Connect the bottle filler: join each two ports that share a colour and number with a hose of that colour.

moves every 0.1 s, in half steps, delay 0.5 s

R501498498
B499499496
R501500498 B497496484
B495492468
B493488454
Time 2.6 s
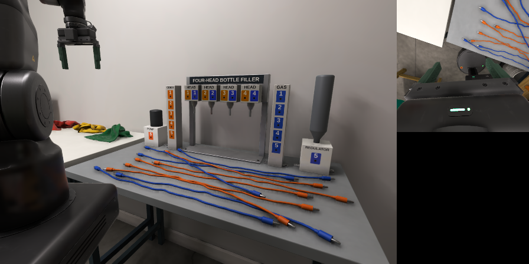C512 R395478444500600500600500496110e413397356

B490486443
B488484435
B488483431
B488483431
B489485436
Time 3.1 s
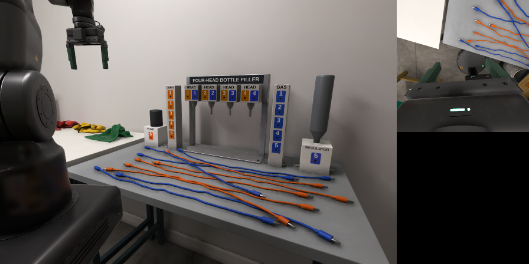C512 R405479444500600500599500489110e416397356

B490487444
B493489454
B495492468
B497496484
hold
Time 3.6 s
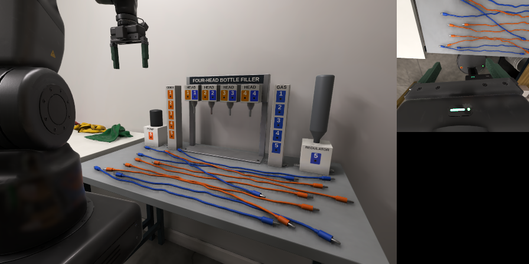C512 R445479437500600500593500465110e433397349

hold
hold
hold
hold
R501504498
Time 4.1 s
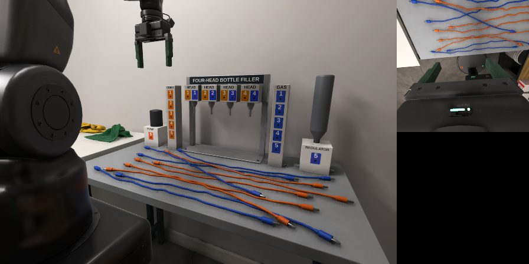C512 R464478429500600500588500453110e442397342

R501516498e500516500
R501530498e500534500
R499542497e500542500
R499550497e499542502
R501546498e499542502
R500540500e500542500
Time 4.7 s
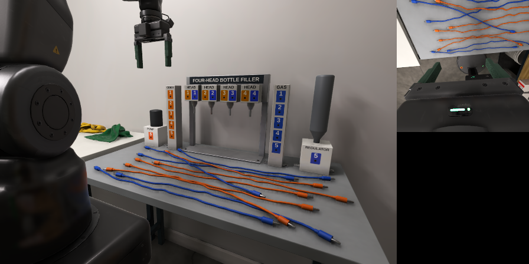C512 R463479429500600500588500453110e442397342

R501540498e500542500
R501540498e500542500
R501540498e500542500
R499540497e500542500
R499534497e499540497
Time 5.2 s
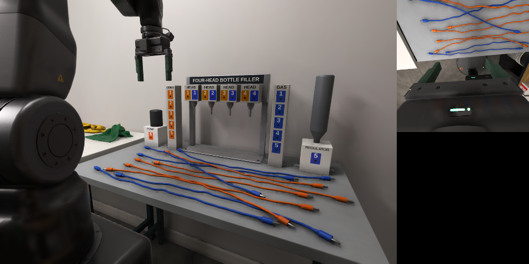C512 R463491429500600500588500453110e442408343

R501520498e500534496
hold
hold
hold
hold
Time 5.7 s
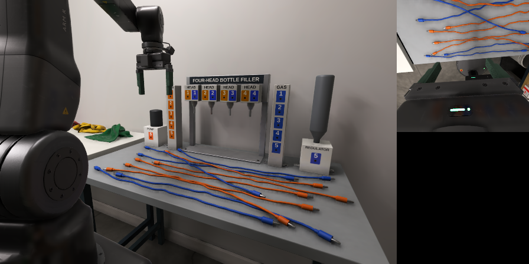C512 R464502429500600500588500453110e442419343

hold
R518502493503500499460
R542504487508502497460
R574506483522508488460
R600506479535512480460
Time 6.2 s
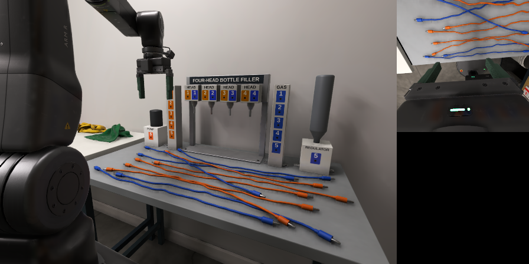C512 R464505429500600500588500453110e442423342

R614508472541514476460
R622508469541516474460
R625508466538516471466
R626508464537514470500
R620506468538514471500
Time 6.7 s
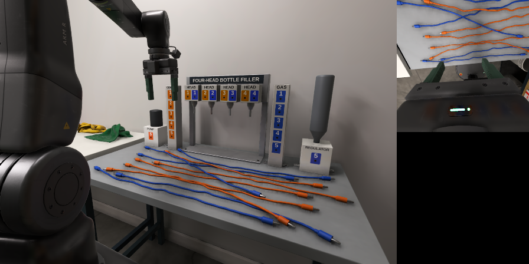C512 R473506427504600508587500451081e443423338

R607504471537514470500
R581502478528512475500
R552502485519508482500
R525500493
R507500499503502497500
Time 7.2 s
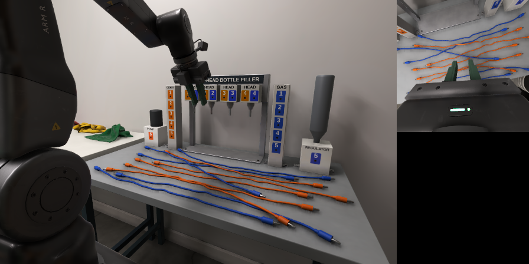C512 R506509419530586540579500439026e442421324

hold
hold
R505510493500508500495
R512524488497516501500
R517534485496530505500
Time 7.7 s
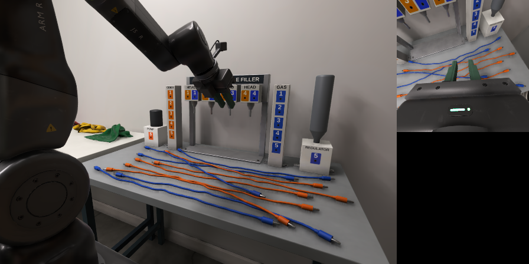C512 R525510414549569554574500433026e443421325

R519538482495542507500
R522544479496550505500
R525550476498554506500
R528560470499554508500
R529570467499556508500
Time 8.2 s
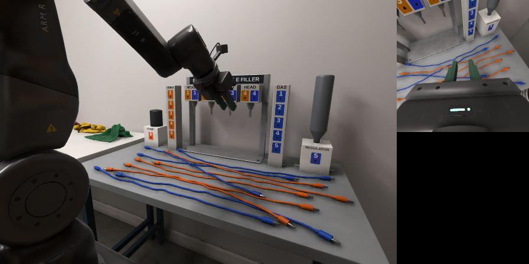C512 R526512413552569550569500428025e445421327

R532578466500556506500
R532584466500556506500
R532582466500556506500
R527576468500556504500
R521568472502554505500
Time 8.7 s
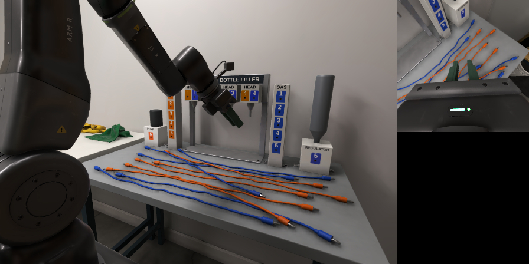C512 R533526406564574520530500405021e453424340

R516558477502554505500
R512548481502554505500
R508542486503550503500
R505534489502538501500
R503526493502524501500
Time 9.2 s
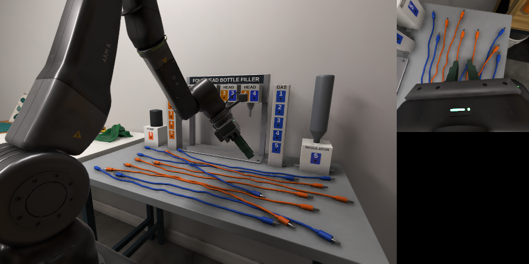C512 R541548397561578485476500403021e467433361

R502514496500512500500
hold
hold
R499498497
hold
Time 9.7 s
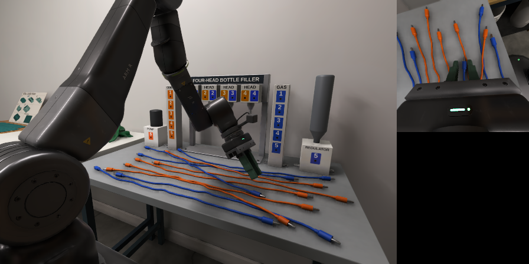C512 R545561393545581462435500424021e477444374

hold
hold
R499498497
hold
hold
R496516498
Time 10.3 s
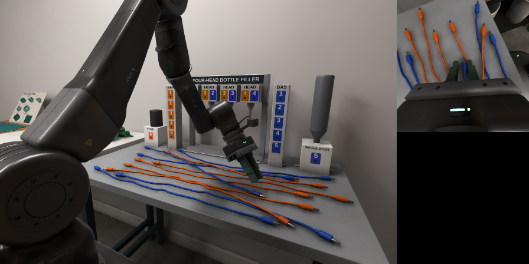C512 R545563392543581459431500427021e479445376

R496536498501500503500
R498544499
R500538500
R507522509
R516506518
R512502514
R503502503
R500506500
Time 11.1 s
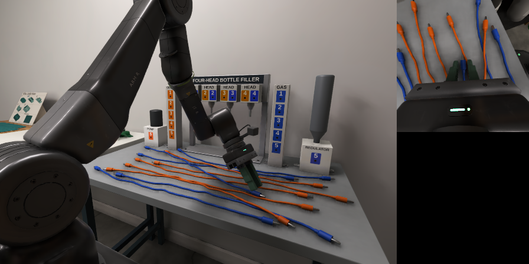C512 R545571392542581459431499428021e481449379

R500510500
hold
R498500499
R498498499500500500479
hold
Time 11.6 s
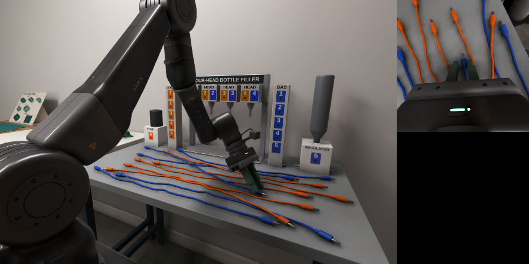C512 R548573395542581460431500428021e483452382

hold
hold
hold
hold
R500478500502496501500
R503456503502490501500
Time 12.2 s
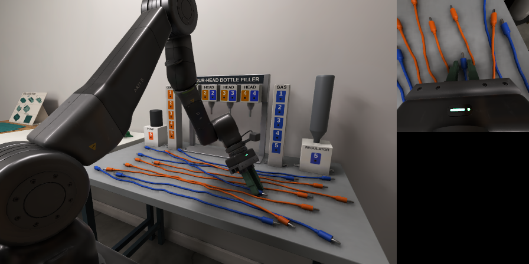C512 R548575395542581459431499428014e484453383

R511442511502474501500
R520438524503458503500
R527444533502448505500
R531452541503442503500
R532460544503440503500
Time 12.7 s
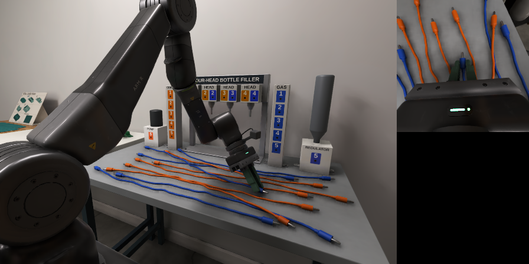C512 R548572395543582461433500426014e483452381

R533466546501440503500
R535470551502442501500
R536474554500442500500
R534476553500440500500
R532480553501440498500
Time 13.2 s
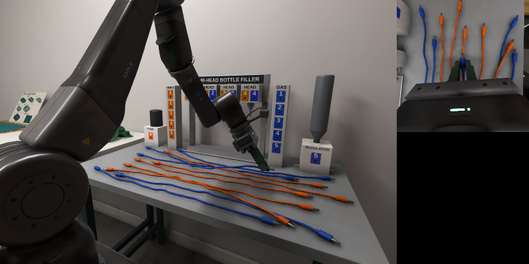C512 R555557404552584484472500404014e479442371

R529482549501442498500
R526486546501442498500
R522488540502444496500
R518490536502446496500
R512492533503446497500
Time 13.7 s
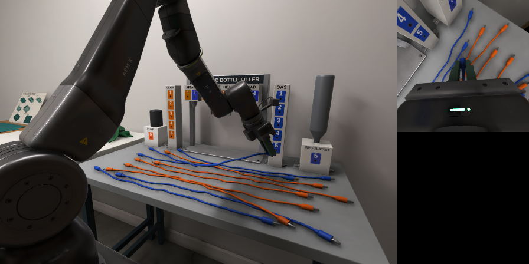C512 R565550418551585515527500404014e480441367

R509494530506444496500
R507494525506454496500
R505494519503468497500
R502496512501482498500
R498498504501492498500
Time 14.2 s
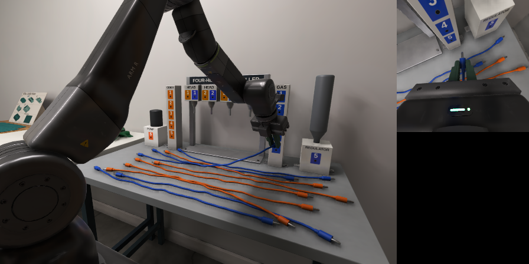C512 R572547430539583540572500431014e485443366

hold
R496498498
hold
hold
hold
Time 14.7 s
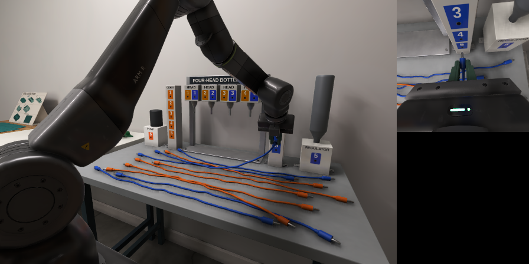C512 R574547436526580554590500456014e492446365

R496498498
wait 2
R505492513499502502500
R513488527
R513492531
R511496526
R510496522
R509496519
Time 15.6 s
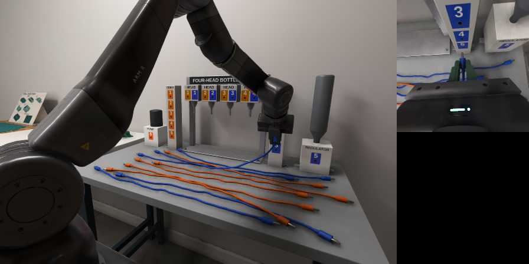C512 R573547436526580554590500457014e492446365

R507498518501500498500
R507498520
R507498520503500499500
R507498520505500498500
R505498515
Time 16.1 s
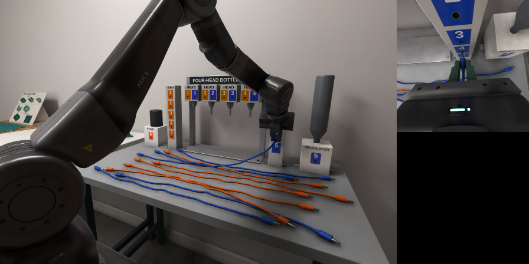C512 R577545443526581553590500456014e494449369

hold
hold
R500498504501498498500
R497498497
R495498496500498500500
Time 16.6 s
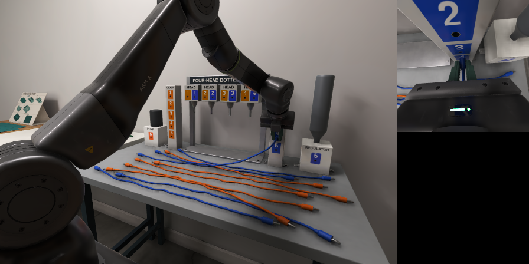C512 R579545446526580553589500455014e495452372

hold
R494498498500500500500
hold
hold
hold
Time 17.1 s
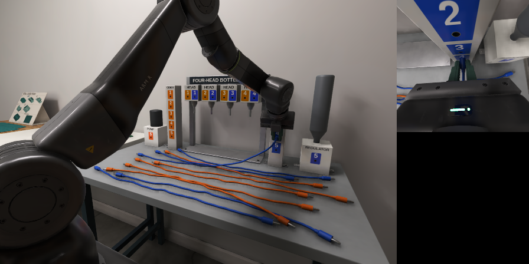C512 R579545446526580554590500456014e495452371

R496498498499498502511
R496498500
R497498501500500500500
R496496498
R495492496
R495486491500500500497
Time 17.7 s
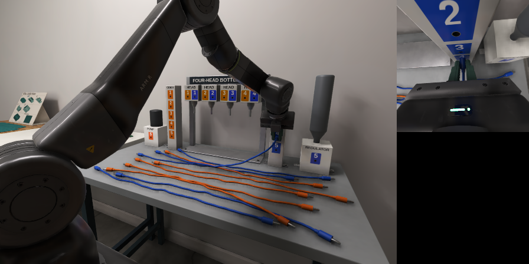C512 R579545446526580553590500456014e495451371

R488478488500498500500
R478470486500496500500
R450468496500488500500
R420470510498478499500
R395472523498472499500
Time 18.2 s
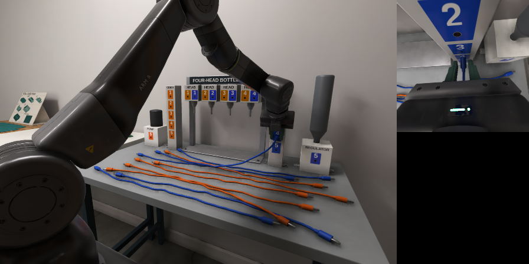C512 R579544446526580553590500456025e495451371

R382476528500468500500
R376482532499464502500
R374488536497462501500
R375496539498464499500
R376506541500464500500
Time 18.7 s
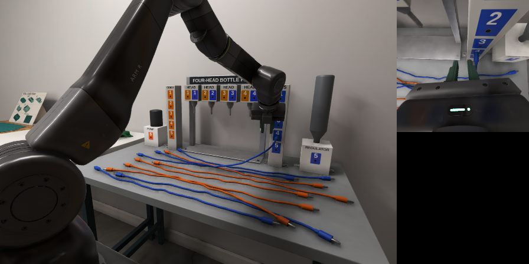C512 R565537446520581556594500467022e488445367

R382516544499464502500
R383528546499464502500
R387536548500466500500
R390540549502466501500
R393542548501466503500
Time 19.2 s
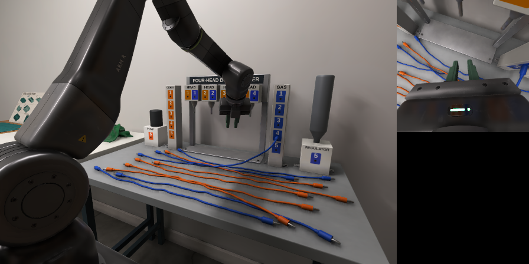C512 R532534456501581558600499500022e475438366

R393544548500466500500
R391544548500464500500
R390542545502464501500
R392540546502464501500
R392538546502464501500
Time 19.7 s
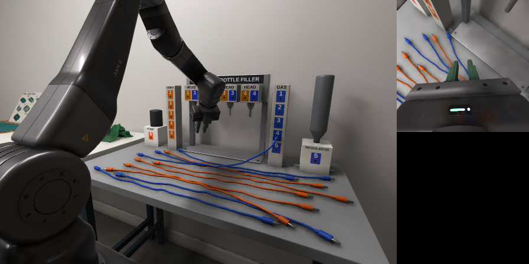C512 R500544470481581555594500533022e467440374

R395538543501466503500
R406534539499470502500
R429524531500476500500
R453516519502484501500
R478506506
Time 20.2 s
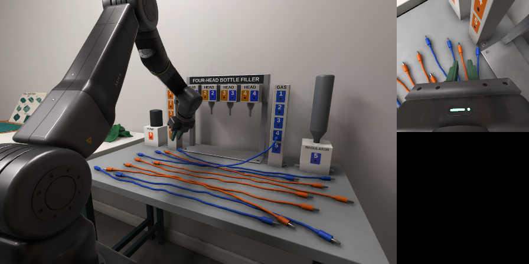C512 R470556483464581546578500563022e461448388

R496500500
hold
hold
hold
hold
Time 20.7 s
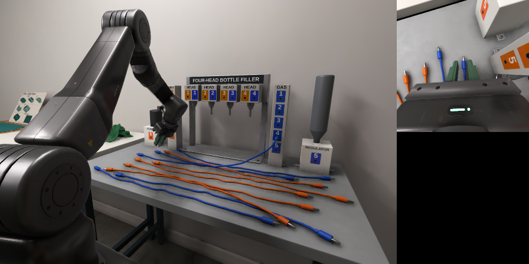C512 R450564492454581536562500579022e453458400

hold
R503496497
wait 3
R501512498
R501524498
R500536500
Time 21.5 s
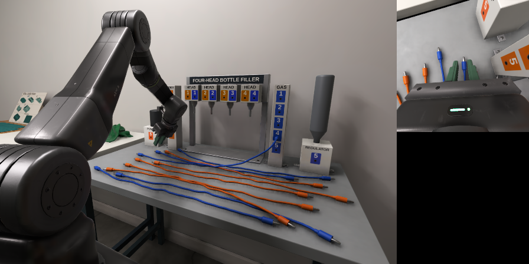C512 R450563492454581537562500578022e453458400

R498540499
R498538499
R500528500501502498500
R501514498
R501502498500500500500
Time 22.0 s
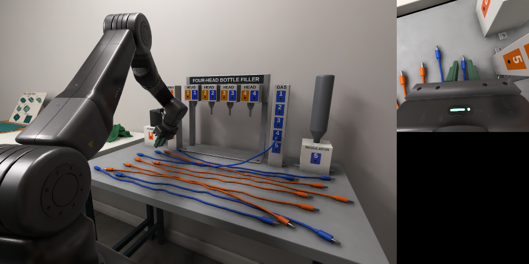C512 R451567492454581537562500578022e454460401

hold
R501498498500500500479
hold
hold
hold
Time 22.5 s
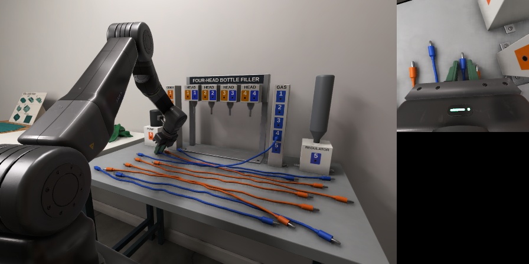C512 R450575493455581537563500578022e454464405

hold
hold
hold
hold
R501476498
R501452498
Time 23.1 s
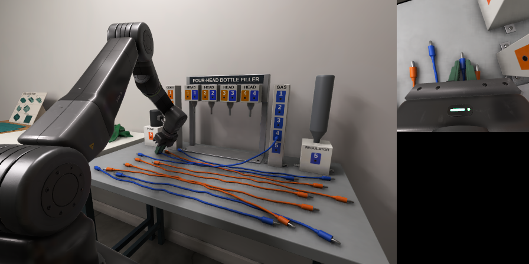C512 R450575493454581537563500578014e454464405

R504418495500504500500
R509394493500508500500
R520378489500512500500
R530376486500518500500
R540378482500526500500
R551382478500532500500
R562388472500538500500
R574396468500542500500
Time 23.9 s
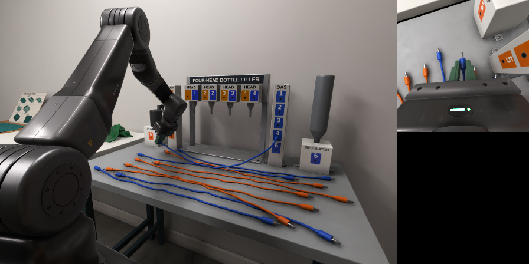C512 R451558492456581538565500576014e453455397

R587408463500546500500
R596422458500548500500
R607442452500546500500
R615462448498544499500
R620480446498540499500
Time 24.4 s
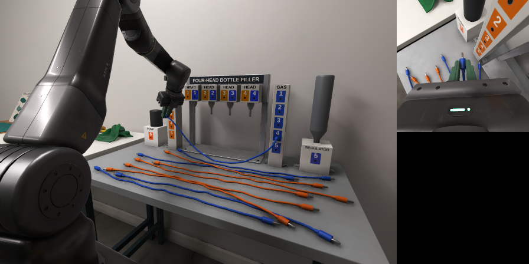C512 R464526487467581549583500556014e452439379

R621492444501538498500
R622500443501538498500
R622500443500538500500
R622502443500536500500
R619502444501536498500
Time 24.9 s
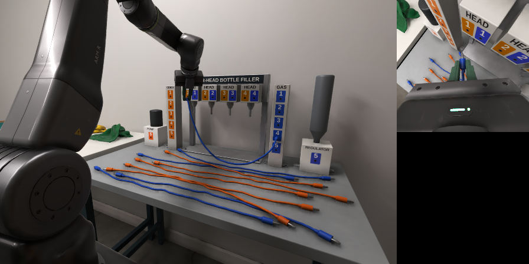C512 R491507475490581558599500516014e455431363

R615500444501536498500
R607500447499534497500
R582502461498526499500
R554500475500516500500
R525498487
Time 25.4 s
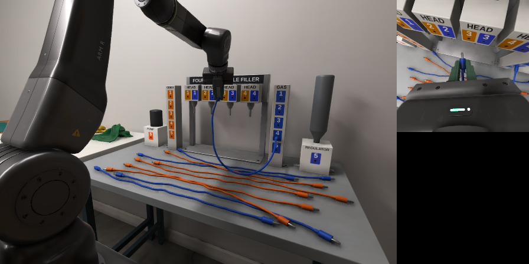C512 R525507460511581557598501480014e462430358

hold
hold
hold
hold
hold
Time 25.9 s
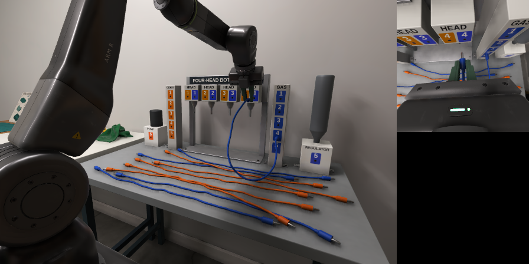C512 R551507448526581552589500455014e469432357

R496498498
hold
R496498498
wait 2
R505494513
R513492527501500498500
R513494531
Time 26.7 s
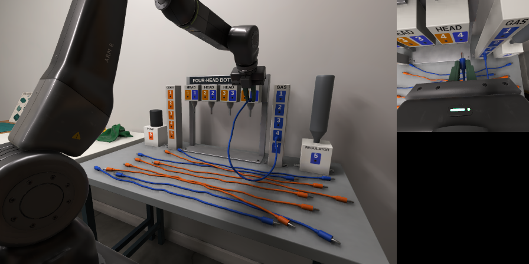C512 R551507448526581552589500455014e469432357

R511496526
R510498522
R509498519
R509498519
R509498521503500499500
R507498518
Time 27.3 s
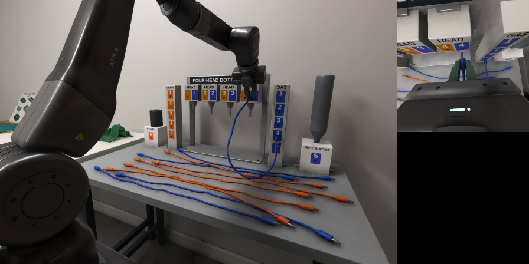C512 R554506453527581552589500455014e471434361

R507498518505500498500
R505498515
hold
hold
R500500504503500499500
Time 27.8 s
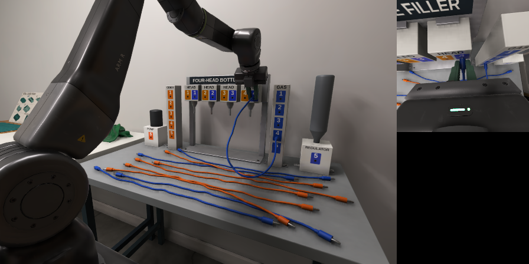C512 R557506458527581552589500454014e474437365

R496498498500500500500
R495498496
hold
hold
R496498498500500500511
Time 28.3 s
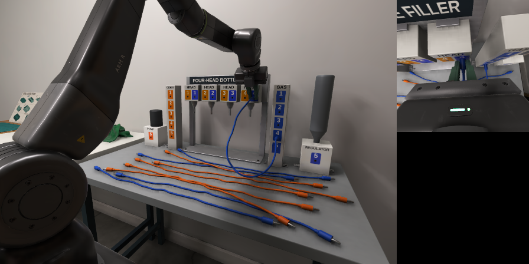C512 R557506459527581553589500454014e475438366

R497498501
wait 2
R496494494
R496486490
R493472480
R496464468500504500500
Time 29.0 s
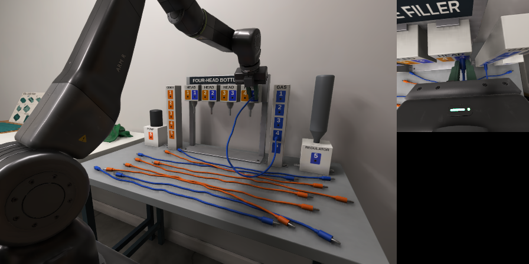C512 R557506459528581552589500454021e474438366

R517470449500514500500
R542490435497526501500
R565524432497536501500
R576558432500542500500
R580578438500542500500
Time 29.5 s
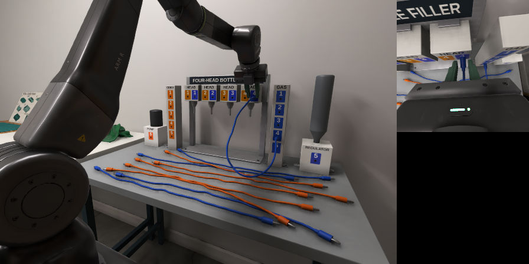C512 R556504457527581552589500454025e473436364

R577584446500542500500
R576590454501542498500
R573592459501542498500
R572594463501540498500
R573596466499540497500
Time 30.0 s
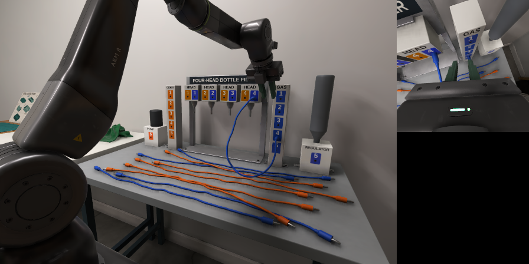C512 R569506440539581543574500432025e476435360

R575596466500540500500
R573594470501540498500
R569590470501538498500
R560584475501534498500
R547564481501524498500
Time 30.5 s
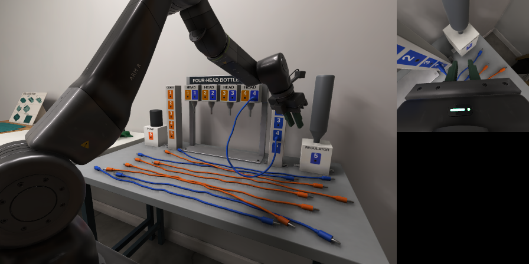C512 R591532428553581525542500409025e490446367

R529540488501516498500
R511516494
hold
hold
hold
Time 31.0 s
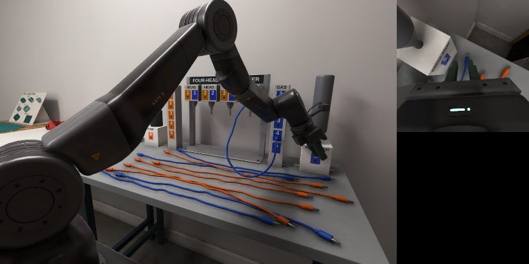C512 R610558420558581504507500400025e507466376

R498498499
R498510499
R500530500
R500544500497502501500
R498548499
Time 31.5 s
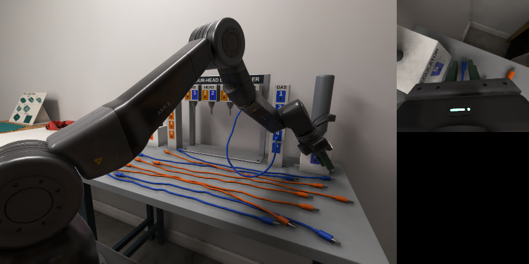C512 R615564418559581500500500400025e511471378

R498536499
R498516499
R498500499
hold
R496496498500500500476
hold
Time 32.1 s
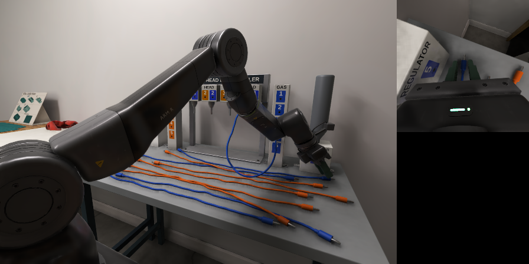C512 R615572418558581499499499400025e513477380

hold
hold
hold
hold
R498498499
hold
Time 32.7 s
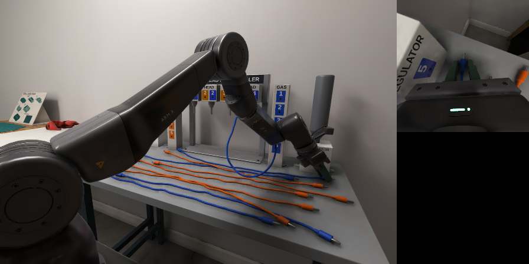C512 R615575418558581499499499400025e514478380

hold
R498478499
R501458498
R509440489
R518432477
R527432468501498498500
R529438467501494498500
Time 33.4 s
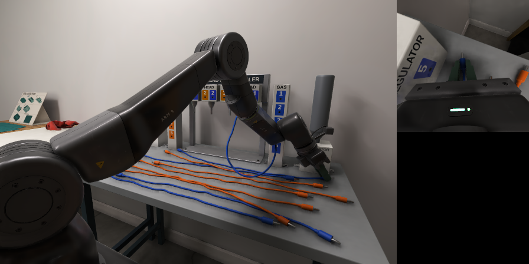C512 R615574418558581499499499400014e514478380

R514444478501482498500
R490446494501466498500
R460442512501454498500
R438440524501446498500
R415444538501442498500
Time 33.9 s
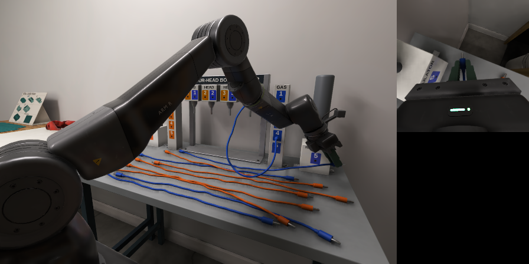C512 R620558413559581500500500400014e512471375

R397450548500442500500
R389460558497442501500
R388470561499442502500
R392480561499444502500
R402484557499448502500
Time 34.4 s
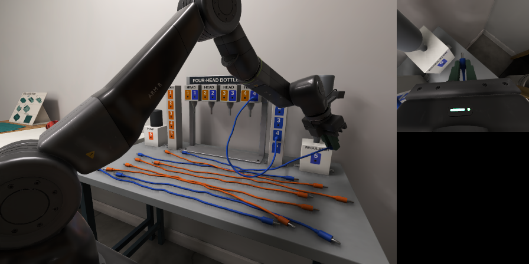C512 R612543415556580523538500408014e505457367

R423488544499460502500
R447494528499474502500
R472498514499486502500
hold
hold
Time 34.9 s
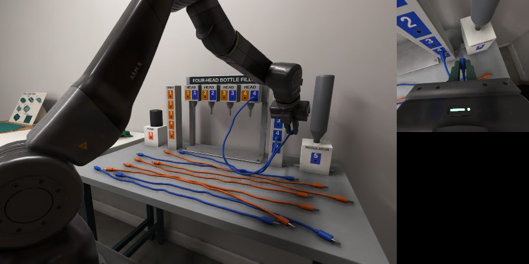C512 R583534431537580548580499440014e491444362

hold
R506492511
R511488524501500498500
R514492530
R513496527
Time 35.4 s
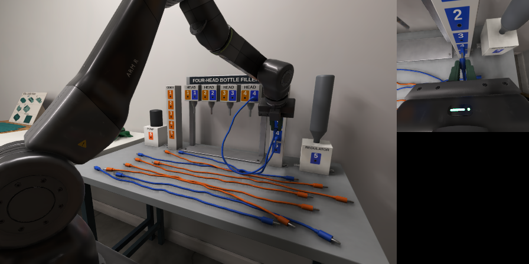C512 R574533436527580553589500454014e487442362

R510498522
R509496519
R507498518
R507498518503500499500
R507498518505500498500
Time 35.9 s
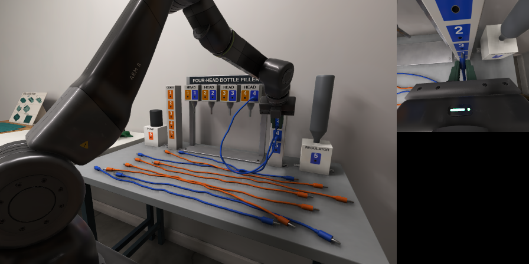C512 R577532441528580553589500455014e489444365

R509498521
R506498516
hold
hold
R500498504
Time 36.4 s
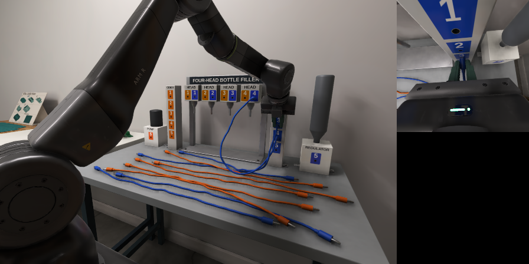C512 R579532446527580554589500455014e491447368

R497498497501500498500
R496498494
R495498496500500500500
hold
hold
R496498498498500499511
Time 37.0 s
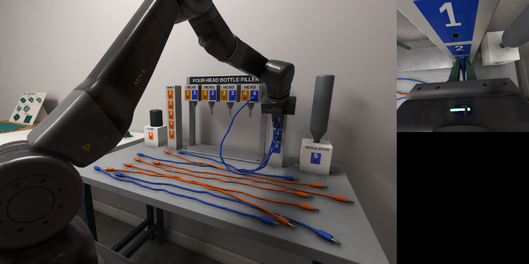C512 R579532447528580554589500454014e492448369

R498498499
hold
hold
R495492496
R493484491500500500497
R484468480500498500500
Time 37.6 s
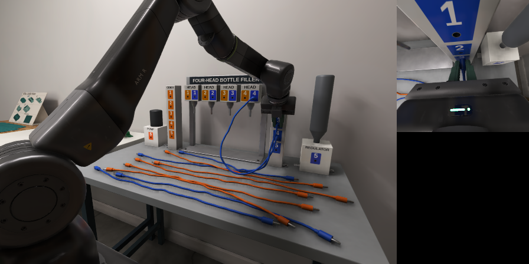C512 R579532447528580554589499454014e491447368

R470452472500494500500
R447434467500486500500
R424422464499478502500
R408418466499470502500
R396424474497466501500
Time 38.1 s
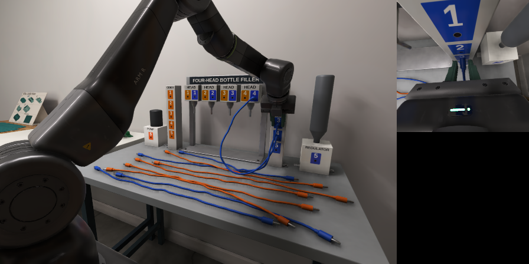C512 R579531446528580553589499454025e491446368

R384442492497462501500
R376464511497458501500
R377496531499458502500
R382524548499460502500
R392546561500462500500
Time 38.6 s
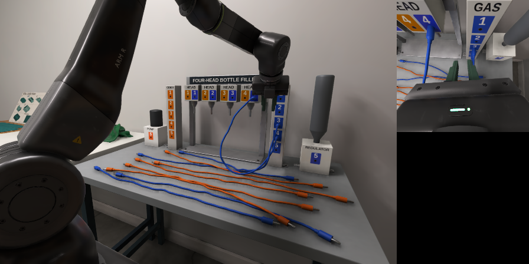C512 R563513437519580557595500469022e478434355

R402558567500464500500
R412566569500464500500
R419570568500466500500
R424574568500466500500
R428578569499466502500
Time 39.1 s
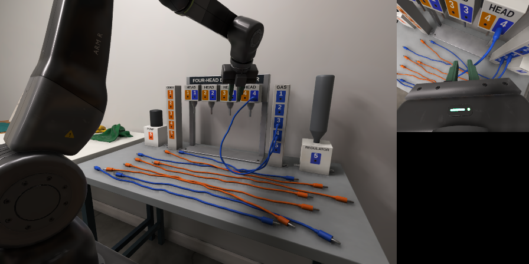C512 R531507442497581559600500506022e466429350

R430580568499466502500
R431582566502466501500
R434582565503464499500
R438584565500464500500
R441582562500466500500
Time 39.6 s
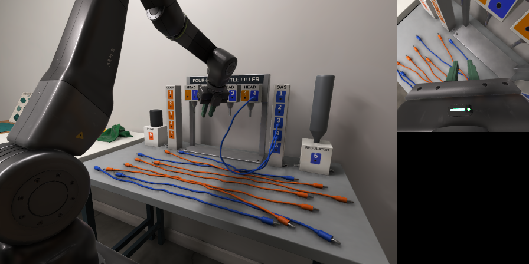C512 R507526462478581554592499539022e467435366

R446576556502468501500
R459558541502476501500
R474538526500486500500
R489516511
R497504501
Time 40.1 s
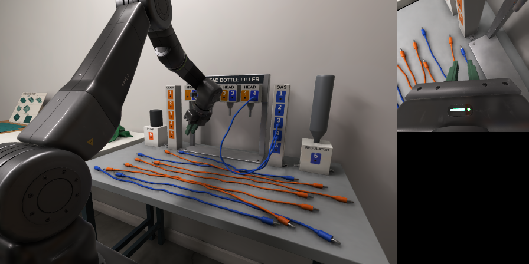C512 R489549481461581543574500567022e469451388

hold
hold
hold
hold
R503496499
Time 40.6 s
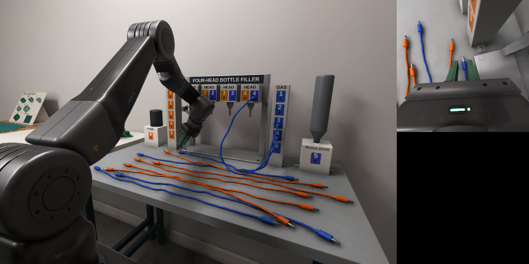C512 R479564491453581535560500580022e469464401

R503496497
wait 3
R500520500
R499542502502500501500
R499552502
R498544499
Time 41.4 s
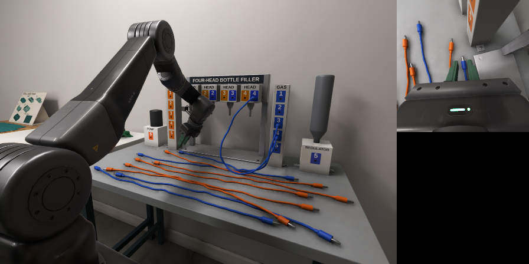C512 R480563491453581535560500580022e469464401

R498526499
hold
hold
R499498497500500500479
hold
hold
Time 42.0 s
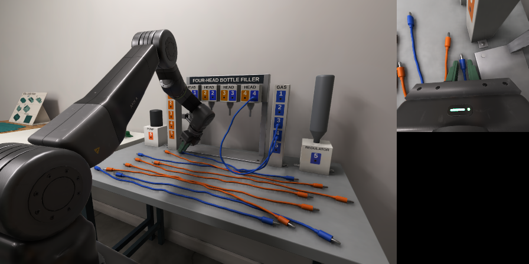C512 R480574491453581536560500580022e471470405

hold
hold
hold
hold
hold
R503478497500502500500
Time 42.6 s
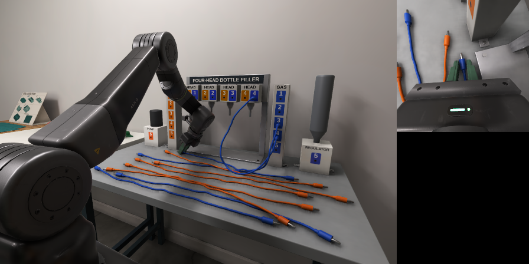C512 R480575492453581536560500580014e471470405

R509454495500510500500
R524424484500526500500
R539404473500542500500
R555396467501554498500
R566404462498558499500
R571412460498558499500
R576416458498558499500
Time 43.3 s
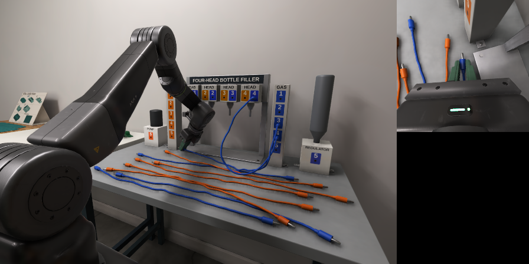C512 R481568491455581538565500576014e470467403

R580418453500560500500
R582418450500560500500
R582416445498558499500
R580414443498558499500
R579414442498556499500
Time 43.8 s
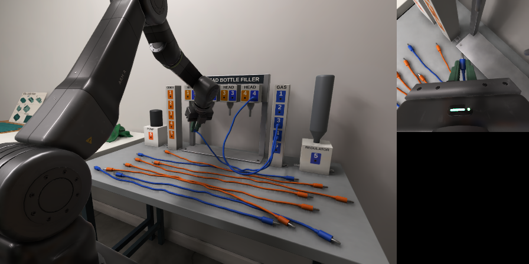C512 R498542481480581555594500534014e467446384

R572420443498550499500
R554436455500538500500
R534458471501526498500
R517480485
R502494494500504500500
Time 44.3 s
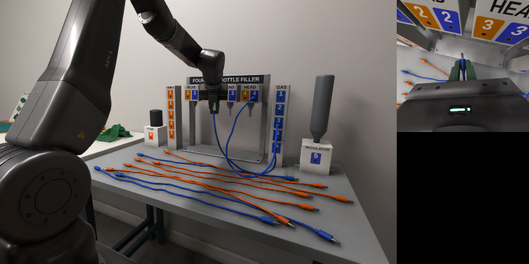C512 R521519467512582557598500479014e463434367

hold
hold
hold
hold
hold
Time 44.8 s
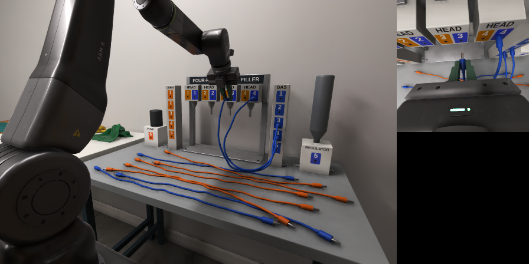C512 R531507458527581552589500454014e461431359

hold
hold
R504494512
R511492526498500499500
R514496530
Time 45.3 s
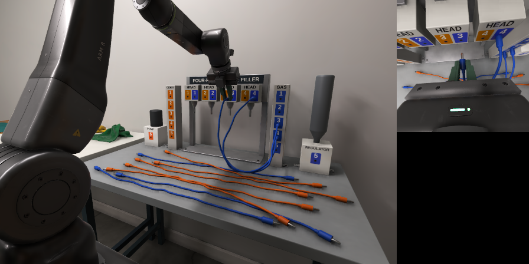C512 R531507458527582551589500454014e461431359

R513496525
R511498520
R509498519
R507498518
R507498518503500499500
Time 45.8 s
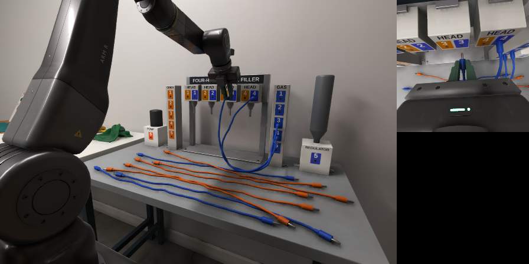C512 R533506462527582551589500454014e462432361

R507498518505498498500
R507498518
R505498513
hold
R505498513505500498500
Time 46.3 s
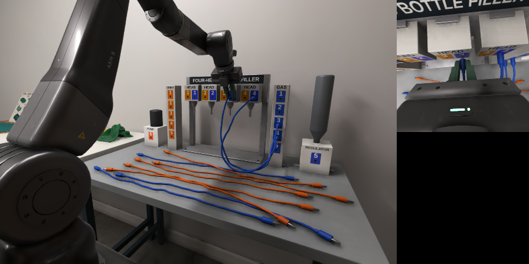C512 R536506468527582550589499454014e465435367

hold
R504498512
R500498504503500499500
R497498497500500500500
R495498496
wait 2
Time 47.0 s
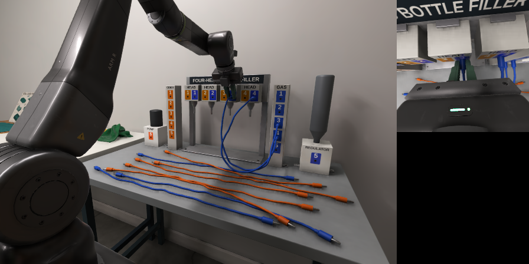C512 R537506469526582551589500454014e466436369

R496498498500500500511
hold
R498498499
R498496499
R498492495
R496486490
R494472478500502500500
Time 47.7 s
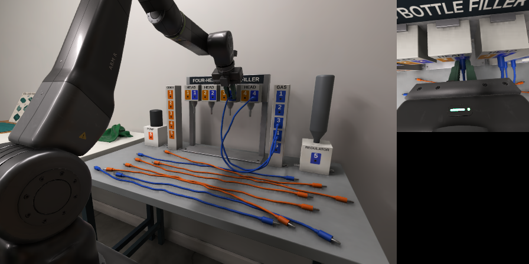C512 R537506469527582551589500454014e465436368

R498462462500506500500
R517460433503520499500
R541470409503534499500
R560492397501542498500
R576518397501544498500
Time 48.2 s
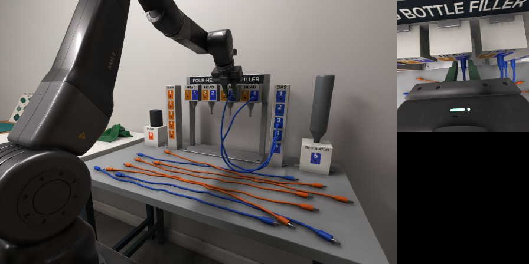C512 R536505469527582551589500454025e465435367

R579542405500542500500
R579558414500540500500
R577572424501538498500
R575582430501536498500
R574586438500534500500
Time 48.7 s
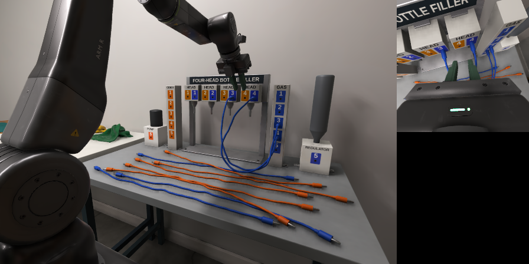C512 R544497449538581544576500435025e462429355

R571592445500532500500
R568596451498532499500
R566596452498530499500
R567596454500530500500
R563598457501530498500
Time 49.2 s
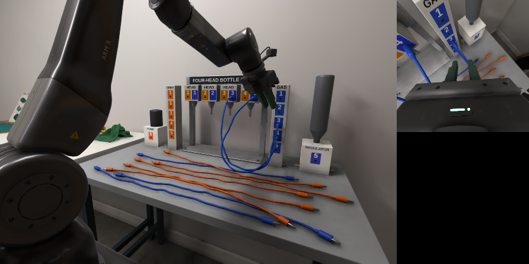C512 R566514426552580528547500412025e470432355

R561596463501528498500
R555590467500524500500
R541568474500518500500
R526544485501510498500
R510518491501504498500
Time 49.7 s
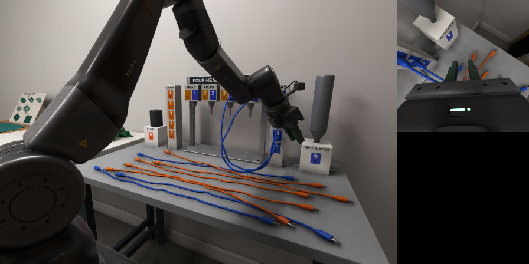C512 R585541413557581511519500402025e488443364

R502504496
hold
hold
hold
hold
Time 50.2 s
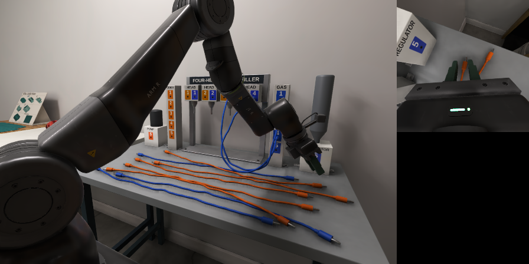C512 R599563405559581499499500400025e503457370

R497496501
hold
R496496500
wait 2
R498520499500502500500
R498542499
R498552499500502500500
R496546498500502500500
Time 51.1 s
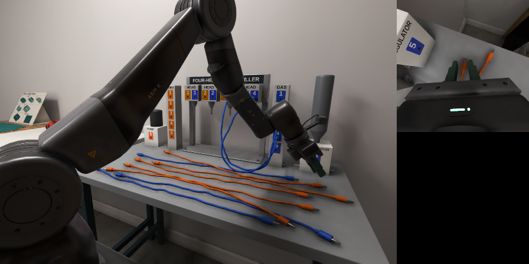C512 R599563405559581499499500400025e504458370

R498526499500502500500
R498506499
hold
R496496498500500500476
R498498499
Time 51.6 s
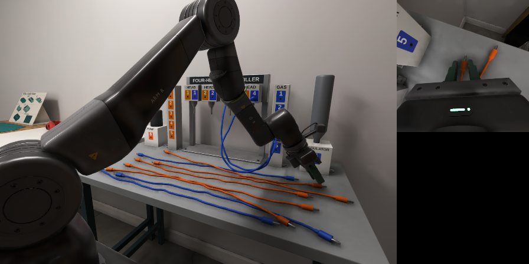C512 R599571405559581498497500400025e507462372

hold
hold
hold
hold
hold
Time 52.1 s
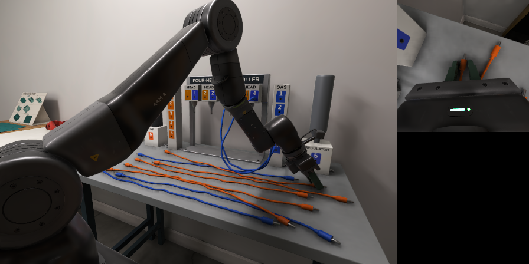C512 R599575405559581498496500400025e508464373

hold
R494478500500498500500
R487452501500494500500
R469422502501482498500
R450402505501472498500
R436390508501464498500
R427390513500460500500
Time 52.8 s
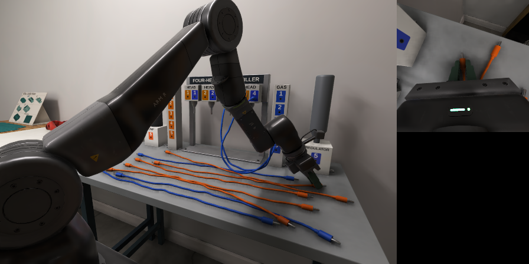C512 R599575405559581498496500400014e508464373

R422394515500458500500
R420396521501458498500
R416400525498460499500
R411402532498462499500
R409406540500462500500
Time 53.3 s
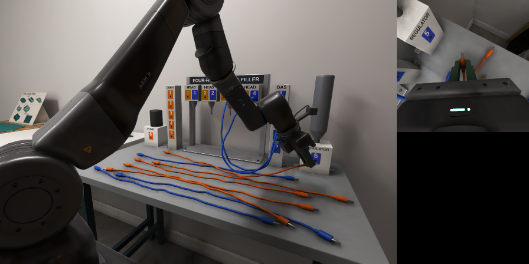C512 R589553406559580510517500401014e495447365

R408410544501462503500
R408416555499460502500
R409424566499458502500
R418442581499460502500
R437462593499462502500
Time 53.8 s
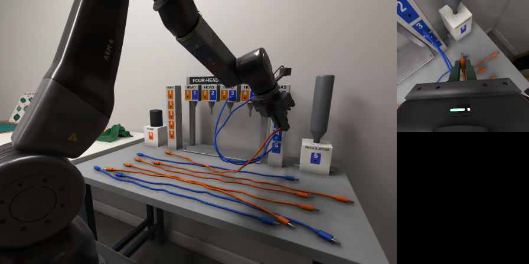C512 R567525413552579532553499415014e471430351

R471492601499470502500
R501518600499480502500
R515528578499490502500
R517522548502496501500
R511508520
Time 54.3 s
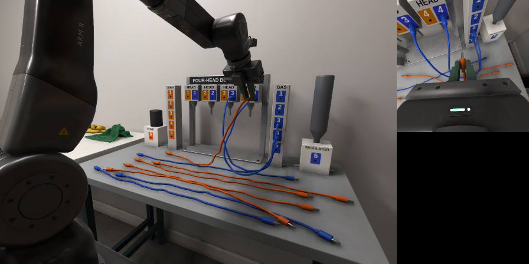C512 R543504429537579548580499440014e457425343

R503500503
hold
R498500499
hold
hold
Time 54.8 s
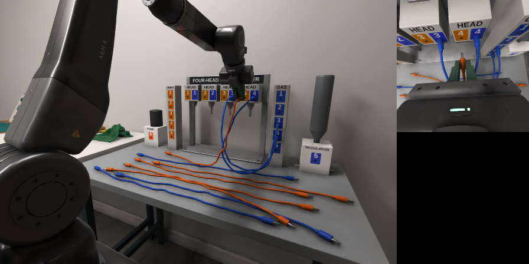C512 R542507452527580553589500454014e465431357

R499498497
hold
R499500497
hold
hold
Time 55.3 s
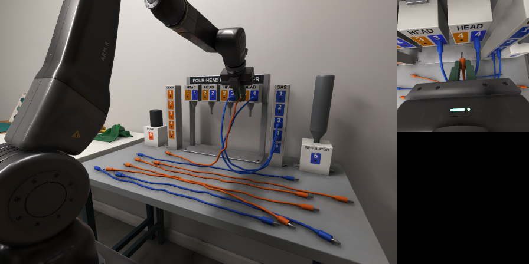C512 R543507452527580553589500454014e465431357

hold
R506492511
R511488524498500499500
R514492530
R513494525501500498500
R511496520
R509498519
R507500518
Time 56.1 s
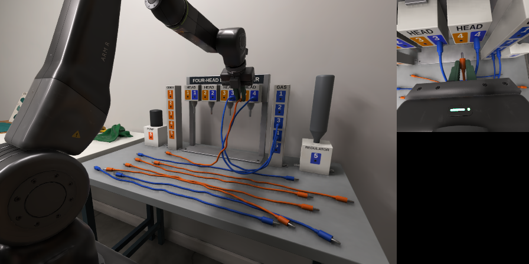C512 R544507453527580554589500454014e466432358

R509498519503500499500
R509498519
R509498519505500498500
hold
R507498514
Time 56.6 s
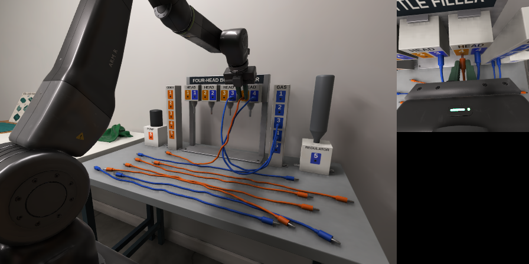C512 R547506460528580553589499454014e469435364

hold
hold
R501498503501500498500
R497498497
R498498495500500500500
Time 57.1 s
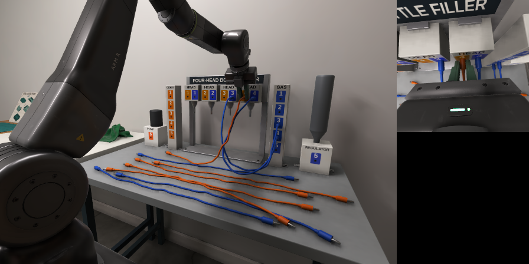C512 R549506463527580553589500454014e471437366

hold
hold
R497498497
hold
R497498497500500500511
R499498497
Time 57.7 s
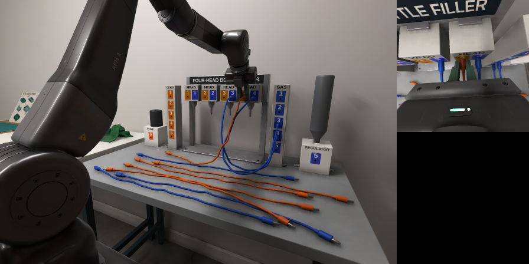C512 R549506463528580553589500454014e470436366

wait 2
R499494497
R495490496
R489482489500500500497
R482470481500498500500
R459464483500488500500
R425464492501474498500
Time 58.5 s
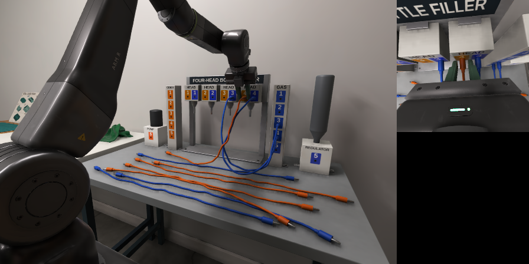C512 R549506463528580553589500454025e470436366

R396484506503462499500
R381512520502456501500
R384538529502456501500
R390558534500456500500
R399572534500458500500
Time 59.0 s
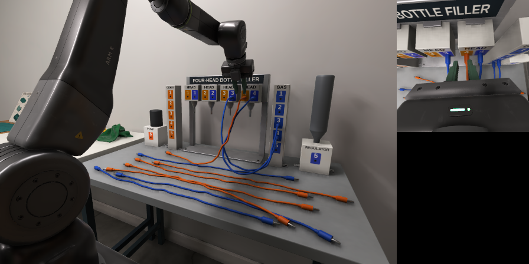C512 R542499460524580555592500460022e467433361

R405578536499462502500
R409582536499464502500
R414586535500462500500
R418588535500462500500
R421590534499460502500
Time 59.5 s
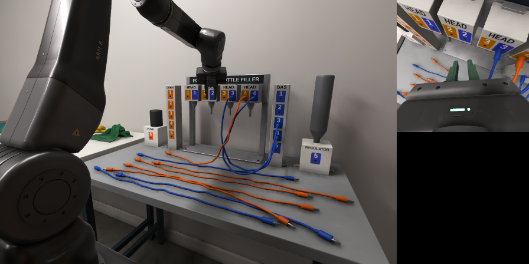C512 R511508467501579561600499500022e459430358

R421592532497460501500
R426594532498460499500
R430592532498460499500
R436590529498460499500
R447576523500468500500
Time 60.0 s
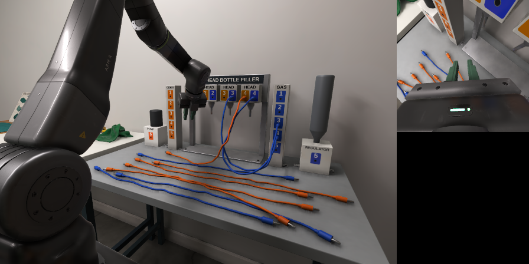C512 R487532477479580557594499535022e459436372

R463554515500480500500
R480528507500490500500
R493510501
R500500500
hold
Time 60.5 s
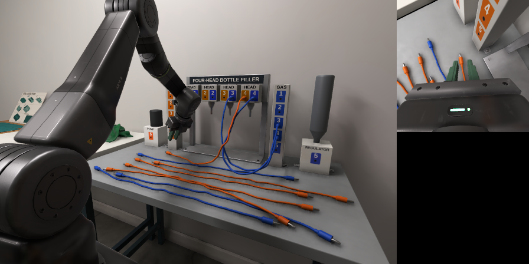C512 R468558487460581543574500567022e460451391

hold
hold
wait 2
R502496496
hold
R501498498
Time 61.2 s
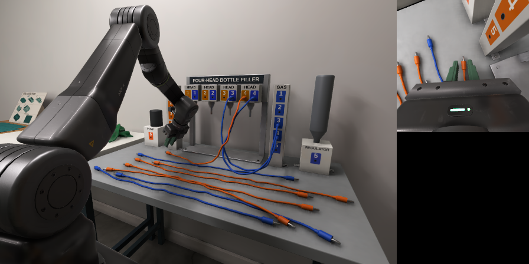C512 R464564488457581541569500572022e460457397

hold
R500502500
R498520499
R498540499501500498500
R498550499
R498546499
R498528499
hold
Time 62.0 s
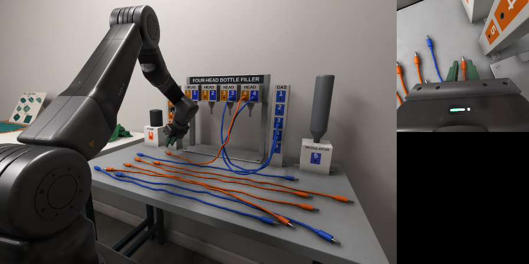C512 R465564488457581541569500572022e460457398

hold
R501498498500502500479
hold
hold
hold
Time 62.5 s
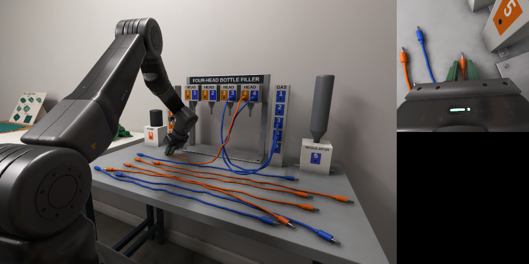C512 R464575489458581541569500572022e461462402

hold
hold
hold
hold
R501480498500502500500
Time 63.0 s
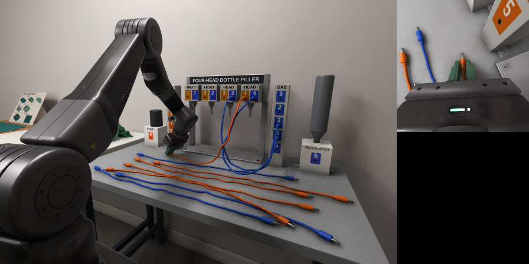C512 R464575489458581541570500572014e461462402

R500462500500506500500
R497450501499520497500
R498448504497536497500
R498452506497546497500
R498462506496552498500
R500468506494554498500
R498472506496554498500
R495472507498554499500
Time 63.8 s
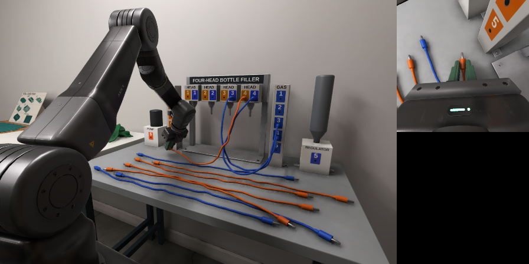C512 R464567489464582545577500563014e459458399

R494472508500556500500
R492470510502554501500
R489470511504552500500
R489468511504552500500
R488468508507550499500
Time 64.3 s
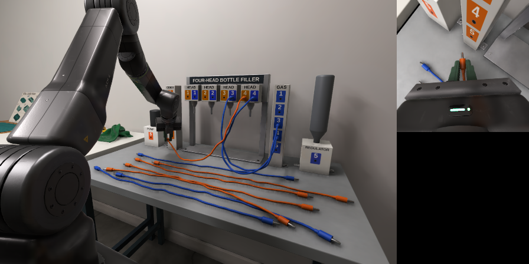C512 R463558491490584553598500519014e448449392

R491472507505538498500
R494480504504526500500
R499488502502514501500
R501494498
hold
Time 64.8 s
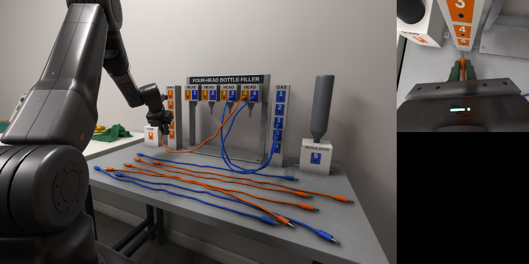C512 R461550495517583553595500470014e439447390

hold
R509494510
R516492524
R517496527
R514496523
R513496521
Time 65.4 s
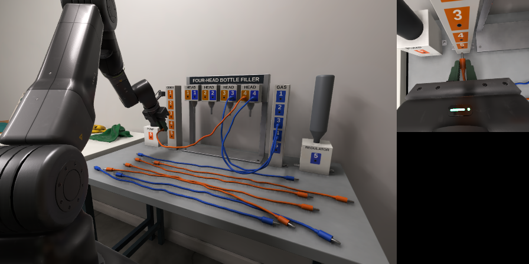C512 R459546496526582551589500455014e436447390

R512498518
R512498518503498499500
R510498517
R510498517503500499500
R509498519505500498500
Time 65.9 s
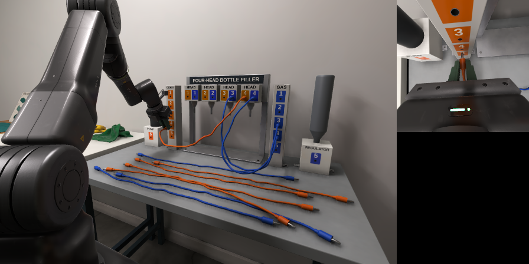C512 R462545501526582551589500455014e437450393

R509498515
hold
hold
R503498503502500501500
R498498495499500502500
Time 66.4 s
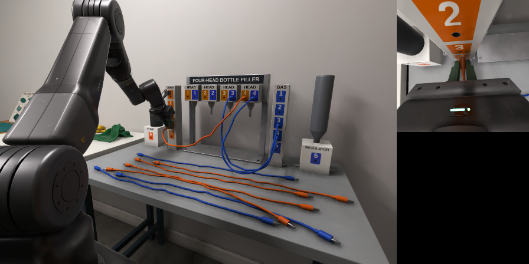C512 R465545506526582551589500455014e438453396

hold
hold
R500498496
hold
R500498496500500500511
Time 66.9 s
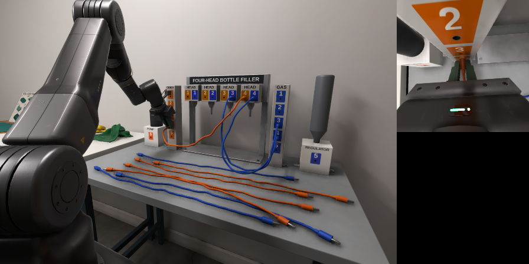C512 R465545506526582551589500455014e438453397

hold
R501498498
hold
R501496498
R500492494
R496484488500500500497
R491472481500496500500
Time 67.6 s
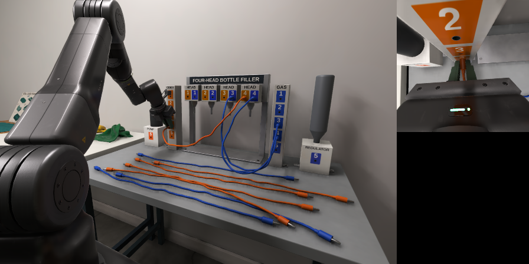C512 R465545506526582552589500455014e438453396

R485462474500490500500
R479464472500476500500
R474474474502460501500
R473484476502448501500
R471492477503444499500
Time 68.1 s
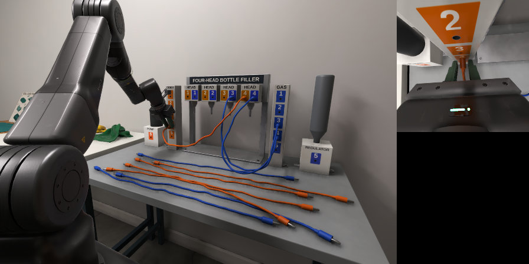C512 R465544505526582551589500455025e438452395

R466502477503442499500
R460514472500440500500
R453528467500440500500
R447544467500440500500
R444560468500440500500
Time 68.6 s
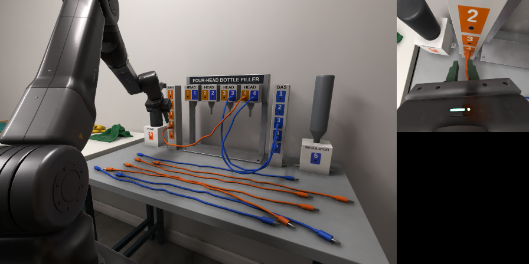C512 R458537499510581557598500483022e439444386

R444566468500440500500
R446570469498442499500
R450566470498446499500
R460554477499458502500
R475538483499472502500
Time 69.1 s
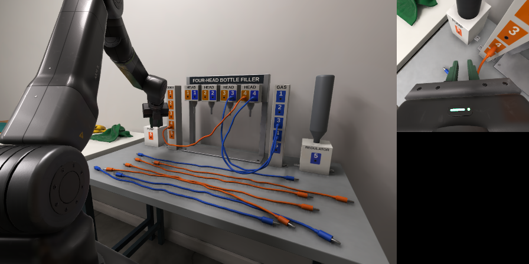C512 R447543492478581555593499537022e442442384

R489518491500486500500
R495504496
hold
hold
R503520499
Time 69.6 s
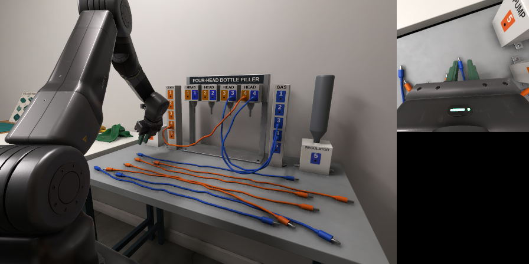C512 R432561485455581538564500577022e444451394

R503542499
R503550499
R502544496
R502526496
hold
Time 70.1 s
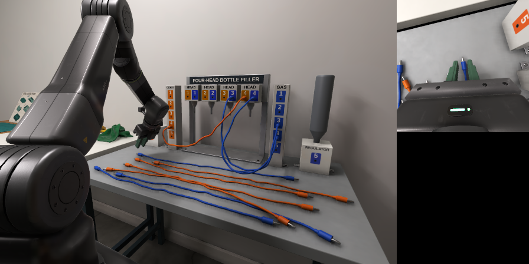C512 R431564484452581535559500581022e444452395

hold
R501498498500500500479
hold
hold
hold
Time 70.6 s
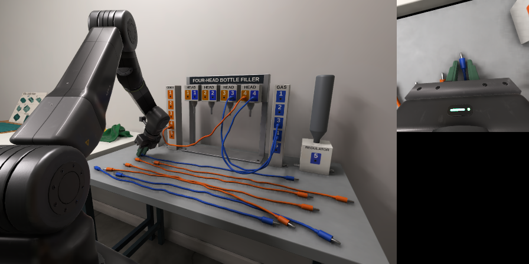C512 R431575484452581535559500581022e444458401

hold
hold
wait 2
R503478499500502500500
R508454497500508500500
R525426491500522500500
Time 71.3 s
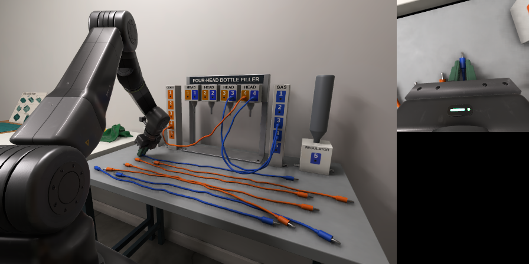C512 R431575484452581535559500581014e444458401

R544406488502536501500
R561396484502544501500
R574396483502548501500
R587404484500550500500
R595414486500550500500
R604424485502550501500
R609430483502548501500
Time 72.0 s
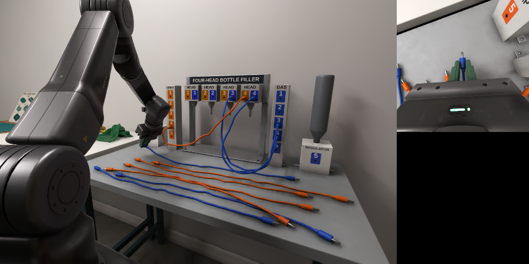C512 R437560483458581542571500570014e445448391

R614434481501548498500
R615438479499550497500
R613438478500552500500
R614436476500552500500
R610438475501552498500
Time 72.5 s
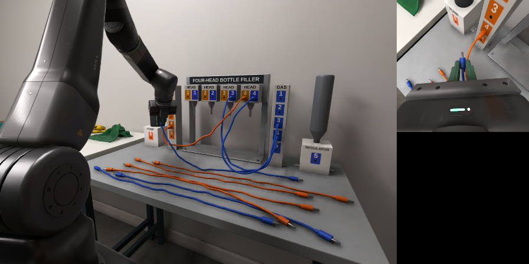C512 R461535479481580557595500531014e447435372

R600442475501550498500
R577456478500538500500
R550472484498524499500
R525486493
R505496498501504498500
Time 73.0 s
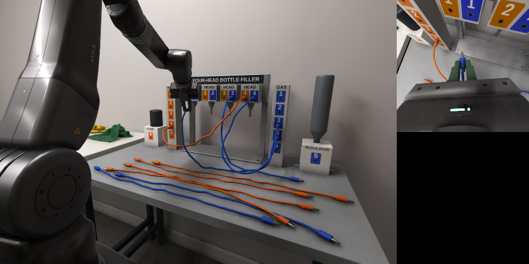C512 R492518473509580559599501484014e451430362

hold
hold
hold
hold
hold
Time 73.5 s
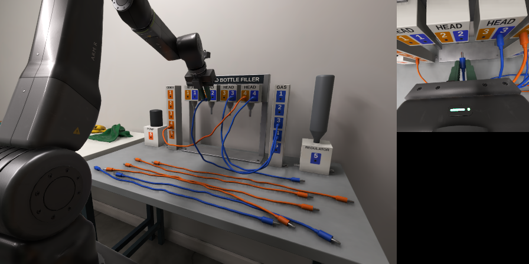C512 R510508468527580554589500455014e453430360

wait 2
R504494510499500502500
R511488524
R514490530
R513494525
R513498521
R511498520
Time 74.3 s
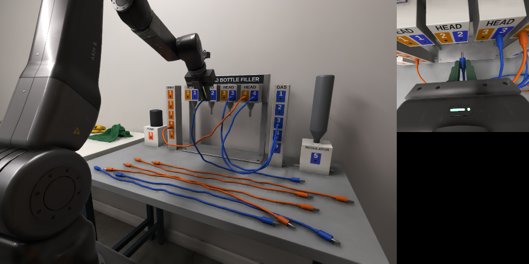C512 R510508469528580554589500455014e453430360

R509498519503500499500
R507498518
R508498516
R509498519505498498500
R506498516
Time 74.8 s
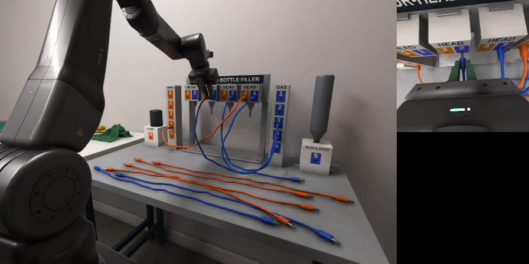C512 R514506476527580553589500455014e456433366

hold
R505500513
hold
R504500510
R500500504503500499500
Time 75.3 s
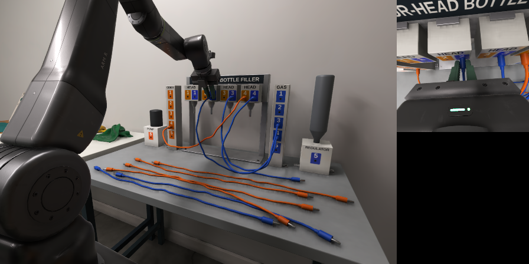C512 R516506479527580554589500455014e457435370

R497498497500500500500
R496498494
hold
hold
R497498497499500502511
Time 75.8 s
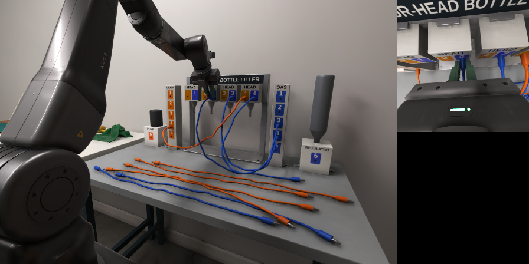C512 R516506479527580554589500455014e457435370

R498498499
hold
hold
R498494495
R496486488500500500497
R494470474500502500500
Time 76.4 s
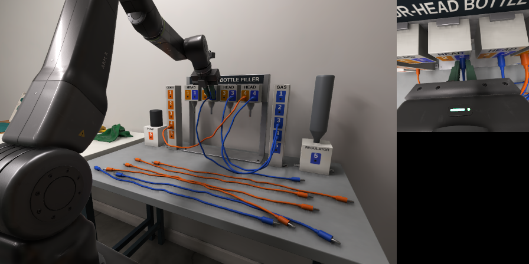C512 R516506479527580554589500455014e457435369

R496460457500508500500
R513460427501522498500
R534472397501534498500
R548490381500538500500
R554510382500538500500
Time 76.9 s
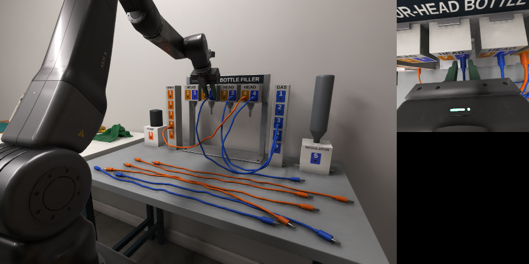C512 R515505478527580554589501455025e456434368

R562530387500536500500
R566544393500536500500
R573554403497538501500
R576564413497540501500
R580572423498540499500
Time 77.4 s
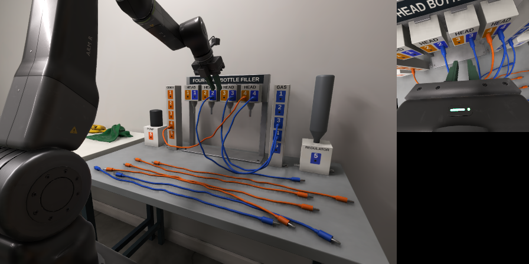C512 R521497457539580547577500436022e453427353

R581576430500540500500
R583580437500540500500
R583582442500540500500
R582584445500540500500
R583586448498540499500
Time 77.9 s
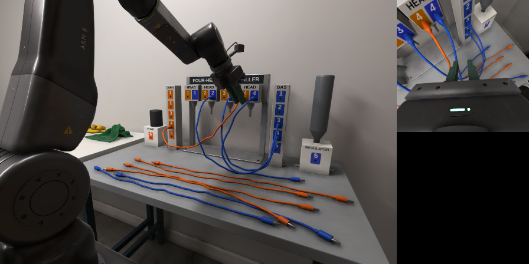C512 R540510429552580530549501413022e456426347

R583586452498540499500
R581586456500540500500
R575582462500538500500
R566574471500532500500
R544552488500524500500
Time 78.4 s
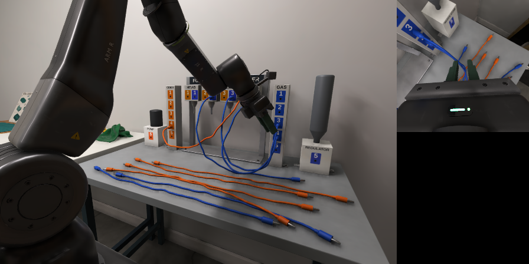C512 R563533412559581508513501401022e472433358

R522532509501514498500
R502520542501506498500
R491516568
R489512567
R490506550
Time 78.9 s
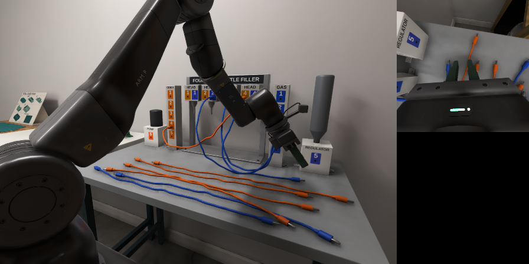C512 R585556401557581487477500403022e494450369

R494502526
R497498507
hold
hold
R499520502
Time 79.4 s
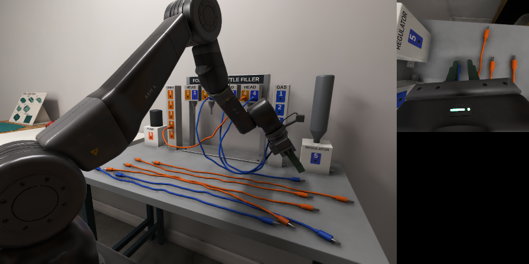C512 R587563412556581483471500404022e497459379

R500540500
R498550499497502501500
R498546499498504499500
R500526500
R498508499
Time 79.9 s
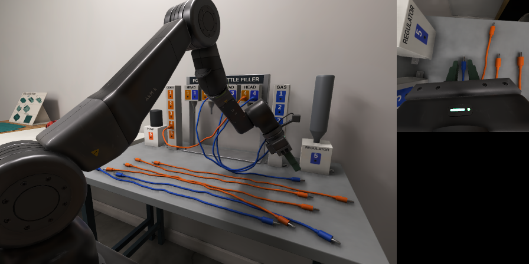C512 R587564415556581483471500404022e497460380

hold
R498498499500500500479
hold
R499498497498500499500
hold
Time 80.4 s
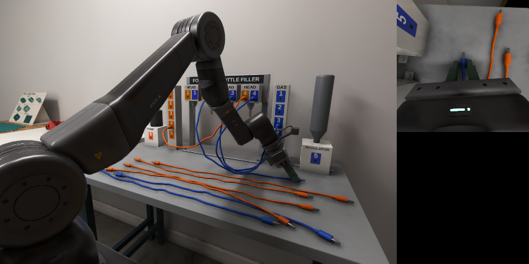C512 R587575416556581482470500405022e500466384

R498498499
hold
hold
hold
R498480499
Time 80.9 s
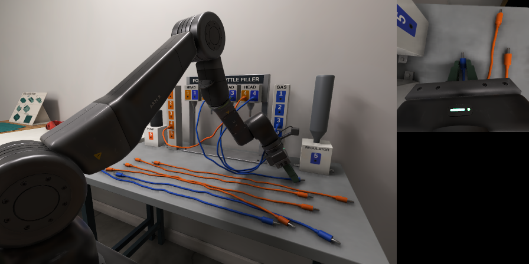C512 R587575416556581483470500405014e500466384

R500462496
R500450478
R504448458
R507458436
R508474423
R507484431
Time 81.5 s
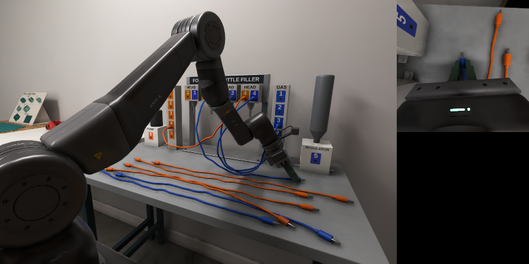C512 R587573416556581482470500405014e500466383

R503488451
R499494476
hold
R499498497
hold
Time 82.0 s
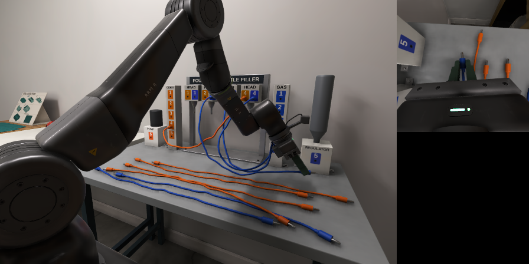C512 R589563403556581482470500405014e498456374

hold
hold
R497496501
hold
hold
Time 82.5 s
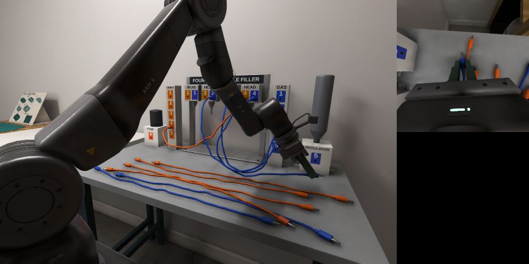C512 R589562396556581482470500405014e499454370

hold
R495482502500492500500
R491464507500482500500
R487448516500468500500
R484438528500456500500
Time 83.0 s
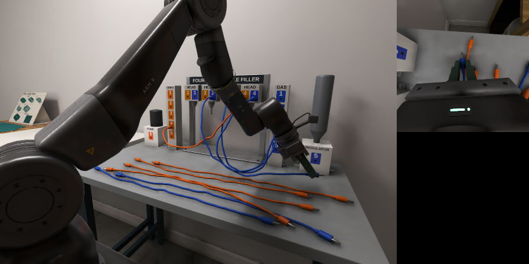C512 R589561396556581482470500405014e499454370

R481432540500448500500
R480432548502446501500
R478434558502444501500
R476438568499444502500
R473444569497444501500
R475450565499442502500
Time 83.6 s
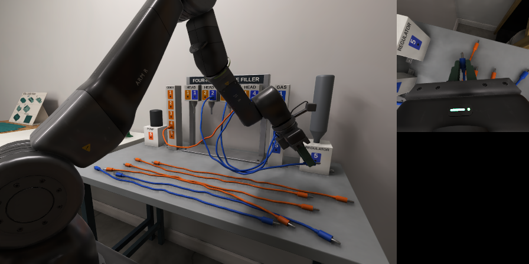C512 R587551400559581495493500400014e493446365

R475454559499442502500
R474456556499442502500
R473458554497446501500
R477462549497450501500
R482470538499460502500
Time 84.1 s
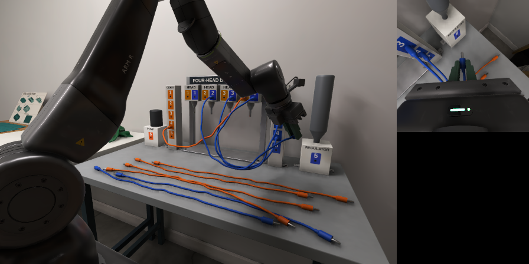C512 R581534417552581525544500410014e484439360

R487478525499474502500
R491488511500488500500
hold
hold
R498498499
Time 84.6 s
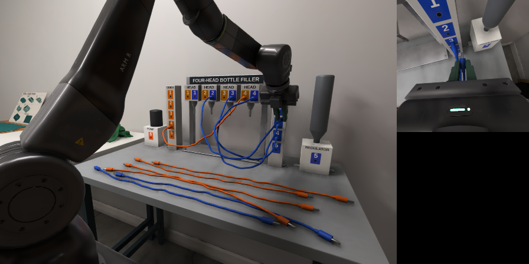C512 R575523433532583546583500444014e483438360

R500498500
R504496510500498500500
R512494522
R514494530
R513496527
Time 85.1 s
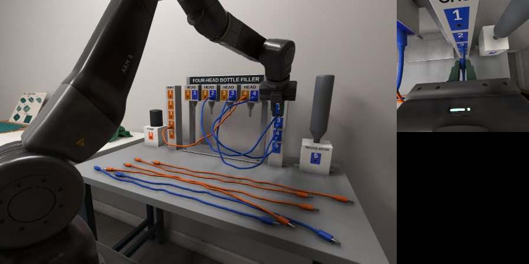C512 R574520436526583550589500454014e484439360

R510498522
R509496521
R507496520501500498500
R507498518
R507498518503500497500
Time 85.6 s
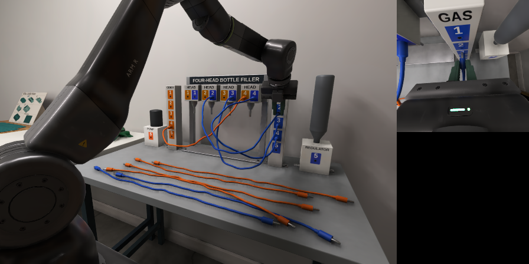C512 R576520441525583550589500455014e487442363

R509498519505500498500
R506498516
hold
hold
R502498505502500496500
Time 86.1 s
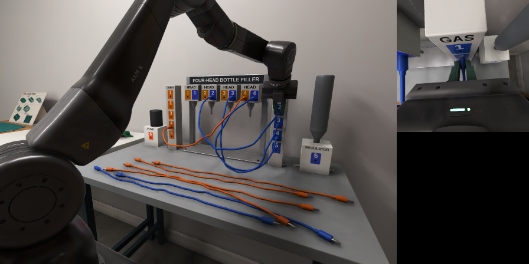C512 R579519446525583550589500455014e489445367

R497498497501500498500
R495498496
R497498497500500500500
hold
hold
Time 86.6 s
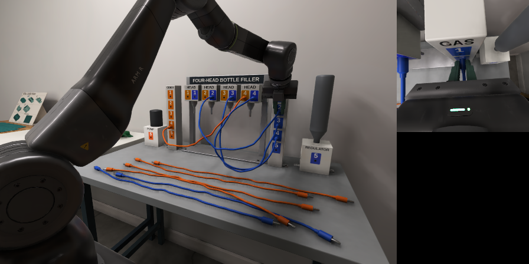C512 R579519447525583550589500455014e490446368

hold
hold
R496498498500500500511
R498498499
hold
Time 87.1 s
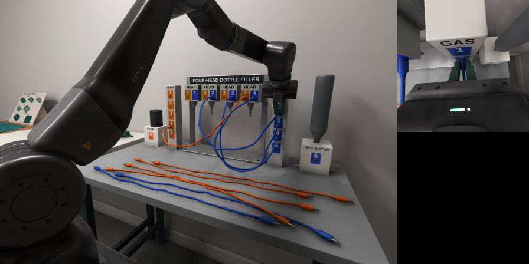C512 R579519447526583550589500455014e490445367

hold
R495492496
R493484491500502500497
R491468475500506500500
R488460456500514500500
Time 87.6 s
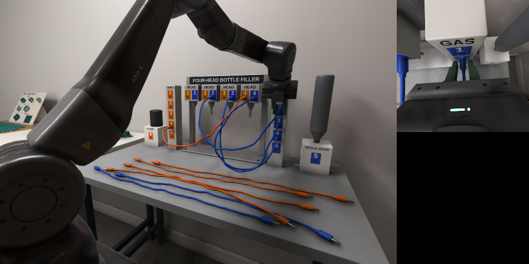C512 R579519447526583550589500455025e489445367

R489472433500530500500
R495494418500548500500
R498522412500558500500
R500548413498560499500
R501566416498560499500
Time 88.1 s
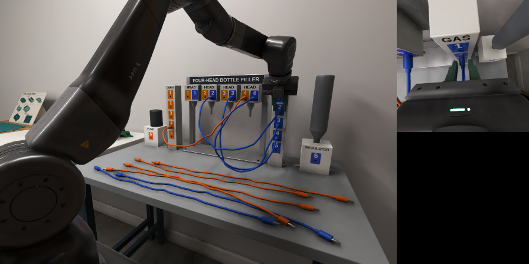C512 R578515443527583549587500452025e488443365

R502576423501562498500
R502582427501562498500
R500586433501562498500
R501590435501562498500
R504590439502562496500
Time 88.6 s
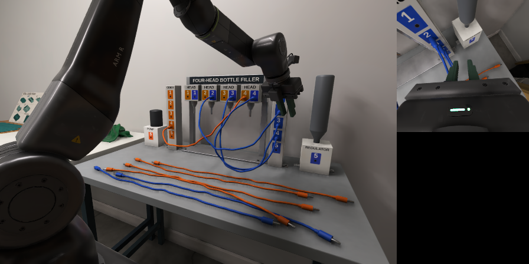C512 R578520420547583531555500416022e479435356

R503592441500560496500
R501588446499556497500
R500568459501542498500
R500546474501528498500
R497524486
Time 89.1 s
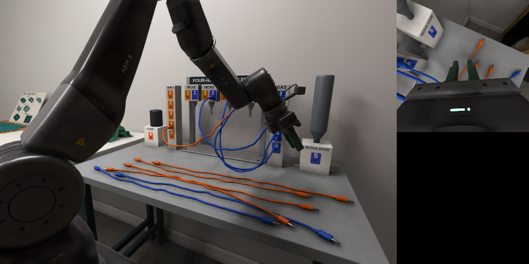C512 R579544401557582500500500400022e484439360

R497506497500504500500
hold
hold
R500520500
R501542498
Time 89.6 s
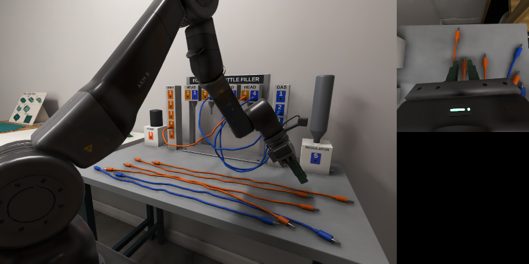C512 R579563390554581477461500408022e495450369

R499550497
R498544499
R498526499
hold
hold
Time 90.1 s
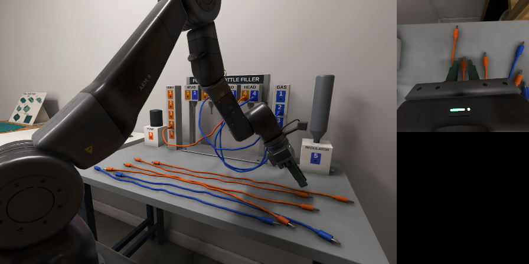C512 R579567390554581477460500408022e496451370

R498498499501500498479
hold
hold
hold
hold
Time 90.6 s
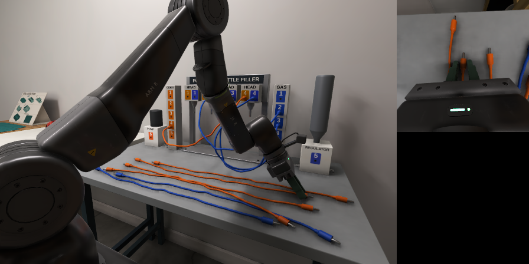C512 R579575390554581477460500408022e500456372

hold
hold
hold
R496478500500498500500
R490456504500494500500
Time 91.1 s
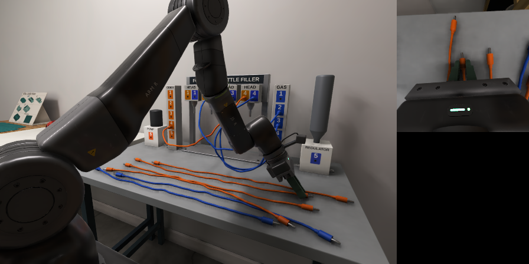C512 R579575390554581477460500408014e500456372

R473430513500482500500
R456412523499468502500
R441402532499460502500
R433402537499456502500
R428404542499452502500
R426406543502452501500
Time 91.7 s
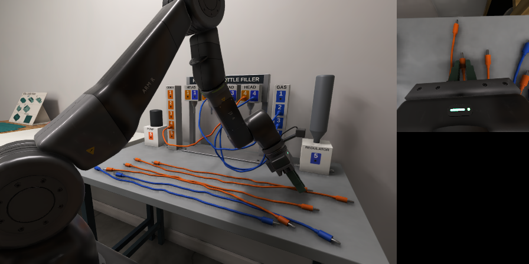C512 R578569391555581479464500407014e498453371

R424410546502454501500
R422414552499456502500
R420418555499456502500
R419420559500458500500
R419424564500458500500
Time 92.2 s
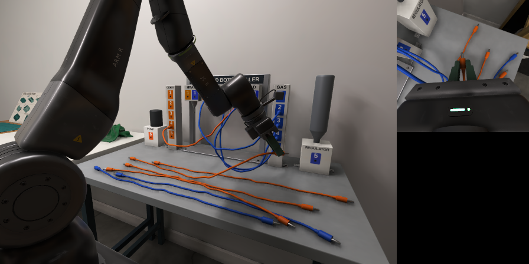C512 R561542401558581502504500400014e477435359

R420428571500458500500
R423434580500456500500
R428444589500454500500
R440458603503450499500
R455472611503450499500
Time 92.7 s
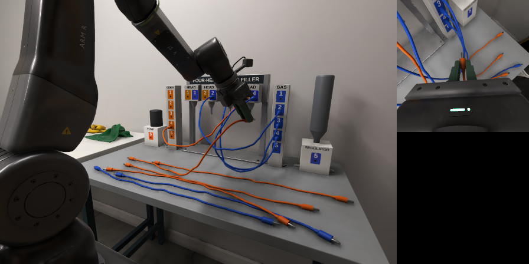C512 R539519416552581526545500411014e457425344

R483494612503460499500
R508514605503472499500
R519522578503484499500
R519518547
R512508518
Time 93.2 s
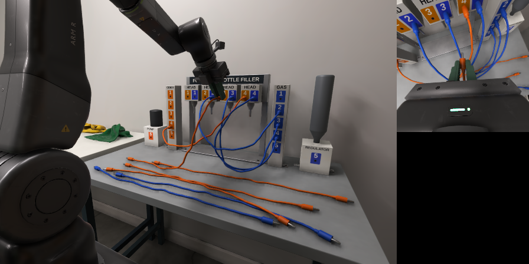C512 R520504441537581546579500438014e450424342

R506502502
R502500496500500500500
R501500498
hold
hold
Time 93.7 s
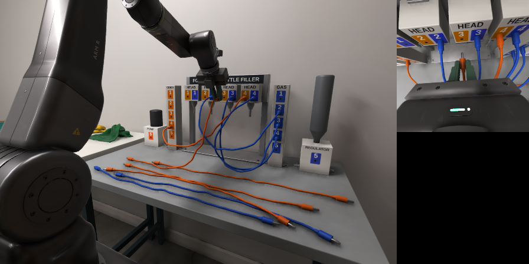C512 R522507463528580554589500454014e457430358

hold
hold
R502500496
hold
R499498497
hold
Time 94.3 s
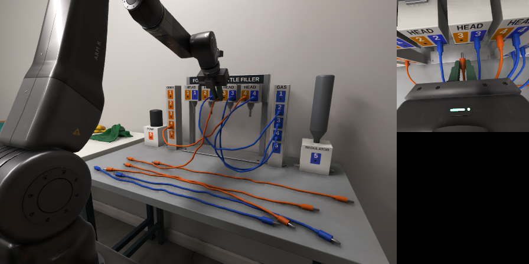C512 R523507463528580554589500454014e457430359

hold
R506492511
R511488524
R512492529
R511496526
R510496522
R512498518
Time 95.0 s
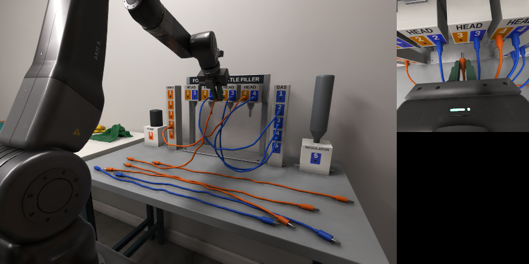C512 R523507463528580554589500454014e457430359

R510498517
R509498519503500499500
R509498519505500498500
R507498518
R507498514
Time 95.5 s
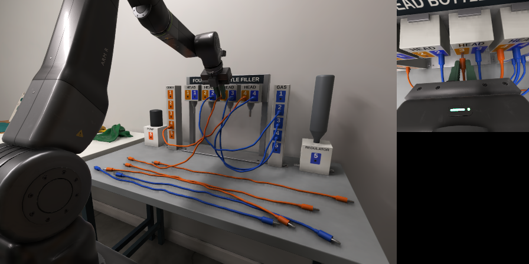C512 R526506470528580553589500454014e460433365

hold
hold
R500498504503500497500
R497498497501500498500
R496498494
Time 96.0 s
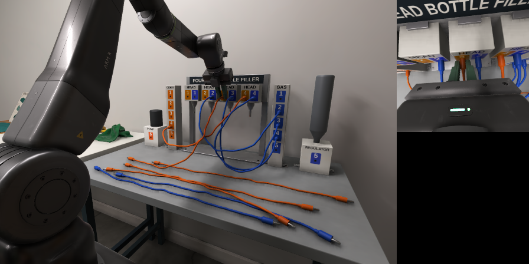C512 R528506473528580553589500454014e462435368

hold
hold
R497498497499500502511
R498498499
hold
R499496497
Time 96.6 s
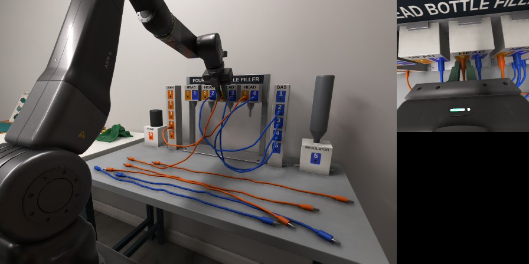C512 R528506473528579554589500454014e461435368

R498492495
R494484489500500500497
R484474482500496500500
R469466476501492498500
R434468472503478499500
R396482474503464499500
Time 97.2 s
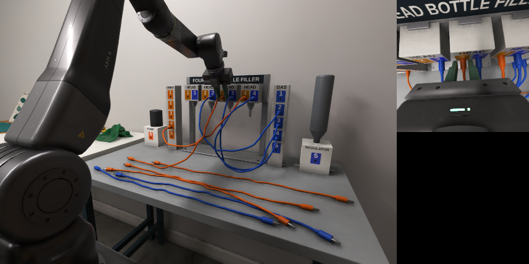C512 R528506473528580553589500454025e461435368

R377508479503456499500
R374538486500452500500
R378560492499452502500
R382572496499454502500
R388578498500456500500
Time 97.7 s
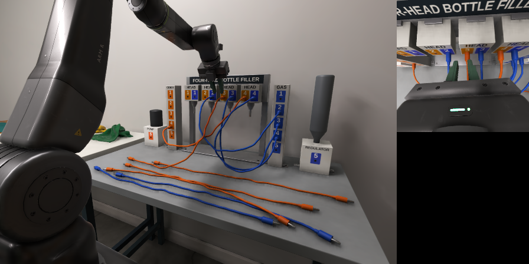C512 R520500469523579556592500462022e457430360

R390582499500458500500
R393586501497456501500
R395588502497456501500
R396588504498456499500
R398588505498454499500
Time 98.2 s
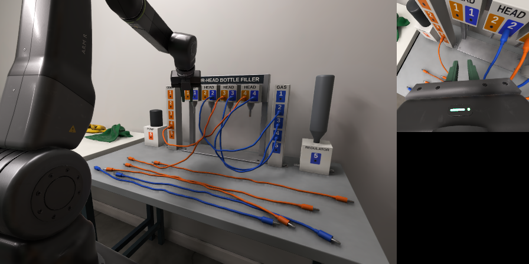C512 R486510465498579562600500504022e450427353

R398588505497452501500
R400586506497452501500
R404584505498454499500
R411578506498458499500
R433560504500468500500
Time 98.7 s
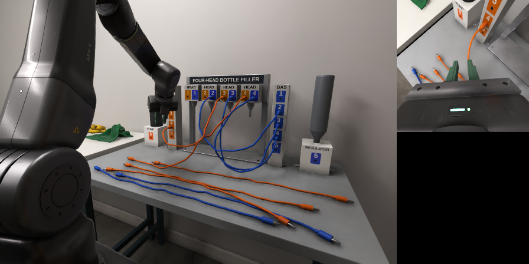C512 R457534466474579555590499543022e447431364

R458538502500480500500
R480518500500490500500
hold
hold
hold
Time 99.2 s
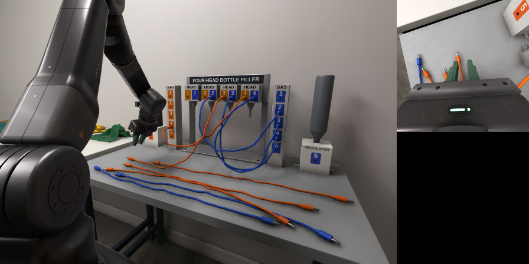C512 R430558469454581537563500577022e443442384

hold
hold
hold
hold
R502518496
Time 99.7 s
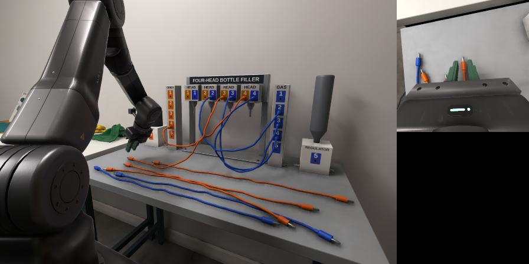C512 R424564469451581533555500583022e441446388

R502540496
R501550498501500498500
R501544498
R501524498
R501506498
hold
R501498498500500500479
hold
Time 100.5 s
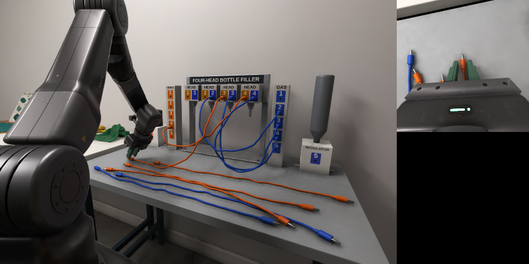C512 R424572469452581533555500583022e441449393

hold
hold
hold
hold
hold
hold
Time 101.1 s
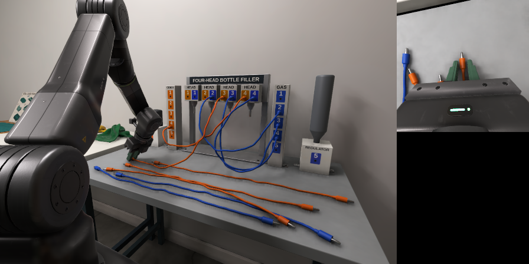C512 R424575469452581533556500583018e441451395

R501476498500504500500
R504454502500510500500
R512436512500526500500
R523430523500544500500
R531432528500556500500
R539438531500560500500
R547438537501560498500
R555436540501560498500
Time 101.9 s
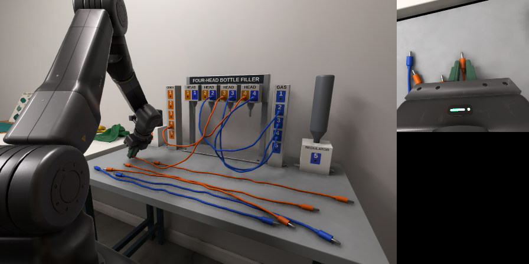C512 R425570470453581534558500581014e441448392

R558438542500562500500
R563444542500562500500
R559452540502562501500
R556460537503562499500
R553466533501560498500
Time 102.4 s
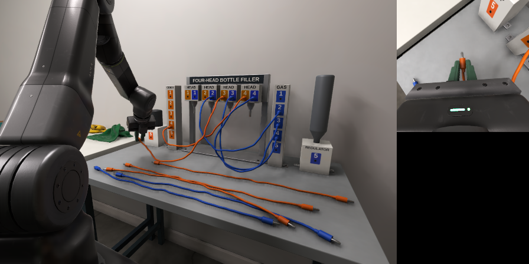C512 R434552478475582552590500543014e437440380

R549470529502556501500
R541478521502544501500
R531484515501528498500
R515490506501514498500
R504494500
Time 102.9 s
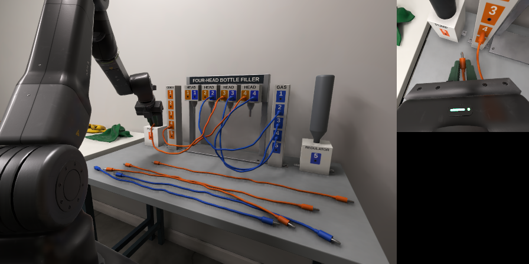C512 R450538489508582557599500487014e436439380

R502498496
hold
hold
hold
R507494509
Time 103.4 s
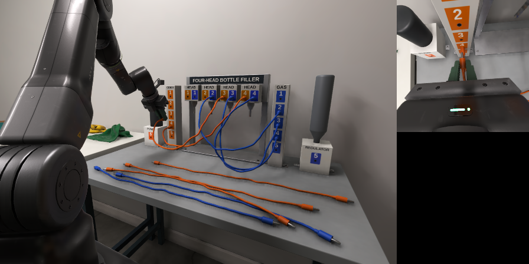C512 R459533495527581551589500454014e435443384

R512492522
R514494528501502503500
R515496526
R513496521500500500500
R512498518
R511498515503500499500
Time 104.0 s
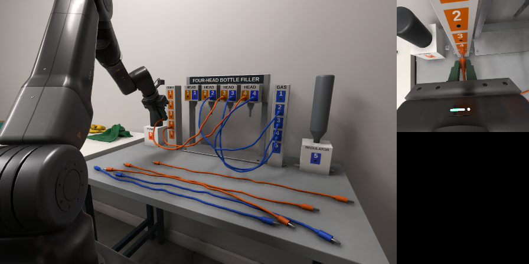C512 R460533496527581552589500454014e436443385

R510498517
R510498517503500499500
R510498517505500498500
R509498515
R508498512
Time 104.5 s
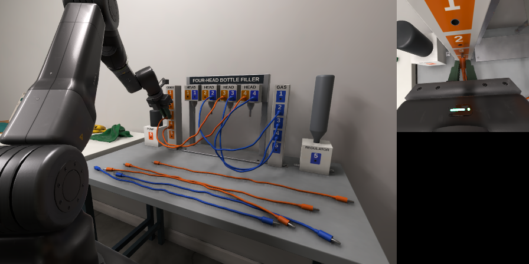C512 R463532503527582551588500453014e437447390

hold
hold
R503498503502500501500
R500498496500500500500
R499498493500500500500
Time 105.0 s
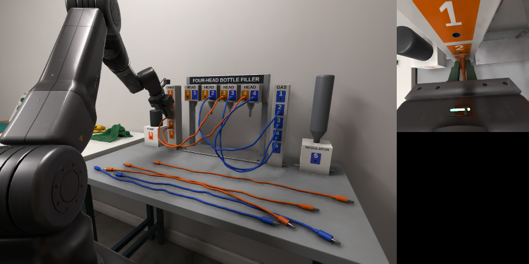C512 R465532506528581552588500453015e437449392

hold
hold
R502498496500500500510
hold
hold
R501496498
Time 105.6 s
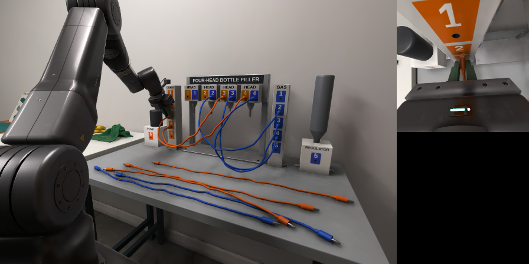C512 R465532506527581552588500453014e437449392

R500490496
R498486490500500500497
R496476479500502500500
R501468466500504500500
R518460442500512500500
R539458419500520500500
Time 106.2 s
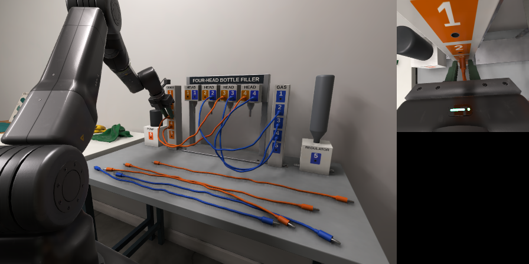C512 R465532506527581552588500453024e437449392

R554456401500524500500
R562460394500528500500
R567466392500530500500
R572472391500530500500
R575476393500532500500
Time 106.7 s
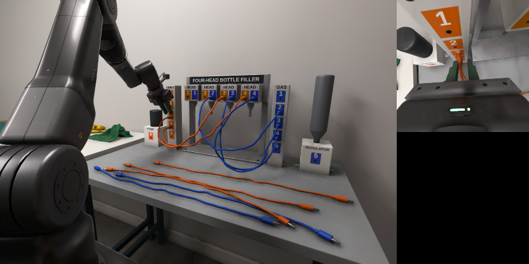C512 R466526498530581550586500449021e438443384

R577482394500532500500
R583492396498532499500
R586500399498534499500
R589508403499534497500
R591516406501532498500
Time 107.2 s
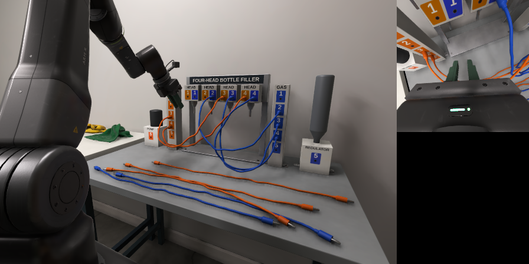C512 R483516470541581542570501429021e442430364

R595524412500532500500
R596532417498532499500
R597538424498532499500
R597542428500532500500
R600548431500532500500
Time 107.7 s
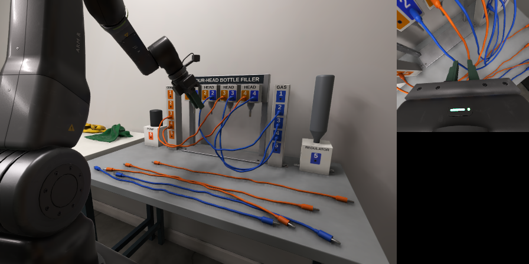C512 R505514442553581527545500411021e446426350

R599552435501530498500
R599552440499530497500
R600552442498530499500
R603554446500532500500
R602556448500532500500
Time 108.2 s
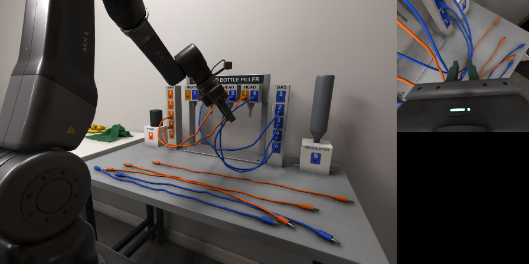C512 R532523420558581510517501401021e455427350

R602556449500530500500
R602556454501530498500
R604556455501532498500
R603556456498532499500
R599554461498530499500
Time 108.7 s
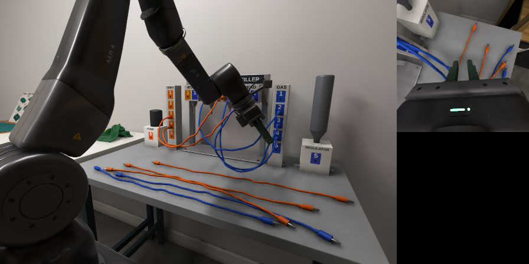C512 R560538403558581493487500401021e473434359

R590550466501526498500
R569538475501520498500
R546524484500512500500
R519510495
R503500497501502498500
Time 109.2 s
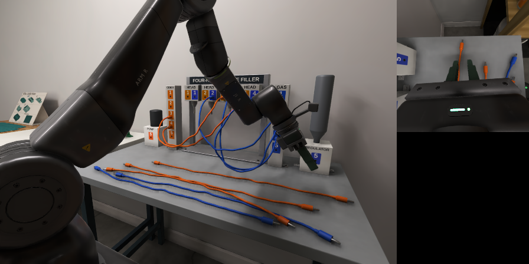C512 R588554390553581475458500409021e496450367

R498496499
hold
hold
hold
R497498501
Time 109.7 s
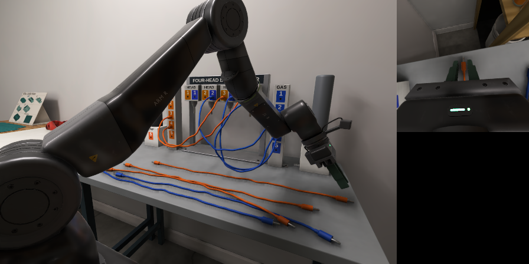C512 R605564384548581467444500417021e510463369

R495498502
hold
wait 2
R498520499
R498542499
R498550499
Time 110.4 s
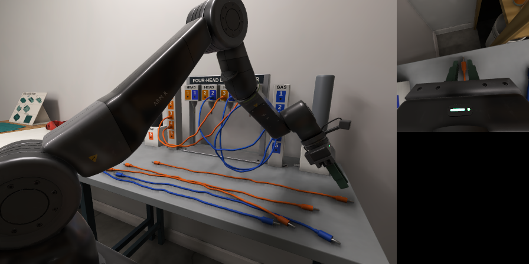C512 R605564384549581467444500417021e510463370

R496544498
R496526498
hold
R498498499500500500500
R498496499500500500479
hold
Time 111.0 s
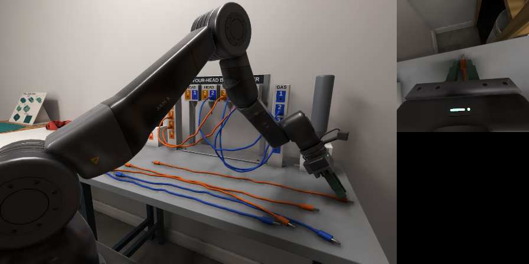C512 R605572384549581467444500417021e512467371

hold
hold
hold
hold
hold
hold
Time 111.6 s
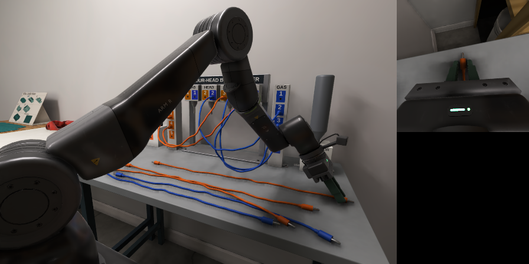C512 R605575384549581467444500417018e513469372

R496478500
R488452502500496500500
R468424510498484499500
R446404521498472499500
R426400532500462500500
R413408537500458500500
R403418544500456500500
R401424550500454500500
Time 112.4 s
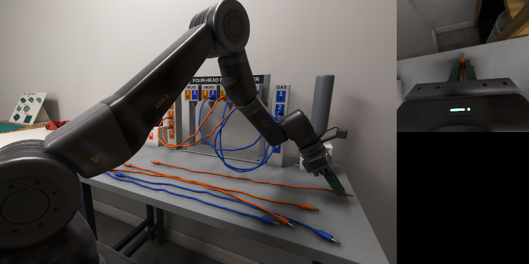C512 R603568385550581469446500416014e511465371

R400428553500454500500
R397430554500456500500
R395434558500458500500
R396436562500458500500
R397438565502460501500
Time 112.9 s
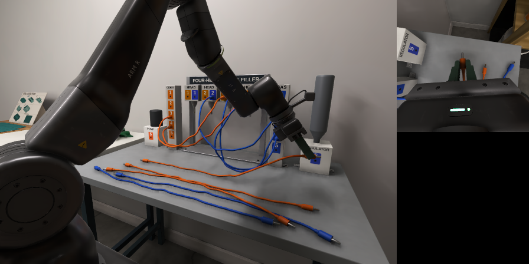C512 R581543395559580489482500402014e489442362

R396440567501460503500
R395444569499460502500
R394446571500460500500
R397448576500460500500
R398448578501460503500
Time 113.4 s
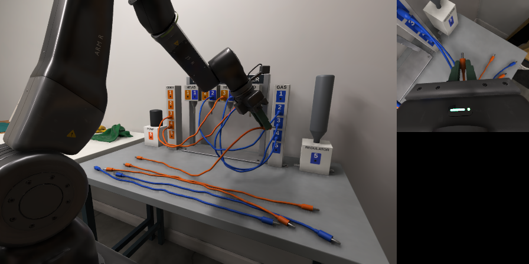C512 R553525411559580514523499403014e465429351

R398452583501458503500
R400458588500458500500
R408470600500456500500
R422482608501456503500
R455504613501466503500
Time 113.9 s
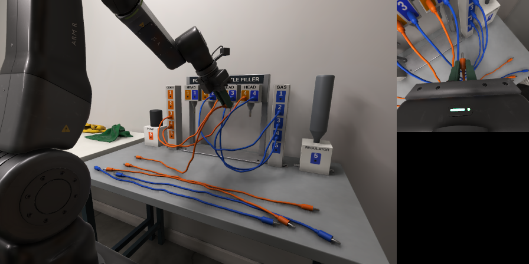C512 R524510431550580534558499418014e451424342

R488524610499476502500
R509530586500486500500
R517522553502494501500
R512510522
hold
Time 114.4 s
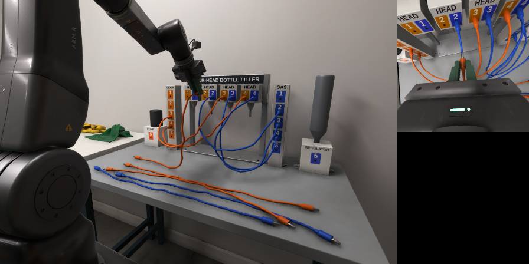C512 R500501457532580551585500447014e447424345

hold
hold
hold
hold
hold
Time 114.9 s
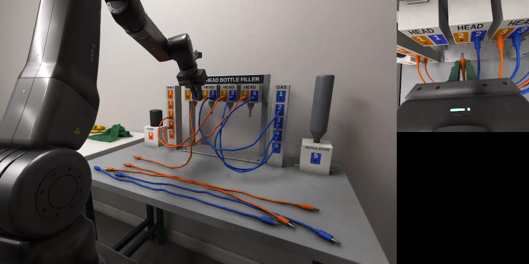C512 R502507474527580554589500455014e450430362

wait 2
R509494510
R514490523501500498500
R517494527
R513496525
R511498520
R510498517
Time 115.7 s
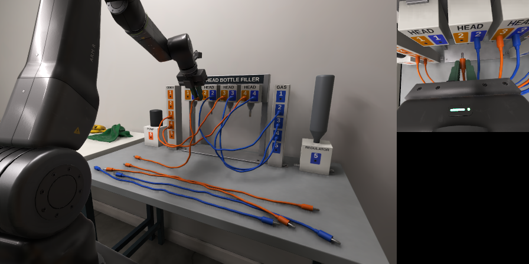C512 R502507474527580554589500455014e451430362

R510498517
R512498518503500499500
R512498518
R512498518505502498500
R509500515
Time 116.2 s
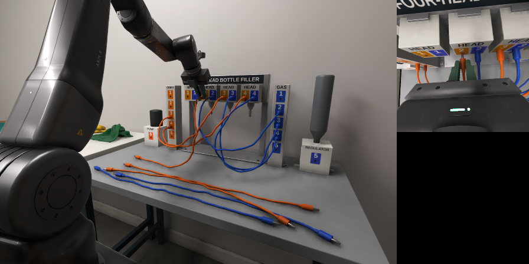C512 R506506481527580554589500455014e453433368

hold
hold
R503500503501500498500
R500500496500500500500
R499500493
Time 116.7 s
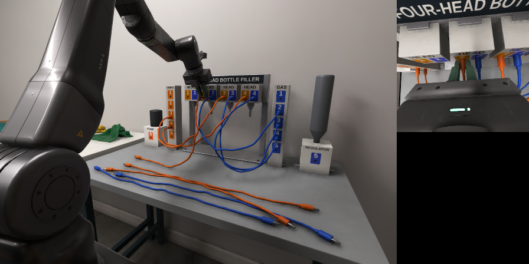C512 R508506484528580554589500454014e454436372

hold
hold
R500498496497500501511
R501498498
hold
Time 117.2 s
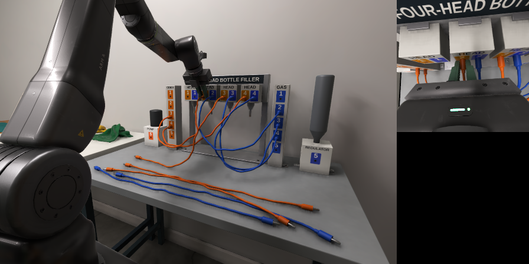C512 R508506484528579554589500454014e454435372

hold
R498492495
R496486490500500500497
R485474479500496500500
R471464471500492500500
R442472463498478499500
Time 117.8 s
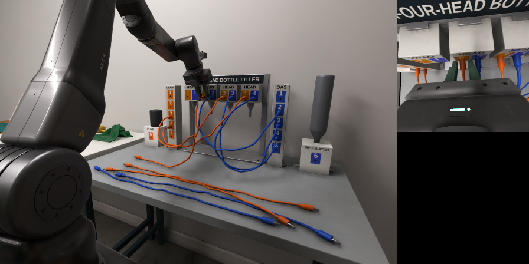C512 R508506484528580553589500454025e454435372

R413494464497462501500
R396526469497450501500
R390552478497446501500
R391570487497446501500
R395580491497446501500
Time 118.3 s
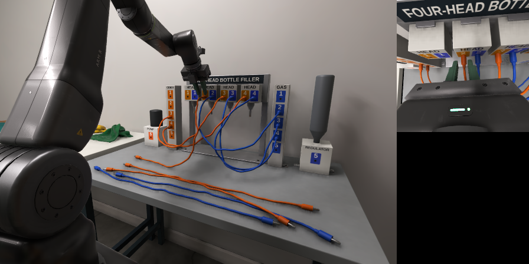C512 R505501480526580554590500457022e452432366

R401588493497446501500
R405590495499448502500
R408594496499448502500
R415598497500448500500
R418600498502448501500
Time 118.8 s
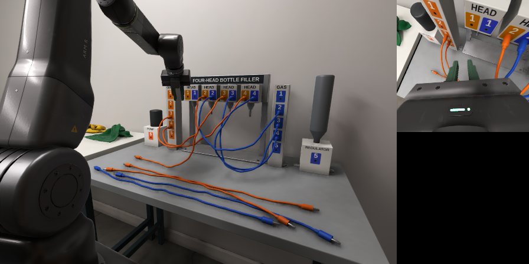C512 R477510473501581558600499500022e447428358

R422600500501448503500
R428598502499450502500
R436592502500454500500
R454570500502466501500
R472544499501480503500
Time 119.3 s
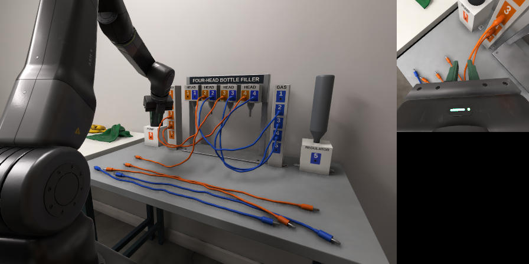C512 R451535473473582551588499548022e445433369

R487520499
R496504498500498500500
hold
hold
hold
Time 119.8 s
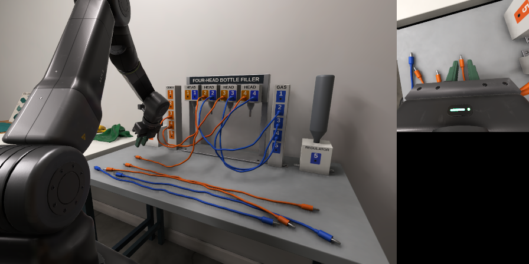C512 R433561474453581535560500580022e445446389

hold
R499520497
R499542497
R501550498
R501544498
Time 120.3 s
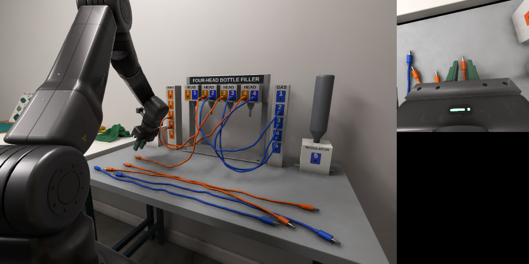C512 R431564474452581533557500582022e444448391

R501526498
hold
hold
R501498498502498501479
hold
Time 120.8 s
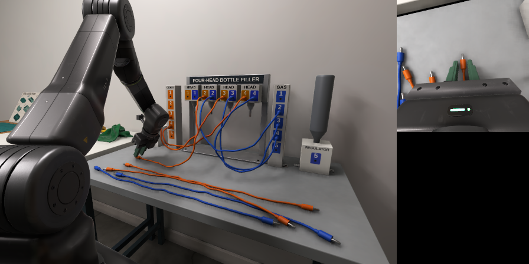C512 R431572474452581533557500582022e445452395

R501498498500500500500
hold
hold
hold
hold
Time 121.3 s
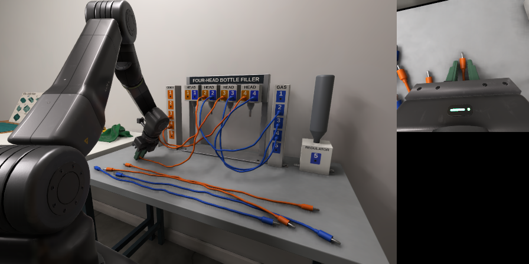C512 R431575474451581533556500583022e445454397

hold
R501476498500504500500
R504454500500512500500
R511432505500528500500
R518420510499546497500
R523414512499556497500
R528414516500558500500
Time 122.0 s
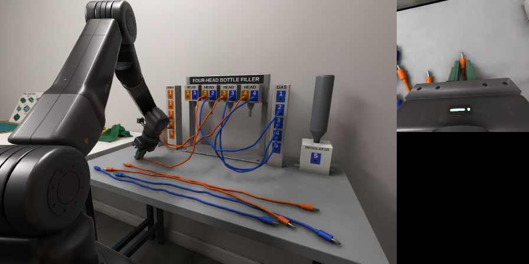C512 R431574474451581533556500583014e445454397

R533414525500558500500
R541412532498560499500
R547412539500560500500
R553414544500560500500
R553426544500560500500
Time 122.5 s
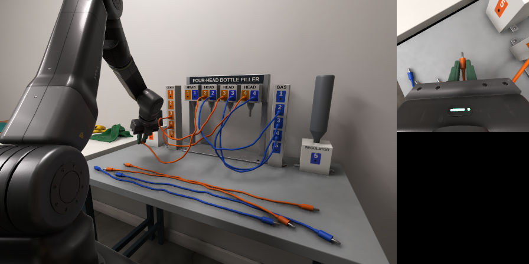C512 R436554476468582548583500556014e441442384

R551440539501560498500
R545454532503560499500
R541464526503556499500
R532474518502542501500
R521482511502526501500
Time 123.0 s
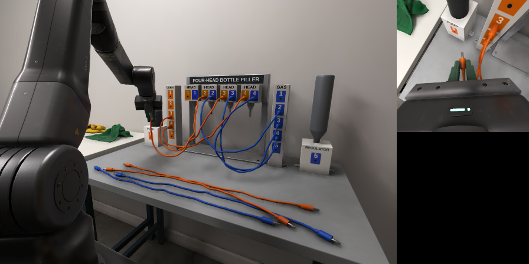C512 R448531487498582557600500504014e437436374

R511490505500514500500
hold
hold
hold
hold
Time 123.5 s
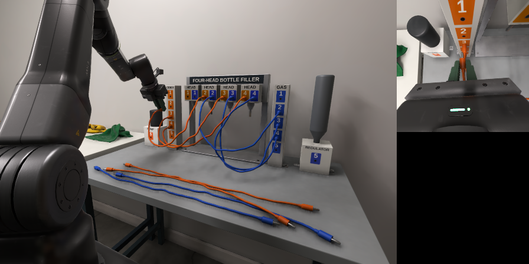C512 R458521495524582552591500458014e436439379

hold
R502498496
hold
hold
R502498496
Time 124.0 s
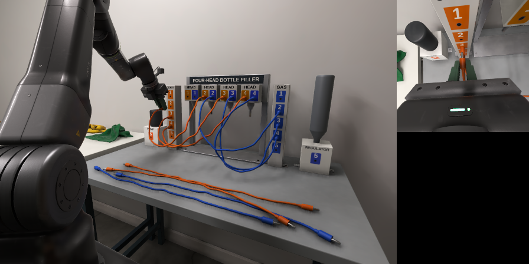C512 R459521496526582551589500454014e436440380

hold
hold
R507492509
R512488522
R514492528502500501500
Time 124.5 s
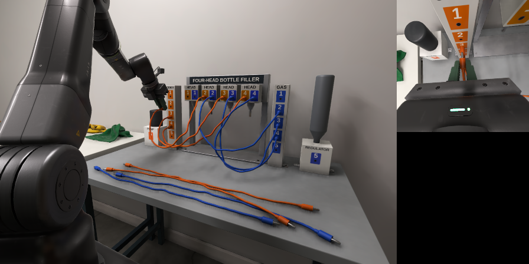C512 R459521495526582551589500454014e436440380

R515496526
R513498521
R512496518
R511498515
R510498517503498499500
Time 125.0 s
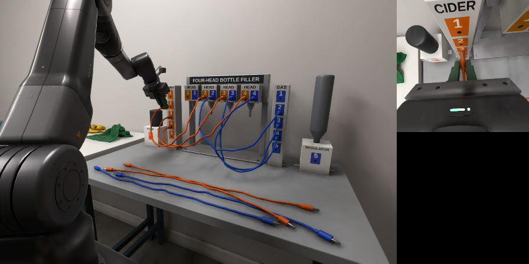C512 R461520499526582551589500454014e436441382

R510498517503500497500
R510498517505500498500
R508498512
hold
hold
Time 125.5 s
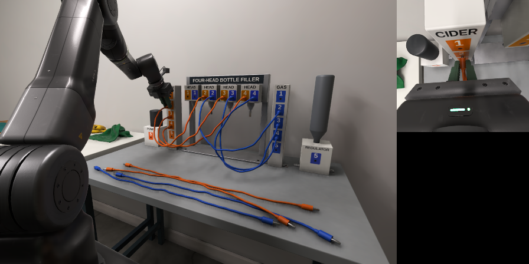C512 R464520505526582551589500455014e437445387

R504498502503500499500
R500498496500500500500
R499498493
hold
hold
R500498496500500500510
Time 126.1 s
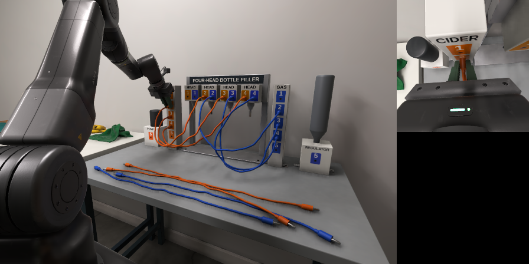C512 R465520506526581552589500455014e438446389

R502498496
hold
R502496496
R500492496
R496484490500498500497
R490472478500496500500
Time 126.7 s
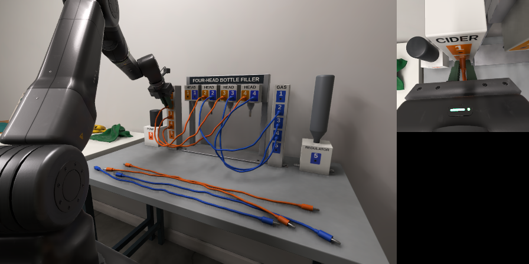C512 R465520506526581552589500455014e438445388

R483462467500490500500
R472468449500474500500
R462482436500460500500
R456506429499450502500
R452526428499444502500
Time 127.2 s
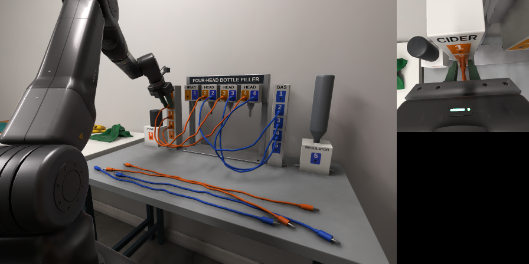C512 R464518505526581552589500455024e438445387

R452544428500444500500
R452554428500444500500
R453564430500444500500
R456570434500444500500
R458576435498442499500
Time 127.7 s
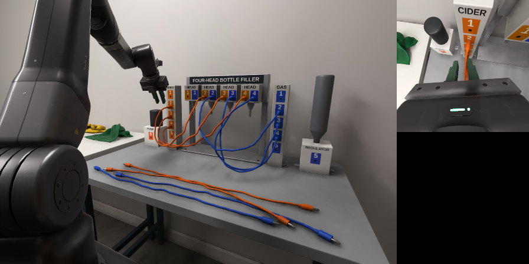C512 R455513491510581557598500482021e438434372

R457580437498442499500
R458584439500442500500
R462588441500442500500
R465588444500446500500
R470582448499450502500
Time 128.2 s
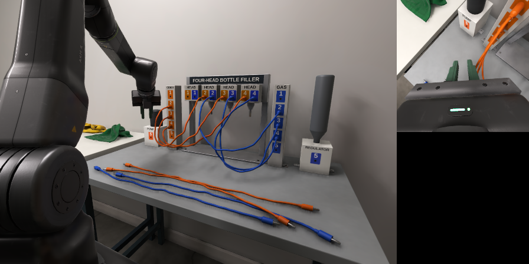C512 R442529473480581555594500535021e440430363

R478564460499462502500
R486542472500476500500
R494520484500488500500
hold
hold
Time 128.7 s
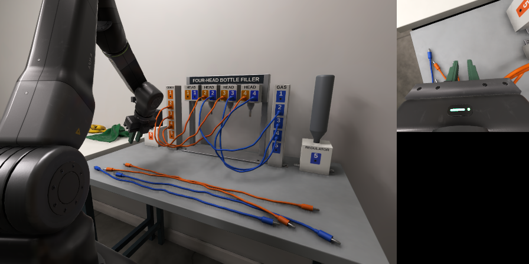C512 R431553456455581537563499578021e443435373

R501498498
R499502497
R499520497
R498538499503500499500
R499548502
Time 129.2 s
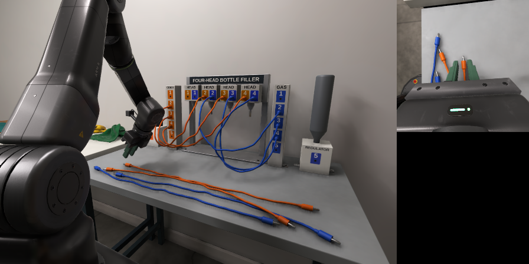C512 R428564450448581527546500589021e444440381

R500546500
R501528498
hold
hold
R501498498500500500479
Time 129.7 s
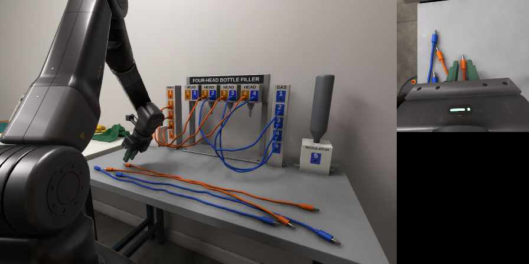C512 R427570450448581527546499589021e444442384

hold
hold
hold
hold
hold
hold
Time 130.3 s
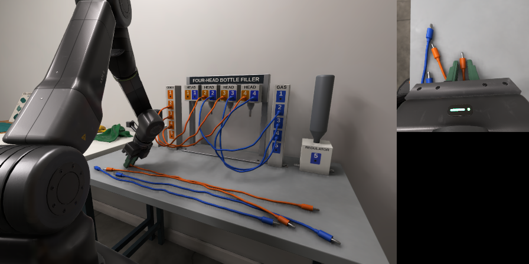C512 R427575451448581528546499589021e445446388

hold
hold
hold
R498498499
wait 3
R502478501500504500500
R504456506500510500500
R510432517500526500500
R517414533500542500500
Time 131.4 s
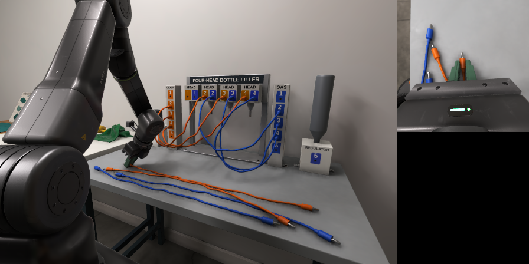C512 R427575451448581527546499589014e445446388

R520406541500550500500
R524408547502554501500
R527410550502556501500
R530410552500556500500
R533410555500558500500
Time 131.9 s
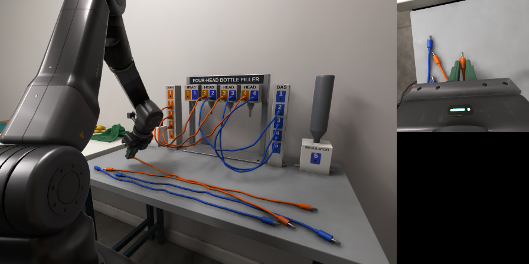C512 R429564454453581534559500581014e444441382

R536412559502558501500
R540414560502558501500
R544420560502558501500
R547428559503558499500
R552436557503556499500
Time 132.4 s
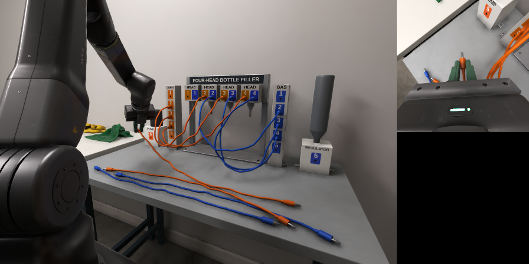C512 R436539468476581553591500542014e439432366

R554444553502554501500
R554452547502552501500
R544466536502540501500
R531480524501524498500
R516488509501512498500
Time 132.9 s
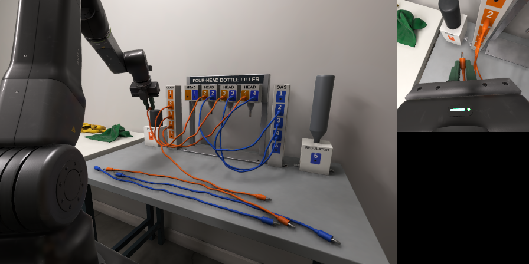C512 R448517485507580559599500489014e436431365

R504494500
hold
R501500498
R502498501
R508494512
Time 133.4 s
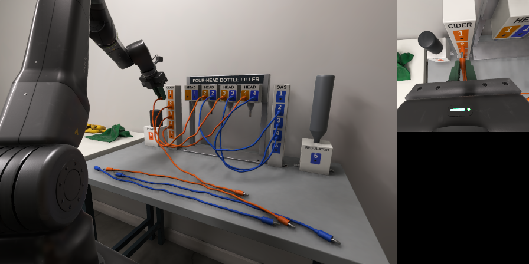C512 R459508495528580553589499455014e436437375

R512490522
R514494528
R513496525
R513496521
R512498518502500501500
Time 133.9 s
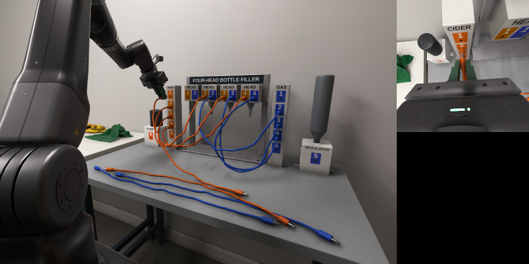C512 R460507496528580553589500454014e436437376

R513498516
R512498518
R510500517503500499500
R511500520505500498500
R509500515505498498500
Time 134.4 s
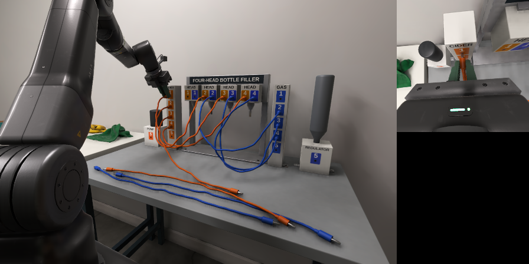C512 R463506503528580553589500454014e437441382

hold
hold
R503500503503500499500
R500500496500500500500
R498500495
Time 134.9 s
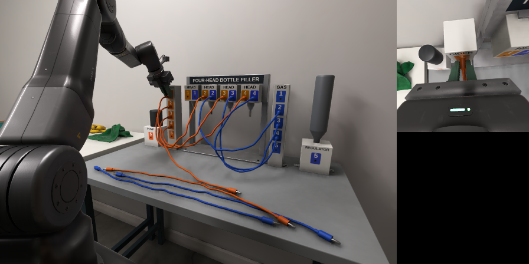C512 R465506506528580553589500454014e437444385

hold
hold
R502500496499500502511
R501500498
hold
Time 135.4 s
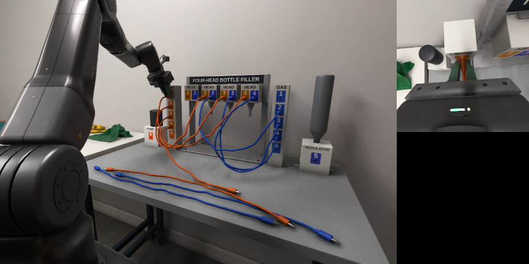C512 R465506506527580554589500454014e438443385

R501498498
R500492496
R498486488500500500497
R493472475500502500500
R493462460500506500500
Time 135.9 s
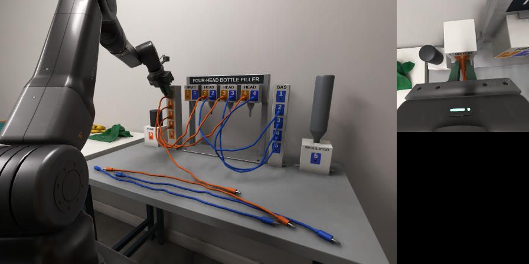C512 R465506506527580554589500454021e438443385

R506464429500518500500
R524476402500532500500
R541494387500542500500
R551512383500548500500
R557526385500550500500
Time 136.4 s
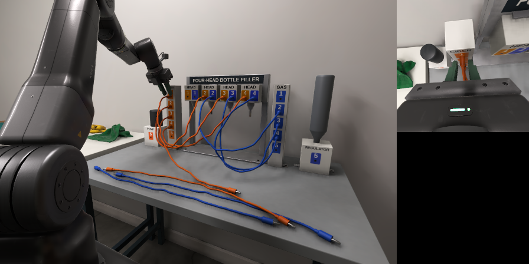C512 R464503503528580553588500453024e437441382

R560536388500548500500
R564546394497546501500
R565552397497544501500
R565560402500544500500
R564562405500542500500
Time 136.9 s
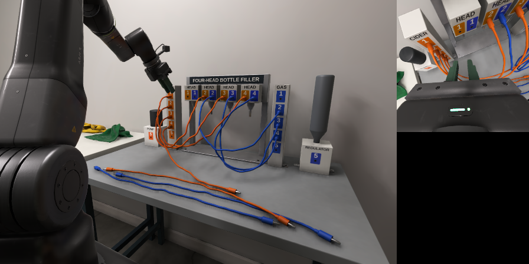C512 R473501475544580541567501426022e438431365

R564566410498542499500
R562570413498542499500
R562572415499544502500
R562574415499544502500
R561576417500544500500
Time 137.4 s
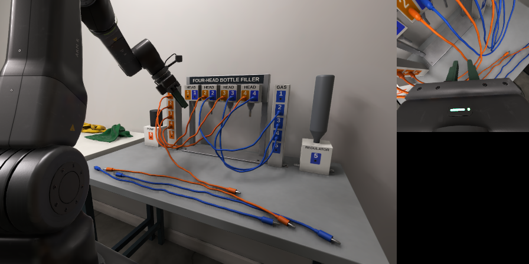C512 R490515447557580519530501405022e441427356

R558576418500542500500
R557576420500542500500
R557578422500542500500
R553576427500540500500
R548570431500538500500
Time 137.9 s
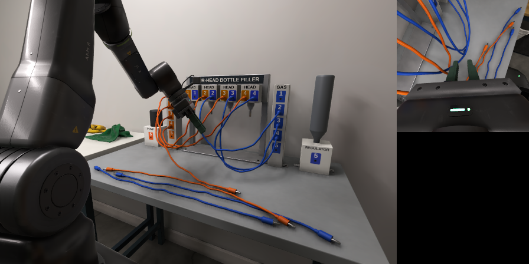C512 R507535424559581494489500401022e447429361

R537552448500528500500
R524534469500516500500
R511516485
hold
R498498499500500500500
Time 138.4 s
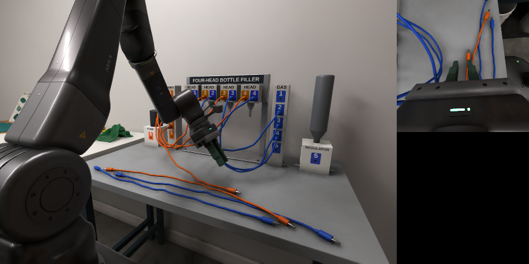C512 R523557403552581472452500412022e460437372

R498498499
R498502499
R499516497
R499532497
R499540497
R500536500
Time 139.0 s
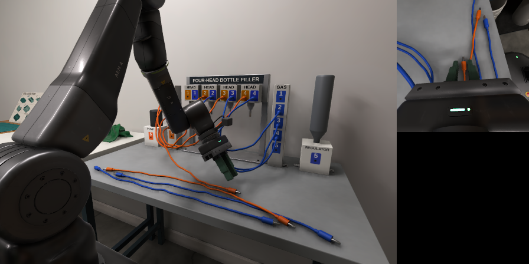C512 R527564397548581466442500418022e467441376

R506522507
R510506513
R506500511
R500502504
R498508499
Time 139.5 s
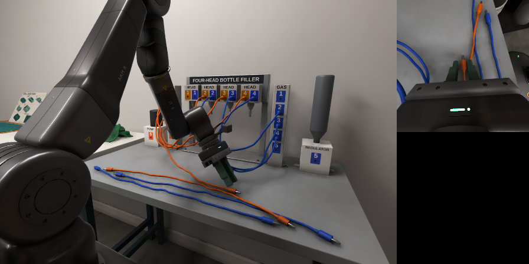C512 R527570397548581466442500418022e470444380

R499510497
R499506497
hold
hold
R500498500500500500479
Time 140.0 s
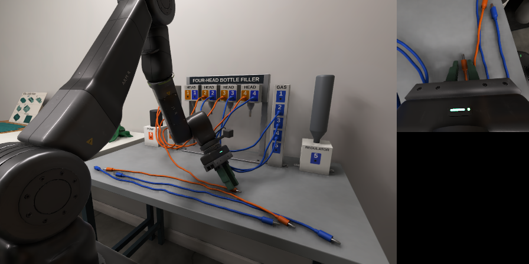C512 R529573399548581466442500418022e471447383

hold
R499500497
hold
hold
hold
hold
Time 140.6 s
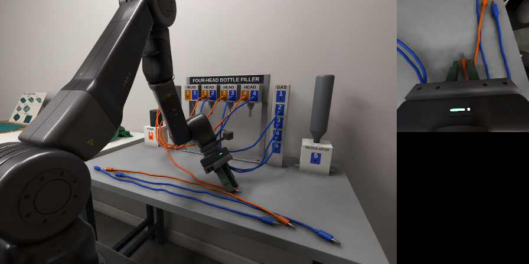C512 R529574399548581466442500418022e472448384

hold
hold
hold
R497476501500496500500
R491452505500490500500
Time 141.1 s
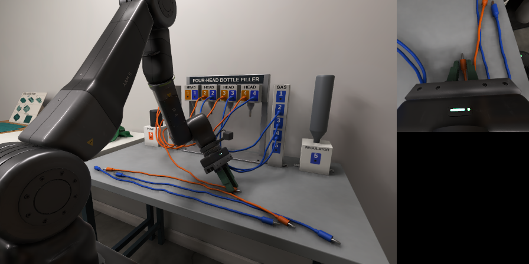C512 R529575399548581466442500418014e472448384

R473424517500478500500
R457402530500462500500
R444392541500452500500
R436394549500448500500
R432400558500448500500
R430404564501450498500
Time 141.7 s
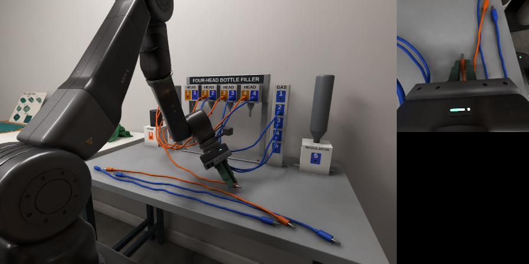C512 R528570400549581468445500416014e469445381

R429410572501450498500
R428416578500450500500
R431422588500450500500
R434428596500448500500
R438438606500446500500
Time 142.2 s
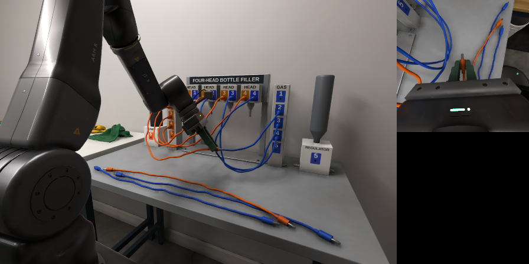C512 R513542412558581492486500401014e451429359

R446446614500444500500
R459456624502440501500
R470466628502440501500
R482476627500442500500
R488484621500446500500
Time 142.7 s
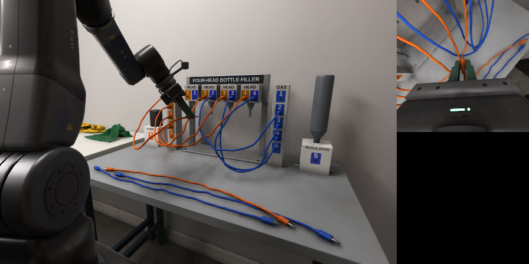C512 R493519435556580520534500406014e443425348

R495490594502462501500
R503496560502478501500
R504498526
R502498505
hold
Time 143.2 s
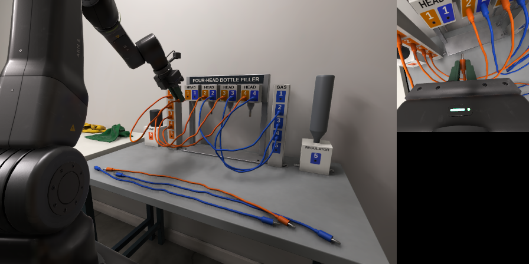C512 R482508469537581546579499438014e442428358

hold
hold
hold
hold
R502500496
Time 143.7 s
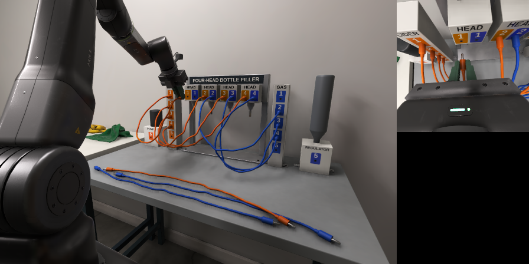C512 R482507484527580553589500455014e444433368

hold
hold
hold
R506492511500498500500
R511488524
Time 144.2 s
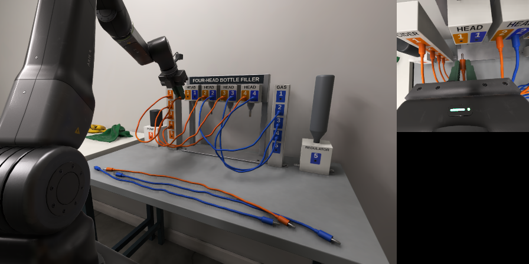C512 R482507484527580553589500455014e444433368

R514492528
R513494525
R511498520503500499500
R510498517
R510498517
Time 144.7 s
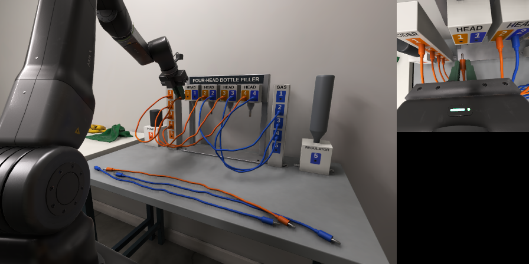C512 R483507485527580553589500455014e444433369

R511496520503500499500
R510496517
R510496517505500498500
R507496514
hold
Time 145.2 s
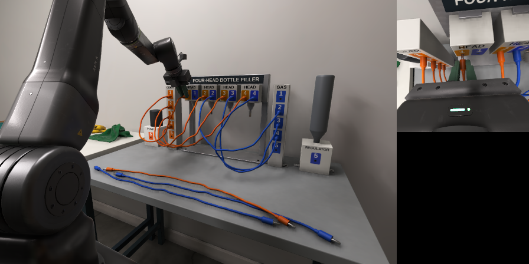C512 R486506492527580554590500455014e446436375

hold
R501498503503498499500
R498496495500498500500
R496496494
R498496495
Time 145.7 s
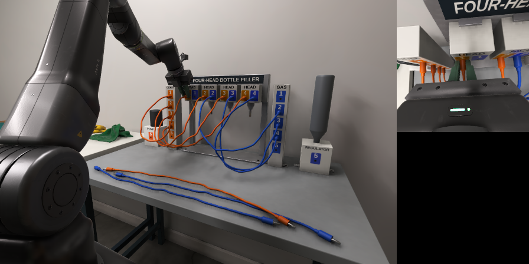C512 R488506495527580554589500455014e447438378

hold
hold
R499496497500500500511
hold
R499496497
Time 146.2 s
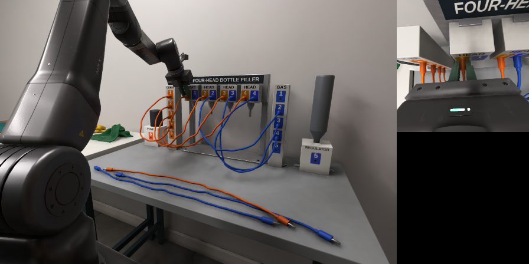C512 R488506495527580554590500456014e447438377

hold
R498490495
R494484489500500500508
R485468474502494501500
R472456458502486501500
R457472452500472500500
R442494447500456500500
R429516442502446501500
R419536440502442501500
R414556440500442500500
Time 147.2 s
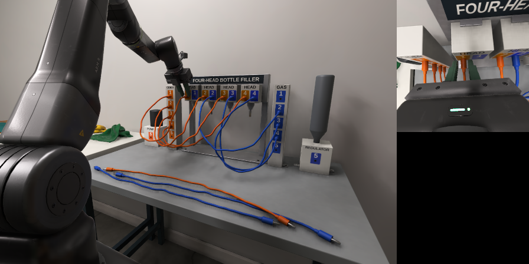C512 R486503493526580554590500457025e446436374

R412570441498440499500
R412578441498440499500
R414584442497440501500
R416586441497440501500
R418586442497440501500
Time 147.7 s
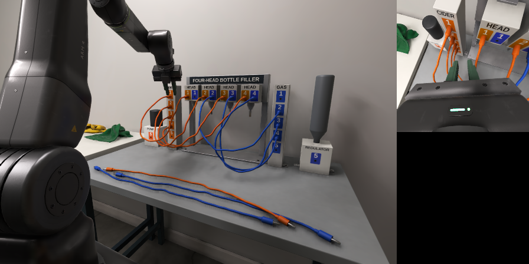C512 R469504479502579561600500497022e444428358

R421586445498440499500
R424588444498440499500
R426588443498440499500
R430586445498440499500
R433582448498442499500
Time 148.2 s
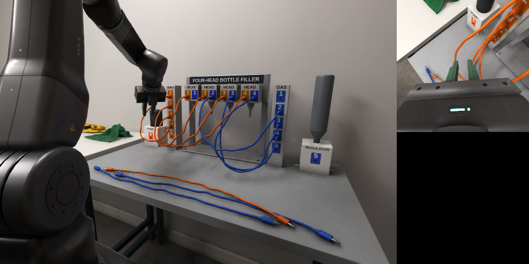C512 R445525463470580552586499551022e443427356

R438578450498446499500
R452560458500460500500
R470540472500474500500
R486518486500488500500
hold
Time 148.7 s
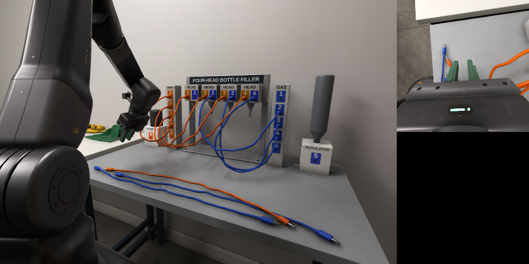C512 R424549448447581527546499589022e442433369

hold
R501498498500500500500
hold
hold
R501520498
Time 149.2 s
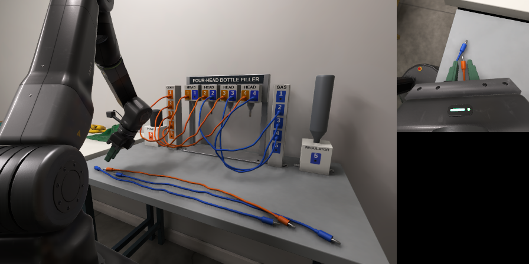C512 R413564439442581509515500599022e438440380

R499540497
R498548499
R498544499
R501528498
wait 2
R501498498501498498479
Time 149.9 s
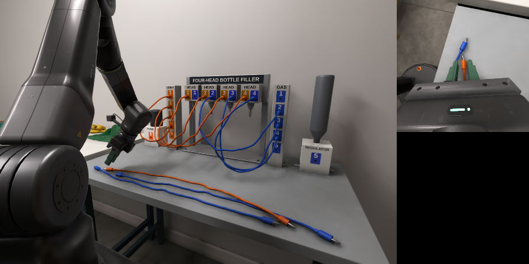C512 R413568439442581509515500599022e438442383

hold
R499498497500500500500
hold
hold
hold
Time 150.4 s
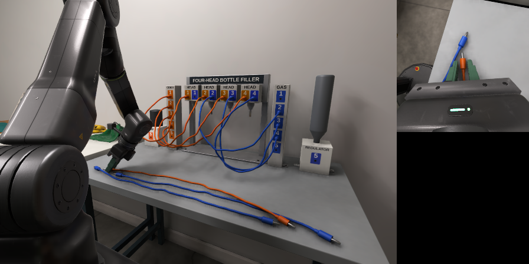C512 R413575439442581509515500599022e438445388

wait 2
R501478503500504500500
R500456511500512500500
R499438532501528498500
R500432556500546496500
R501436570498556495500
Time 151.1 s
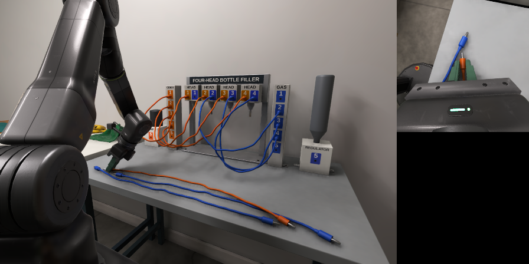C512 R413575439442581508514500599014e438445388

R502446577498558495500
R503456586499558497500
R507466592499560497500
R511478598499562497500
R512490600500560500500
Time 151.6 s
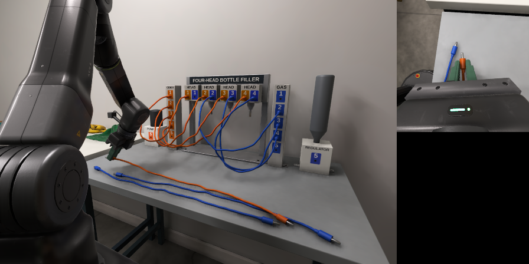C512 R413563447447582520534500594014e436439379

R517502598502560501500
R522512592503560499500
R522518581504560500500
R524522571504562500500
R526524563504562500500
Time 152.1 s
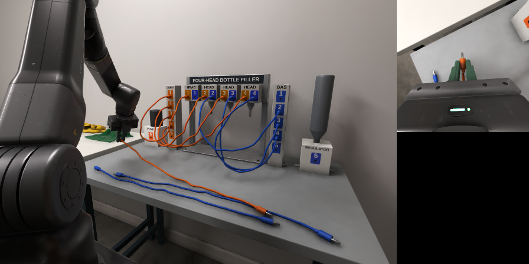C512 R414552471467585542579500561014e430439378

R527528555504560500500
R531530550506558500500
R531530545505554498500
R526526537503540499500
R519520527503526499500
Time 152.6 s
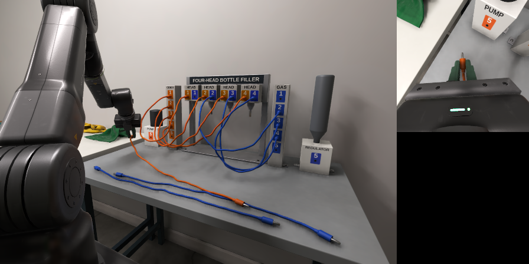C512 R420555496495584554600500509014e423450391

R514508514503514499500
hold
hold
R500498496
R501498498
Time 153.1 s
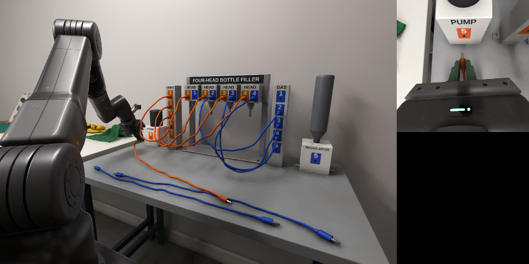C512 R426564510523582553592500460014e419464403

R506494511
R514490523
R515492526
R514496523
R511496520502500501500
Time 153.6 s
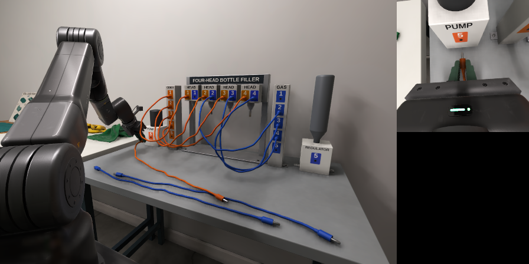C512 R428565512527581552589500455014e419467405

R509496515
R506498507
hold
hold
R507498509
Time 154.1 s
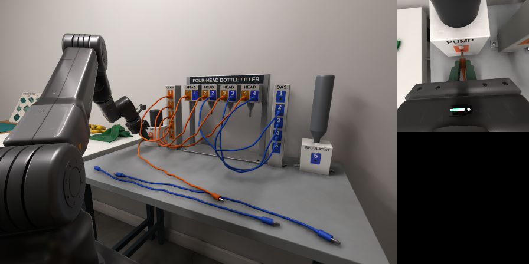C512 R431564518527581552589500455014e420470408

R512498518503500499500
R511498520
R510500517505500498500
R507500514
hold
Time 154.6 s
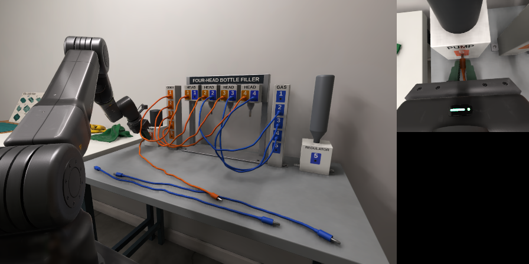C512 R432564520526581552589500455014e421472409

hold
R503498503502500501500
R498498495499500502500
R499498493
hold
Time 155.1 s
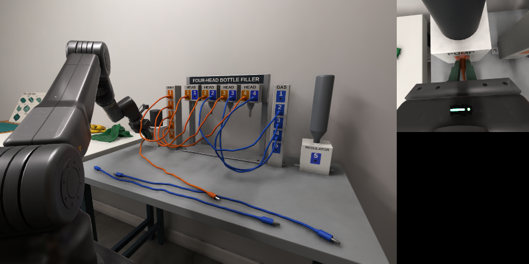C512 R433564523527581553589500454014e421474411

hold
R502498496498500499511
hold
R501498498
hold
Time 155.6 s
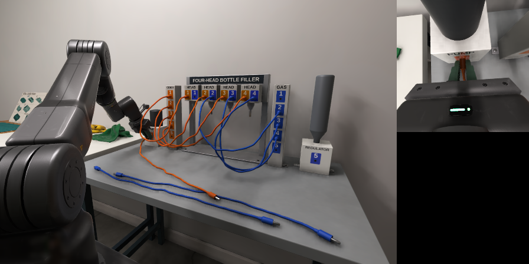C512 R433564523527581553589501454014e421474410

R498492495
R496484488500500500497
R492472477502502501500
R490464461502506501500
R492466427500520500500
R498478395500534500500
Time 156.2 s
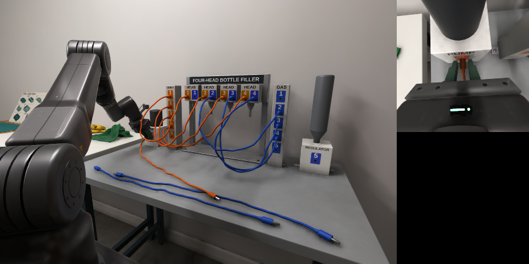C512 R433564523527581552589500454025e421474411

R506496377500542500500
R516510370500546500500
R524516371501548498500
R530520372501548498500
R538520373498546499500
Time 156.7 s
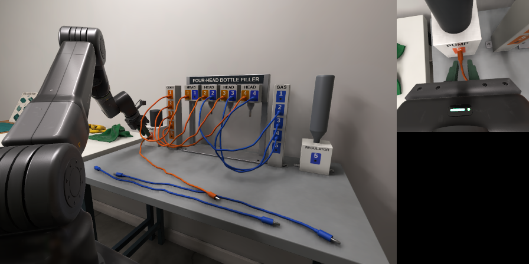C512 R431557513530581550585500448022e420465404

R546520376498544499500
R555516380500540500500
R564514384500538500500
R573510388497538501500
R578508392497536501500
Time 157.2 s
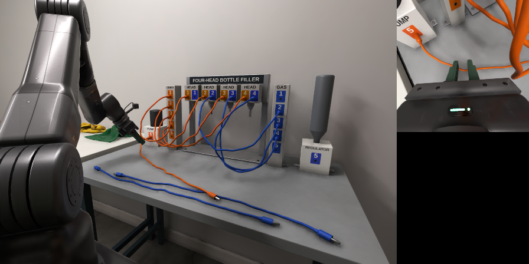C512 R436560479549580535557501418022e417452391

R584506399500536500500
R587504402500538500500
R591500406500540500500
R594498409500542500500
R595498412498544499500
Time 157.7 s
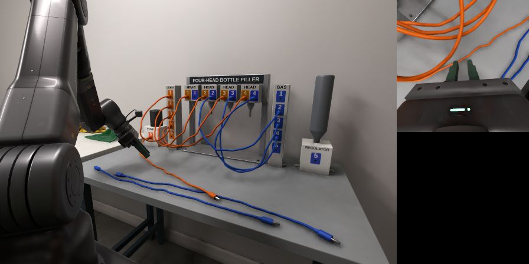C512 R451564447558580514522500403022e422444384

R595498414498546499500
R596496417500546500500
R598494417500546500500
R593494422500546500500
R586494430500542500500
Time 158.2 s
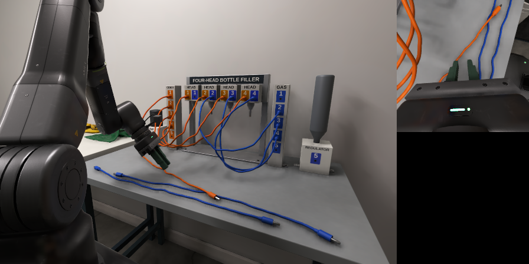C512 R475565420559581492486501401022e434439379

R566496447500532500500
R544498467500520500500
R521498485500510500500
hold
hold
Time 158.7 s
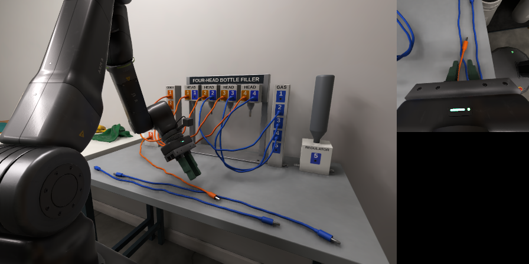C512 R501564398549581468445500416022e452438376

hold
hold
hold
hold
R498500499
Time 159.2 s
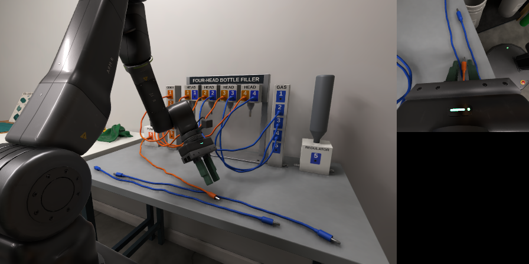C512 R512564389542581460431500427022e460438374

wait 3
R498516499
R498534499
R498540499
R498536495498500499500
R488522486
R480506481
R484500487
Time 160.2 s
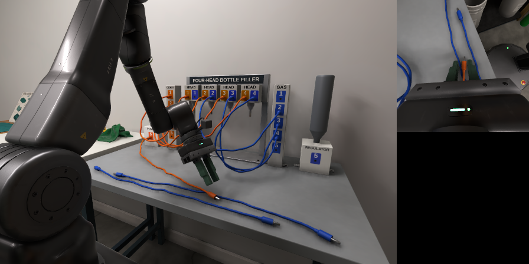C512 R512565390543581460432500427022e460439375

R493504495
R501508498
R501510498
hold
hold
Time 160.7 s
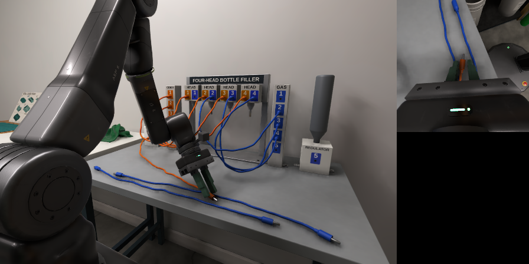C512 R509573388543581459431500427022e461443381

R498500499502500501479
hold
R501498498
hold
hold
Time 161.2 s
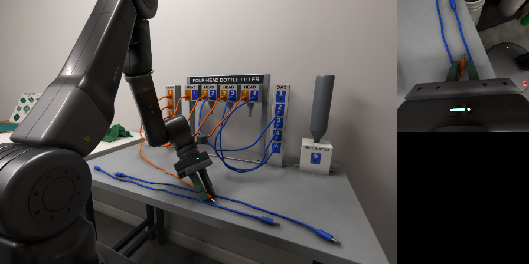C512 R509575387543581459432500427022e462444382

hold
hold
hold
R498478499
R497454501
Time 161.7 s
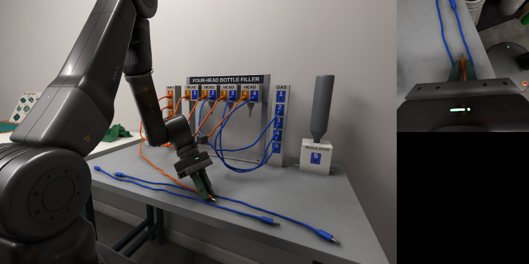C512 R509574387543581460431500427014e462443382

R491424507498496499500
R482400516496494500500
R469390533493488501500
R456394547490484504500
R441406558487478505500
R432418565484472506500
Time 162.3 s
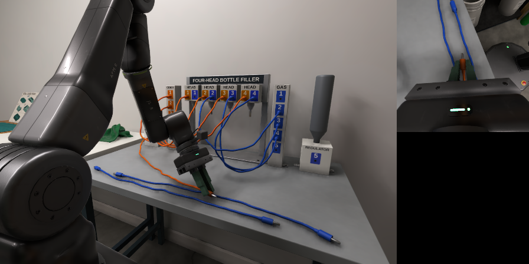C512 R509570387543581460432500427014e460440378

R423430570482468507500
R418442572482466507500
R413452574480462507500
R408458574478460506500
R406464573476458505500
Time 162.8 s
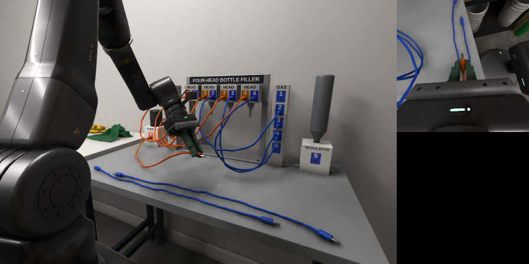C512 R499542398546579460442493419014e448430362

R406470573475456503500
R405474575475456503500
R405480577474454500500
R408486579473452497500
R412490580474450495500
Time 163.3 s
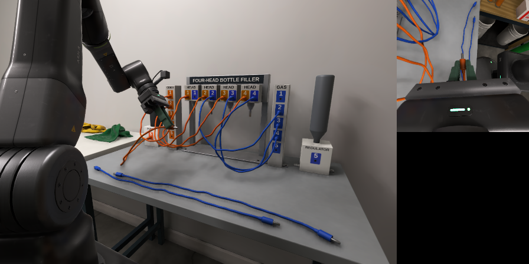C512 R475526418555575463474473407014e436431364

R419496583473450493500
R426504584474450489500
R439516587475450487500
R455526592476450485500
R481546596479450483500
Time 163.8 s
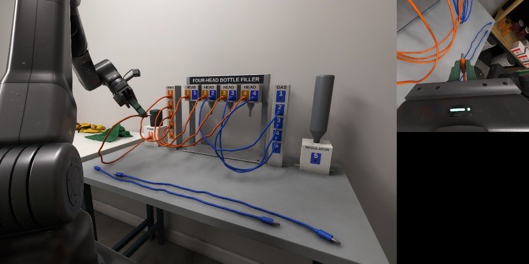C512 R449520440569567472514450415014e421439376

R507562596481452483500
R537574587485460485500
R561580576488468486500
R578582563492476488500
R588580550495482491500
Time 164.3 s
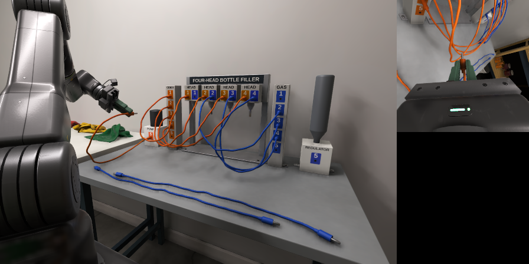C512 R430523465584554493542428445014e407454390

R593574537496486494500
R592564528497490497500
R574546516
R552528505500498500500
R527512498
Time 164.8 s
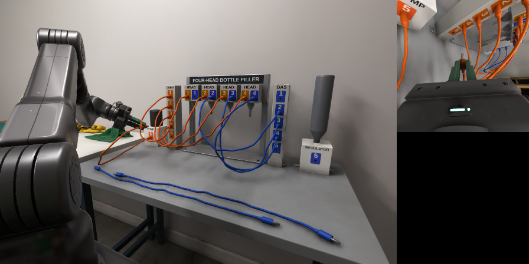C512 R440543488589542515545415471014e408470404

hold
R501498498
hold
hold
hold
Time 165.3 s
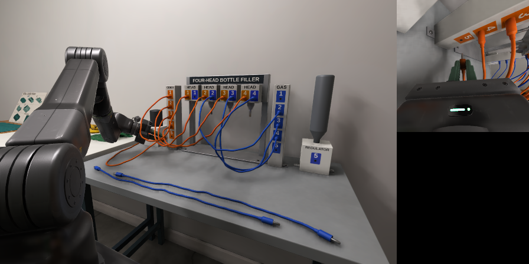C512 R460558495589540521544413477014e419478412

R502496496
hold
R502496496
hold
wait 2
R500496515
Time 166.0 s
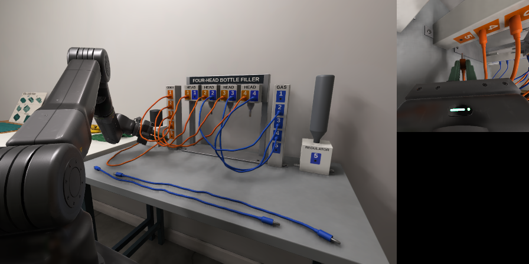C512 R461559495589540521544413477014e419478413

R502492531
R506494533
R511496526502498501500
R511496520
R510498513
R506500507
R502498501
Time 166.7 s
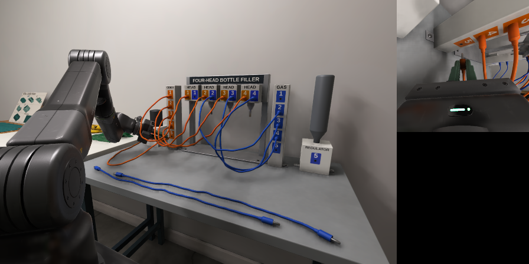C512 R461558498589540521544413477014e420480414

R501498498500500500500
hold
R502498501
R505498509
R510498517502498501500
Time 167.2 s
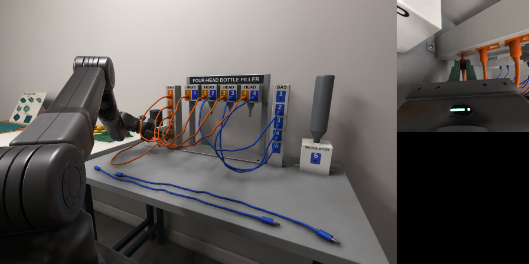C512 R464558504589540522545413477014e421484416

R513498521503496499500
R512498518
R509498515
hold
hold
hold
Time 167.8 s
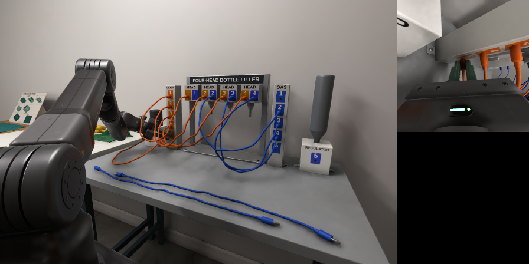C512 R465558506589540522545414477014e422486417

R503498503502498501500
R499498497
R498498495500500500500
hold
hold
R501498498499500502511
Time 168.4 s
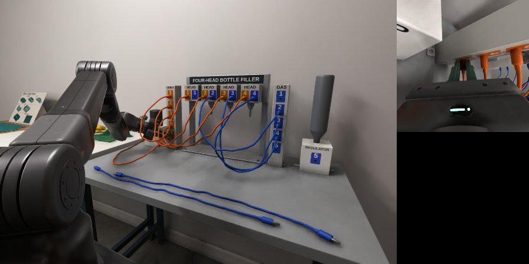C512 R465558507589540522544413477014e422487418

hold
hold
R498496499
R494494498
R487490495502500501497
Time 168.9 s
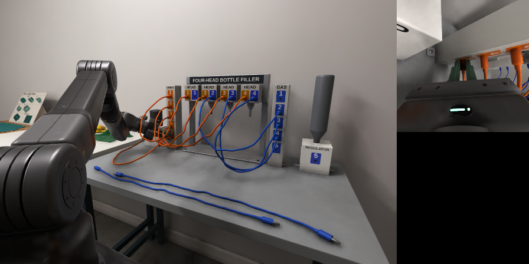C512 R465558507589540522544413477014e422487417

R470484489501498503500
R452478484502494505500
R437474480501484518500
R428476476502472531500
R430482471499464539500
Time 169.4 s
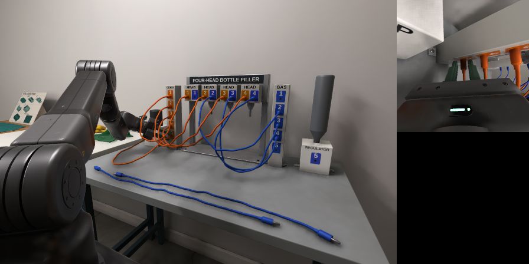C512 R464558507589540522545414477025e421486417

R437490465496460542500
R438492461494458541500
R439494455493458538500
R439498448489456537500
R437500443487454536500
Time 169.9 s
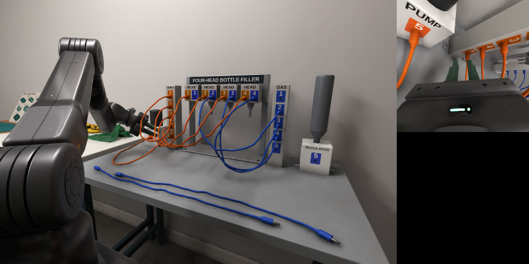C512 R448552502576554536562423484022e417473409

R439500440486456533500
R443502435487458531500
R443506428486458529500
R443510424487458527500
R441516414487460527500
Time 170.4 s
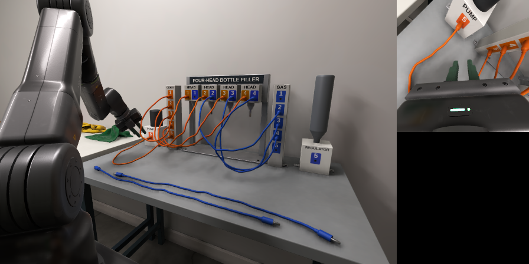C512 R431551490533578553584450520022e421450390

R440524401488460530500
R440530395491462531500
R446534395494468530500
R457534406496476524500
R472528432499486517500
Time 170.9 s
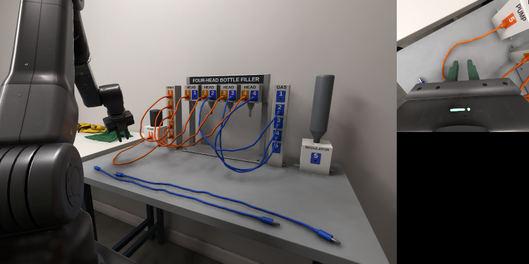C512 R415553471489587548579478558022e423439377

R485518459500492511500
R495508481
hold
hold
hold
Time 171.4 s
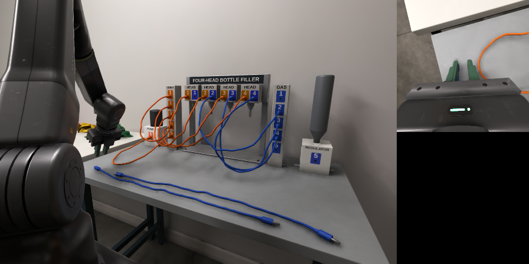C512 R401562445457582537562498578022e427435371

hold
hold
R499500497
hold
R501500498
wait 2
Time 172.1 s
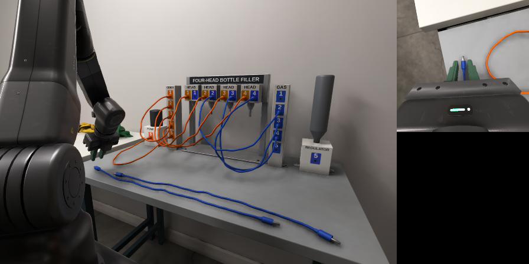C512 R399564442453581536560500580022e428435372

R500520500
R500542500500502500500
R500550500
R500544500500502500500
R502526501
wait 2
R500498496500500500479
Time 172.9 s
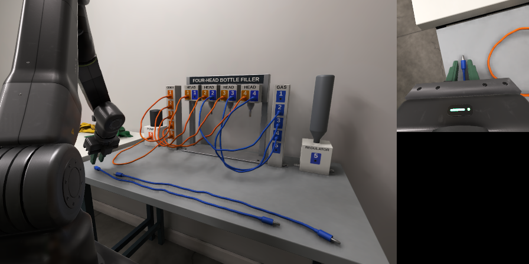C512 R399568442453581536561500579022e428438376

hold
R501498498
hold
hold
hold
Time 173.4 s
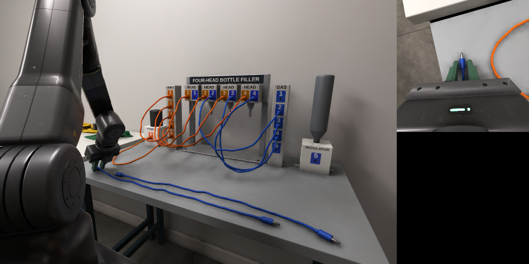C512 R399575443454581536562500579022e427441381

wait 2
R503480499
R507456499500502500500
R524430504500508500500
R546410509501516498500
R564402512499524497500
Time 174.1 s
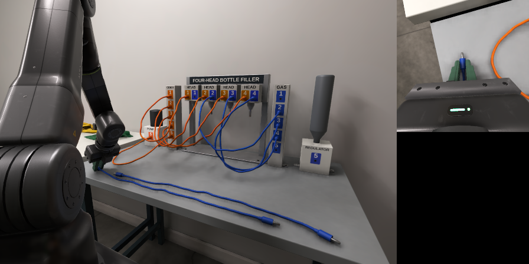C512 R399575442454581536562500579014e427441381

R576404515498530499500
R585410519498532499500
R590412518499536497500
R594416518501538498500
R596418519500540500500
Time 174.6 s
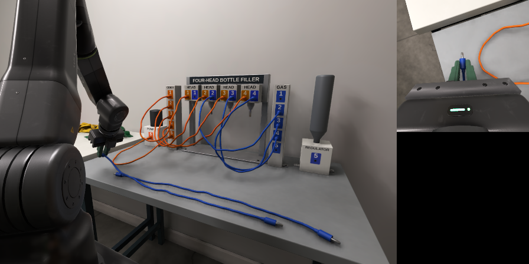C512 R406558444458581540568500573014e430434370

R600422520500544500500
R603426519501546498500
R606428521501548498500
R607430523500552500500
R607436530502554501500
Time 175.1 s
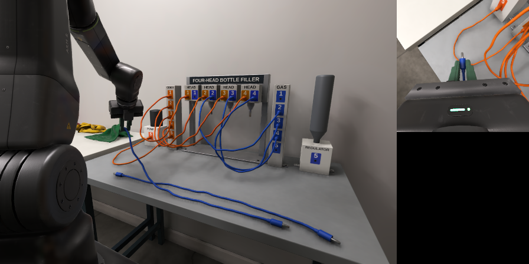C512 R431534449473582550588500547014e437425350

R607442534503556499500
R604452546503556497500
R598466561503554497500
R583488576503542499500
R567508582503528499500
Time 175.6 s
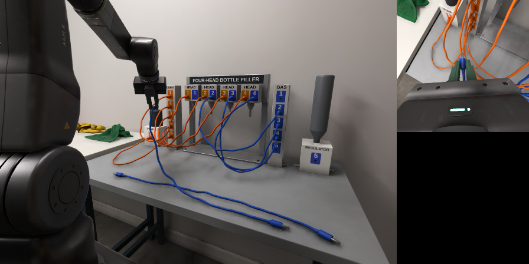C512 R459514455498582557600501503014e441423341

R545518569503516499500
R524516545
R509508519
hold
R498500499
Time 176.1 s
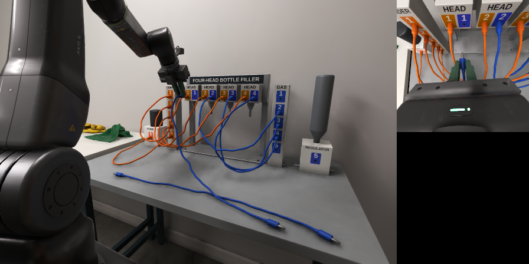C512 R485504471524581554591500459014e444427354

hold
hold
hold
hold
R499498497
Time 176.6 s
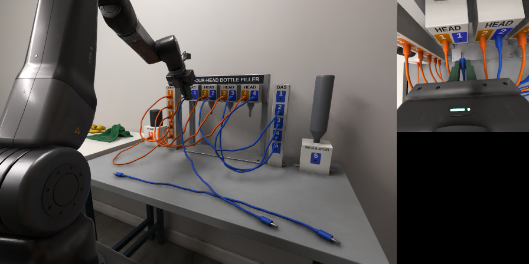C512 R491507479527580553589500454014e447431365

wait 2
R506492511
R511488524
R514492528
R513496525503502499500
R511496520
R510496517
R510500517
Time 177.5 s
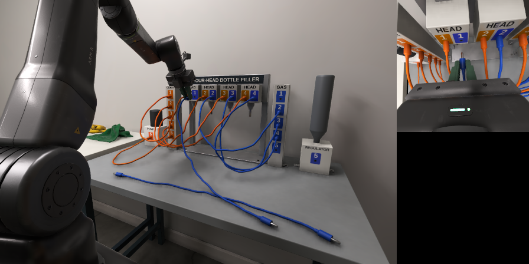C512 R491507481527580553589500455014e447432366

R511498520503498499500
R510498517503498497500
R510498517505500498500
R507498514
hold
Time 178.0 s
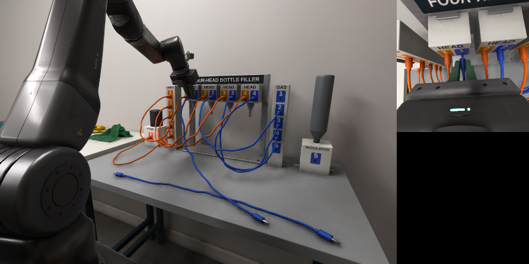C512 R494506487528580553589500454014e449435372

hold
R501498503503500499500
R498498495500500500500
R496498494
hold
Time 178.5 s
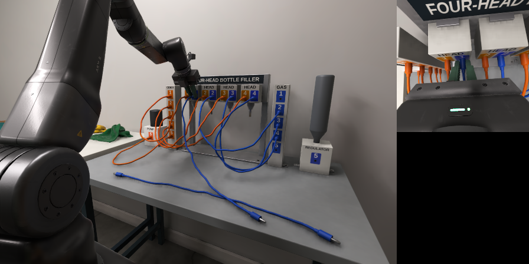C512 R496506490528580553589500454014e449437375

R498498495
hold
R498498495499498502511
hold
R499498497500500500500
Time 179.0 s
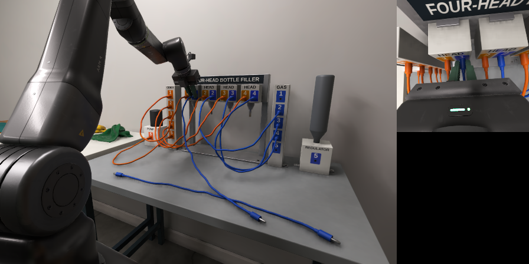C512 R496506490528580554589500454014e449436374

hold
R499496497
R498492495
R496486490500500500497
R495476476500502500500
R495466461500508500500
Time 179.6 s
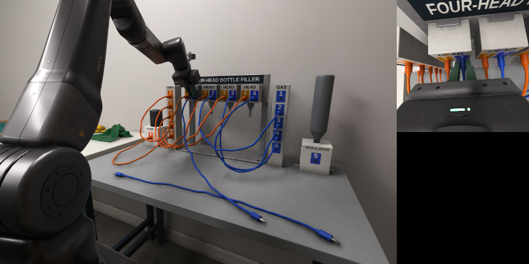C512 R496506490528580554589500454019e449436374

R505462431499524502500
R518472401497542501500
R527494383497552501500
R533518379499556502500
R540540380500556500500
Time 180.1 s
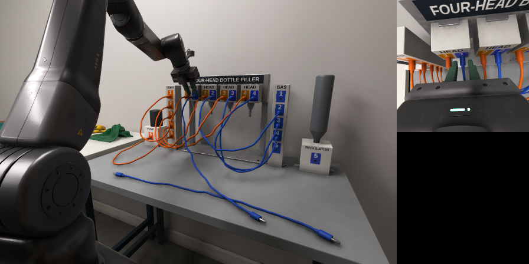C512 R495502487529580553588500453022e449435372

R540556384500554500500
R540564389499552502500
R540568393497550501500
R540570395498550499500
R539572397500550500500
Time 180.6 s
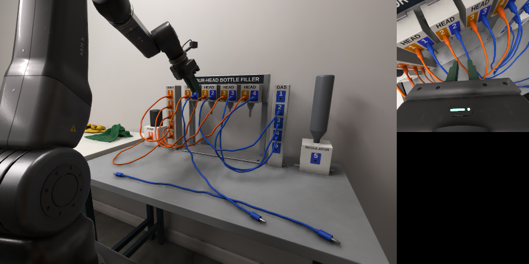C512 R501501459547581536561501421022e446427355

R539572397500548500500
R539572397500548500500
R540570395500550500500
R539570397500550500500
R539570397500550500500
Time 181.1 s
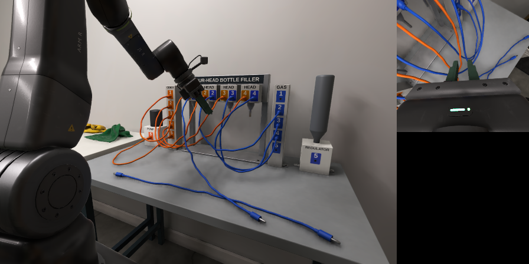C512 R512519429558581510516500401022e447426350

R539568397500550500500
R539566397500550500500
R538566399500550500500
R537564403500546500500
R533560410498542499500
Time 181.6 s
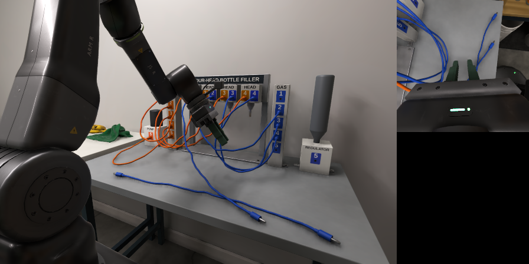C512 R523539401556581483470501405022e454428355

R524546432500532500500
R514530456500520500500
R505512478500510500500
hold
hold
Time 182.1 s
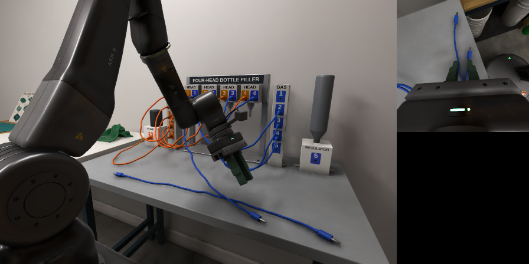C512 R534558373542581460430501428022e469434362

hold
hold
hold
hold
hold
R498520499
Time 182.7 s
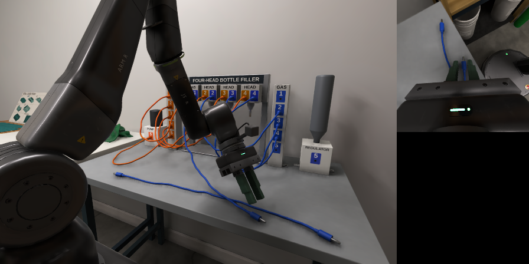C512 R537564365536581454421500438022e478438364

R498542499500498500500
R498550499
R499546497
R499528497
hold
R496498498500500500500
R498498499500500500479
hold
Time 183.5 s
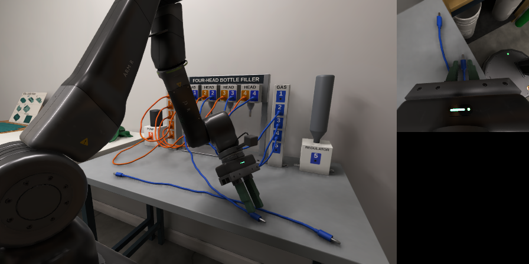C512 R537571365537581454422500438022e482442368

R498498499
hold
hold
hold
hold
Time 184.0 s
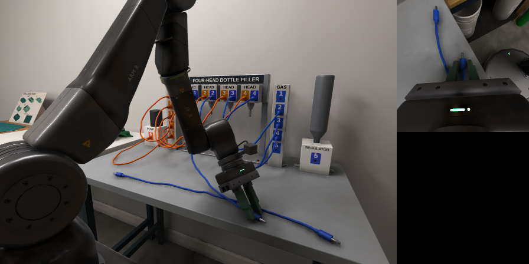C512 R537575365537581454422500438022e484444370

hold
R501480503500496500500
R507460509500488500500
R516438524500472500500
R526422541498456499500
R533416551501448498500
R536416554501446498500
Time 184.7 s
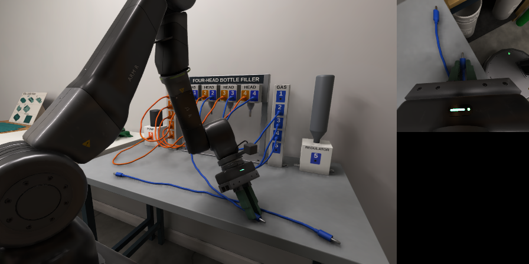C512 R537574365537581454422500437014e484444370

R535418556500446500500
R535422560500444500500
R536424563500444500500
R538426566500444500500
R540432569501444498500
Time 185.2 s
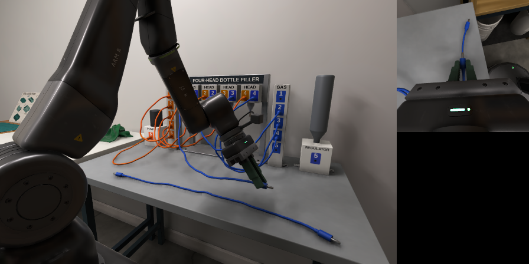C512 R543555375550581470449500414014e474435360

R540438571501444498500
R539444573500444500500
R537446576500444500500
R535450576500442500500
R532454574498442499500
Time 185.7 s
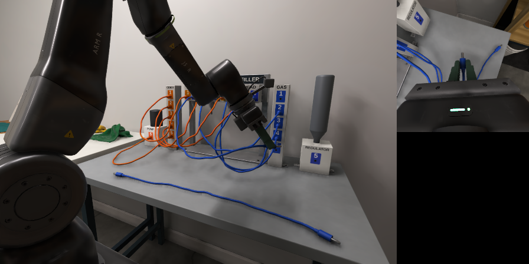C512 R554534392558581500499500400014e466428349

R532456574499444497500
R529456575501444498500
R525460574500446500500
R522462566500450500500
R515470552502460501500
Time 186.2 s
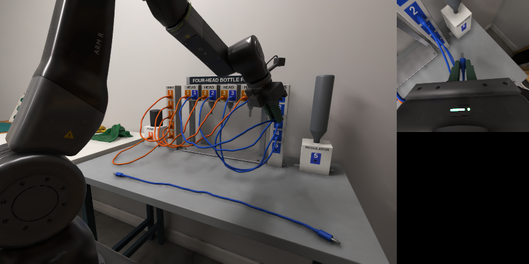C512 R565520413550581530551500414014e468429349

R510478532503474499500
R505488515501488498500
hold
hold
R498498499500500500500
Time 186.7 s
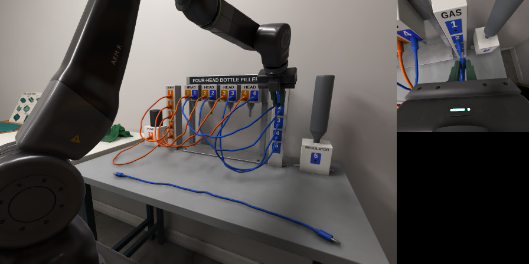C512 R573509433531581550585500448014e478434355

hold
R499496502
R504492512
R508490523
R513492527
R511496524
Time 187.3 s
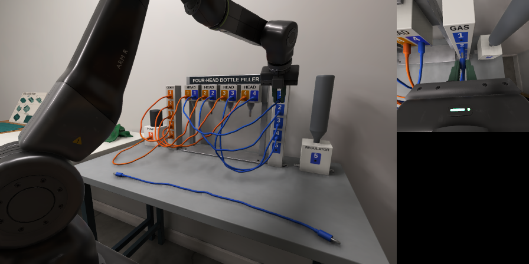C512 R574507436527580553589500455014e482437357

R510498522
R509498521
R507498520
R507498518503500499500
R507498518505500498500
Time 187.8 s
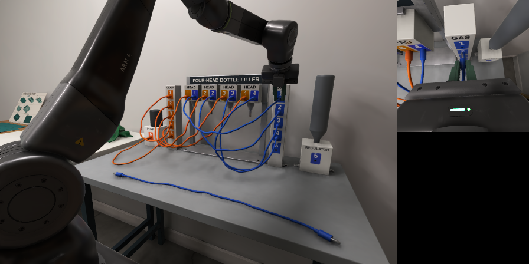C512 R576506441527581553589500455014e484439360

R507498520
R506498516503500497500
hold
R505498513
hold
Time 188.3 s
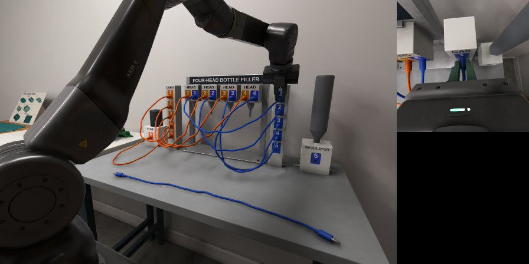C512 R579506446526581553589500455014e487442364

R504498512
R500498504503500499500
R496496498500498500500
R495496496
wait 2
R496496498500500500511
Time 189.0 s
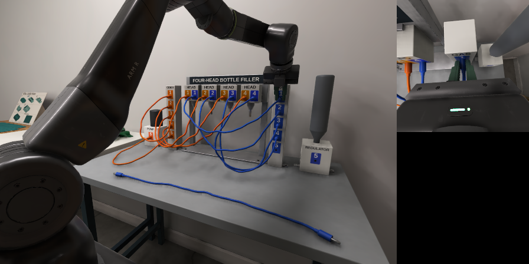C512 R579506447527580553589500455014e488443365

R497496501
hold
hold
R495492496
R493488491500500500497
R490476478500504500500
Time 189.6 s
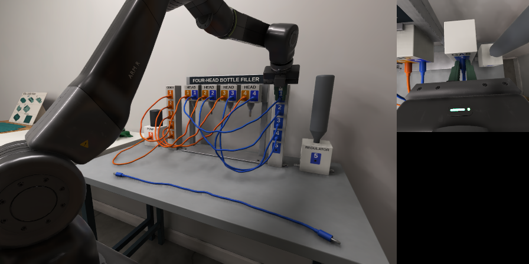C512 R579506447526581553590500455014e487443364

R485466463500510500500
R480472435501526498500
R478484413501544498500
R478500402500554500500
R481516401500556500500
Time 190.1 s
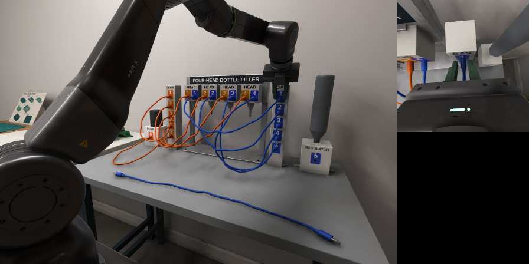C512 R579504446526581553589500455025e487442364

R485530402500556500500
R486540403500558500500
R490552405499558502500
R493562404499558502500
R495572404498558499500
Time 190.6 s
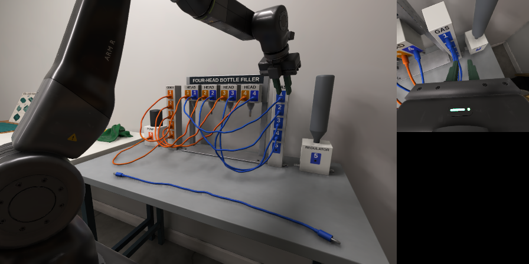C512 R574501425544580541568500427022e474432352

R495578404498558499500
R496584407500558500500
R497586408500558500500
R499586410500558500500
R498586412500558500500
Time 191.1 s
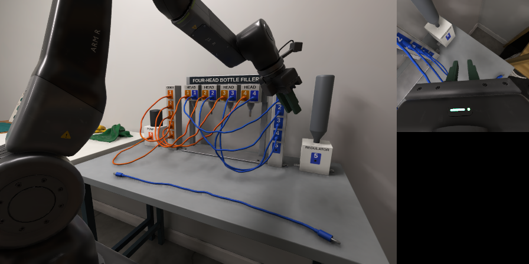C512 R571515398558581512520500402022e468428346

R497584414500558500500
R496582416500558500500
R497578420501556498500
R497570429501550498500
R496554446502538501500
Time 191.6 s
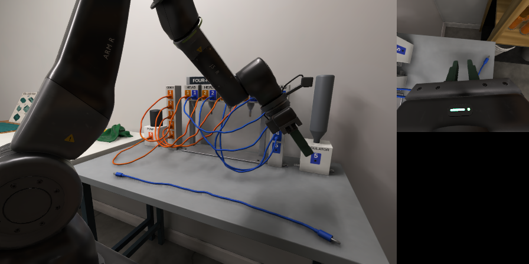C512 R571538373556581480467500406022e476432349

R496536464502524501500
R497516481500512500500
R496504494
hold
hold
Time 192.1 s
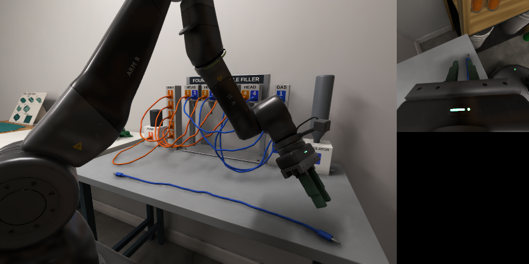C512 R570560352539581456425500434022e493441355

R498518499
R498540499
R497550497
R497544497
R496526498
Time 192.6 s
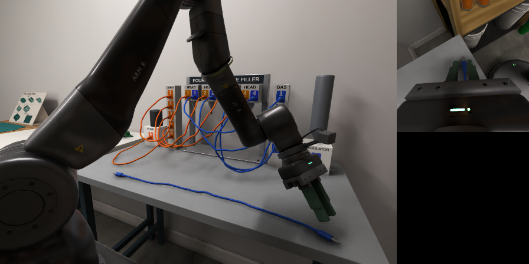C512 R570564348535581453420500440022e497445355

hold
hold
R498498499500498500479
hold
R498498499500500500500
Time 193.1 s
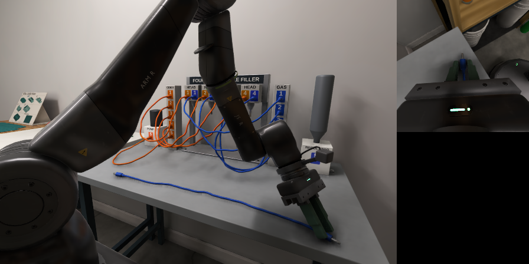C512 R570574348535581453420500440022e503450358

hold
hold
hold
hold
hold
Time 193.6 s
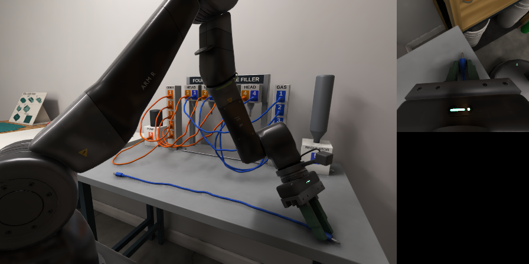C512 R570575348535581453420500440022e504450358

R500480504500496500500
R508458512502490501500
R521440533504474502500
R534430553503458503500
R540434565503448503500
R542446570505444504500
R542460572503444503500
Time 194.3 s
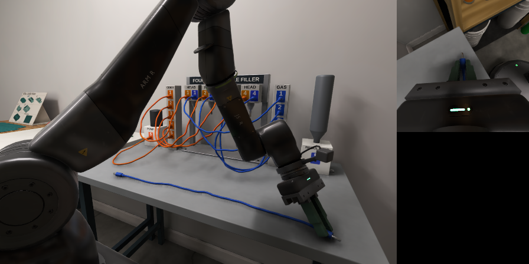C512 R570572349536581454422500438014e503450358

R543470574501442503500
R540480575501442503500
R536488574502442501500
R534494573501442498500
R533500572501442498500
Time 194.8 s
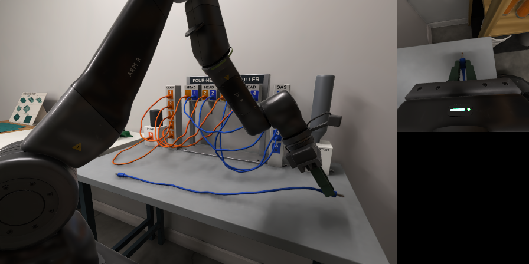C512 R581556365548584476455500411014e494442354

R531506571501444498500
R530508569499444497500
R527512565500442496500
R523516564502442496500
R520520561503442497500
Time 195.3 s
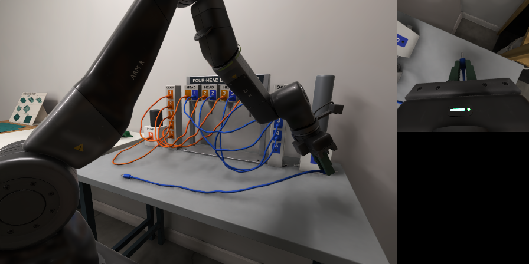C512 R592553386553585505509500400014e495444356

R518522560503442497500
R517524557504444495500
R514524554504448495500
R512522544503460497500
R508518532503476499500
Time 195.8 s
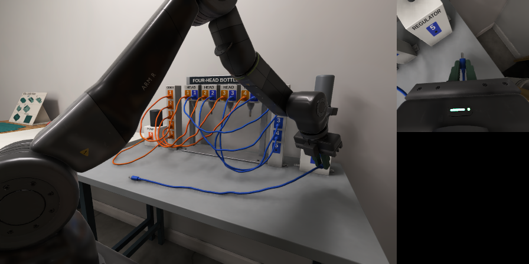C512 R600557404545583532558500419014e503451360

R502508516503488499500
R498500504
hold
hold
R504494512
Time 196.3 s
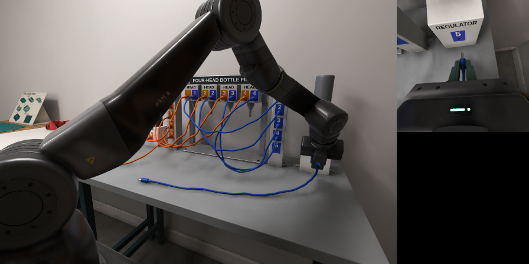C512 R605564419529581552588500452014e514463362

R509490525
R510492528
R511496526
R510496524
R509498521
R507496518
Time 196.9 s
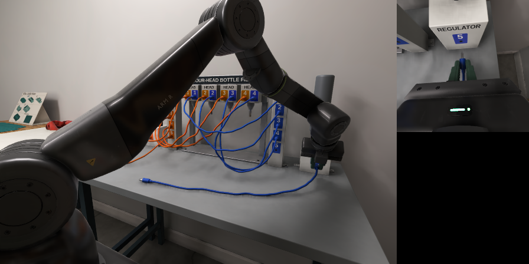C512 R606564421527580554589500455014e516466363

R509498521503500499500
R509498521503500497500
R509498521503500497500
hold
hold
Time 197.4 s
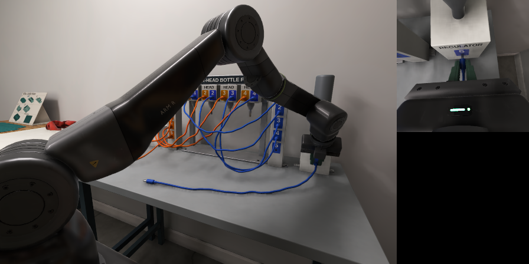C512 R610564428527580553589500455014e517470367

hold
R500498504
R497498497501500498500
R495498496
hold
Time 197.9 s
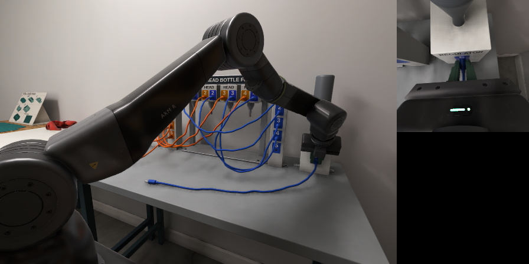C512 R611564430527580553589500455014e518473369

hold
R496498500499500502511
R497498501
hold
R497496501
R495492496
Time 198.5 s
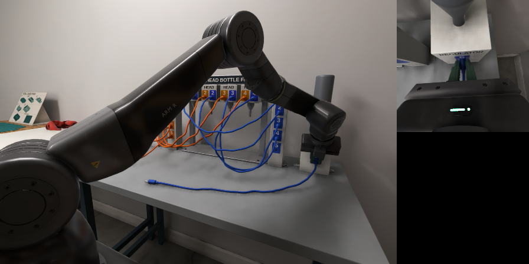C512 R611564430528580553589500454014e518472368

R493484491501498498497
R484474480
R469466472500494500500
R440458462500482500500
R411456454500472500500
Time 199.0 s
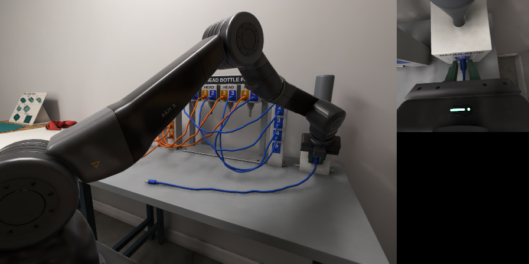C512 R611563431527580553589500454025e518472369

R389460449502464501500
R378466451502458501500
R372472455502454501500
R367478459500452500500
R364488467500450500500
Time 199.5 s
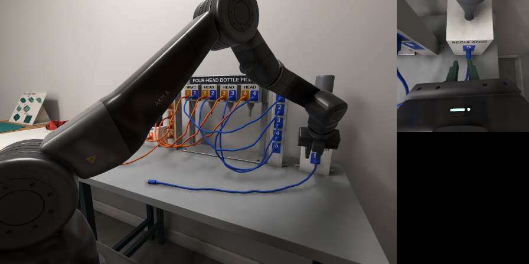C512 R601555423523580556593500463022e513462363

R361498474499448502500
R361506481499448502500
R359512484499448502500
R359516491499446502500
R361520496500448500500
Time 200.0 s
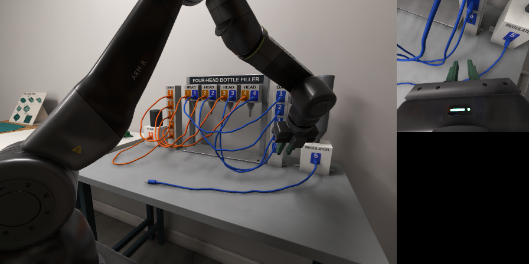C512 R567548411499579561600499503022e499444352

R361524500500450500500
R362524503497450501500
R366524504497452501500
R367524507498454499500
R368524510499456497500
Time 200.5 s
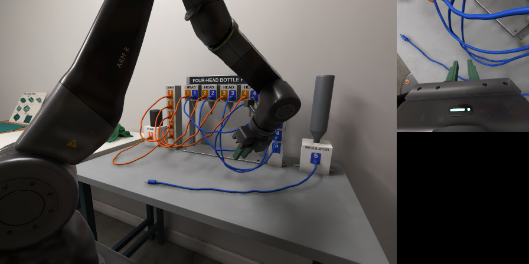C512 R530551407470579554587499549022e488437350

R370522510499458497500
R374520512498460499500
R384520512500464500500
R412516509500474500500
R443510506500484500500
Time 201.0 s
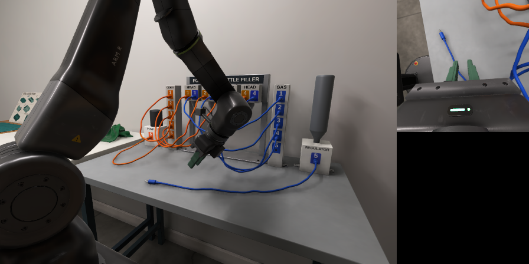C512 R493558409451580534557500582022e477435357

R472504504
hold
hold
hold
hold
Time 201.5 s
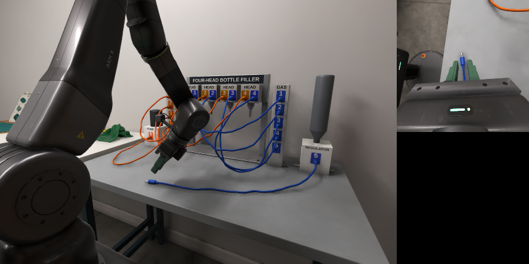C512 R463563412444581516528500596022e465435366

hold
R498520499
R498542499
R498552499
R496546498
R499528497
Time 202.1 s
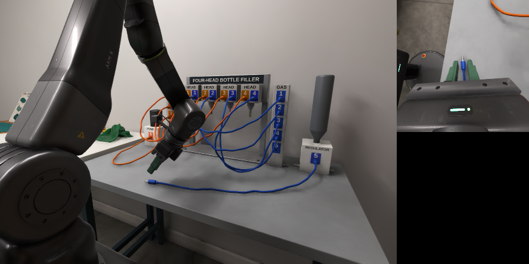C512 R461564412443581516526500596022e463435367

R499508497
hold
R498498499500500500479
hold
hold
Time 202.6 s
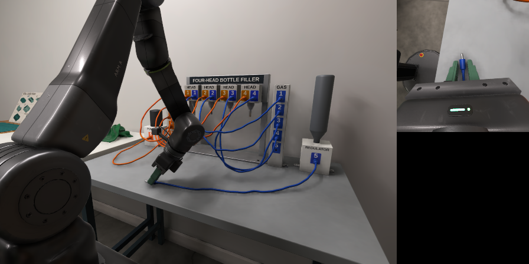C512 R461574412443581516526500596022e467440375

hold
hold
hold
R507480499498502499500
R519460495496506500500
R548446490490518504500
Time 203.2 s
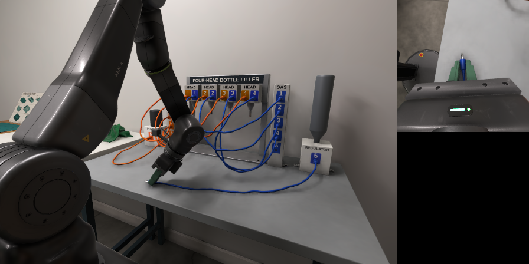C512 R461575412443581516526500596014e468441376

R581442484484530506500
R605450477481538509500
R617462473478542512500
R623478471476544516500
R623490471478546517500
R621498470481546518500
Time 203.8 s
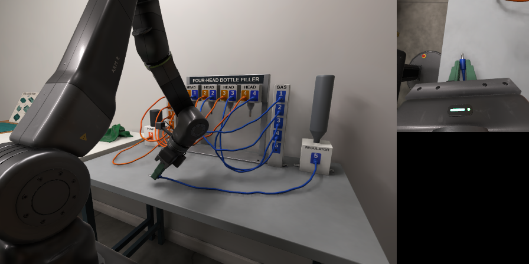C512 R466567412443581516533504594014e468437370

R623502471483546521500
R623506476484548523500
R623508480485548524500
R620508488489548526500
R620508494491550527500
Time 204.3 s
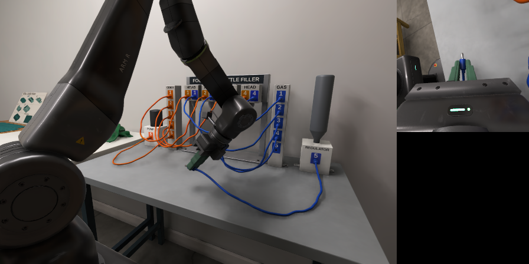C512 R498559405441577523565528571014e483439361

R617508506493552527500
R610506518497552529500
R601502538498550530500
R593498557503552529500
R580494583505552528500
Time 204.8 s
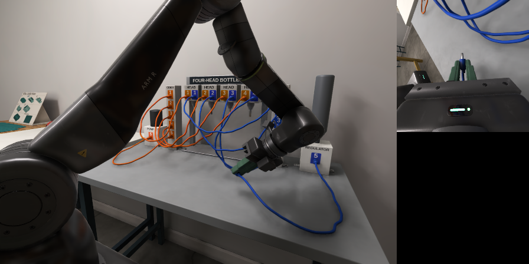C512 R533560399438568540579553531014e507452356

R565490603506550526500
R537488618509540521500
R514486616509532515500
R495490594505520509500
R485492561
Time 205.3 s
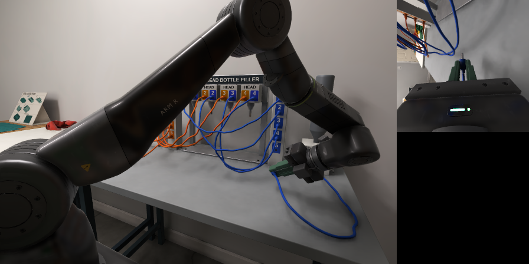C512 R563562406447553566566575493014e524469351

R487496531
hold
R496498500500502500500
hold
hold
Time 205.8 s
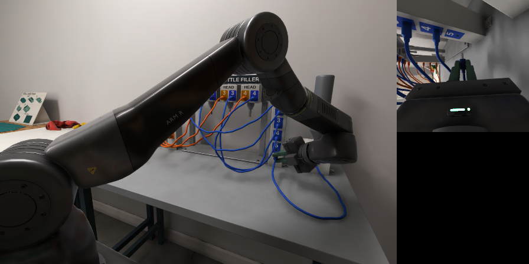C512 R573560434464540584545586479014e526476359

R511492509
R525486519501500498500
R522490525
R514496523
R510496522
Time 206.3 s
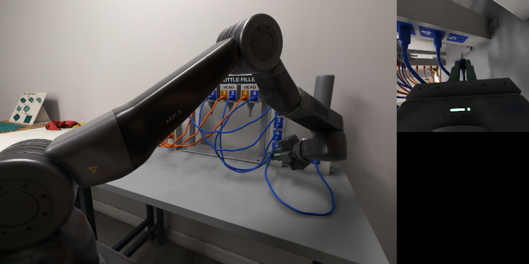C512 R572559438465540585545587478014e525475361

R509498521
R507498520
R507496520503502499500
R507496520
R508496523503504499500
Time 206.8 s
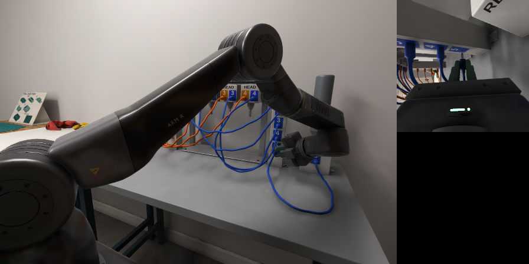C512 R577558442465540585545586478014e526479363

hold
R505498515
R503498514503504497500
hold
R504498512
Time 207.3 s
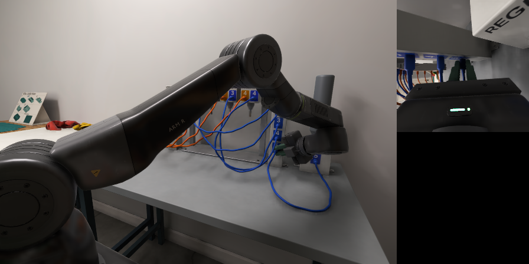C512 R579558447465540585545587478014e527483365

hold
R500498504501502498500
R496498498500500500500
R494496498
hold
hold
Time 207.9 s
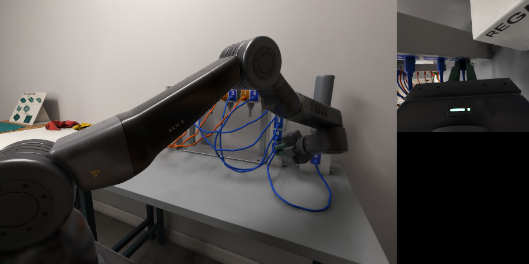C512 R579558447465539585545587478014e527484366

R496498498500498500511
R497498501
hold
R498496499
R500496496
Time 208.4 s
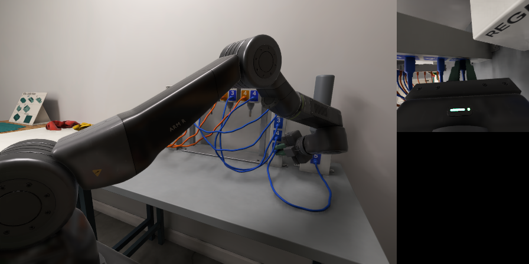C512 R579558447465540585545587478014e527483365

R504492486501500498500
R511484470499500497500
R517476455496500494500
R520460441490500478500
R520444432481498464535
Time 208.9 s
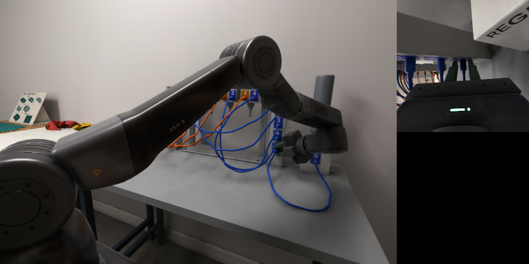C512 R579558447465540585545587478025e527483366

R503424436474498454500
R486412444473500452500
R472400453474500452500
R465396459474500452500
R461394464474500454500
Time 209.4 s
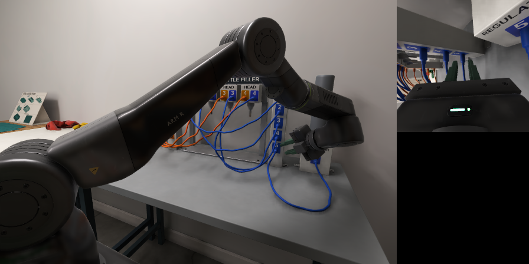C512 R584551436470548582555579474025e526477360

R457392467476502455500
R456396471477502456500
R458404476480502459500
R469426485486502470500
R480450491492500484500
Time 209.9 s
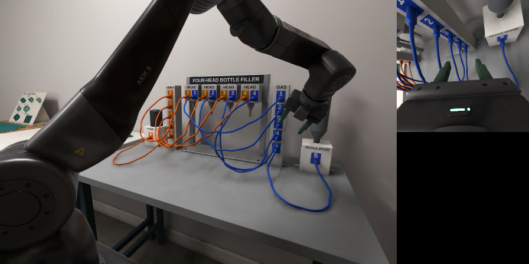C512 R579526422497574567582540459060e503447353

R491476496497500492500
R496492500499500497500
hold
hold
hold
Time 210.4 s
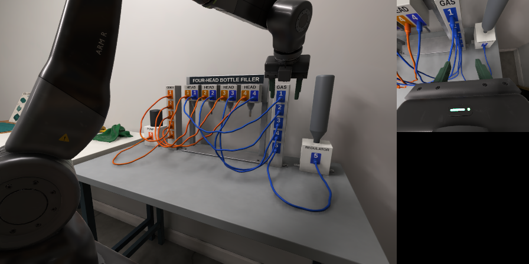C512 R569501416526581553589502454060e475430345

hold
hold
hold
hold
hold
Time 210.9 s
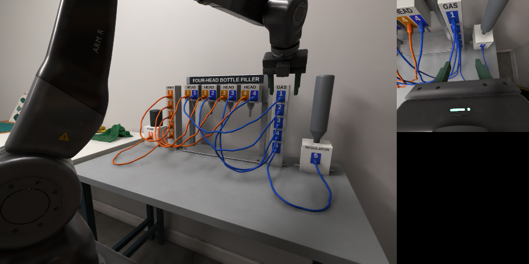C512 R569500416527581552589500454060e472429344

hold
hold
hold
hold
hold
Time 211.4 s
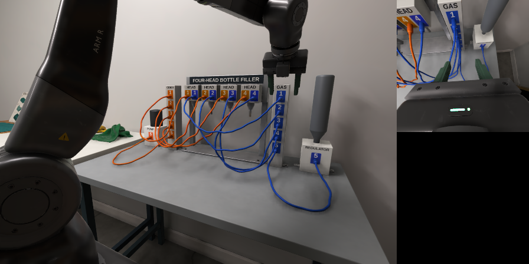C512 R569500416527581552589500454060e472429344

done
